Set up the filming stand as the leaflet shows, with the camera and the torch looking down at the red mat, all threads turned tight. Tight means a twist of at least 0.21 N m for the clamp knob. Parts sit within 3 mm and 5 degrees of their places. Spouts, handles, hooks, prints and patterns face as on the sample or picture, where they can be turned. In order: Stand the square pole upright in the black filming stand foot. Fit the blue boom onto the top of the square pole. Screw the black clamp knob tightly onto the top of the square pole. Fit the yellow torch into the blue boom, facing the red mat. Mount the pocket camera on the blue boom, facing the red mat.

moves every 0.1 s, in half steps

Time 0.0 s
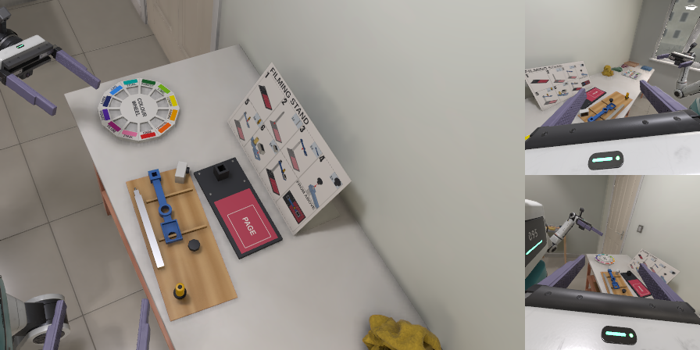C557 R459726322497513599600492504128e443789242 L425734437584516448453471416128e338780433

L500500500500500500482
L501502498502502501500
L505506494504504502466
L515518487505506503500
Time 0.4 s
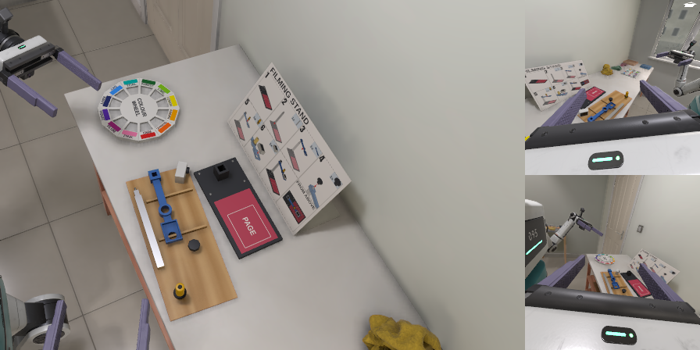C557 R459726322497513599600492504128e443789242 L426735436583518446452472417128e338779433

L527536478506510505460
L538554468510516507460
L545566462516522508460
L548574461518524509500
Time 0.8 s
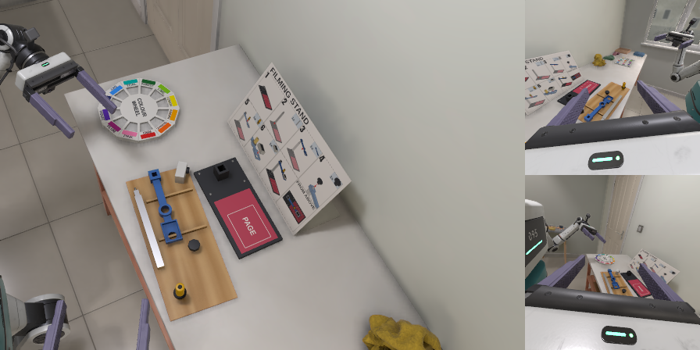C557 R459726322497514599600492504128e443789242 L435748429573527437442476422104e341779435

L546576460520526510460
L545576464521526508460
L543578468521526506460
L540578469522526504460
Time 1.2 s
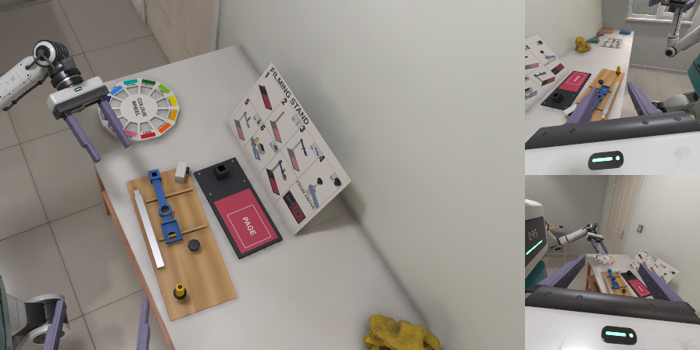C557 R459726322497514599600492504128e443789242 L444765421557542429428484433060e347776439

L538578468522526504462
L538580468523526503500e553502506
L540582469523526503500e559508498
L540582464521526502500
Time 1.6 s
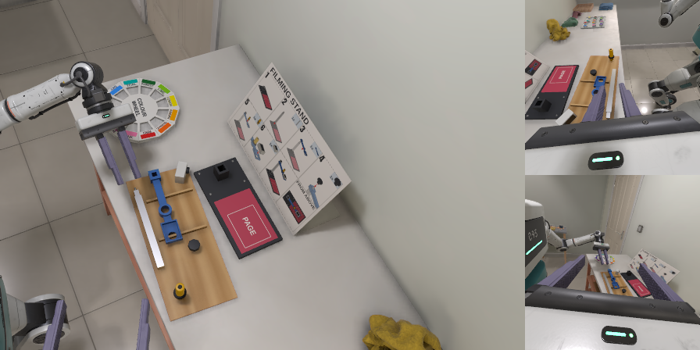C557 R459726322497514599600492504128e443789242 L453783413540555427415493448033e359776441

L539582461521524499500
L534574463517520497500
L528560465514514498500
L519542471510508498500
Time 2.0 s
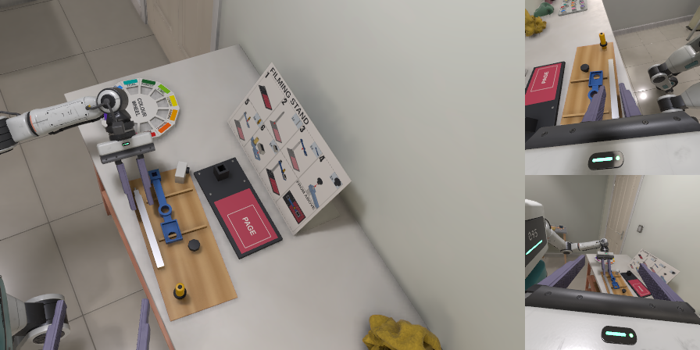C557 R459726322497514599600492504128e443789242 L460799405530563429408499460033e369778438

L512526481505504498500
L505514489503502499500
hold
L500500500
hold
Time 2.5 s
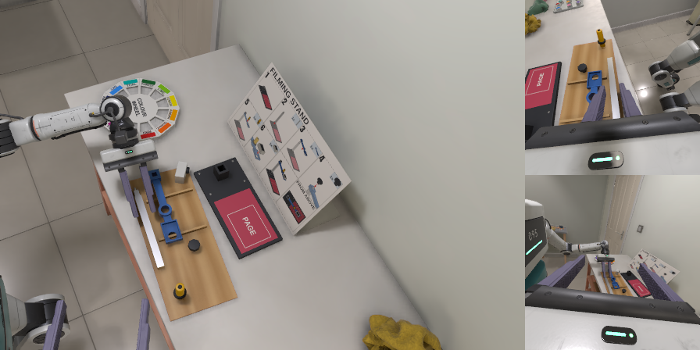C557 R459726322497513599600492504128e443789242 L461801403530564429408500462033e371779437

hold
L502502496
L504508493
L507516486499500502500
L509524478
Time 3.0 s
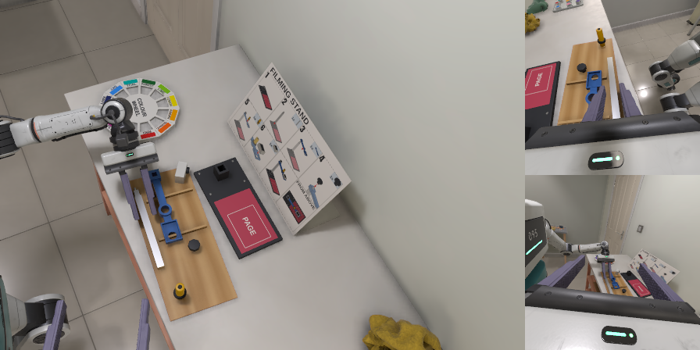C557 R459726322497513599600492504128e443789242 L462803401529564429408500461033e371780436

L511526474
L511526474
L509522478
L508514484
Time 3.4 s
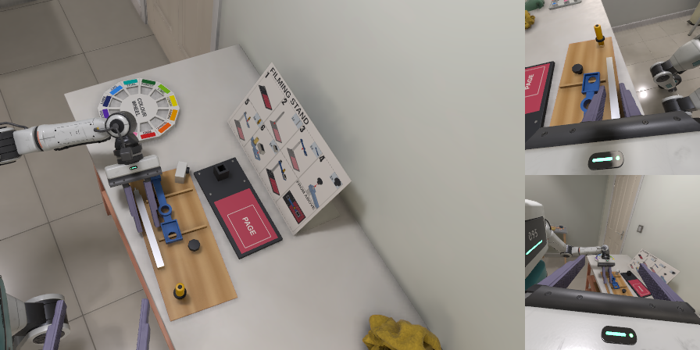C557 R459726322497513599600492504128e443789242 L464809396529564429408500462033e372783433

L504508491
hold
hold
L500500500500500500493
hold
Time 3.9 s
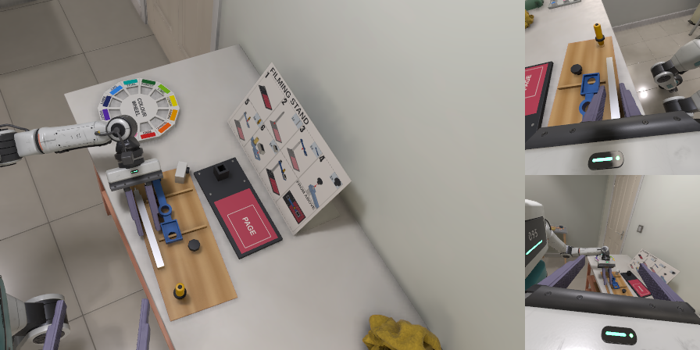C557 R459726322497513599600492504128e443789242 L465810395529564429408500461033e373783433

hold
hold
L500500500500500500493
hold
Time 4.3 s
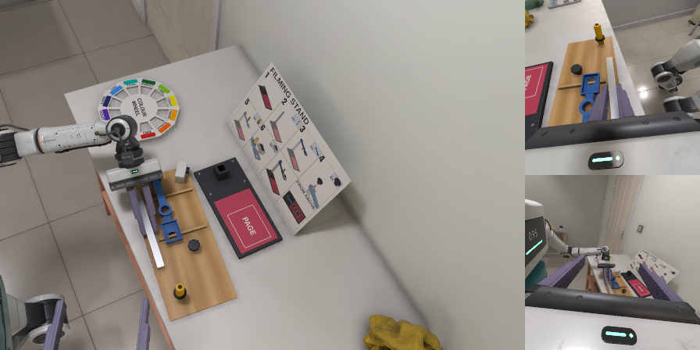C557 R459726322497513599600492504128e443789242 L465810395529564429408500461019e373783433

L500500500500500500493
hold
hold
hold
L500488500500500500493
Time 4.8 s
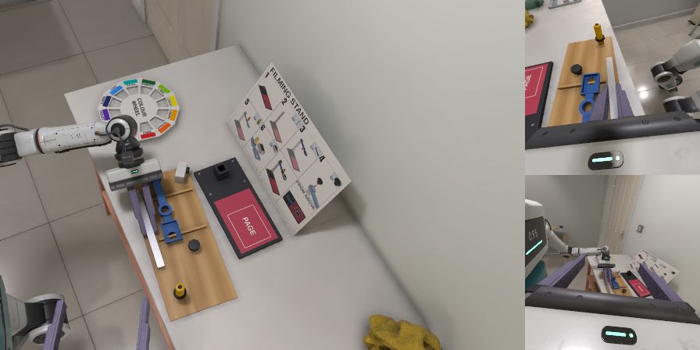C557 R459726322497513599600492504128e443789242 L465810395529564429408499461016e373783433

L500474500500500500504e508498502
L503452504504506500500e523488507
L508436506509512500500
L519436512517518502500
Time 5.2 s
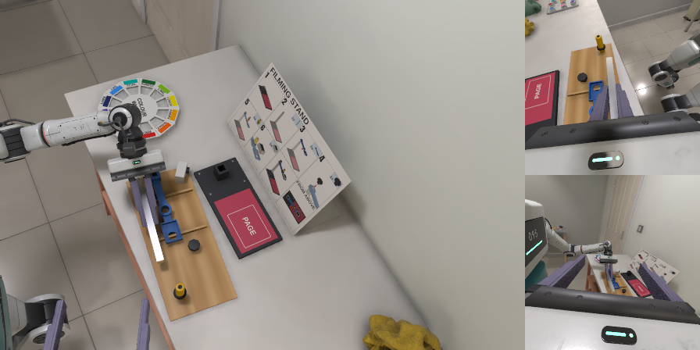C557 R459726322497513599600492504128e443789242 L466800395526567430406501466016e378780434

L531444520523524503500
L538452523527526500500e581430516
L537462525528524498500e568420520
L538468528527524495500e558418518
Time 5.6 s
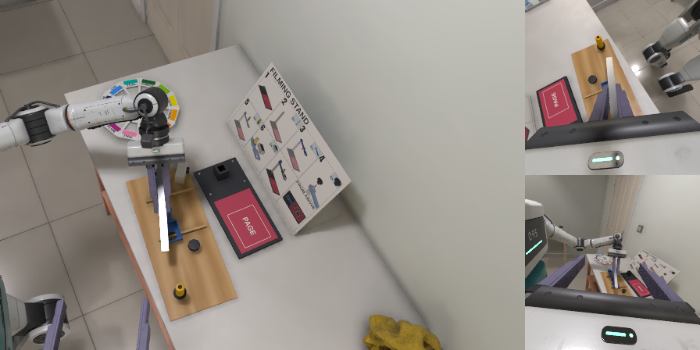C557 R459726322497513599600492504128e443789242 L474789401512581443401505487016e395765438

L539470528527524495500e554422509
L538474528528522494500e552430499
L536476527529522494500e546434494
L538476528530522493500e542442487
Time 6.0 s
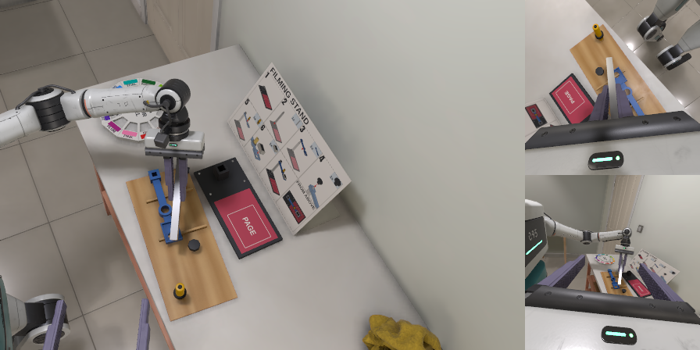C557 R459726322497514599600492504128e443789242 L482783407506591460401510507016e407749438

L538476528529522492500
L538478528529522492500
L537480529529522490500
L537480529530522488500
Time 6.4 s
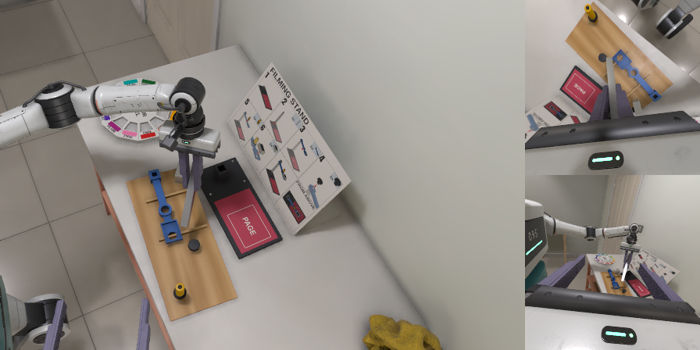C557 R459726322497513599600492504128e443789242 L491779413507598480404512527016e415739434

L538480528528520489500
L538478528528520489500
L537478529529522487500
L536478531529522487500
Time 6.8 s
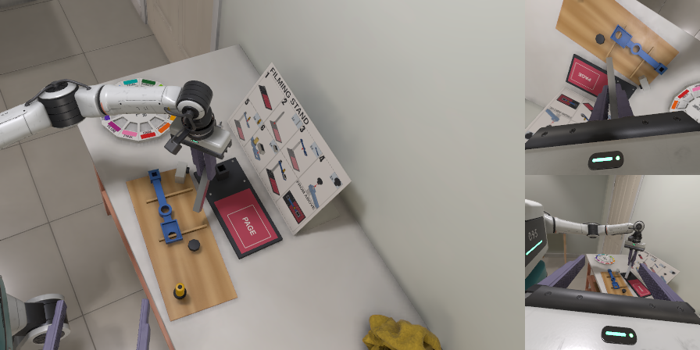C557 R459726322497513599600492504128e443789242 L499774420514599500412513545016e419732430

L539478530529522487500
L539478530527522486500
L538476532527522486500
L537476534525522486500
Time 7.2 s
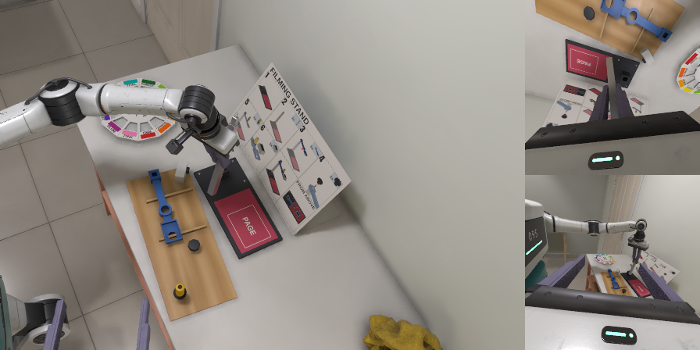C557 R459726322497514599600492504128e443789242 L506770426523596515420510560016e420728429

L534476535525522486500
L523480540526524484500
L508486542524524483500
L492500543521524484500
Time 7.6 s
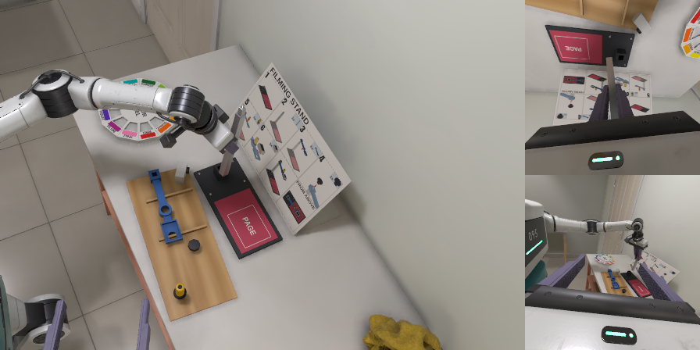C557 R459726322497513599600492504128e443789242 L511765436540587528436505576016e416728434

L481512538521524486500
L481526529519524485500
L485536517513522487500
L491534509509514491500
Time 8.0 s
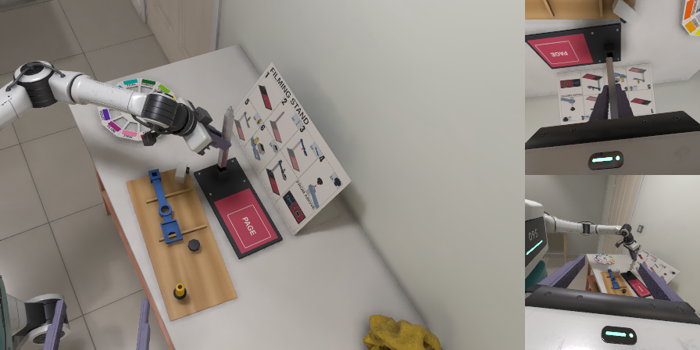C557 R459726322497513599600492504128e443789242 L507772442554578531450501587016e403734444

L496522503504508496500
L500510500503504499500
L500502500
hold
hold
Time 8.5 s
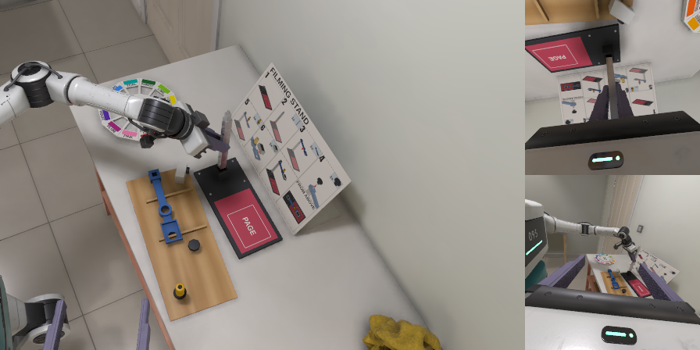C557 R459726322497513599600492504128e443789242 L507774442556577531452500588016e400736446

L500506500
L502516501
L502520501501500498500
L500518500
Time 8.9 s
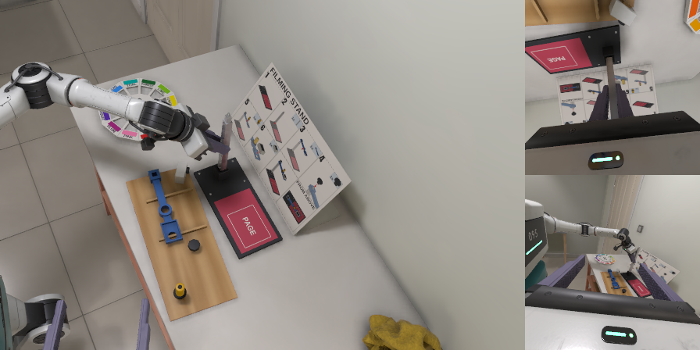C557 R459726322497514599600492504128e443789242 L508777442556577531452500588016e400737446

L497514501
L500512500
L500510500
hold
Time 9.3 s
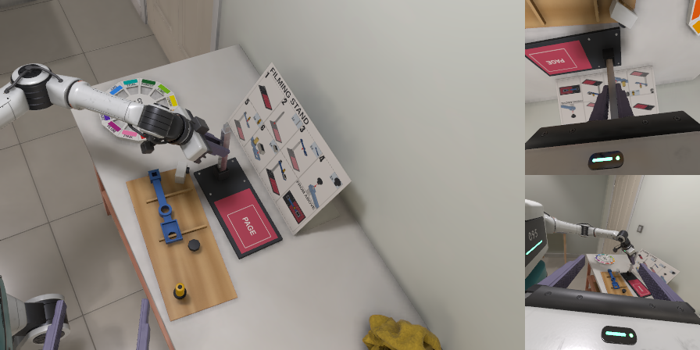C557 R459726322497513599600492504128e443789242 L508779442557576531452500588016e400739446

hold
hold
L500510500
L500520500
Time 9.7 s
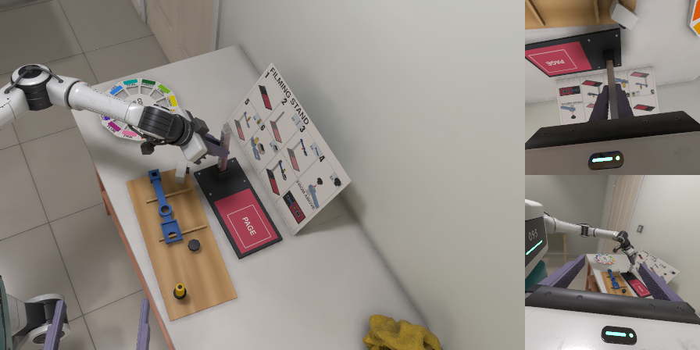C557 R459726322497513599600492504128e443789242 L508781442557576531452500588016e399739446

L500526500
L500526500
L500520500
L500516500
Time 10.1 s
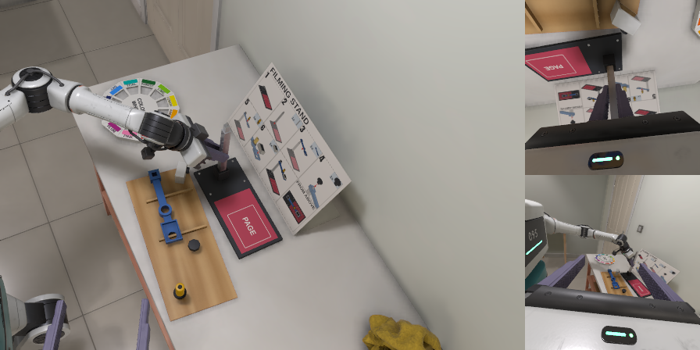C557 R459726322497513599600492504128e443789242 L508785442557576531452500588016e399741446

hold
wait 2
L500506500
L500504500499500502516
L500502500
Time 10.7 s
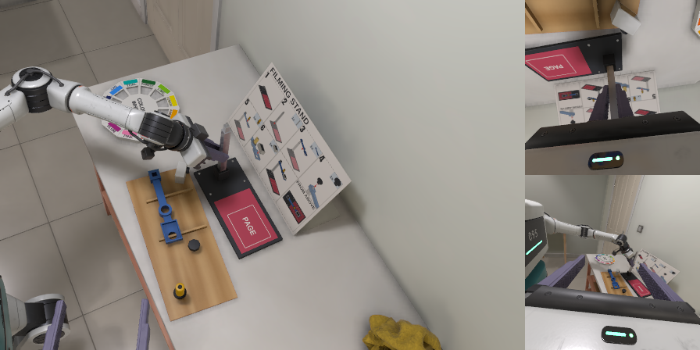C557 R459726322497513599600492504128e443789242 L508785442557576531452500588016e399741446

hold
hold
hold
hold
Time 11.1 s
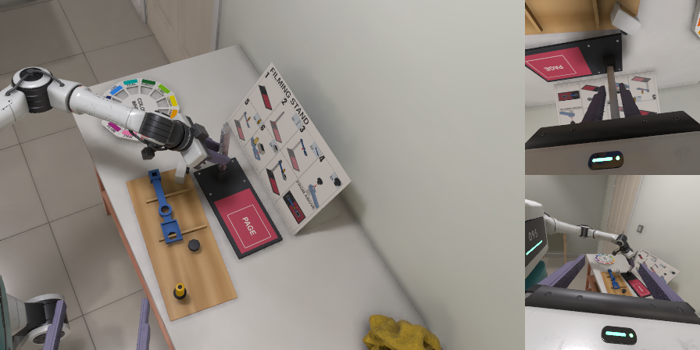C557 R459726322497513599600492504128e443789242 L507786442556577531452500588032e399741446

L500498500
L493490496
L484478492
L470460485497496501500
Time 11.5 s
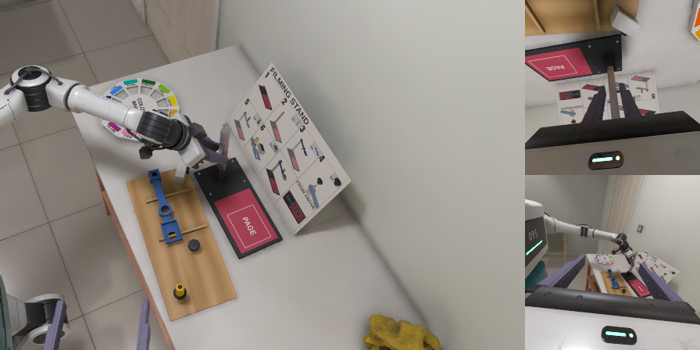C557 R459726322497513599600492504128e443789242 L506784441556577531452500588032e398740446

L456452481496492504503
L452466481491486513500e504484500
L453492486488478521500e518492491
L461508489484476523500
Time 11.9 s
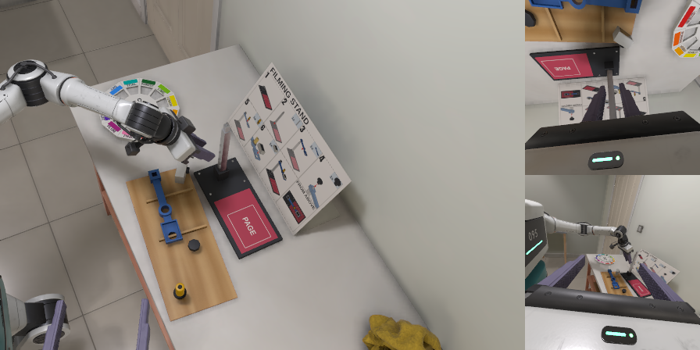C557 R459726322497513599600492504128e443789242 L496776437546583531443501582035e398737447

L462516490481474524500
L465520494482474522500
L468520493480474522500
L470520494479474521500
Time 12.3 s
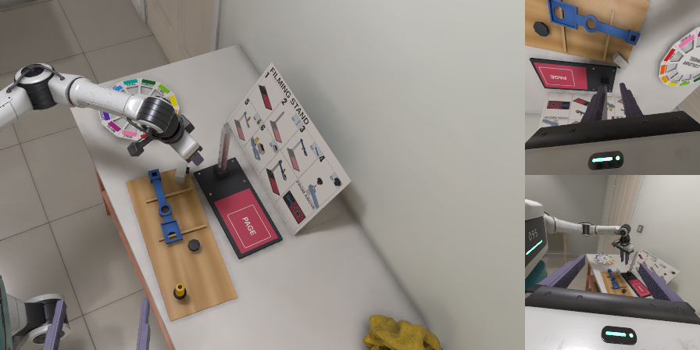C557 R459726322497513599600492504128e443789242 L488780435525593525428501569035e403736444

L471520495480476519503
L474522494479476516500
L474522494477474515500
L476520495475474514500
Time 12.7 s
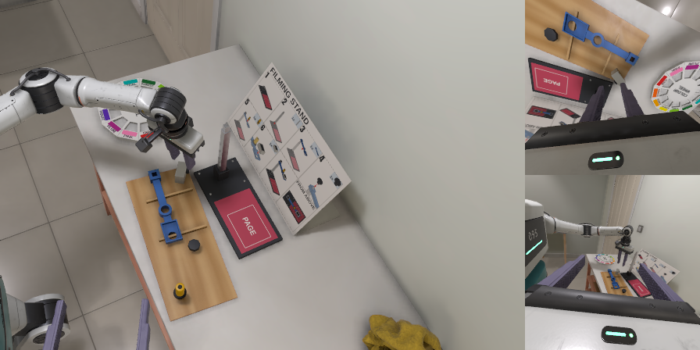C557 R459726322497513599600492504128e443789242 L482785434509599512416501554038e405737442

L477520493475474514500
L479520494476476513500
L480518495474476512500
L480516495473474509500
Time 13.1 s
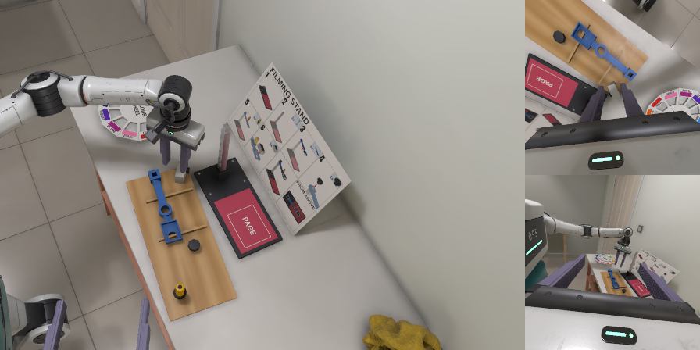C557 R459726322497513599600492504128e443789242 L477789432498600493407501536038e406739442

L480518495474474507500
L479516497474476507500
L481514497472476506503
L483514498473474505500
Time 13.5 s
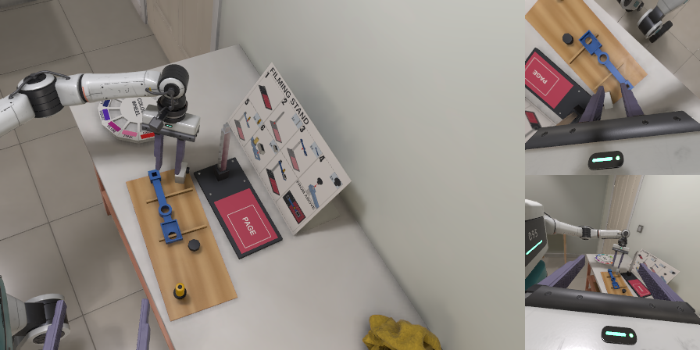C557 R459726322497513599600492504128e443789242 L473793431496596472401501517038e402743443

L483512498471474504500
L482510500472474502500
L483508503473476500500
L482506505471476499500
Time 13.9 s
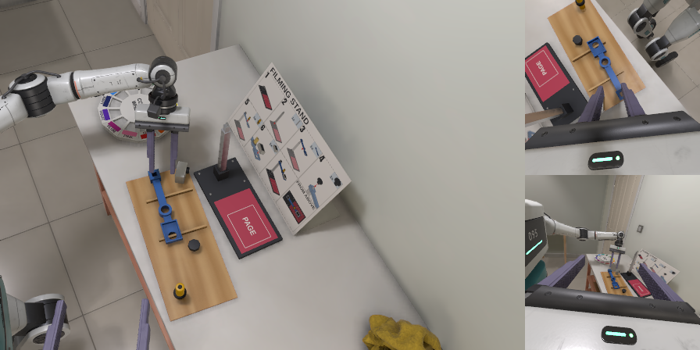C557 R459726322497513599600492504128e443789242 L469795431502588452400501497041e395747446

L482506505470474498500
L483506503472474497500
L486508502474476494500
L495512493474476494500
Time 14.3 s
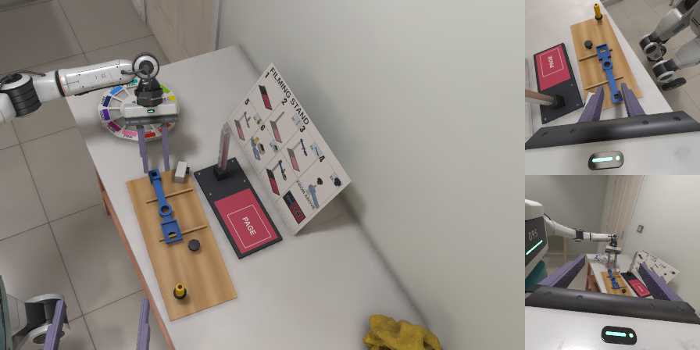C557 R459726322497513599600492504128e443789242 L465796432515575436403500478041e385752449

L501514485476478495500
L504512484483484494500
L504508488489490495500
hold
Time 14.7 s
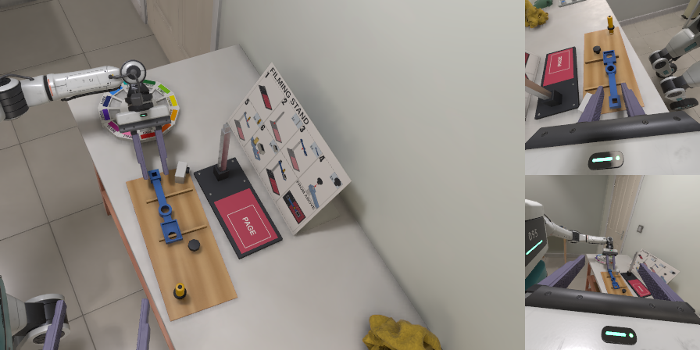C557 R459726322497513599600492504128e443789242 L466799429527565429406500465041e378757450

L501502498
L500500500500500500500
hold
L501502498
L504510491
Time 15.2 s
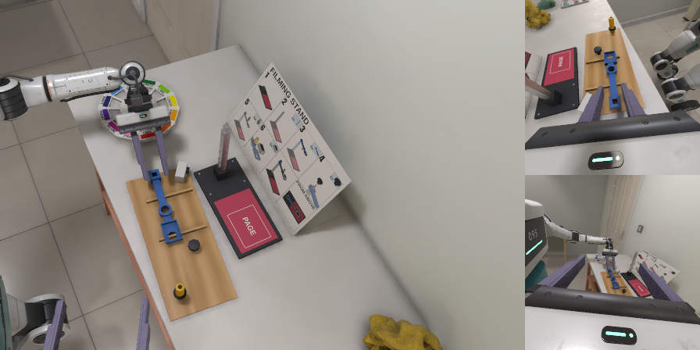C557 R459726322497513599600492504128e443789242 L466799429527565429407500464041e377757450

L507518481
L510526471499500502500
L511530468
L511526470
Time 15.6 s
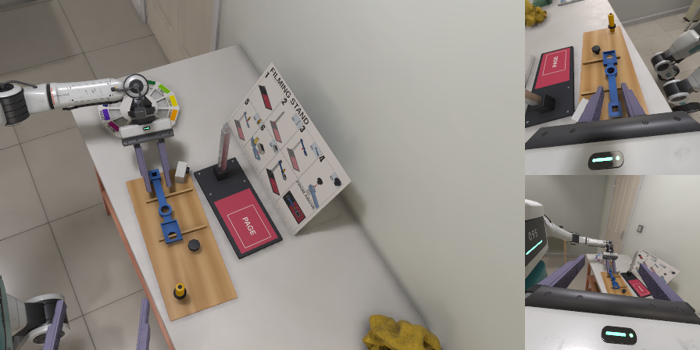C557 R459726322497513599600492504128e443789242 L468804423527564428407499465041e379760448

L509520478
L505512489
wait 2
L499498502500500500493
hold
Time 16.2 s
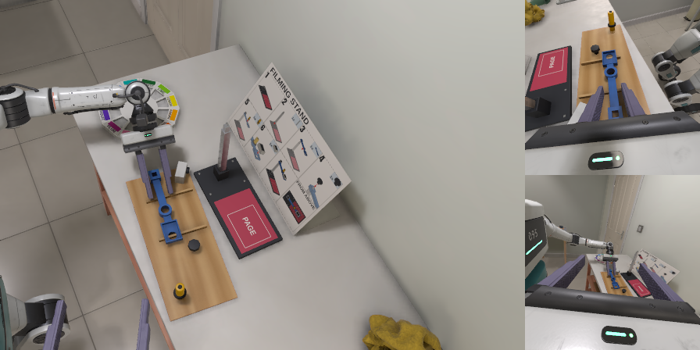C557 R459726322497513599600492504128e443789242 L469807420527565428406500465041e379761447

L500500500
hold
L500500500500500500493
hold
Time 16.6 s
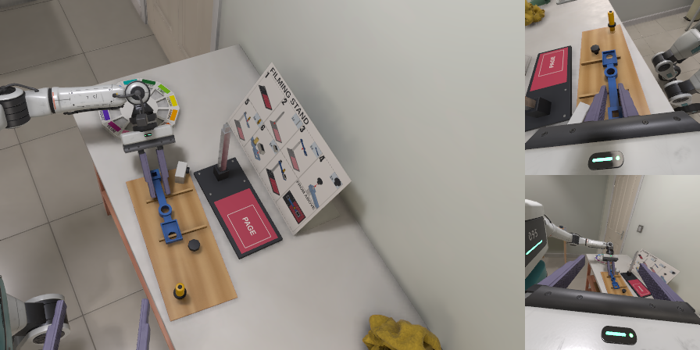C557 R459726322497513599600492504128e443789242 L469807420527565428407500465027e379761447

L500500500500500500493
hold
L500500500500500500493
hold
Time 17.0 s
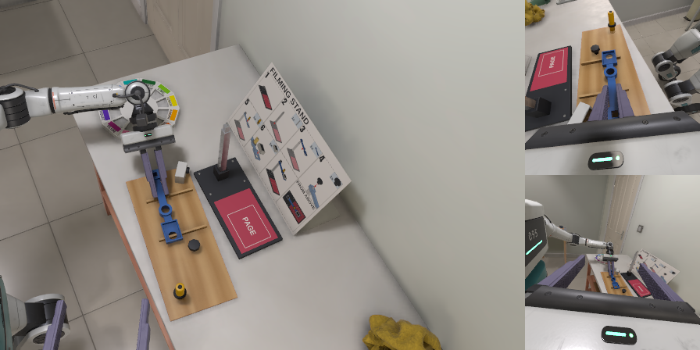C557 R459726322497513599600492504128e443789242 L469807420527565428407500465018e379761447

hold
hold
L500488500500500500493
L500472500500500500504
L498448499
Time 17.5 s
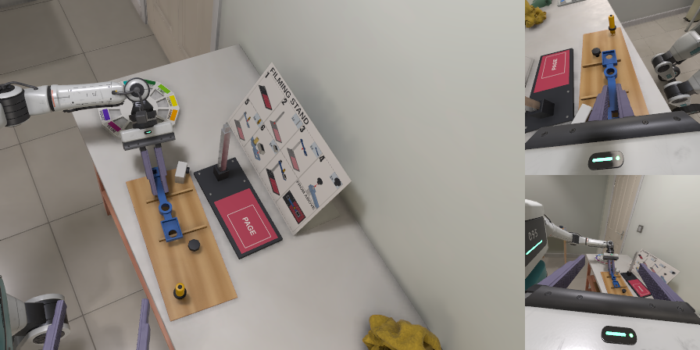C557 R459726322497513599600492504128e443789242 L469803420527565429407499464018e379760448

L496428496500498500500
L487410489498496499500
L479402483498496499500
L473400478498494499500
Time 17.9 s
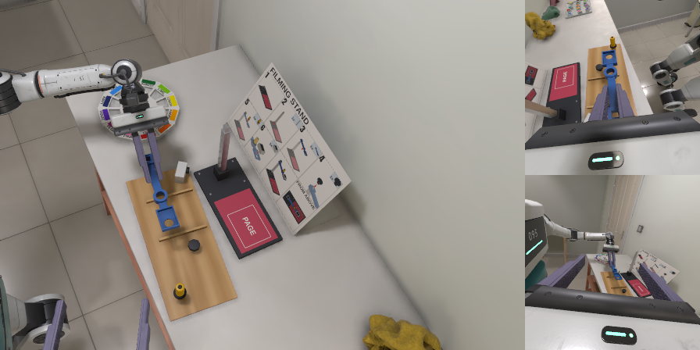C557 R459726322497513599600492504128e443789242 L466783418530565430408500461018e374754451

L473402473498494499500
L479410474498494499500
L486424478497496501500
L495446487497498501500
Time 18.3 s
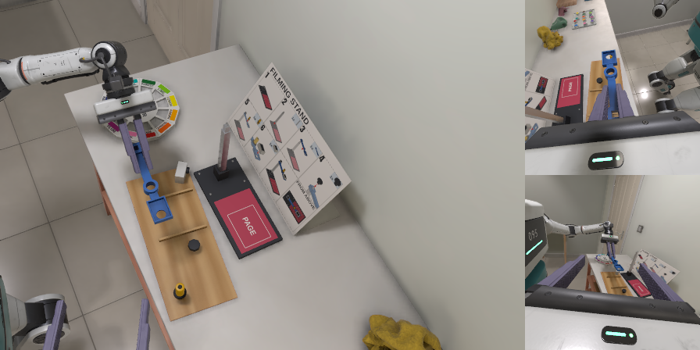C557 R459726322497513599600492504128e443789242 L462766413533564431410500457018e369748454

L501466494500498500500
L502484496
hold
hold
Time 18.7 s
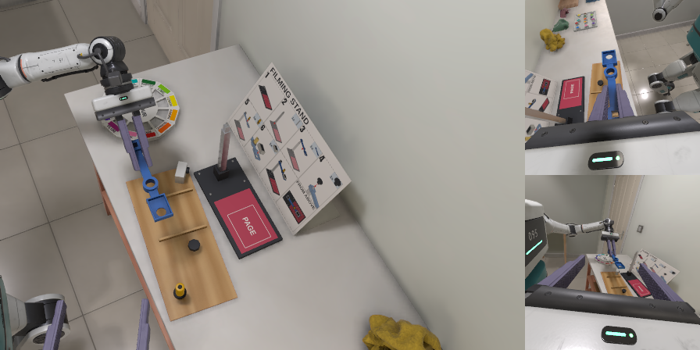C557 R459726322497513599600492504128e443789242 L462761412533564431410500456018e370747454

hold
hold
B504500500
B516500500
B532500500
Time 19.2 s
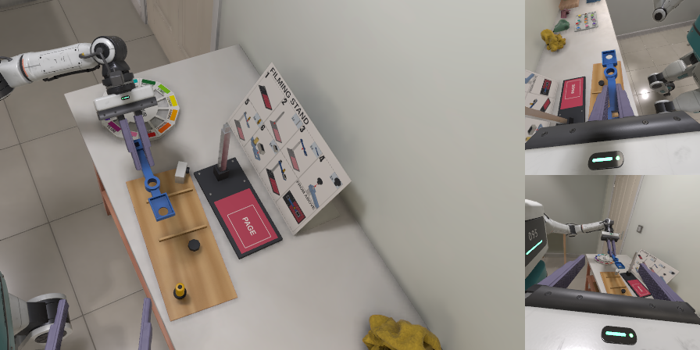C557 R461726322497513599600492504128e445789243 L464761413534564431410500456018e373747455

B545500499
B550500499
L500500500 B549500499
B540500499
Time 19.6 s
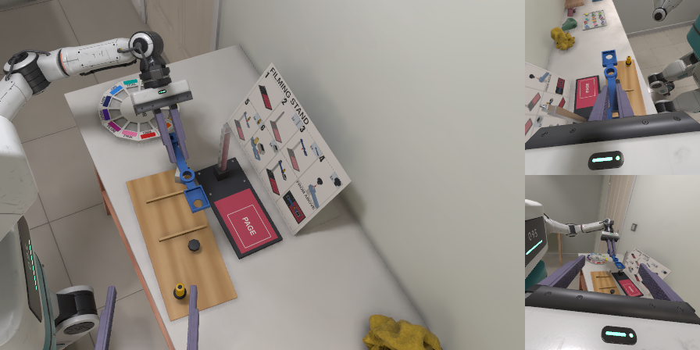C557 R481726330497514599600492504128e465789250 L484762420533564431410500457018e393747463

B526500500
hold
hold
hold
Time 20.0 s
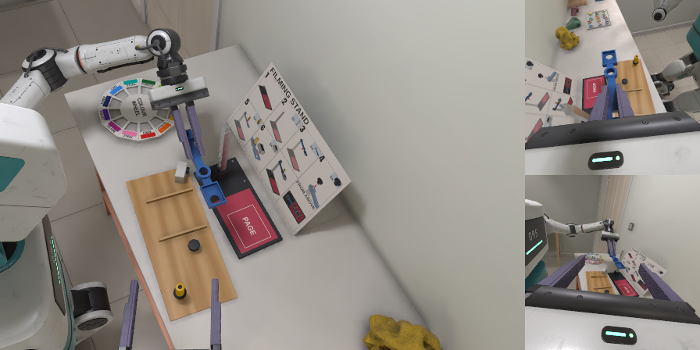C557 R487726332497514599600492504128e471789253 L490761422533564431410500457018e399747465

hold
hold
hold
L500498500
L506490501
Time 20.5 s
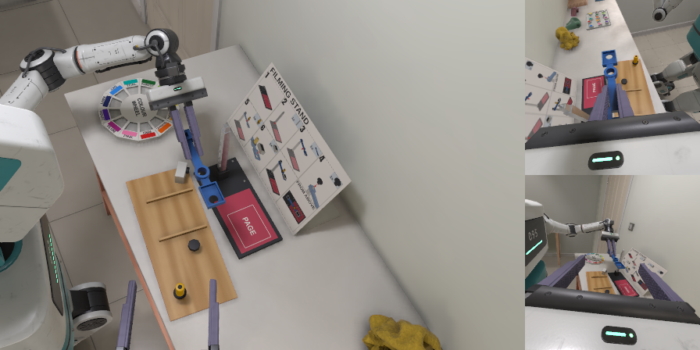C557 R487726332497513599600492504128e471789252 L490761422533564431410500457018e399747465

L513480502500498500500
L527464504500496500500
L543448508500496500500
L563442513500496500500
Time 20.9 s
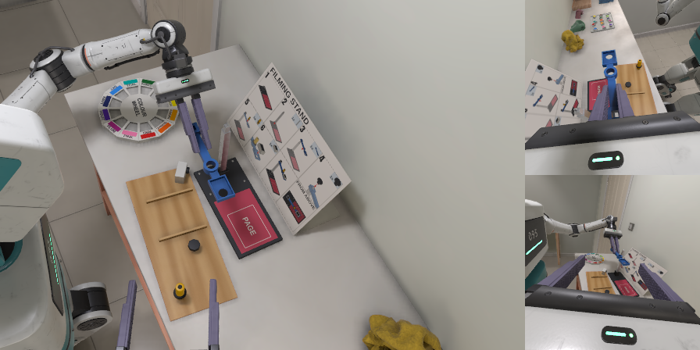C557 R487726332497513599600492504128e471789252 L496754423534564431411500455018e407744464

L576444518500494500500
L577460520
L568478520501496498500
L547500514
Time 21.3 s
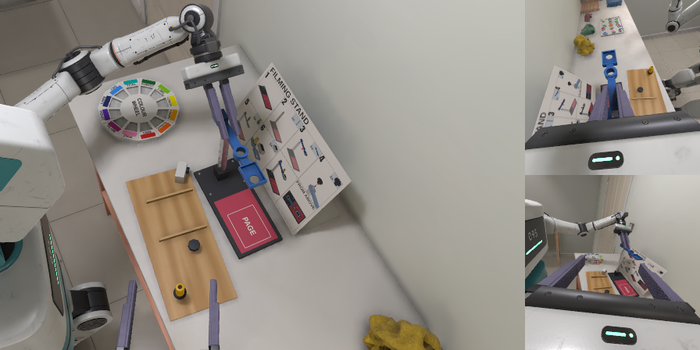C557 R487726332497513599600492504128e471789252 L512745427536564432412499453018e424738459

L523514507
L507512504
hold
hold
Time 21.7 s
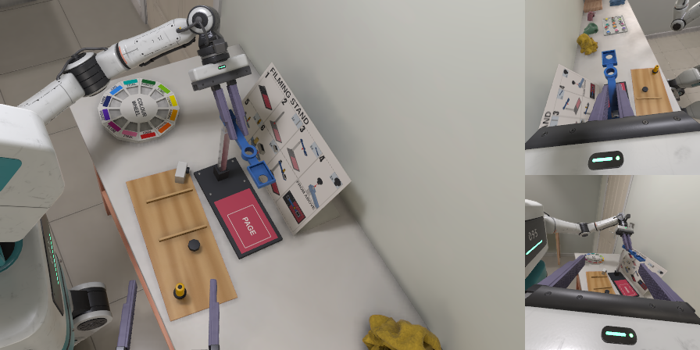C557 R487726332497514599600492504128e471789252 L515747428537564433412500452018e426738458

hold
hold
L500508500
L500516500
L500520500
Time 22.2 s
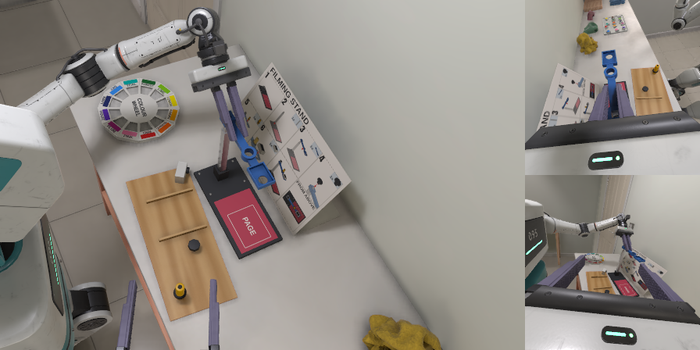C557 R487726332497513599600492504128e471789252 L515748428537564433412500452018e425739458

L500518500
L500516500
L500516500
L500514500
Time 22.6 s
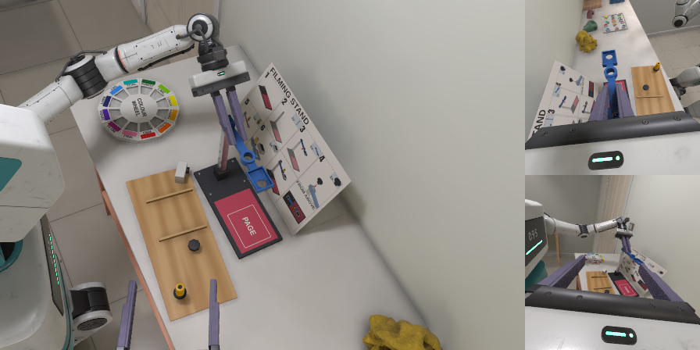C557 R487726332497513599600492504128e471789252 L515752428537564433412500452018e424741458

L500512500
L500508500
hold
hold
hold
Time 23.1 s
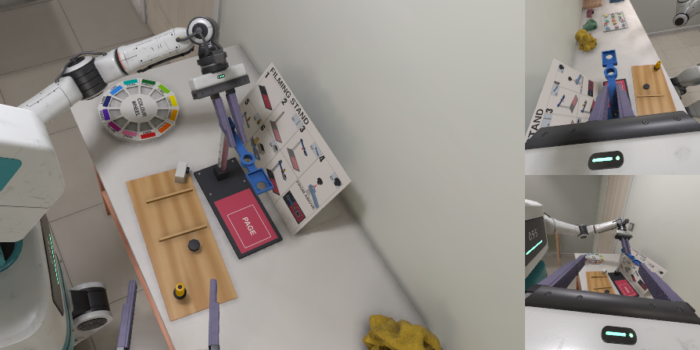C557 R487726332497513599600492504128e471789252 L515754428537564433412500452018e424742458

L500506500
L500512500
L500514500
L500510500
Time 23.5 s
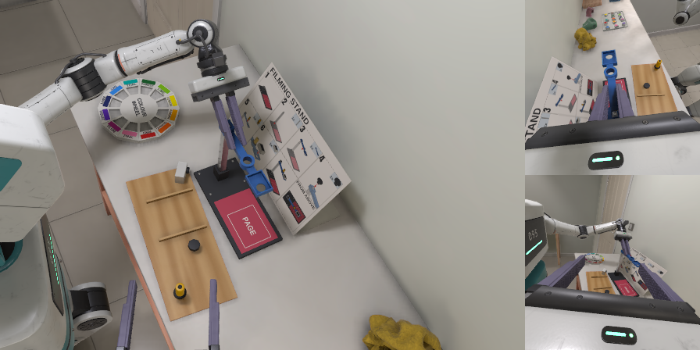C557 R487726332497513599600492504128e471789252 L515756428537564433412500452018e423743458

L500506500
hold
hold
L502506501500500500520
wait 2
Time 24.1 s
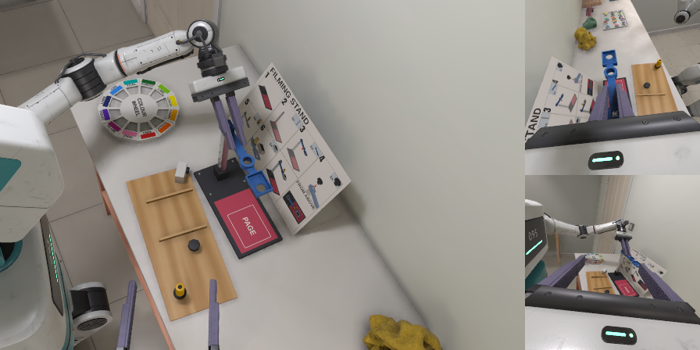C557 R487726332497513599600492504128e471789252 L515757428537565433412500452026e423743458

hold
L500500500
hold
L498496504
L495490511
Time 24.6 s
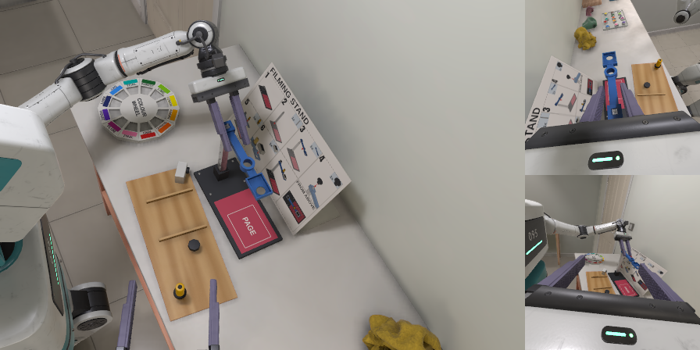C557 R487726332497513599600492504128e471789252 L515757429537564433412500452038e423743458

L487478522
L480464537
L471454526504496502508
L463452493510490507500
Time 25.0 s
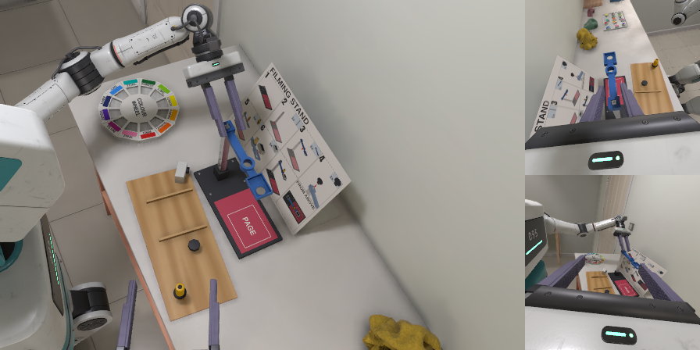C557 R487726332497514599600492504128e471789252 L511750434537565434413500451038e421739460

L463466466513486509509
L472494453512486508500
L483514458508490506500
L493516474505494503500
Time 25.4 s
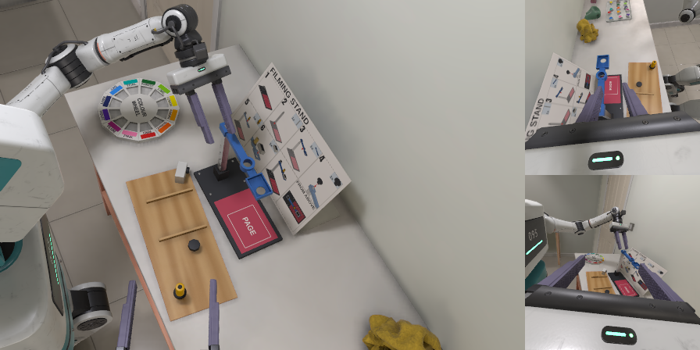C557 R487726332497513599600492504128e471789252 L505746427539572443418500443047e415738463

L497512487504498502500
hold
hold
hold
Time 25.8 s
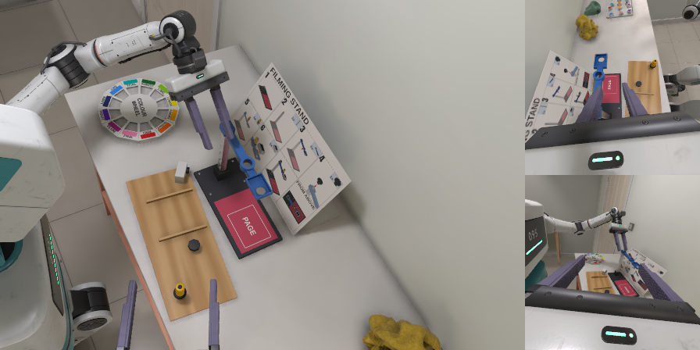C557 R487726332497513599600492504128e471789252 L504748424540574446419501442047e414738463

R500498500 L500496500
R500488500e500488500 L500488500e500488500
R500476500e498476499 L500476500e497474501
R500464500e500464500 L500464500e497464501
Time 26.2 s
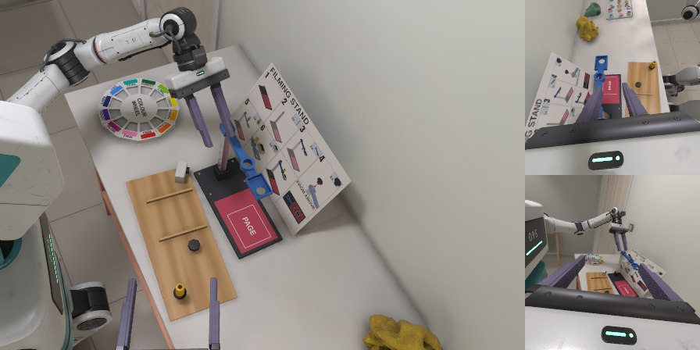C557 R487723332497513599600492504128e471786252 L504745424539574446419501442047e414735463

R500456500e505456498 L500456500e502458501
R500450500e510452498 L500450500e504456500
R500454500e505456498 L500454500e503458499
R500460500e500460500 L500460500e500460500
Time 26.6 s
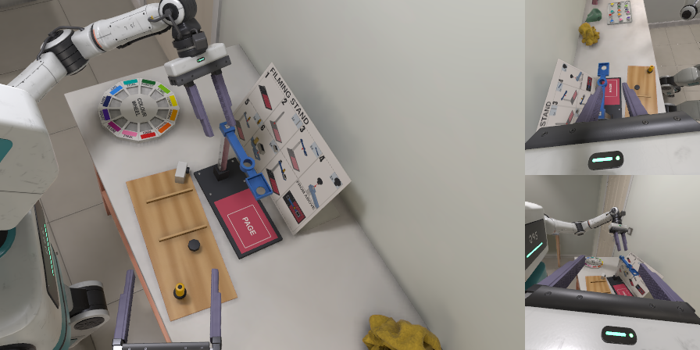C557 R487712332497514599600492504128e473776252 L504735424539574446419501442047e415726463

R500462500e499462502 L500462500e500462500
R500460500e500460500 L500460500e500462500
R500462500e497462501 L500462500e498462499
R500462500e497462501 L500464500e497460501
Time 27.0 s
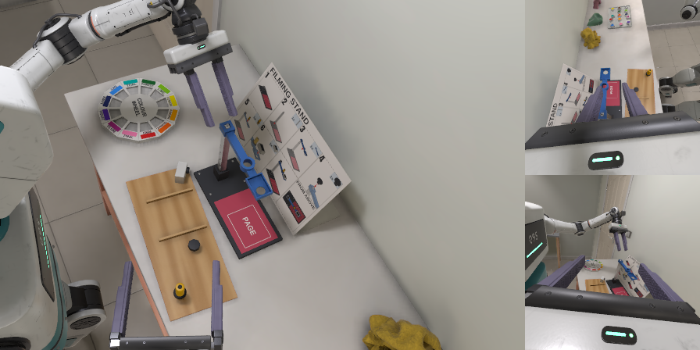C557 R487705332497514599600492504128e473767252 L504727424539574446419501442047e415717463

R500462500e497462501 L499462502e497460501
R500460500e500460500 L500458500e500460500
R500460500e498462499 L500460500e500462500
R500460500e500460500 L500460500e500460500
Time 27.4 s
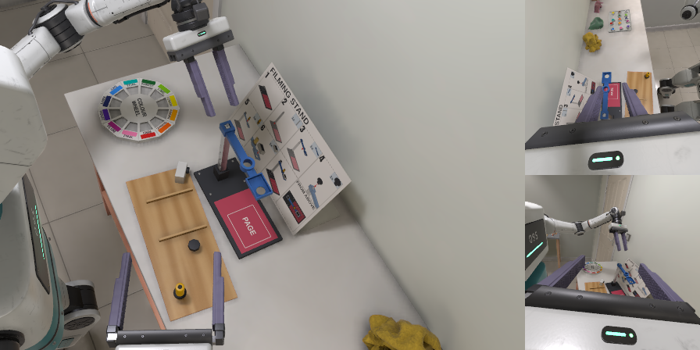C557 R487695332497513599600492504128e473758252 L504717424540574446419501442047e415708463

R500462500e499462502 L500462500e500460500
R500462500e497462501 L500462500e500462500
R500468500e490466502 L500468500e497464501
R500480500e487478503 L500480500e495472502
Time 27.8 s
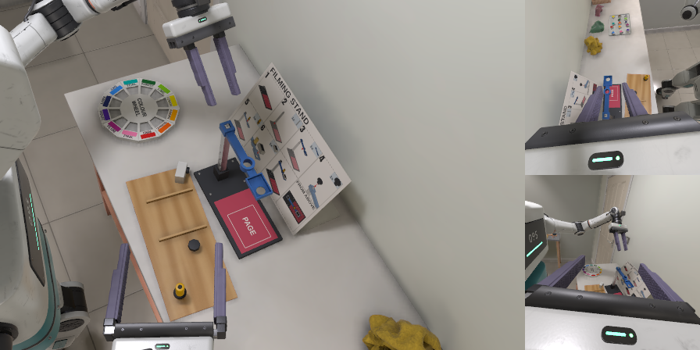C557 R487687332497514599600492504128e472750252 L504709424539574446419501442047e415700463

R500492500e493490501
hold
hold
hold
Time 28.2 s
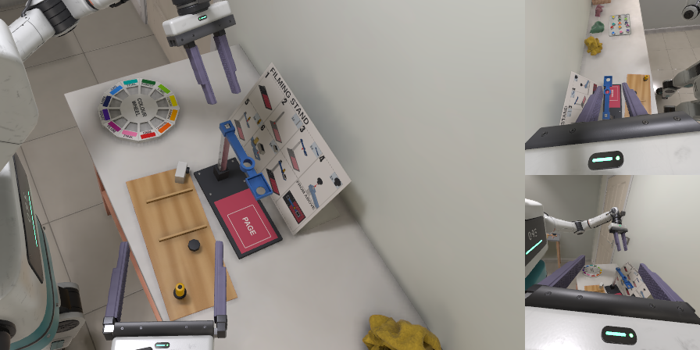C557 R487686332497514599600492504128e471748252 L504708424539574446419501442047e414698463

hold
L498506495502498501500
L497516487503494504500
L496532480506490505500
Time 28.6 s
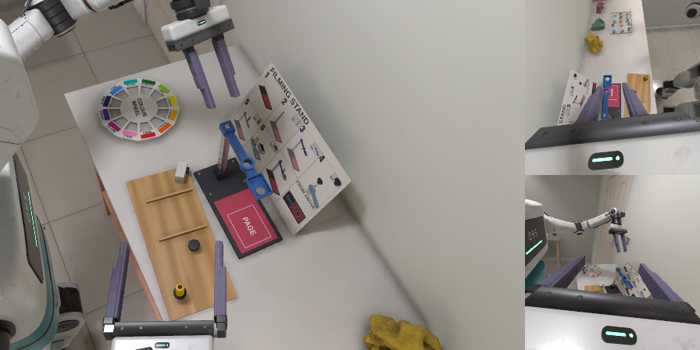C557 R487686332497513599600492504128e471748252 L504710423540575448420500440047e413698463

L494548472510488507500
L491566464514484512500
L491578460517480515500
L491586455516476517500
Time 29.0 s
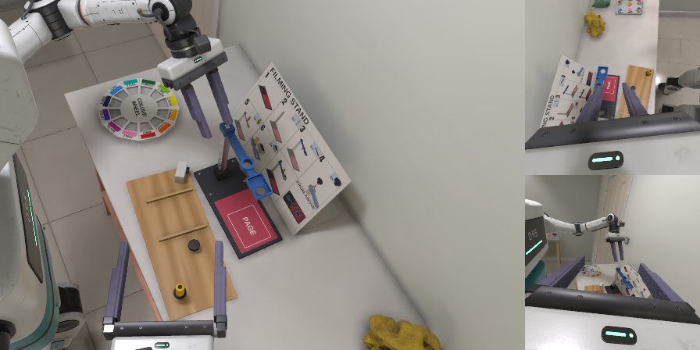C557 R487686332497513599600492504128e471748252 L502726414538585463430501429047e412701463

L488588456515476519500
L487586458514476521500
L488586461514476521500
L488588461514476521500
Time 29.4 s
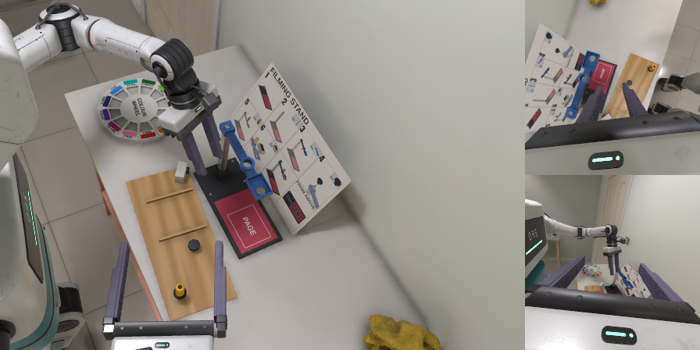C557 R487686332497514599600492504128e471748252 L499743406531592478442500418047e419705459

L488590461514476522500
L488590461514476522500
L488590461512476521500
L488592461509476522500
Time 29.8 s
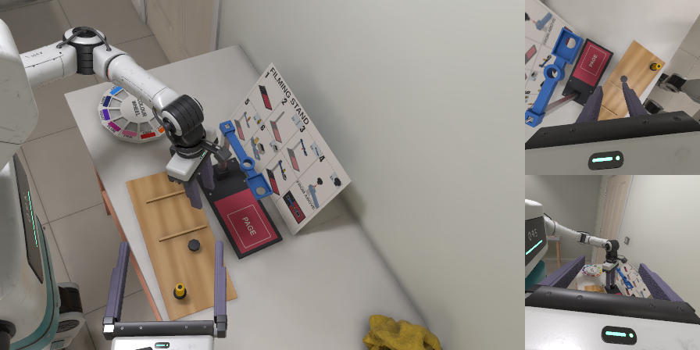C557 R487686332497514599600492504128e471748252 L496766396516599493460500408047e430712451

L487592462507478521500
L489592463506480519500
L489590468505484516500
L491582473504488511500
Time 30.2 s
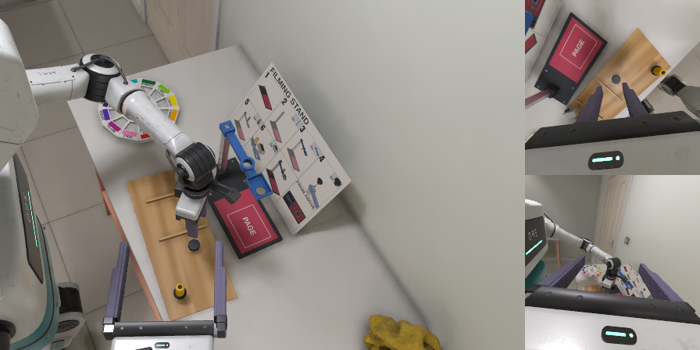C557 R487686332497514599600492504128e471748252 L494787389502600500474500404047e437721441

L495570479502492505500
L497548487
L498530495
L501514498500500500500
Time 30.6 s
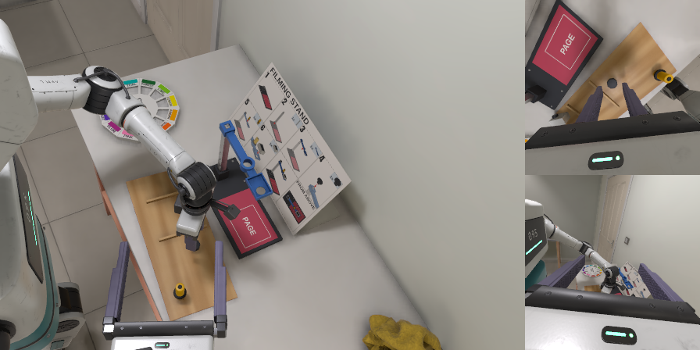C557 R487686332497514599600492504128e471748252 L493796386500600500476500403047e438725437

hold
L500498500
hold
hold
hold
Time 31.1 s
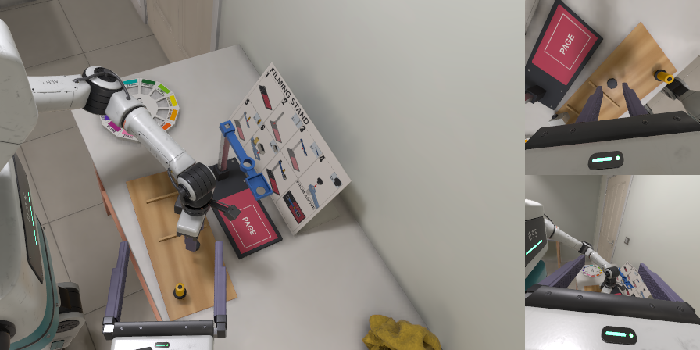C557 R487686332497513599600492504128e471748252 L493796386500600500476500403047e438726436

L500512500
L500526500
L498540499
L497546501
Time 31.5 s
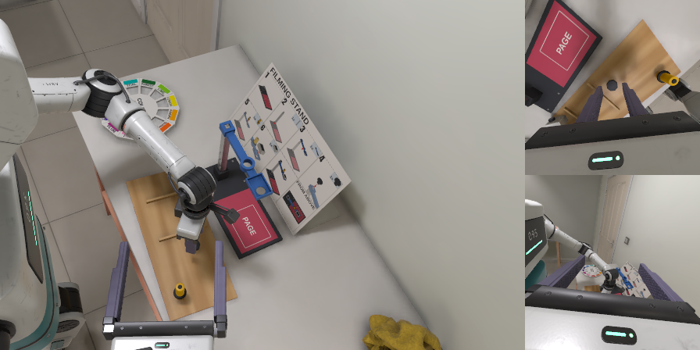C557 R487686332497513599600492504128e471748252 L493802386500600500476500403047e437727435

L499540502
L500530500
L500516500
L500504500
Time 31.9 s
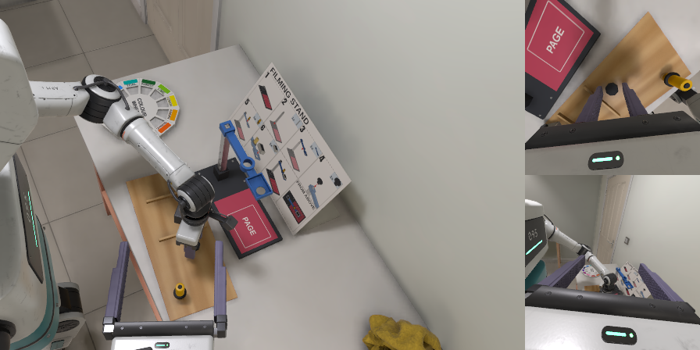C557 R487686332497513599600492504128e471748252 L493809386500600500476500403047e436730434

L502500501498500499500
L500500500498500499493
hold
hold
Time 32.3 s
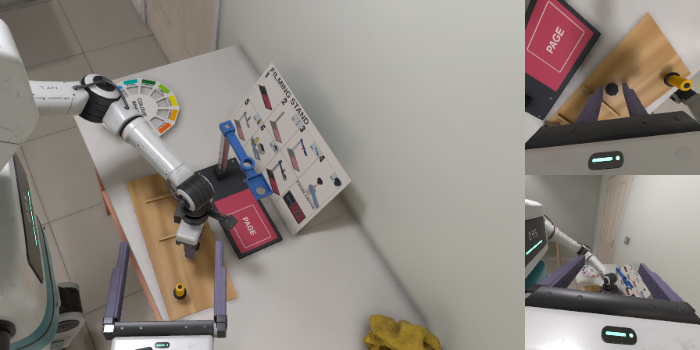C557 R487686332497513599600492504128e471748252 L493809386500600499476500403047e436730434

hold
hold
L500500500500500500493
hold
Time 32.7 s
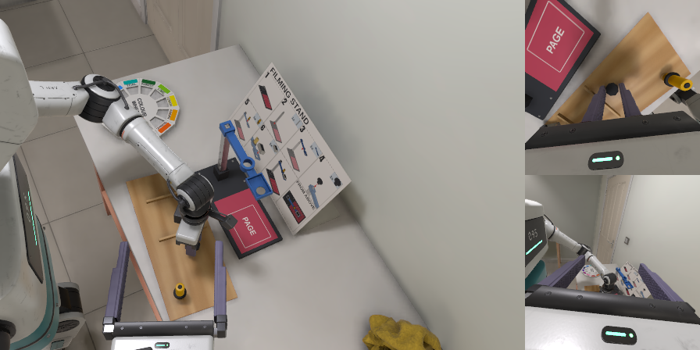C557 R487686332497513599600492504128e471748252 L493809386500600499476500403033e436730434

L500500500500500500493
hold
L500498500500500500493
hold
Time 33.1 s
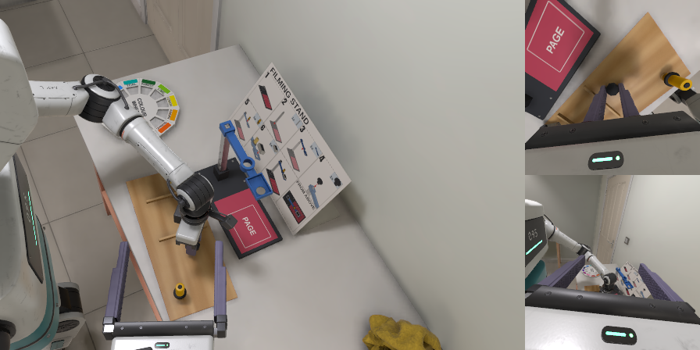C557 R487686332497513599600492504128e471748252 L493808386500600499476500403029e436730434

L502500501
hold
hold
hold
L500488500
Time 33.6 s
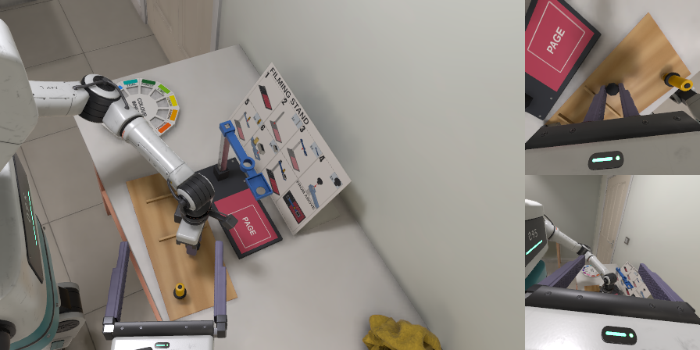C557 R487686332497513599600492504128e471748252 L493809387500600499476500403029e436730434

L500472500
L498448504
L495428511
L496416527501496503500
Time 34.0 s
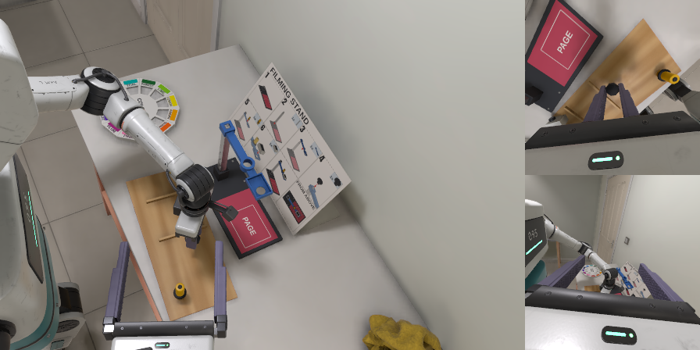C557 R487686332497513599600492504128e471748252 L493798388501600499476500403029e436726438

L492412543501492503500
L492412556499486502500
L493416564499482502500
L498418568501480503500
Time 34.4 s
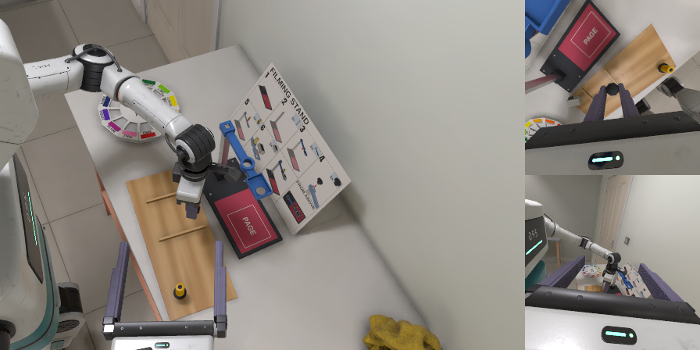C557 R487686332497513599600492504128e471748252 L491778399500600499486499401029e433717446

L503422571501476503500
L508426573502474501500
L515426574502474501500e492448525
L524428572502474501500e499440520
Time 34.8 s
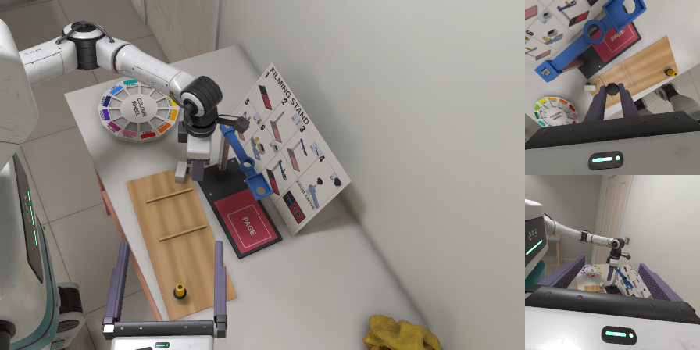C557 R487686332497513599600492504128e471748252 L493761415499600500505500400029e430707453

L532432571502474501500e505434513
L537436574502476501500
L544440573503478499500
L545454567503482499500
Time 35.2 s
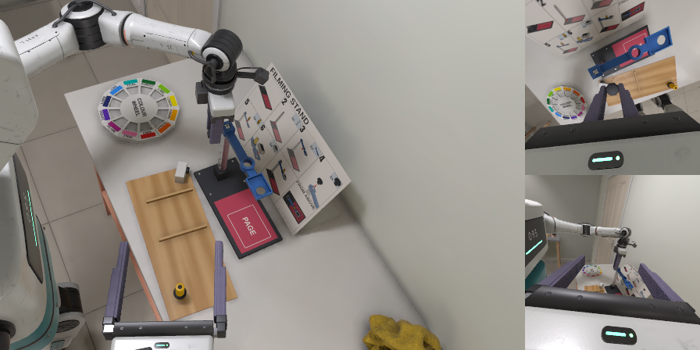C557 R487686332497513599600492504128e471748252 L500748430499600500522500402029e433696454

L541468556501486498500
L530492539501492498500
L516510521
L507510508
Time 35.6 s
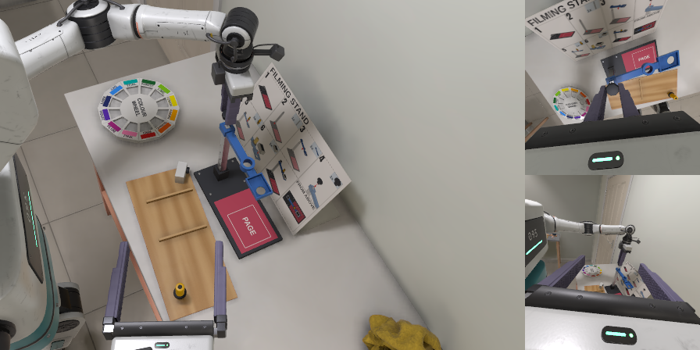C557 R487686332497513599600492504128e471748252 L508744441499600500530501405029e436693451

hold
hold
hold
hold
L500500500500458500500
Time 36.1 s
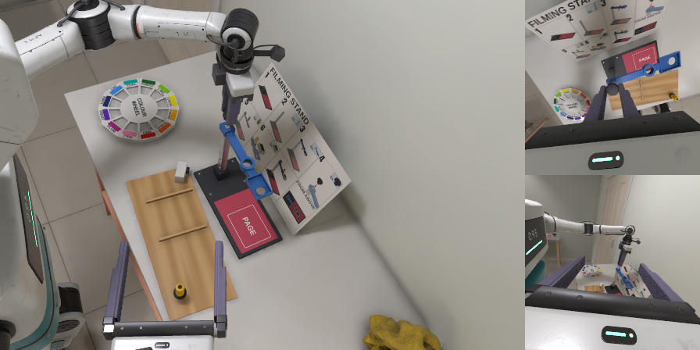C557 R487686332497513599600492504128e471748252 L508744441499600501530501405029e436693451

L500500500501418498500
L500500500501406498500
L500500500500406500500
L500502500500406500500
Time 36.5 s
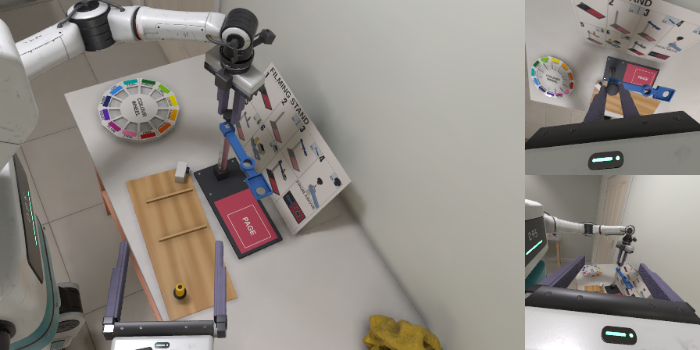C557 R487686332497513599600492504128e471748252 L508744441500600501583501444029e436694451

L500500500500406500500
L500498500500406500500e500496500
L500500500501406498500e498488504
L500500500501404498500
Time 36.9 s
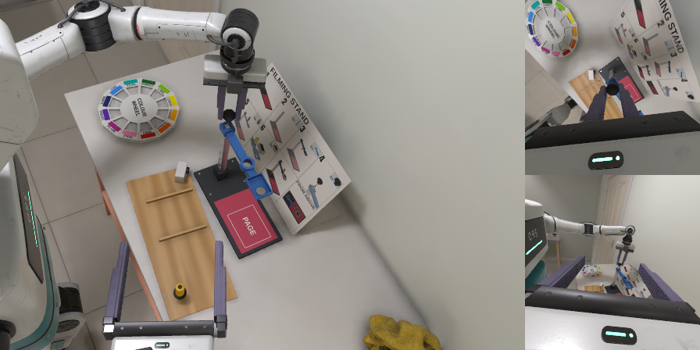C557 R487686332497513599600492504128e471748252 L508744441500600501599500513029e436693451

L498500499500404500500
L500500500500406500500
L500502500500410500500
L500506500500438500500
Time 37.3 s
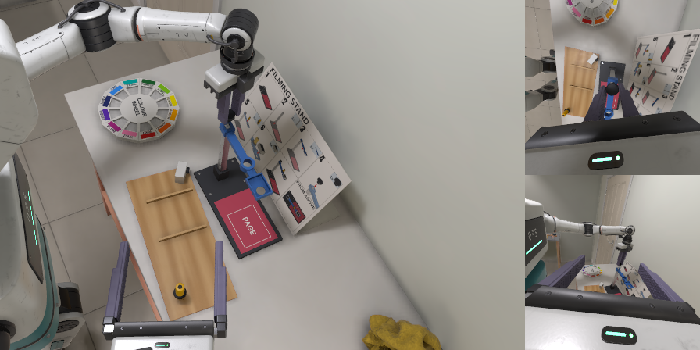C557 R487686332497513599600492504128e471748252 L508744441499600501566500575029e436694451

L500510500500468500500
L501512498500480500500
L501510498502482501500
L500506500
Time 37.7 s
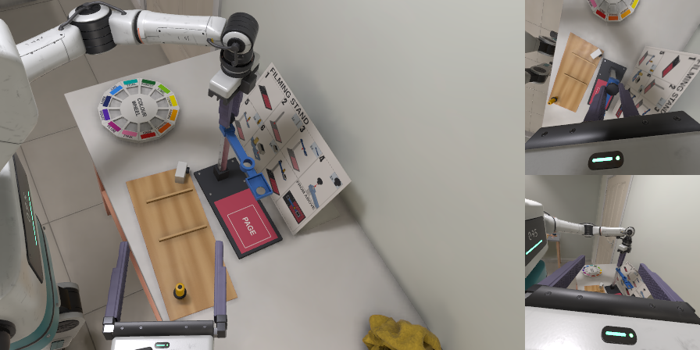C557 R487686332497513599600492504128e471748252 L508746441499600501549499587029e437695451

L500502500500498500500
hold
hold
L500504500
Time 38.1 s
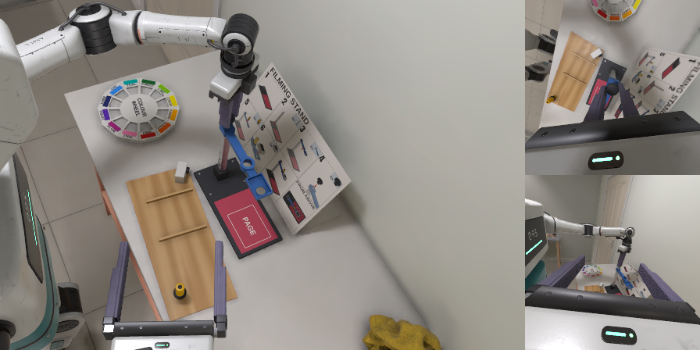C557 R487686332497513599600492504128e471748252 L508747441499600501549499587029e437696451

L500508500500498500500
L499510502
L500510500500500500500
L500510500
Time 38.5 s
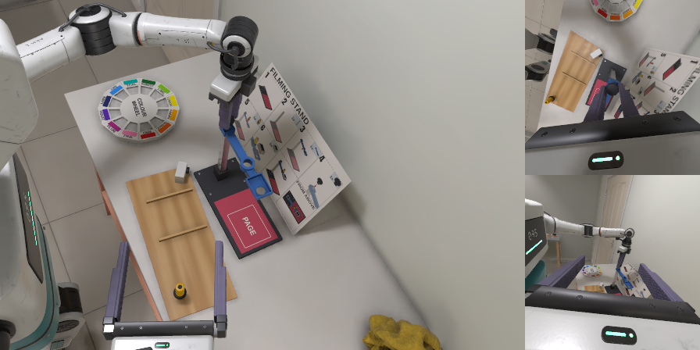C557 R487686332497513599600492504128e471748252 L508749441499600501548500588029e436696451

L500508500
L500504500
hold
hold
L500502500499546502507
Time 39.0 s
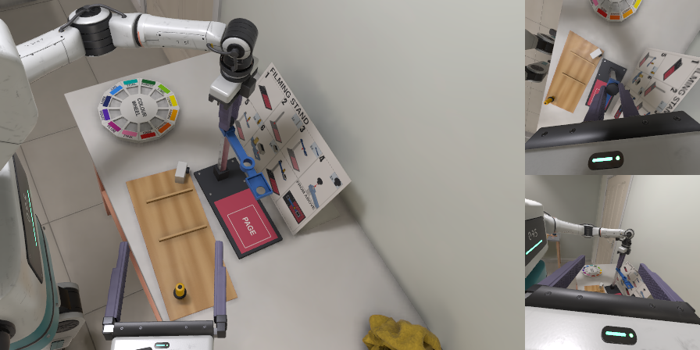C557 R487686332497513599600492504128e471748252 L508750441499600502548499588029e436697451

L500502500499592502500
L500502500497606501500
L500502500497606501500
L500502500499606502500
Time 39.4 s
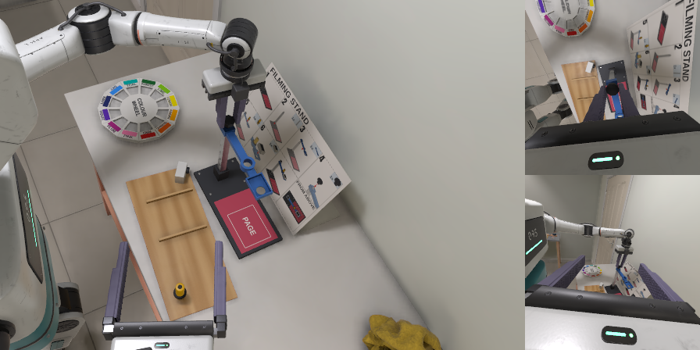C557 R487686332497513599600492504128e471748252 L508750441499600501595501531029e436696451

L500502500499606502500
L500502500499608502500
L500502500499608502500
L500502500499608502500
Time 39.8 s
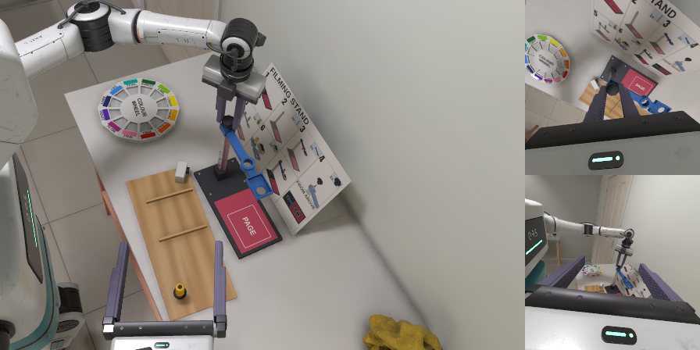C557 R487686332497513599600492504128e471748252 L508750441499600501588501452029e436694451

L500502500499608502500
L500502500499606502500
L500502500499606502500
L500502500499608502500
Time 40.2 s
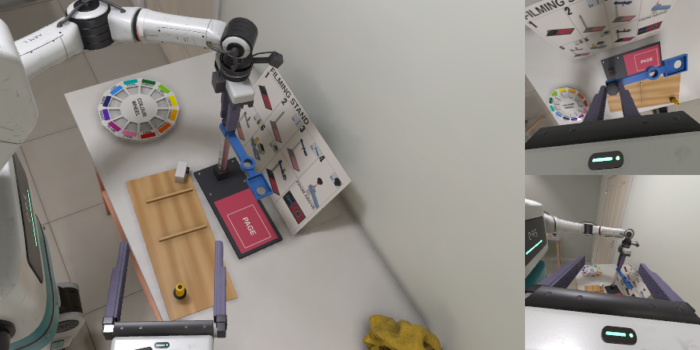C557 R487686332497513599600492504128e471748252 L508750441499600501525501403029e436693452

L500502500499608502500
L501502498500608500500
L501502498500606500500
L503502499499606502500
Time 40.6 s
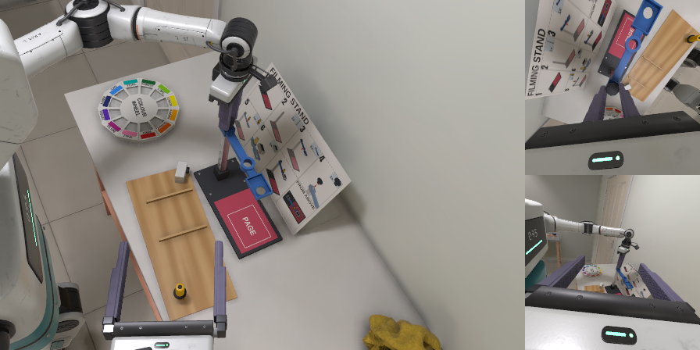C557 R487686332497513599600492504128e471748252 L508750441499600501446500416029e435692452

L503502499499608502500
L501502498500608500500
L501502498500608500500
L503502499499608502500
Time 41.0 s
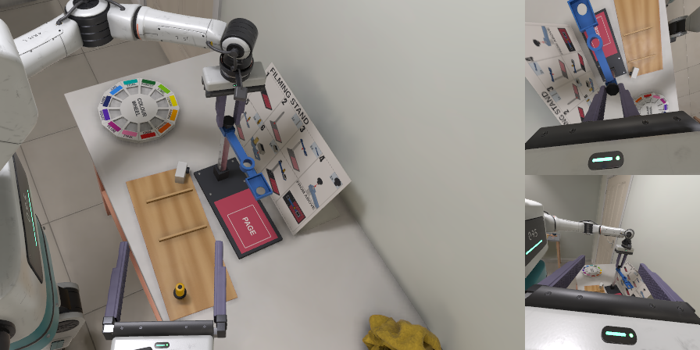C557 R487686332497513599600492504128e471748252 L508750441499600501404499472029e435691452

L503502499497608501500
L501500498497608501500
L501500498499606502500
L501500498499606502500
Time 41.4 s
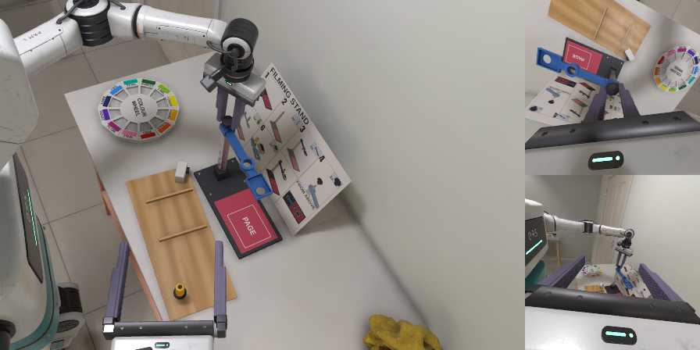C557 R487686332497513599600492504128e471748252 L508750441498600501420498560029e436691452

L501500498497608501500
L500500500497608501500
L500500500497600501500
L500500500498562499500
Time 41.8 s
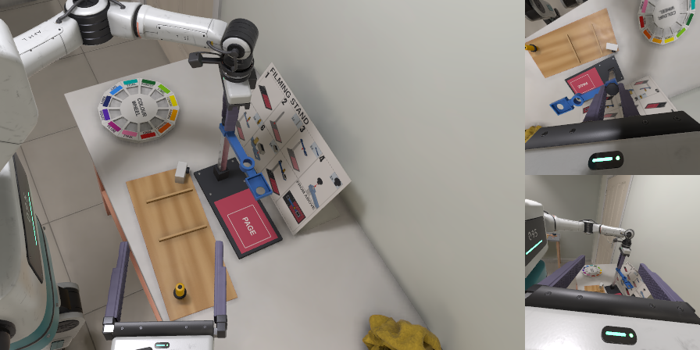C557 R487686332497513599600492504128e471748252 L508750441498600501479498598029e435690452

hold
hold
hold
L501500498500500500513
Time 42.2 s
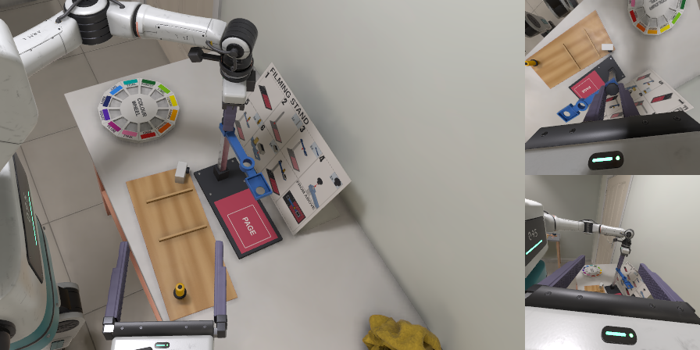C557 R487686332497513599600492504128e471748252 L508750441499600501497499600029e435690452

hold
hold
hold
L499500502500476500500
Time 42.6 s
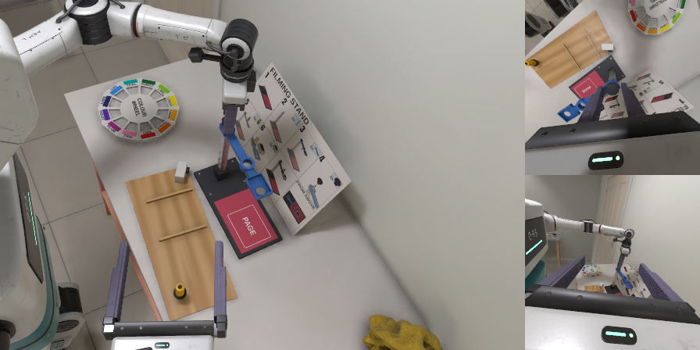C557 R487686332497513599600492504128e471748252 L508750441499600501494499600042e435690452

L499500502500436500500
L500502500500408500500
L501502498501398498500
L500500500501396498500
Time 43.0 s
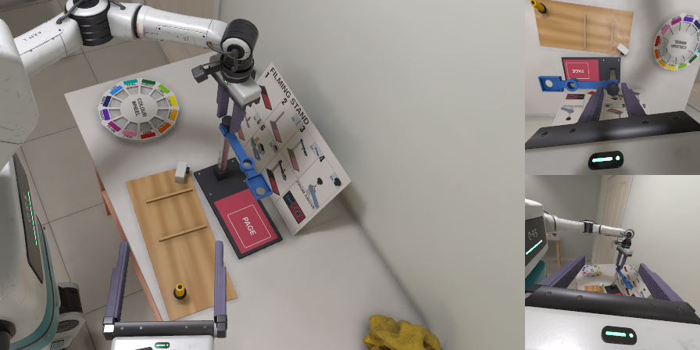C557 R487686332497513599600492504128e471748252 L508750441499600501432498573042e435691452

L499498502501398498500
L500500500501398498500
L501500498501398498500
L500500500500398500500
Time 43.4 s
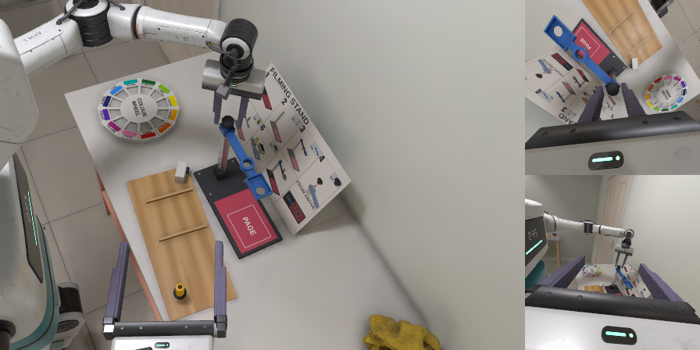C557 R487686332497513599600492504128e471748252 L508750441499600501400499504042e435691452

L500500500500398500500
L500500500501398498500
L500500500503398499500
L500500500501396498500
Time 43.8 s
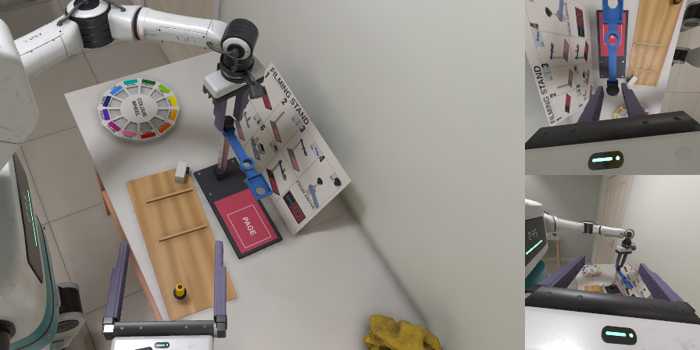C557 R487686332497513599600492504128e471748252 L508750441498600501427500432042e436692452

L500500500501398498500
L499500502501398498500
L500500500501398498500
L500500500501398498500
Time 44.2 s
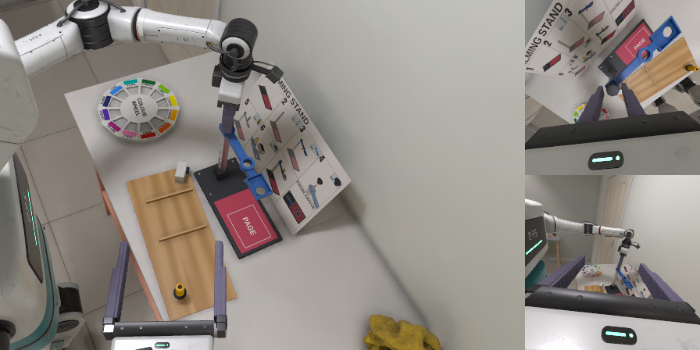C557 R487686332497513599600492504128e471748252 L508750441499600501496501400042e435693452

L500500500501398498500
L500502500500398500500
L500500500500398500500
L500500500503396499500
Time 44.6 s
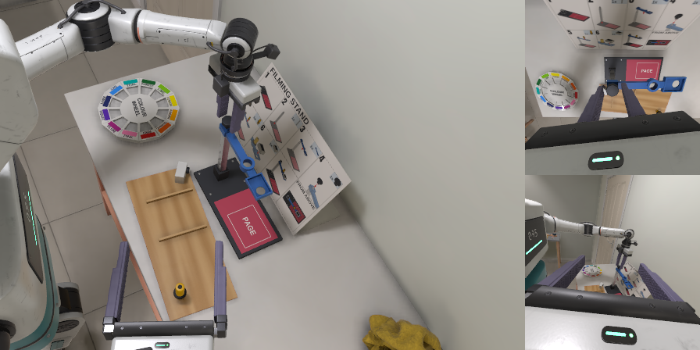C557 R487686332497513599600492504128e471748252 L508750441499600501568501427042e436694452

L500500500503396499500
L500500500501398498500
L500500500501398498500
L500500500500398500500
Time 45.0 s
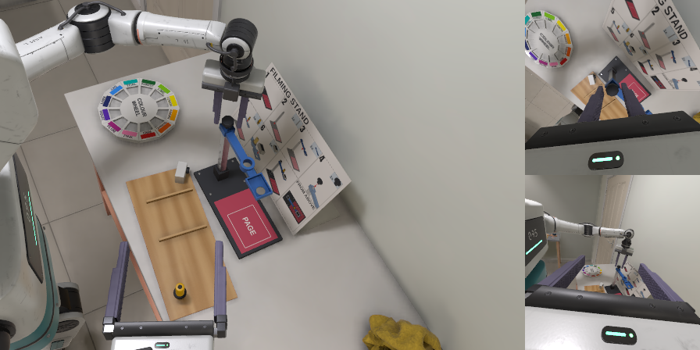C557 R487686332497513599600492504128e471748252 L508750441499600501600501497042e436695451

L501500498500398500500
L500500500501398498500
L500500500503398499500
L499500502502420501500
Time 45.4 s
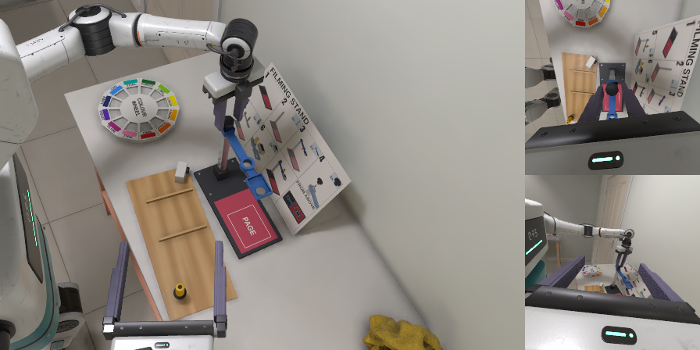C557 R487686332497513599600492504128e471748252 L508750441499600501575500566042e436697451

L500500500500462500500
hold
hold
L500500500500502500497
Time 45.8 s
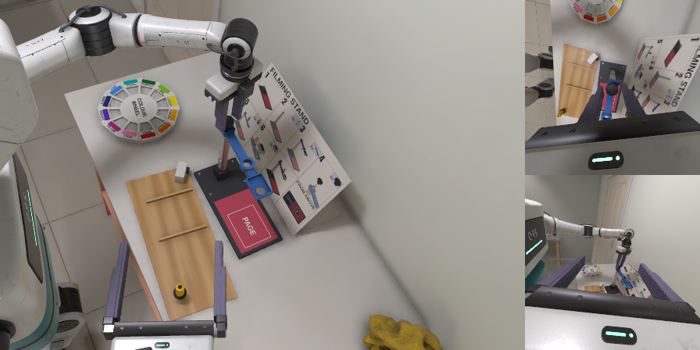C557 R487686332497513599600492504128e471748252 L508750441499600501568500573042e436697451

hold
L500500500500500500500
L500500500500500500497
hold
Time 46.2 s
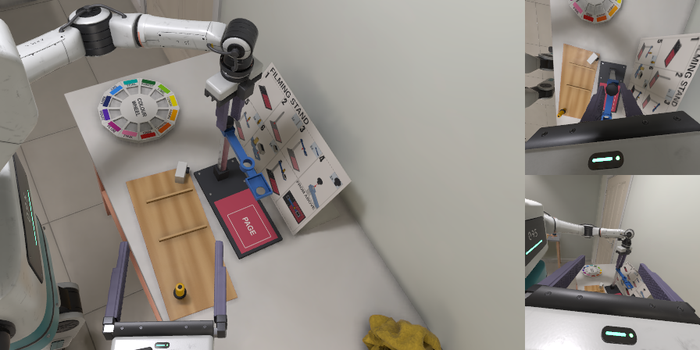C557 R487686332497513599600492504128e471748252 L508750441499600501569500573036e436697451

L501500498500500500497
hold
L500500500500500500497
hold
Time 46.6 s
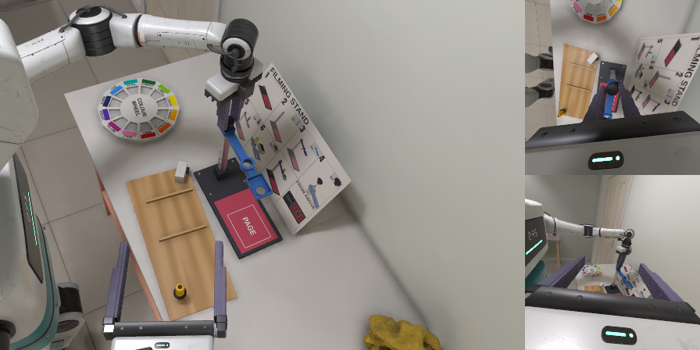C557 R487686332497513599600492504128e471748252 L508750441499600501569500573031e436697451

L500500500500500500497
hold
L500500500500500500497
L500500500500524500500
L500500500499566502497
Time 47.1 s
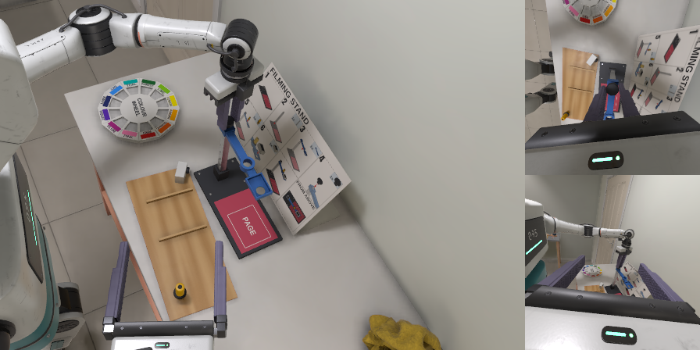C557 R487686332497513599600492504128e471748252 L508750441499600501578500562029e436697451

L500500500499594502500
L500500500499602502500
L500500500497602501500
L499500502497602501500
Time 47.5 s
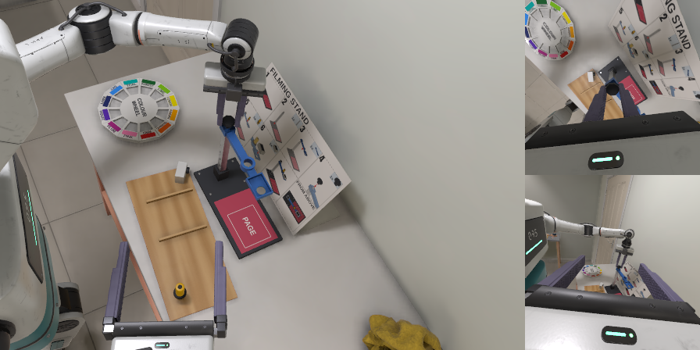C557 R487686332497513599600492504128e471748252 L508750441498600501599502490029e436695451

L500500500500602500500
L500500500500602500500
L500500500499604502500
L500500500499604502500
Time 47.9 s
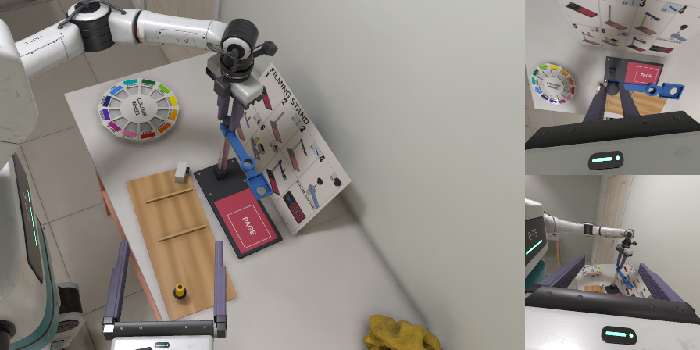C557 R487686332497513599600492504128e471748252 L508750441499600501570502429029e436694451

L500500500499602502500
L500500500499602502500
L500500500499604502500
L501500498499604502500
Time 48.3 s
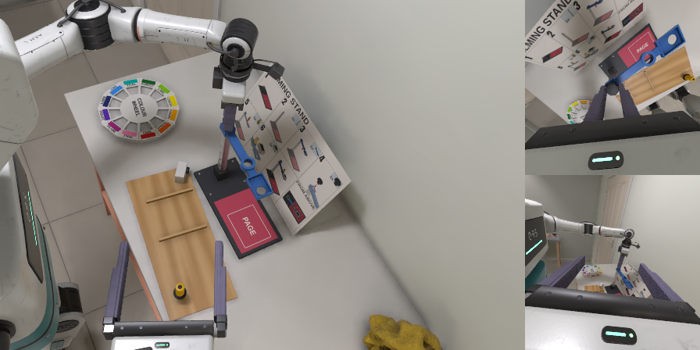C557 R487686332497513599600492504128e471748252 L508750441499600501499501400029e436693452

L501500498499602502500
L501500498499602502500
L501500498499604502500
L501500498497604501500
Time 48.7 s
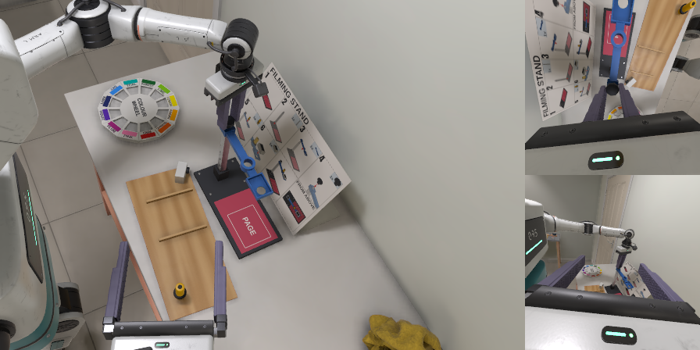C557 R487686332497514599600492504128e471748252 L508750441498600501422499438029e436692452

L501500498497602501500
L501500498499602502500
L501500498499604502500
L499500497497604501500
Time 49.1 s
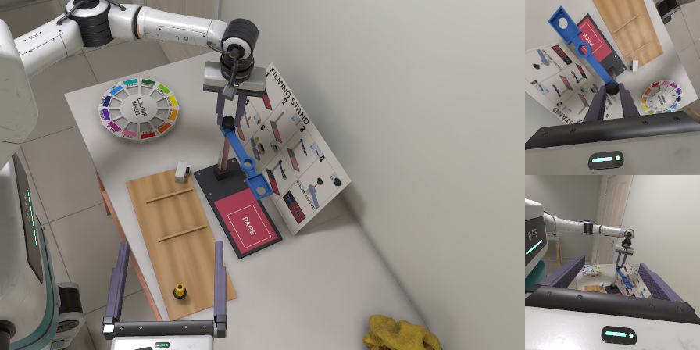C557 R487686332497513599600492504128e471748252 L508750441499600501401498511029e436691452

L499500497497604501500
L501500498499602502500
L501500498499602502500
L501500498499604502500
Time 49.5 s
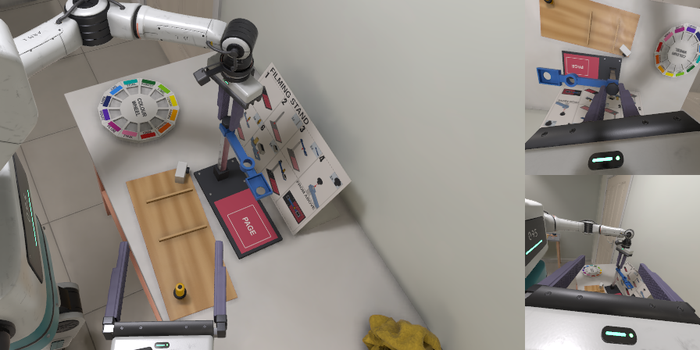C557 R487686332497513599600492504128e471748252 L508750441499600501430498572029e435691452

L501500498499604502500
L500500500499602502500
L500500500499578502500
L500498500500538500500
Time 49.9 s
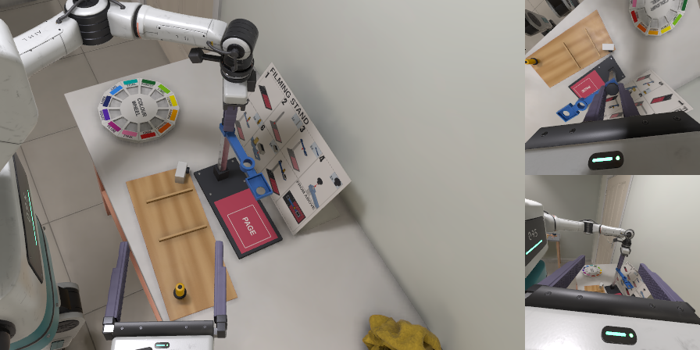C557 R487686332497513599600492504128e471748252 L508750441499600501495499600029e435690452

L500498500500510500500
hold
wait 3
L498498499
hold
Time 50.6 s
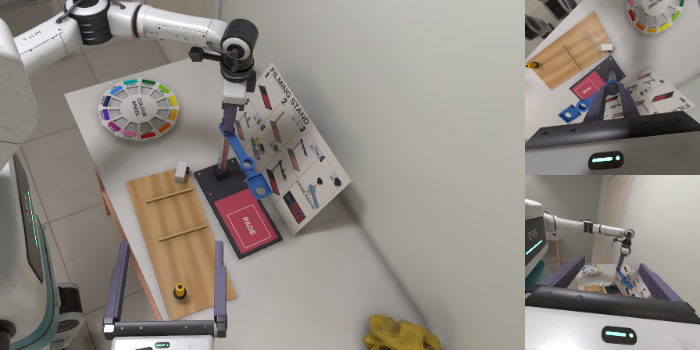C557 R487686332497513599600492504128e471748252 L508750441499600501499499600029e435690452

hold
L500498500
hold
L500498500500500500512
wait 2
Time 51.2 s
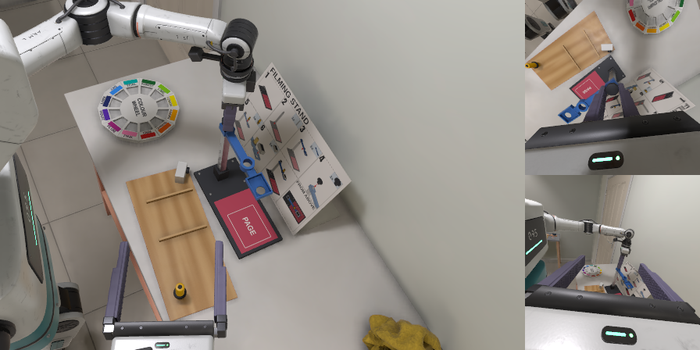C557 R487686332497513599600492504128e471748252 L508750441499600501499499600038e435690452

hold
L500500500500492500500
L500502500500456500500
L500502500500418500500
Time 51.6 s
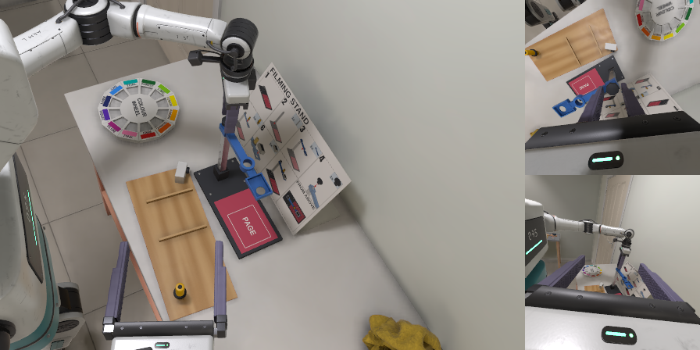C557 R487686332497513599600492504128e471748252 L508750441499600501485499599041e435690452

L500500500501402498500
L500500500501398498500
L500500500501398498500
L500500500500398500500
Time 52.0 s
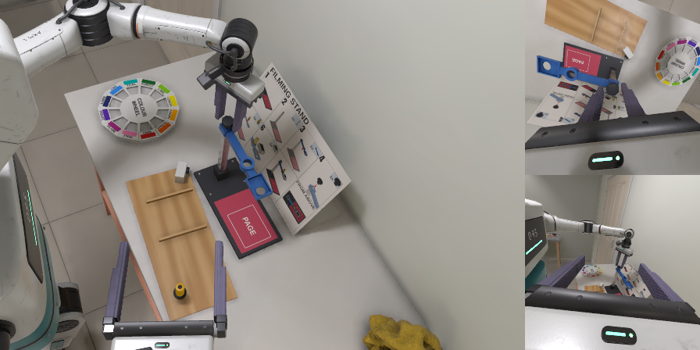C557 R487686332497513599600492504128e471748252 L508750441499600501415498552041e435691452

L500500500500398500500
L500500500501396498500
L500500500501396498500
L500500500501398498500
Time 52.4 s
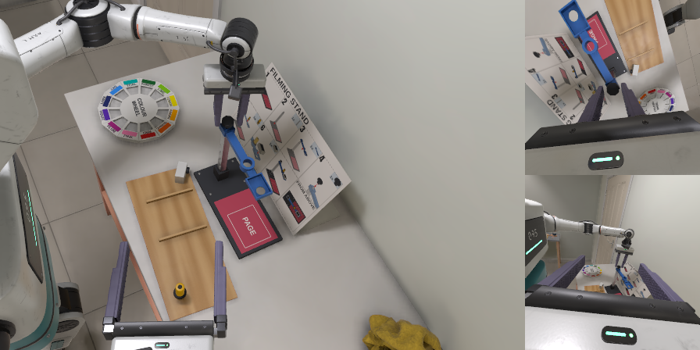C557 R487686332497513599600492504128e471748252 L508750441499600501403499476041e435692452

L500500500503398499500
L498500499500398500500
L500500500501398498500
L499500502501398498500
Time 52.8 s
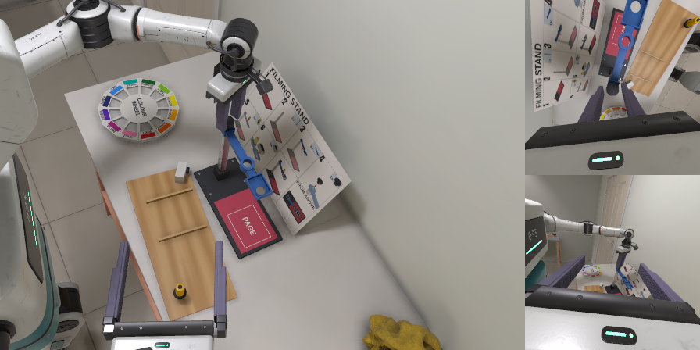C557 R487686332497513599600492504128e471748252 L508750441499600501440500420041e436692452

L500500500501398498500
L500500500501398498500
L501500498501398498500
L500500500500398500500
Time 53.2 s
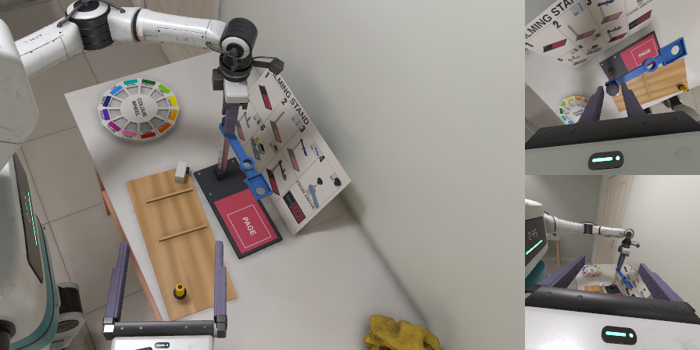C557 R487686332497513599600492504128e471748252 L508750441499600501514501401041e435694452

L500500500500398500500
L500500500503396499500
L500500500503398499500
L500500500501398498500
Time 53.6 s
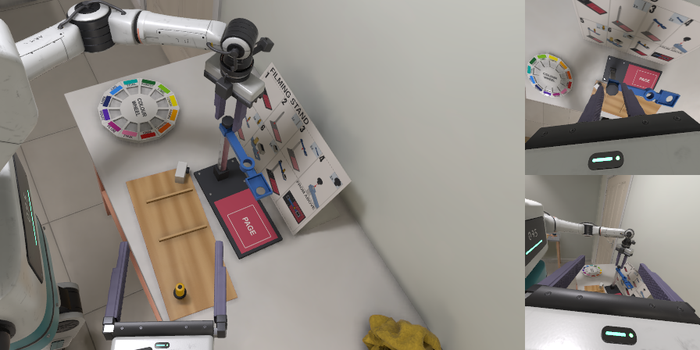C557 R487686332497513599600492504128e471748252 L508750441499600501585502448041e436695451

L500500500501398498500
L500500500501398498500e499496502
L500500500500398500500
L499500502500396500500
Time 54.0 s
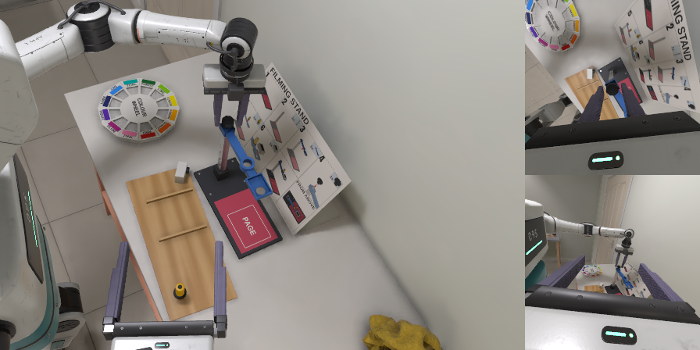C557 R487686332497513599600492504128e471748252 L508750441499600501599501514041e436695451

L500500500503396499500
L500500500503406499500
L500500500500442500500
hold
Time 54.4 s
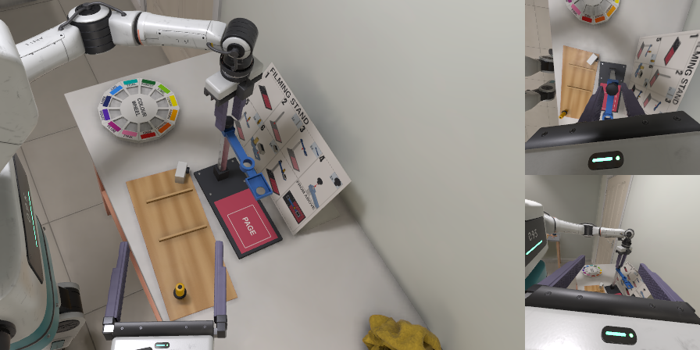C557 R487686332497513599600492504128e471748252 L508750441499600501570500571041e436696451

hold
L501500498500500500497
hold
L500500500
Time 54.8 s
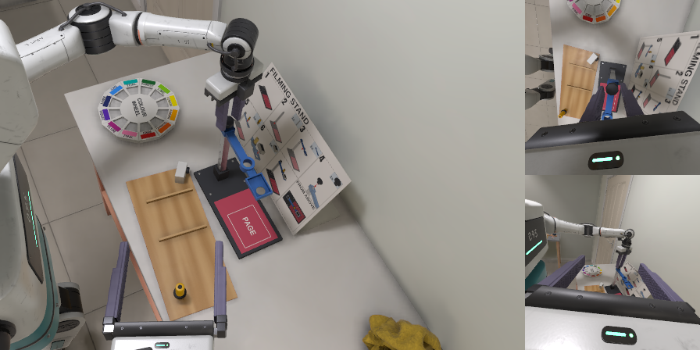C557 R487686332497513599600492504128e471748252 L508750441499600501570500572038e436696451

L500500500500500500497
hold
L500500500500500500497
hold
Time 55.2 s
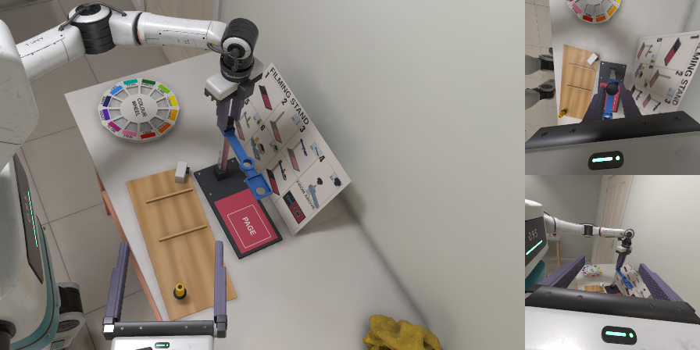C557 R487686332497513599600492504128e471748252 L508750441499600501570500572032e436696451

L500500500500500500497
hold
L500500500500500500497
hold
L500500500500500500497
L500500500500508500500
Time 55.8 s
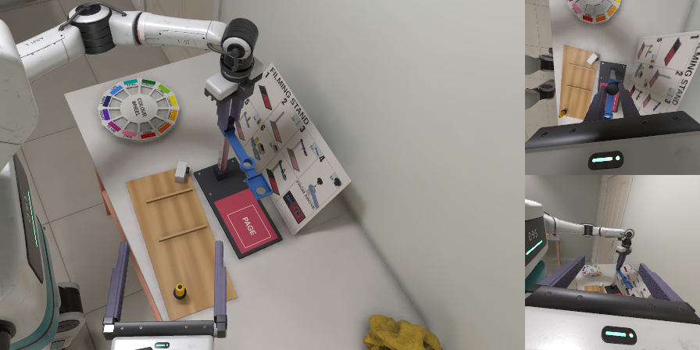C557 R487686332497513599600492504128e471748252 L508750441499600501570500572029e436696451

L500500500500544500500
L500500500499582502500
L499500502499598502500
L500500500497602501500
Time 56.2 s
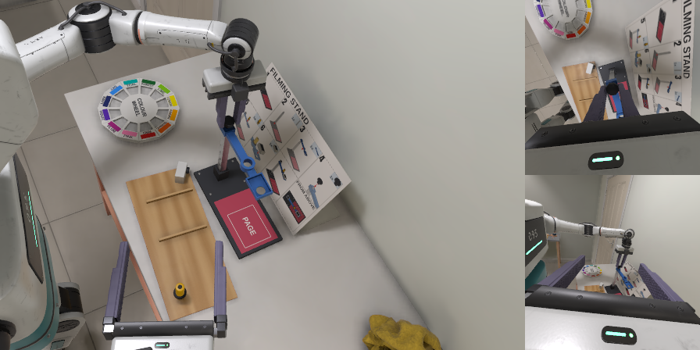C557 R487686332497513599600492504128e471748252 L508750441498600501593501536029e436695451

L500500500497604501500
L500500500499602502500
L500500500500602500500
L500500500500602500500
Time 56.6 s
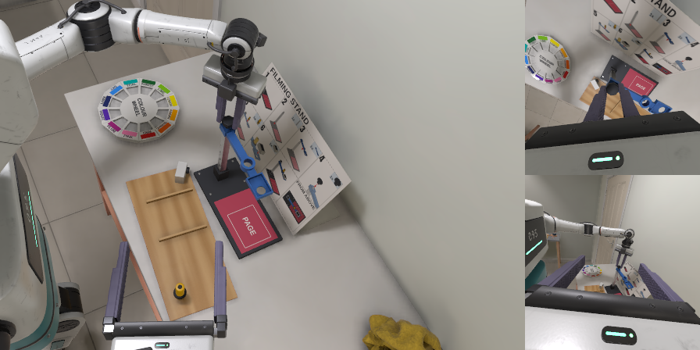C557 R487686332497513599600492504128e471748252 L508750441498600501592502460029e436694452

L500500500499602502500
L500500500499604502500
L500500500499604502500
L500500500499602502500
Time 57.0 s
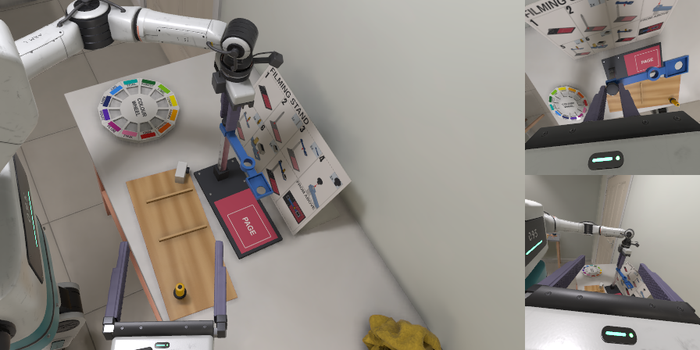C557 R487686332497513599600492504128e471748252 L508750441498600501527502404029e436693452

L500500500499602502500
L500500500497602501500
L501500498497602501500
L501500498499604502500
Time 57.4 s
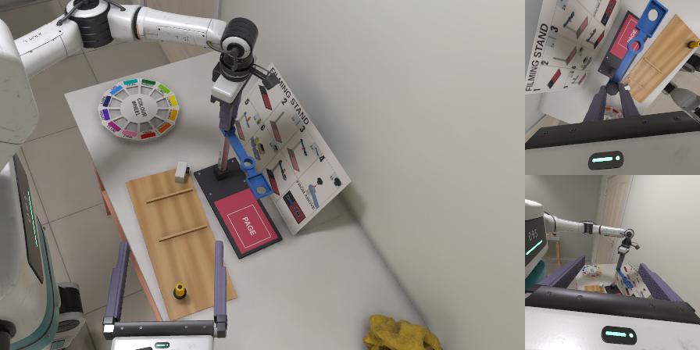C557 R487686332497513599600492504128e471748252 L508750441499600501451500413029e436692452

L501500498499604502500
L501500498499602502500
L499500497497602501500
L499500497497602501500
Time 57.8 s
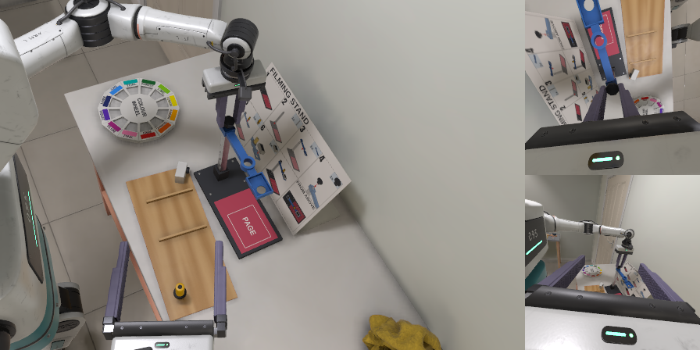C557 R487686332497513599600492504128e471748252 L508750441499600501404499473029e435691452

L499500497497602501500
L501500498499604502500
L501500498499604502500
L501500498499602502500
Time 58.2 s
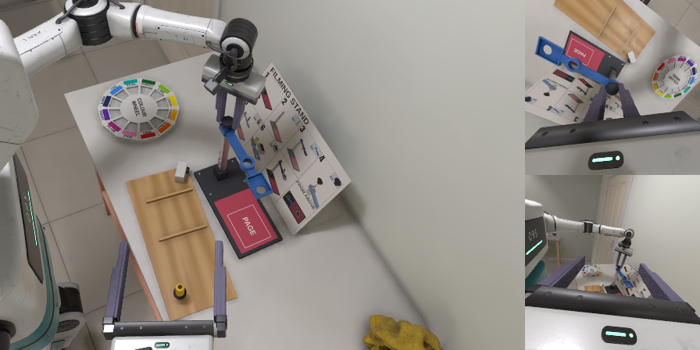C557 R487686332497513599600492504128e471748252 L508750441499600501413498549029e435691452

L501500498499602502500
L500500500499602502500
L500500500499602502500
L500500500499596502500
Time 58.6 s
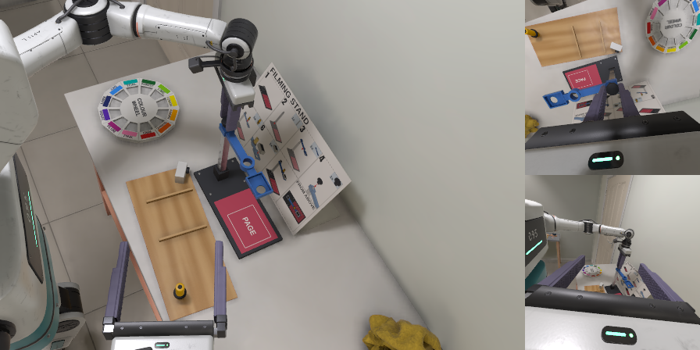C557 R487686332497513599600492504128e471748252 L508750441499600501473498596029e435690452

L500500500499560502500
hold
hold
hold
L500500500500500500500
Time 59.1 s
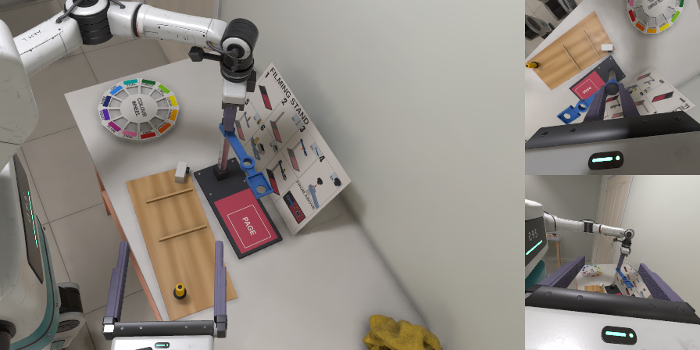C557 R487686332497513599600492504128e471748252 L508750441499600501499499600029e435690452

L500500500500500500513
hold
hold
hold
hold
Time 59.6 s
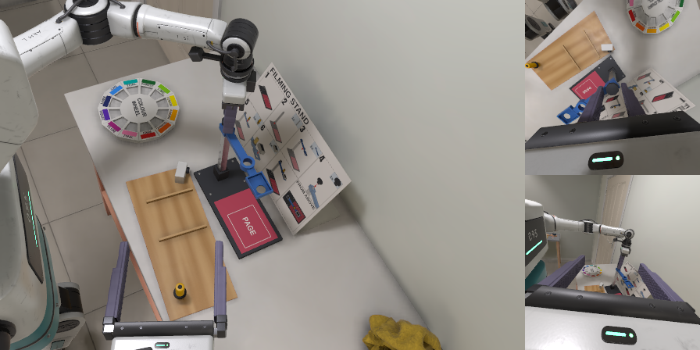C557 R487686332497513599600492504128e471748252 L508750441499600501499499600042e435690452

hold
L500500500500492500500
L500500500500456500500
L500500500501418498500
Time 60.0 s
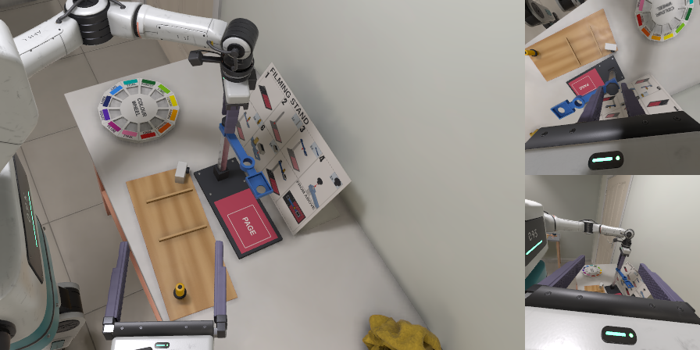C557 R487686332497513599600492504128e471748252 L508750441499600501484499599042e435690452

L500500500501402498500
L500500500501398498500
L500500500501398498500
L500500500500398500500
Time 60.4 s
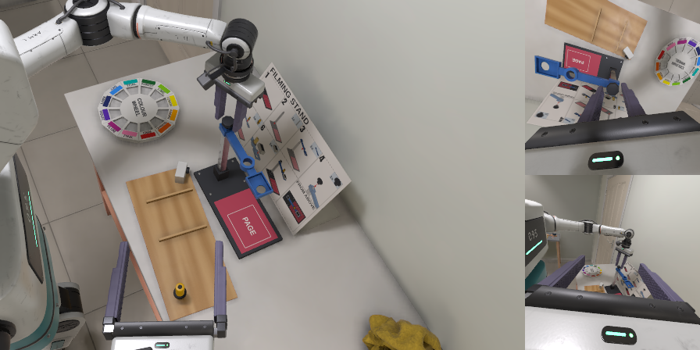C557 R487686332497513599600492504128e471748252 L508750441499600501415498552042e435691452

L500500500500398500500
L500500500501398498500
L500498500501396498500
L500498500501396498500
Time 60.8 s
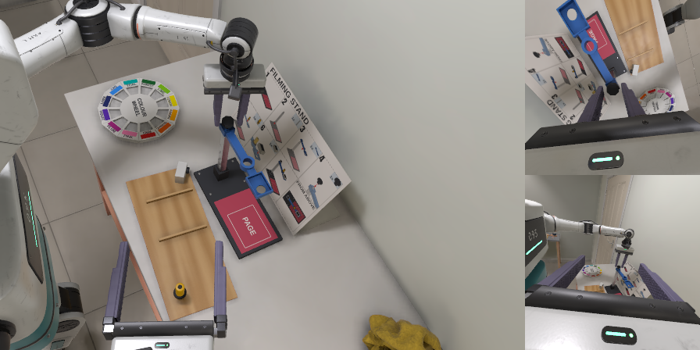C557 R487686332497513599600492504128e471748252 L508749441499600501403499476042e435691452

L500500500503398499500
L500502500501398498500
L500502500501398498500
L499500502500398500500
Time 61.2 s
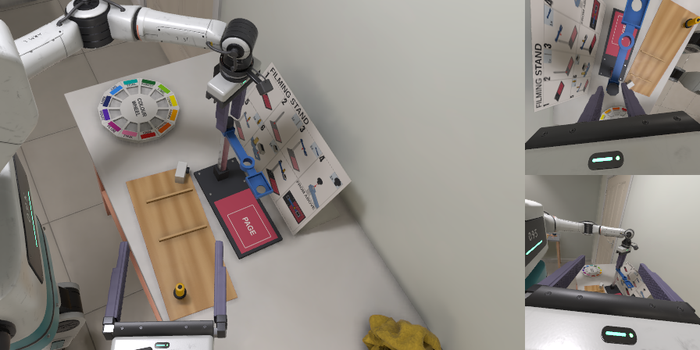C557 R487686332497513599600492504128e471748252 L508750441499600501448500415042e435692452

L500500500500398500500
L500500500501404498500
L500500500501442498500
L500500500500480500500
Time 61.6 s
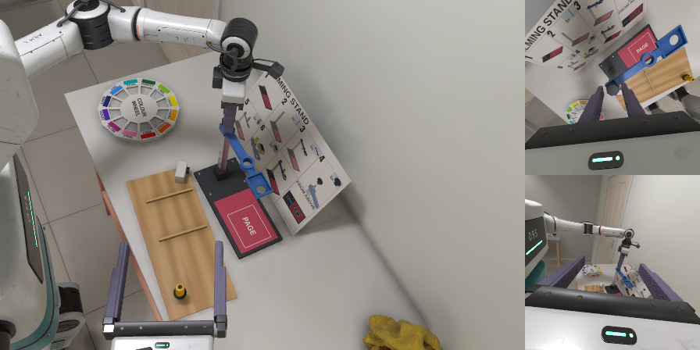C557 R487686332497513599600492504128e471748252 L508750441499600501501501400042e436693452

hold
L500500500500500500497
L500498500
hold
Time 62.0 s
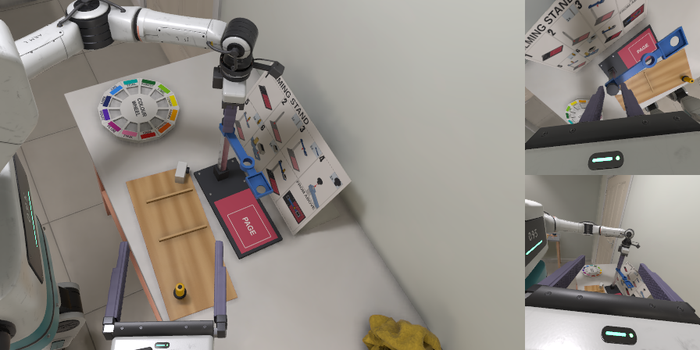C557 R487686332497513599600492504128e471748252 L508750441499600501502501400039e436693452

L500500500500502500497
hold
L500500500500500500497
hold
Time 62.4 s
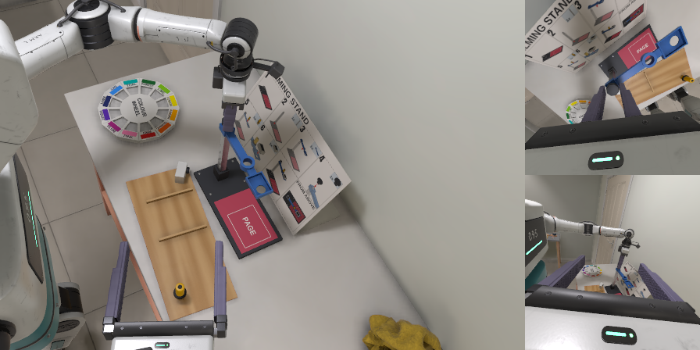C557 R487686332497513599600492504128e471748252 L508750441499600501501501400033e436693452

L500500500500500500497
hold
L500500500500500500497
hold
L500500500500500500497
L500500500500506500500
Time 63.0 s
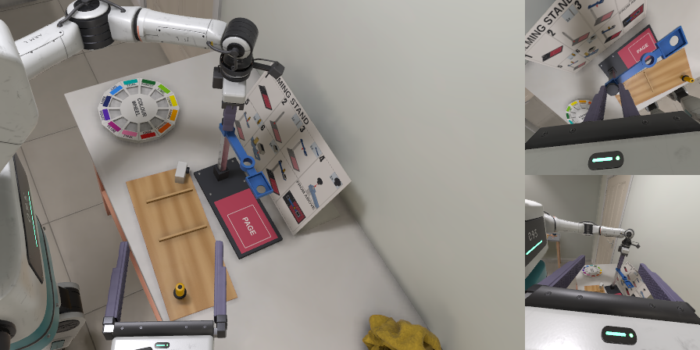C557 R487686332497513599600492504128e471748252 L508750441499600501501501400029e436693452

L500500500500542500497
L500500500500582500500
L500500500499598502500
L500500500499600502500
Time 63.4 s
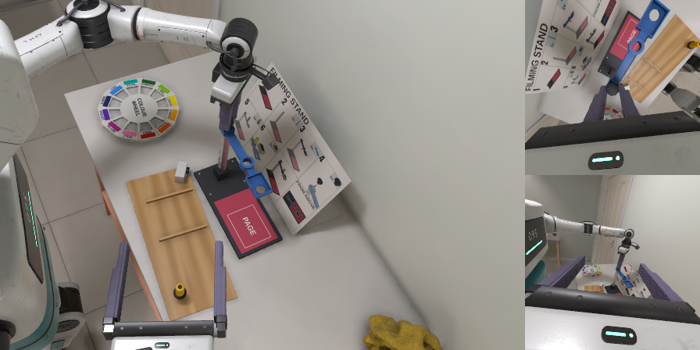C557 R487686332497513599600492504128e471748252 L508750441498600501452500412029e436692452

L501500498500602500500
L501500498500602500500
L501500498499602502500
L501500498499596502500
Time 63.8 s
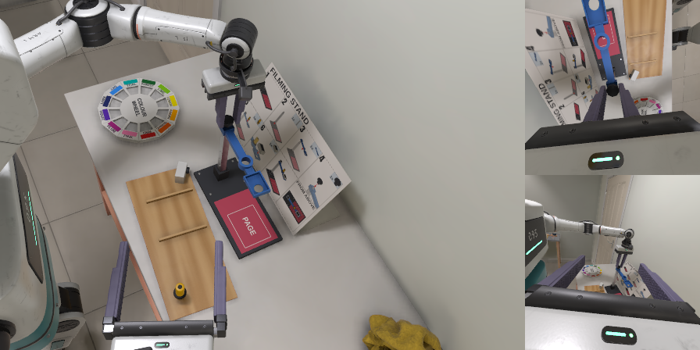C557 R487686332497513599600492504128e471748252 L508750441499600501405499470030e435692452

L499500502499560502500
L500500504500522500500
L500500504500506500500
L501500503
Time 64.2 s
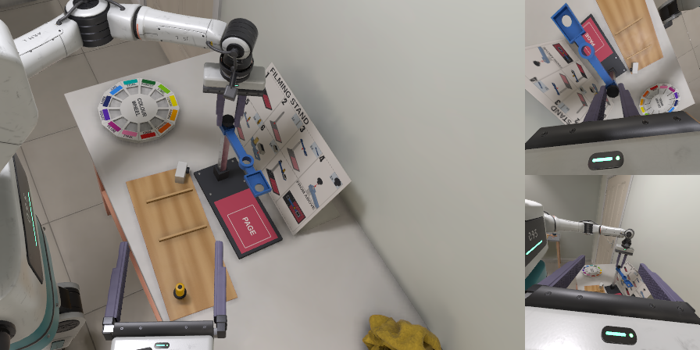C557 R487686332497513599600492504128e471748252 L508750441499600501400499496029e435691452

hold
hold
L497500501500496500500
L496500498500492500516
L495500497500492500500
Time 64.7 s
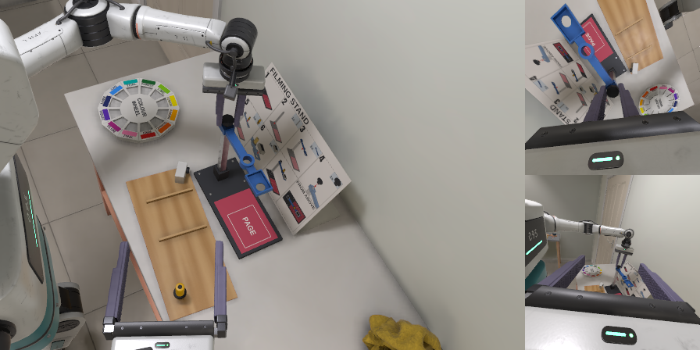C557 R487686332497513599600492504128e471748252 L508750440499600501400499494029e435691452

hold
hold
L500498500
L500490500
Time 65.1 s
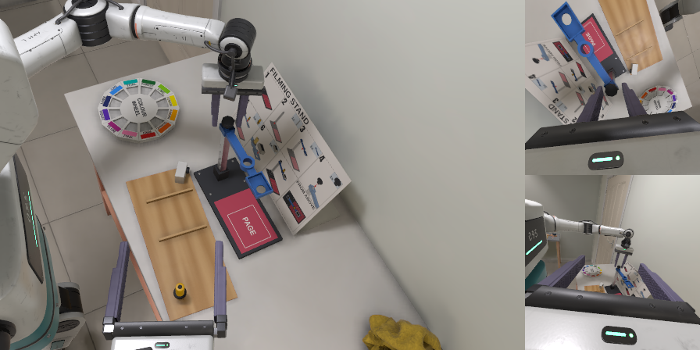C557 R487686332497513599600492504128e471748252 L507749440499600501400499492045e435691453

L502476501
L502456501500502500500
L501442494500504500500
L487464467494504499500
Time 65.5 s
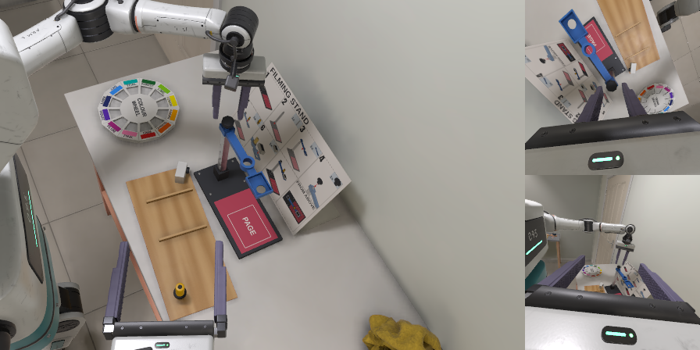C557 R487686332497513599600492504128e471748252 L507741440499600501400499493045e436688452

L473496438487502498500
L463524421480496499500
L462536414476492499500
L463544413472490497500
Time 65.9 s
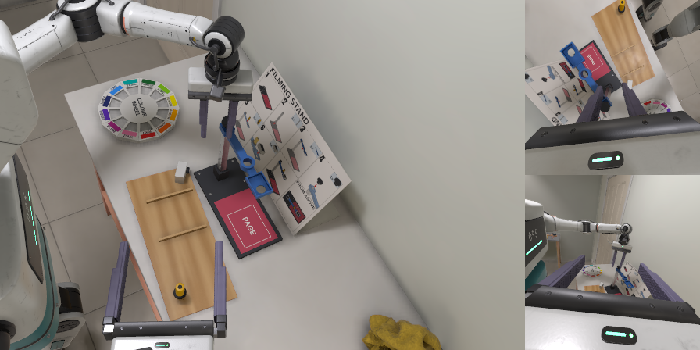C557 R487686332497513599600492504128e471748252 L501743426500599490400499492045e430692455

L464548411468488497500
L466552412468488497500
L471554414467488495500
L474558418467488495500
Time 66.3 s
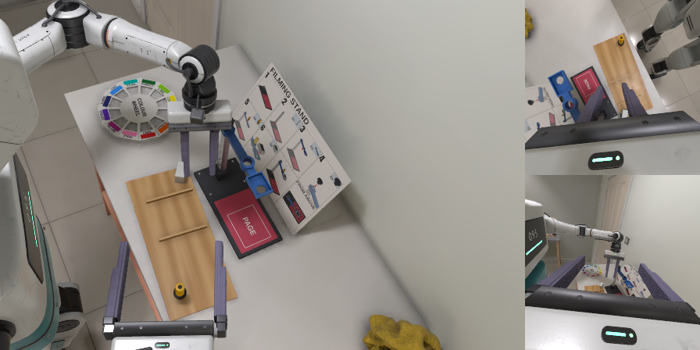C557 R487686332497513599600492504128e471748252 L493755404506594465402500483045e422703459

L475560421468488493500e453540510
L479562420468490493500
L480562423469490491500
L481566426470488492500
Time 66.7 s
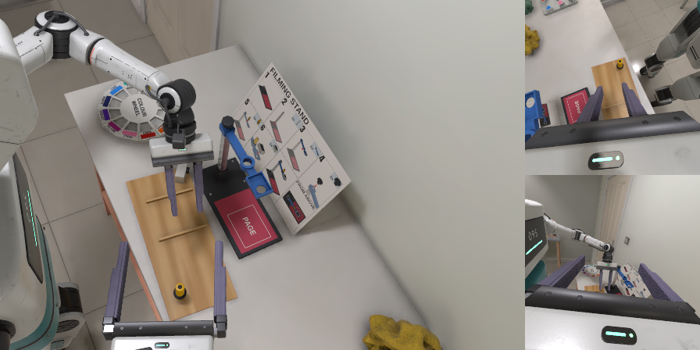C557 R487686332497513599600492504128e471748252 L489767389513584447403499475045e412712460

L484566428471488490500
L487566427473490491500
L490564430478492491500
L494558439483494494500
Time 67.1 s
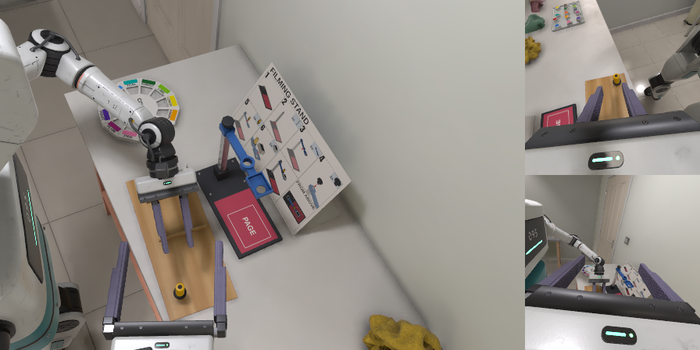C557 R487686332497514599600492504128e471748252 L485783370524568431406500467045e406724456

L498548450488496496500
L500534464495498497500
L502522479
L503510490
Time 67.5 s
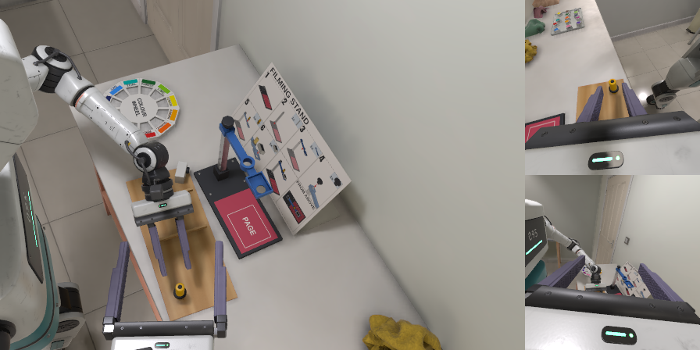C557 R487686332497514599600492504128e471748252 L485791362527564428406500465045e407731452

hold
hold
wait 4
L500502500
hold
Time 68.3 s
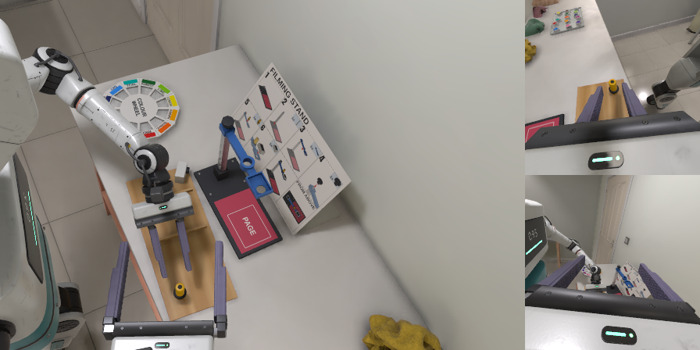C557 R487686332497513599600492504128e471748252 L485792362527564428406500465045e407731452

L500500500
hold
L500500500
L503506495
L504512487
L507520477
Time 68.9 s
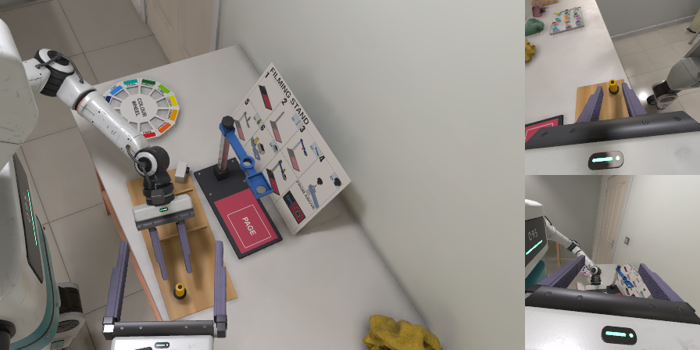C557 R487686332497513599600492504128e471748252 L485793360527564428406500465045e408732451

L510528471
L511530470
L511524472
L509518478
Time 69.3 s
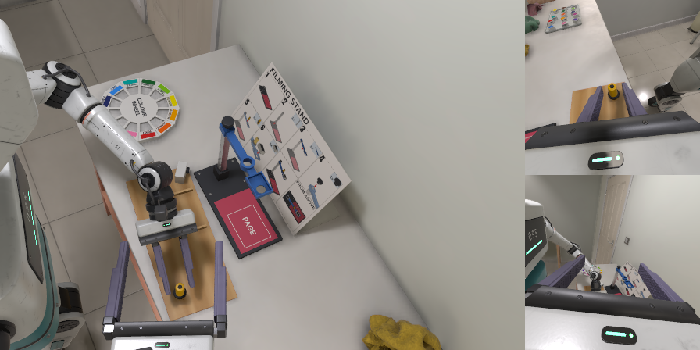C557 R487686332497514599600492504128e471748252 L488799354526564428406500465045e412736446

L505514485
hold
L501502498
L500500500500500500493
hold
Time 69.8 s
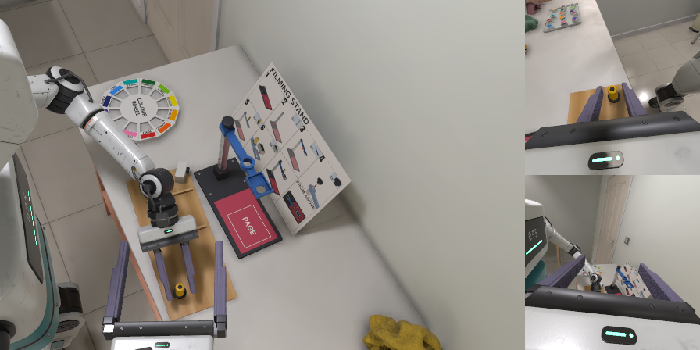C557 R487686332497513599600492504128e471748252 L488801352526564428406500465045e413738444

hold
hold
hold
L500500500500500500493
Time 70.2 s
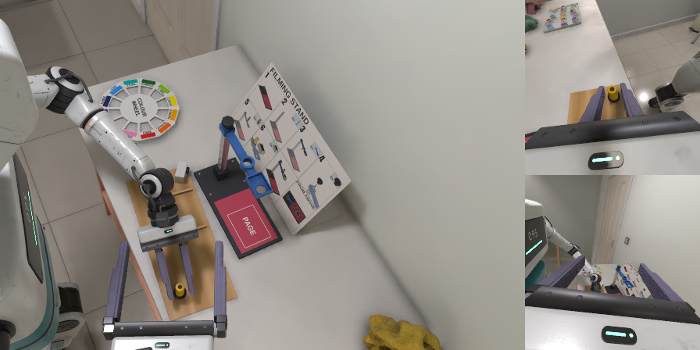C557 R487686332497513599600492504128e471748252 L488801352526564428406500465031e413737444

hold
L500500500500500500493
hold
L500500500500500500493
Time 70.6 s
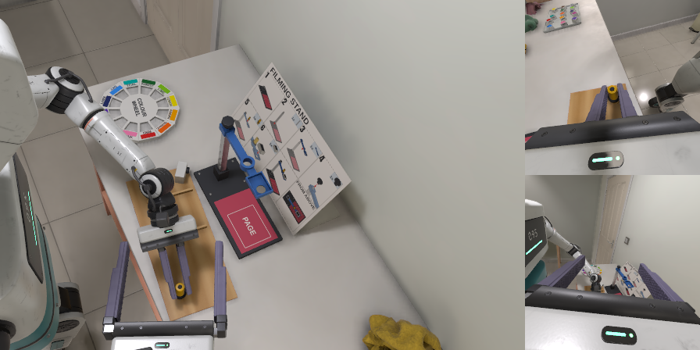C557 R487686332497513599600492504128e471748252 L488801352526564428406500465024e413737444

hold
L500500500500500500493
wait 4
L500490500
L500476500
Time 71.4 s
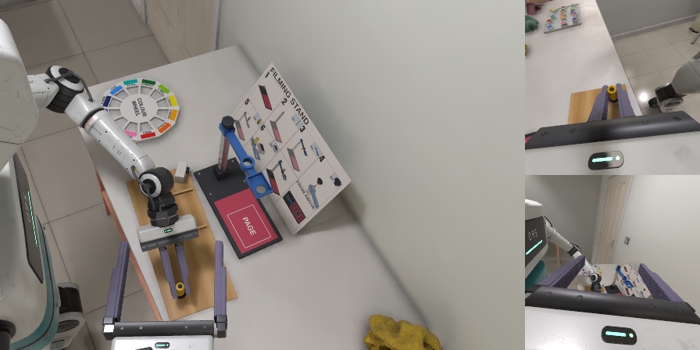C557 R487686332497513599600492504128e471748252 L488799352527564428406500465019e413737444

L502454505
L505434513
L510422529500496500500
L517420546500494500500
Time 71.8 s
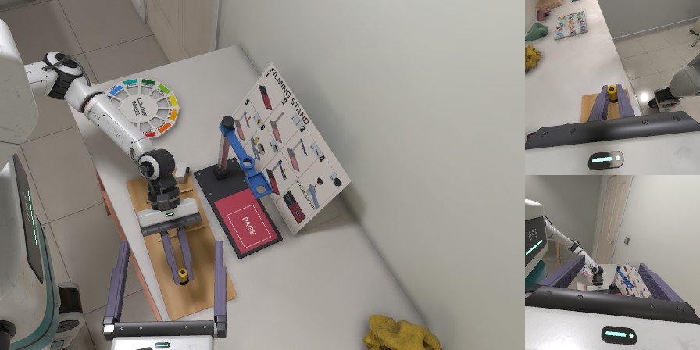C557 R487686332497513599600492504128e471748252 L490787355528564429407500464019e413731449

L523422558499488502500
L528426565499482502500
L530430571500478500500
L533432572501474498500
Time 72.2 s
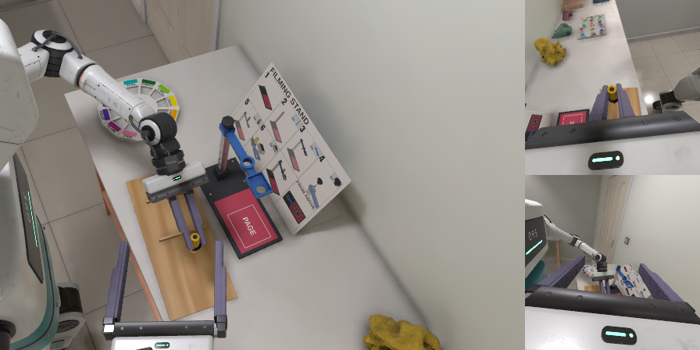C557 R487686332497513599600492504128e471748252 L495770370536565433412500452019e409722457

L535434573500472500500
L537436574500472500500e484456523
L539438575500472500500
L543440575502470501500
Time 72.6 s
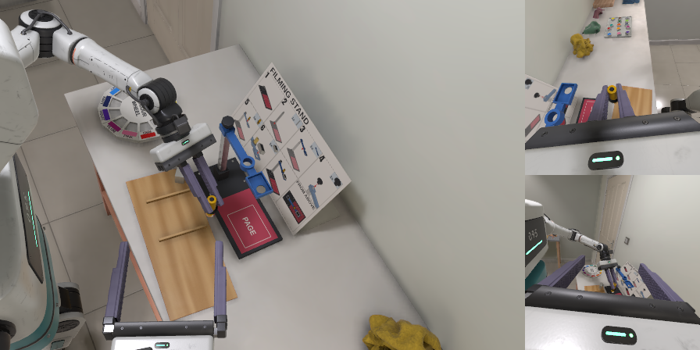C557 R487686332497513599600492504128e471748252 L505754388551565444426500432019e405713462

L547442577502470501500
L548442575501472498500
L550446576501474498500
L550452574500478500500
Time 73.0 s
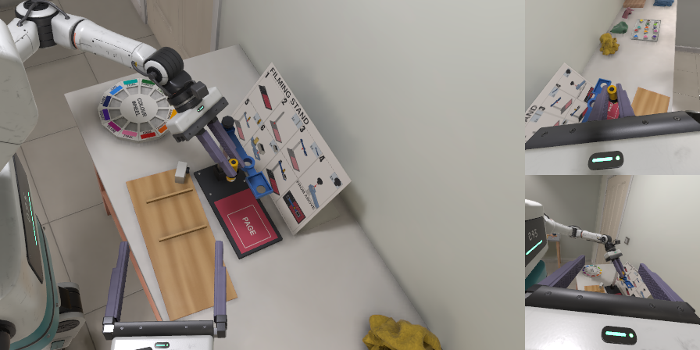C557 R487686332497513599600492504128e471748252 L516742405562565456442500419019e405708463

L548468566500484500500
R500500500 L543484557501490498500
L529502537501494498500
L513514515
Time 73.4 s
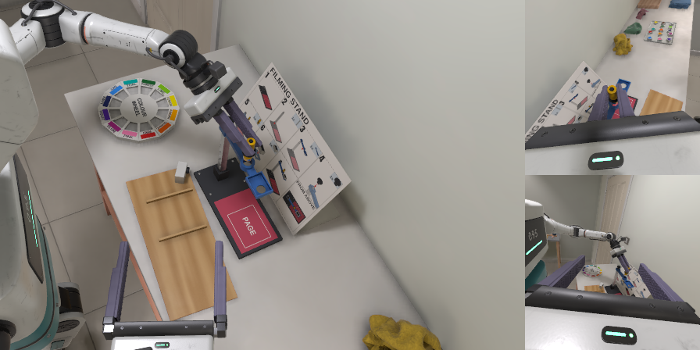C557 R487686332497514599600492504128e471748252 L523740415565565460448500415019e408707463

L504512504
L501504503
hold
hold
L500508500
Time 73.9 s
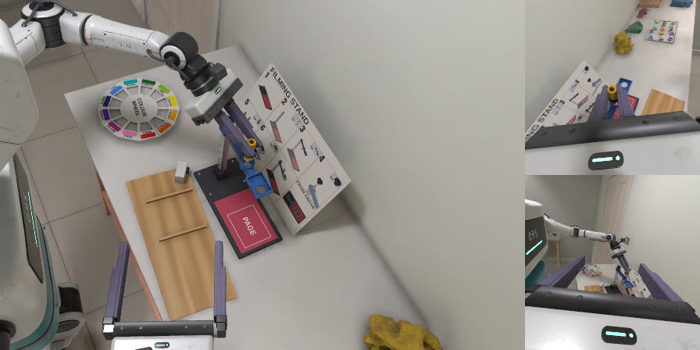C557 R487686332497513599600492504128e471748252 L524741416565565461448501415019e408707463

L501516498
L501520498
L500518500
L500514500
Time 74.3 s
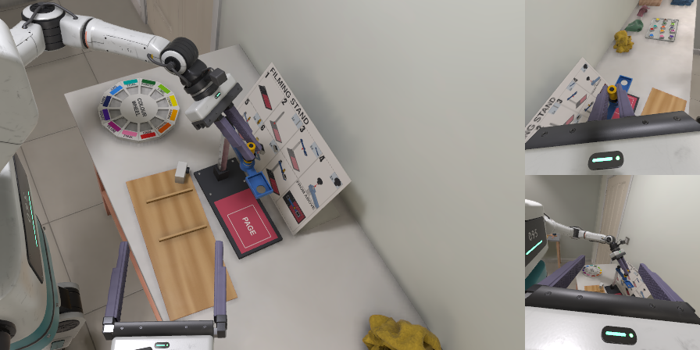C557 R487686332497513599600492504128e471748252 L524744416565565461448501415019e408709462

L500510500
L500506500
hold
hold
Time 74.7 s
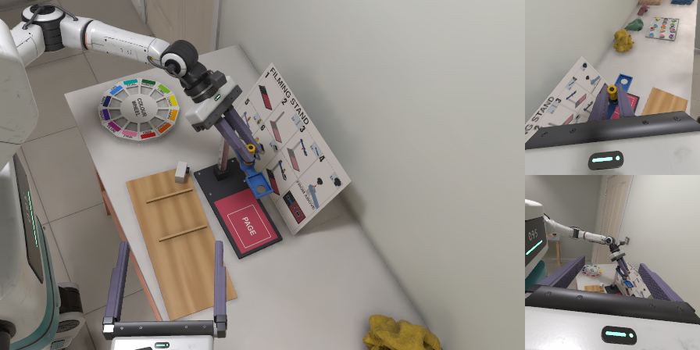C557 R487686332497513599600492504128e471748252 L524746416565565461448501415019e408709462

L498506499
L500512500
L500516500
L500516500
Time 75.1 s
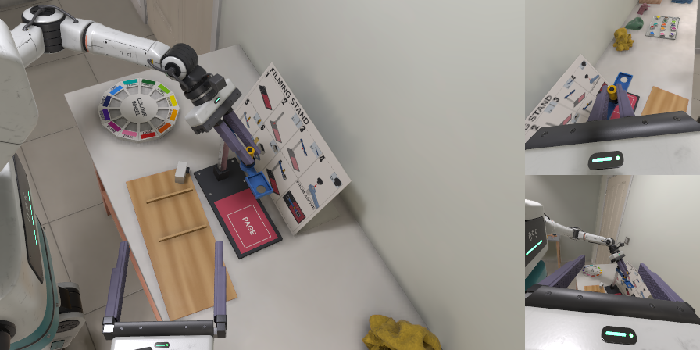C557 R487686332497513599600492504128e471748252 L524749416565565461448500415019e408710462

L500512500
L500510500
hold
hold
L500504500499500502516
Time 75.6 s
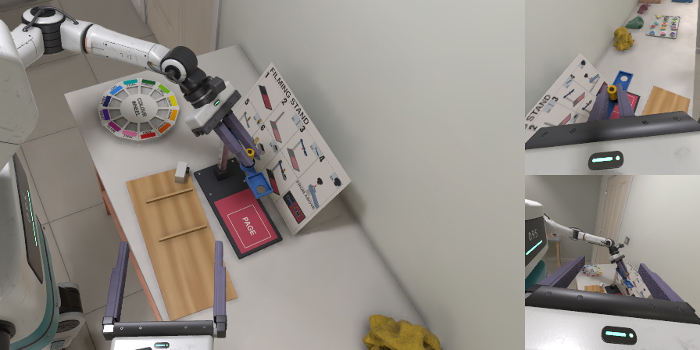C557 R487686332497513599600492504128e471748252 L524750416565565461448501415019e407711462

hold
hold
hold
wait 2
L499498502
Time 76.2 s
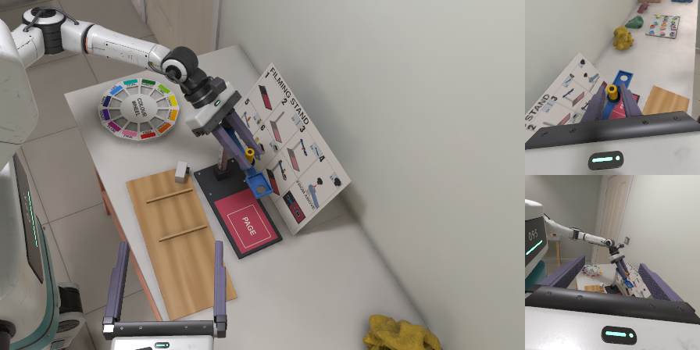C557 R487686332497513599600492504128e471748252 L524751416565565460448500415035e408711462

L493492505
L484482510
L469468518
L453458523500500500511
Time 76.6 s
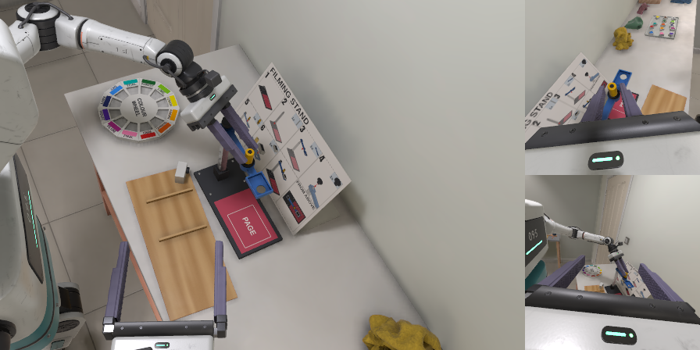C557 R487686332497513599600492504128e471748252 L520747418565565461448500415035e404709463

L433470518502496501500
L423496507501490503518
L428536493502486505500
L437570487501484507507
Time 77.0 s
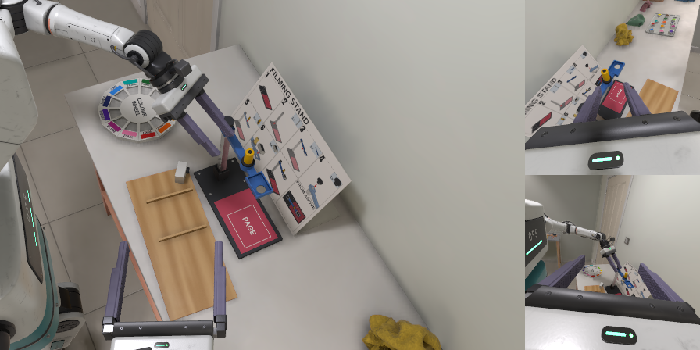C557 R487686332497513599600492504128e471748252 L506744420566566465453501412053e389703466

L445586495501482507500
L445588508501482507505
L445586522501480507500
L444584532501480507504
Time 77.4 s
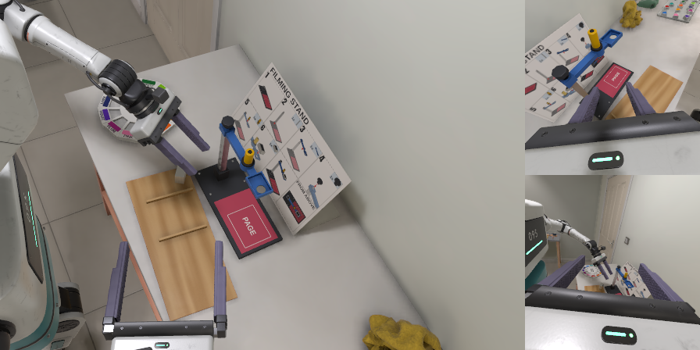C557 R487686332497513599600492504128e471748252 L493763420567570475465499406064e379703466

L444582541503482508500
L446580547504482506500
L448578550502482505500
L450576551502484505500
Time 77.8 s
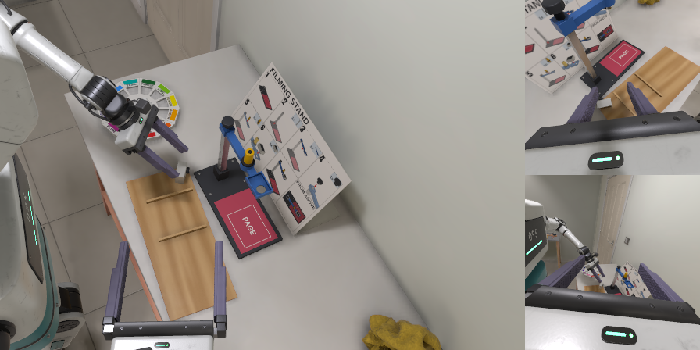C557 R487686332497513599600492504128e471748252 L481781430566574486479499402068e372701465

L456568548502488505500
L465558539501492503500
L478542527
L490528515500498500500
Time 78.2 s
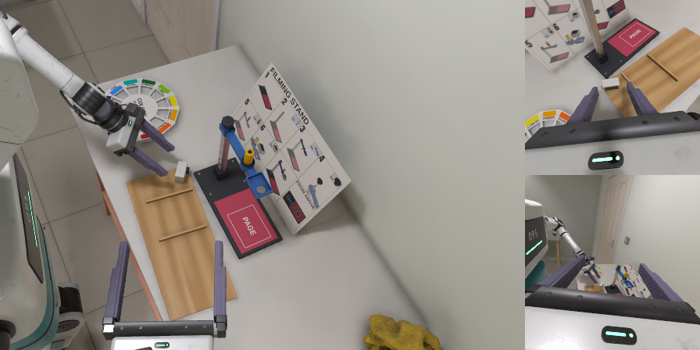C557 R487686332497513599600492504128e471748252 L472796440565575491487500401068e369702464

L499514506
hold
hold
hold
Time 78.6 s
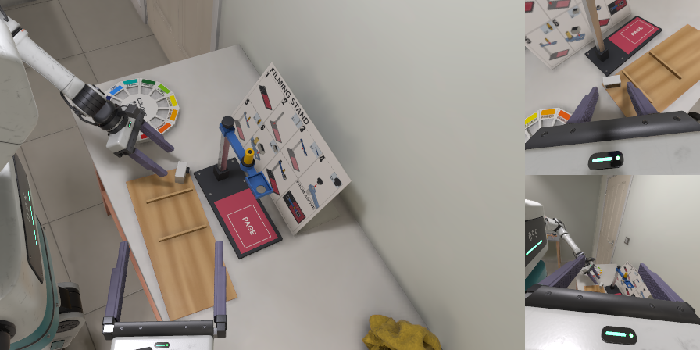C557 R487686332497513599600492504128e471748252 L472798440565575492488500401068e370703464

L507508499
L516520499e518518500
L525530499502500501500
L530534497
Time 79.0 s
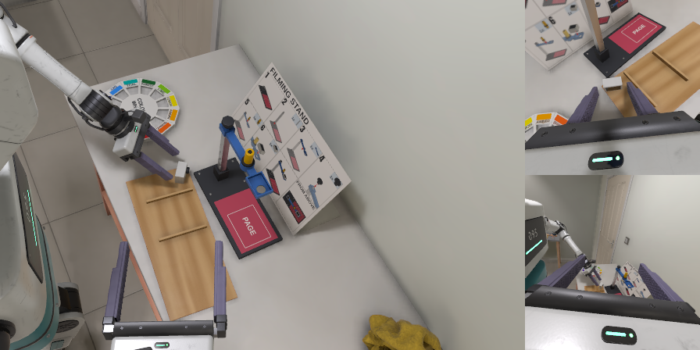C557 R487686332497514599600492504128e471748252 L476803440565576492488500401068e373706464

L527532495
L521522497
L510512498
hold
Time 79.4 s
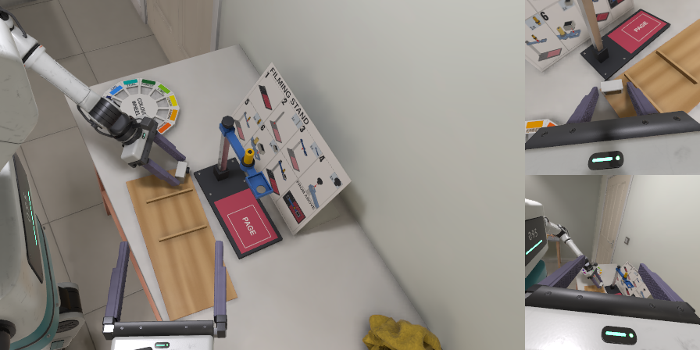C557 R487686332497514599600492504128e471748252 L479807440565576492488500401068e377712463

hold
L500500500500500500493
hold
hold
L500500500500500500493
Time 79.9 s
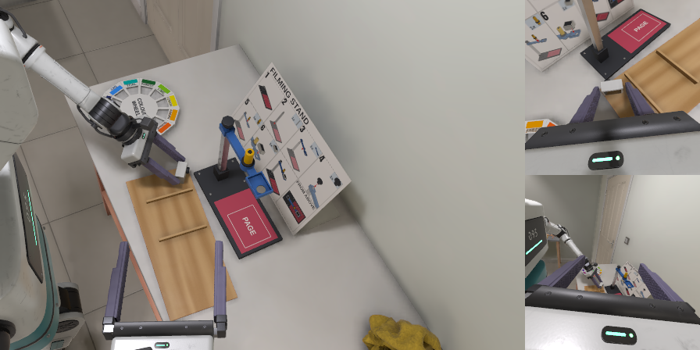C557 R487686332497513599600492504128e471748252 L479807440565576492488500401054e377713463

hold
L500500500500500500493
hold
L500498500500500500493
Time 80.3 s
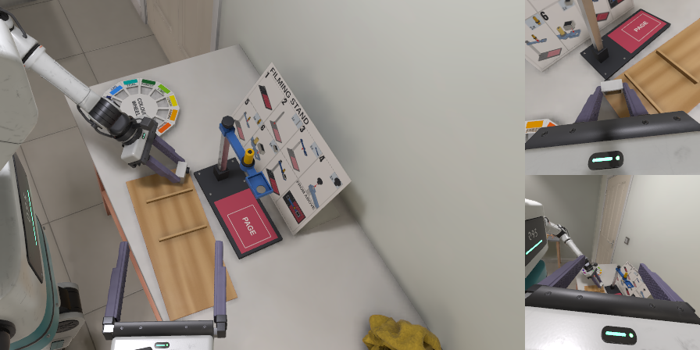C557 R487686332497513599600492504128e471748252 L479807440565576492488500401048e377713463

hold
L500500500500500500493
L500500500500500500504
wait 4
L500488500
L501474498
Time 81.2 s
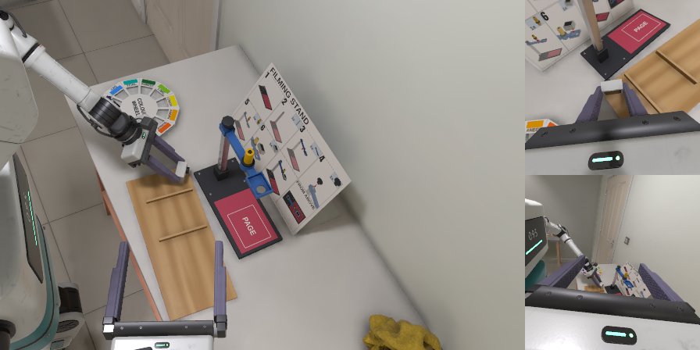C557 R487686332497513599600492504128e471748252 L479806440565576492488500401047e377712463

L501456489500506504500
L501446476501512507500
L502454459503520513500
L502466445505528518500
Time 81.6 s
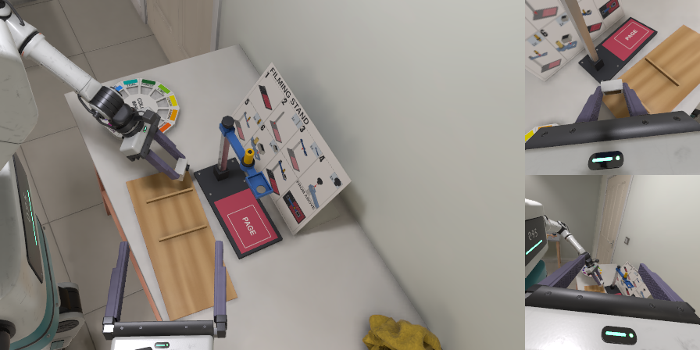C557 R487686332497513599600492504128e471748252 L480796434560579488479501402047e378706465

L502472441505532518500
L503476444505534518500
L502478445506534519500
L504478451509532518500
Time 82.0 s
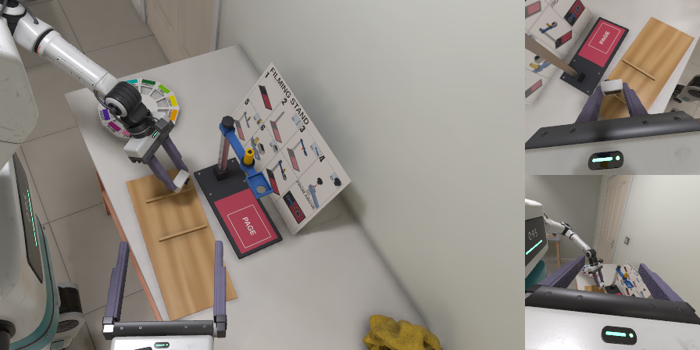C557 R487686332497513599600492504128e471748252 L480790422543588478455500411047e386707465

L504478455510532516500
L503480457510532516500
L504480460513532515500
L506480461513532513500e571502488
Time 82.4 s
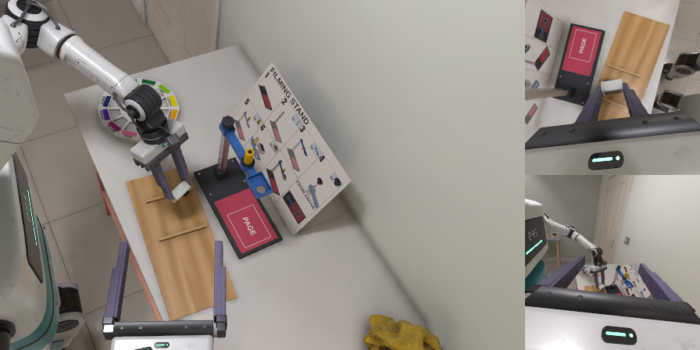C557 R487686332497514599600492504128e471748252 L481785412526594477435500424047e399710464

L507480463515530514500
L508480466515530514500
L507478468514532512500
L509478469515532510500
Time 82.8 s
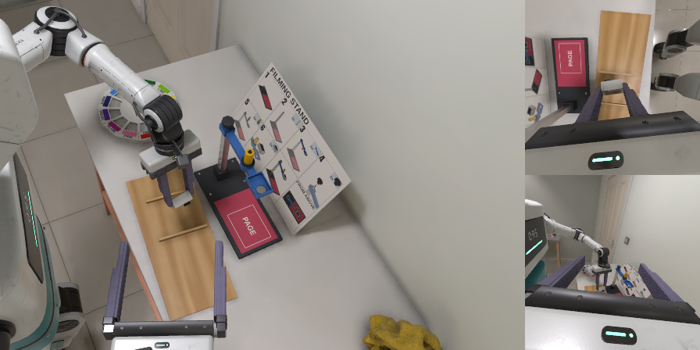C557 R487686332497514599600492504128e471748252 L483782405513598483420500440047e415709460

L509478469517530511500
L511478472518530509500
L512478475519532507500
L512476475519532507500
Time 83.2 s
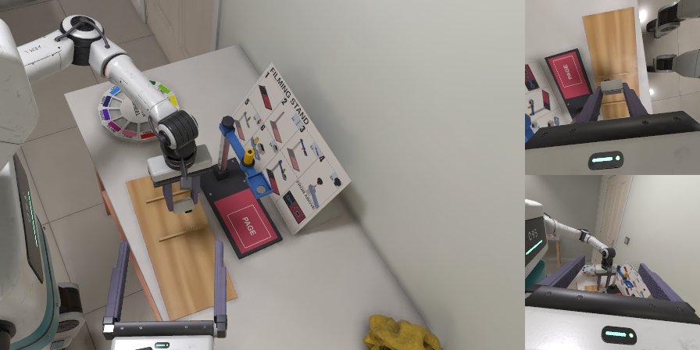C557 R487686332497514599600492504128e471748252 L485776398502600496407501464047e430707453

L514474476520530505500
L518474478520530505500
L520472481519532503500
L520472483519532503500
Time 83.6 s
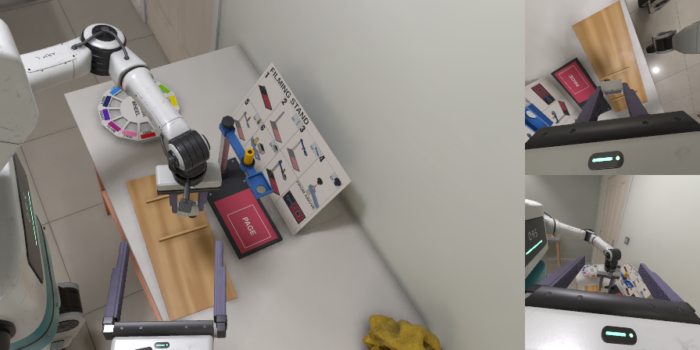C557 R487686332497514599600492504128e471748252 L489770393499599511401500488047e442703444

L523472485520532501500
L525470486521532499500
L527468491521530499500e535452466
L528466494519530498500e533440465
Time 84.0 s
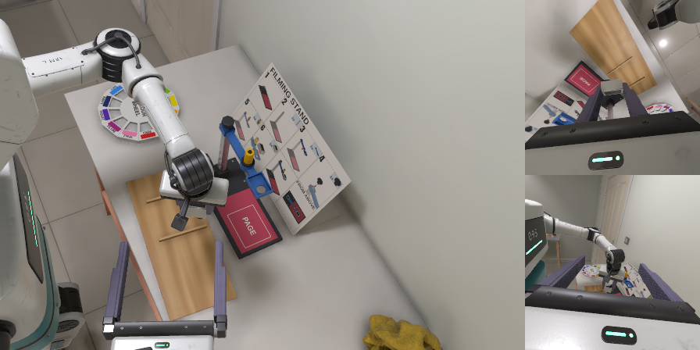C557 R487686332497514599600492504128e471748252 L494764390503596526401500512047e451695435

L531466495520532496500e523458471
L532466498518532495500e520470474
Re500500500 L535466502519530494500e513462478
L536466504519532494500e509448482
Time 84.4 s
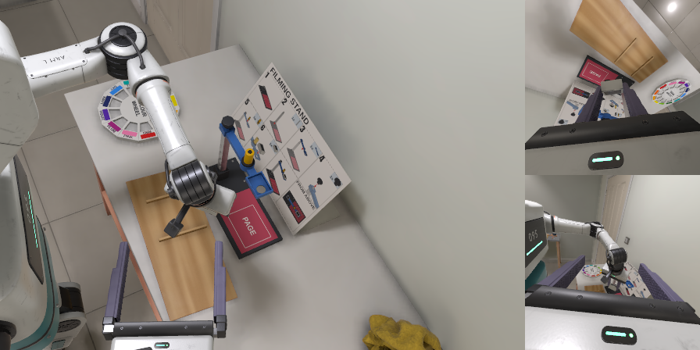C557 R487686332497514599600493504128e471748252 L502756390514591538407500536047e455686430

L538466510520532492500e504450488
L539468512518532491500
L540468513516532490500
L540468518516530490500
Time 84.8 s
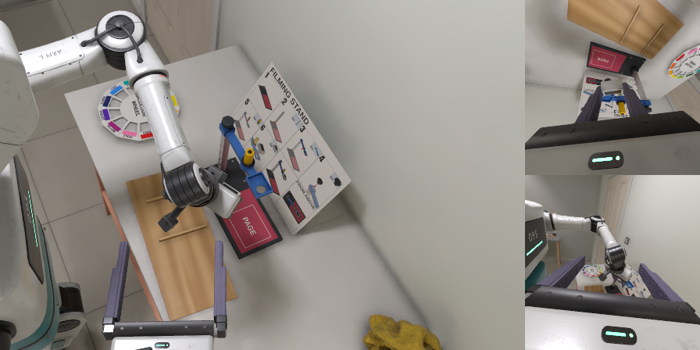C557 R487686332497513599600492504128e471748252 L510749392531584544419499558047e456678428

L542470523515530487500
L545474527513532487500
L547482532513532487500
L546492534513532487500
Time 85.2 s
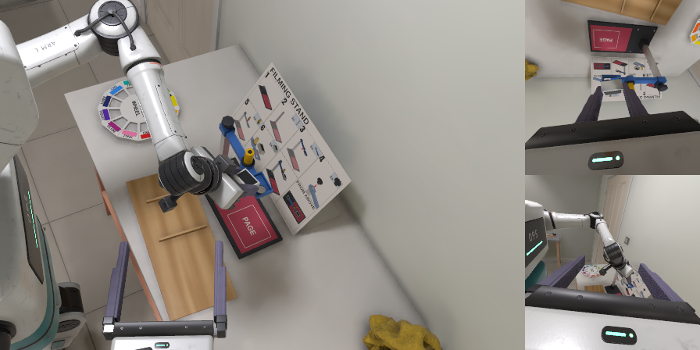C557 R487686332497513599600492504128e471748252 L520743398549575544435499576047e452674433

L539510530512528486500
L529522523509524487500
L518524513505518489500
L508520506503512495500
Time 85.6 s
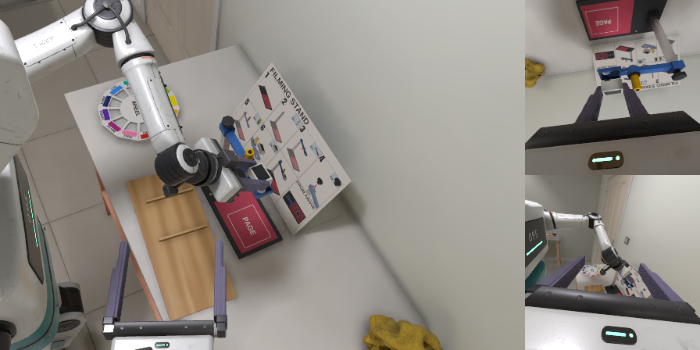C557 R487686332497513599600492504128e471748252 L527746403563568539449498586047e448676439

hold
hold
hold
L501508498501500498500
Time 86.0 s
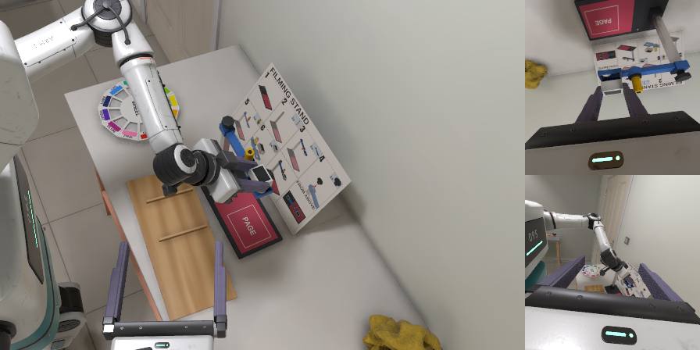C557 R487686332497513599600492504128e471748252 L527748404565566537452498588047e448677440

L501514498
L500516500501500498500
L500514500
L500514500
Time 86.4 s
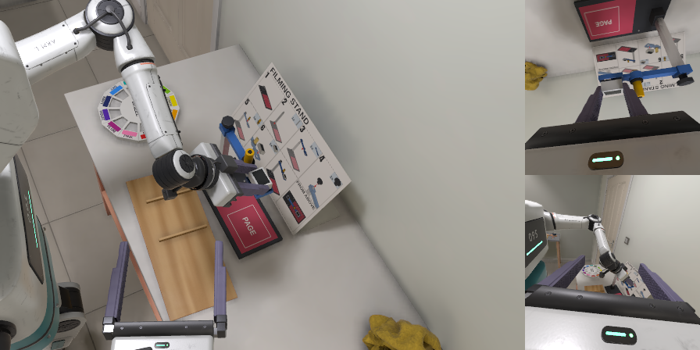C557 R487686332497513599600492504128e471748252 L527751404566565537452499588047e448679439

L500514500
L500512500
L500510500
hold
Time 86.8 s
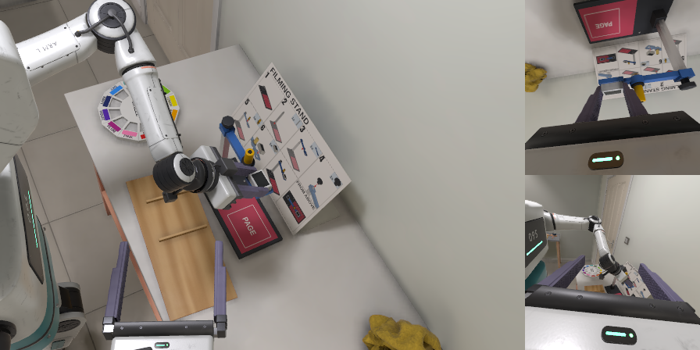C557 R487686332497513599600492504128e471748252 L527754404566565537452499588047e449681439

hold
hold
L500504500500500500510
L501504498500500500509
hold
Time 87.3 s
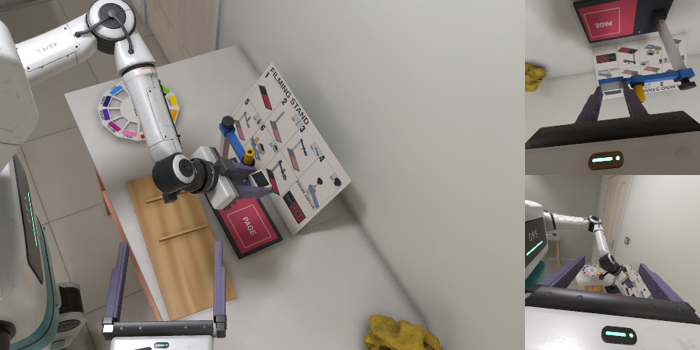C557 R487686332497513599600492504128e471748252 L527754404566565538452498588048e449681439

hold
L499504502
hold
L496496498
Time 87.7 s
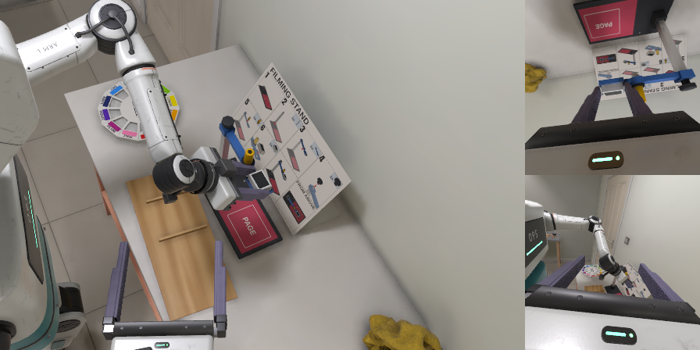C557 R487686332497513599600492504128e471749252 L527754404566565537452498588056e449681439

L492490494
L481478488
L468462480
L456454476500500500512
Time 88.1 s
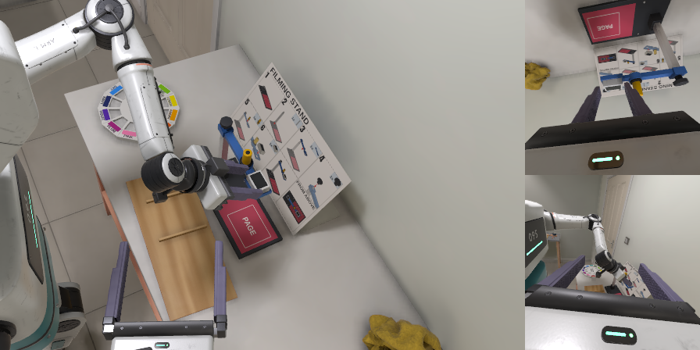C557 R487686332497513599600492504128e471748252 L523750401566565537452499588056e448678439

L449444473
L447442472499500502521
L454448475
L466460483502500501506
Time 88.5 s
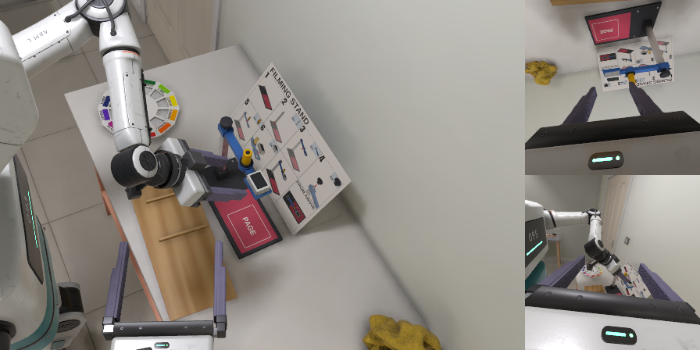C557 R487686332497513599600492504128e471748252 L512737395566565536453499588077e447671439

L478474489
L487486494
hold
hold
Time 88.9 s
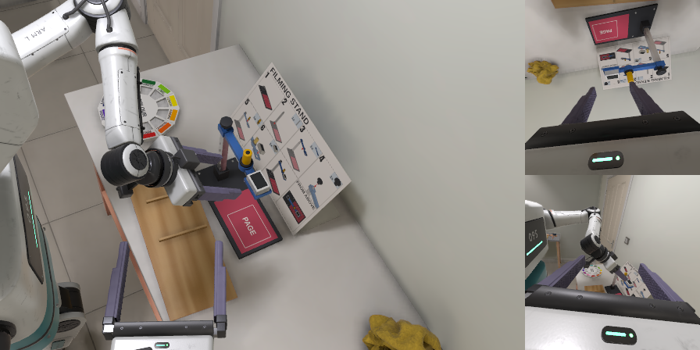C557 R487686332497513599600492504128e471749252 L509733393566565537453498588080e446669438

hold
hold
hold
hold
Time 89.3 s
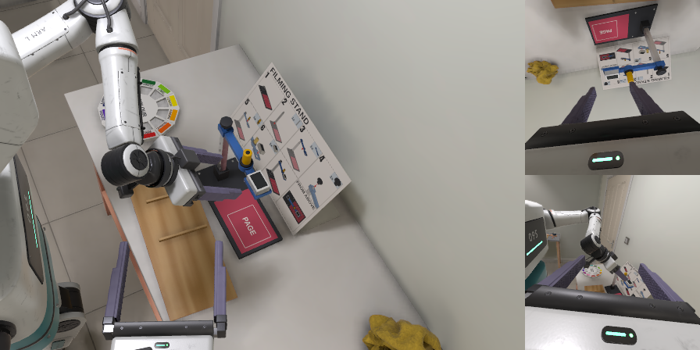C557 R487686332497513599600492504128e471748252 L509734393566565537453498588080e446669438

hold
hold
hold
hold
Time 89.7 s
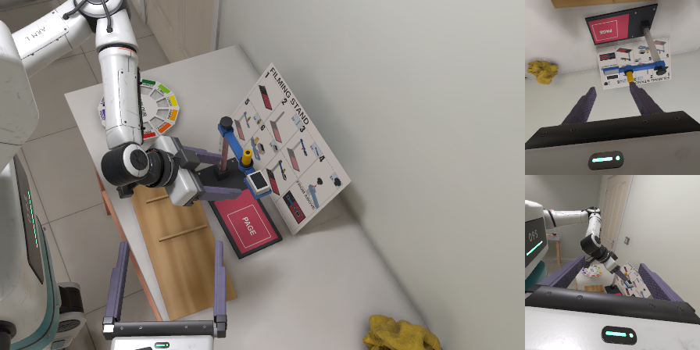C557 R487686332497513599600492504128e471748252 L509734393566565537453498588080e446669438

done
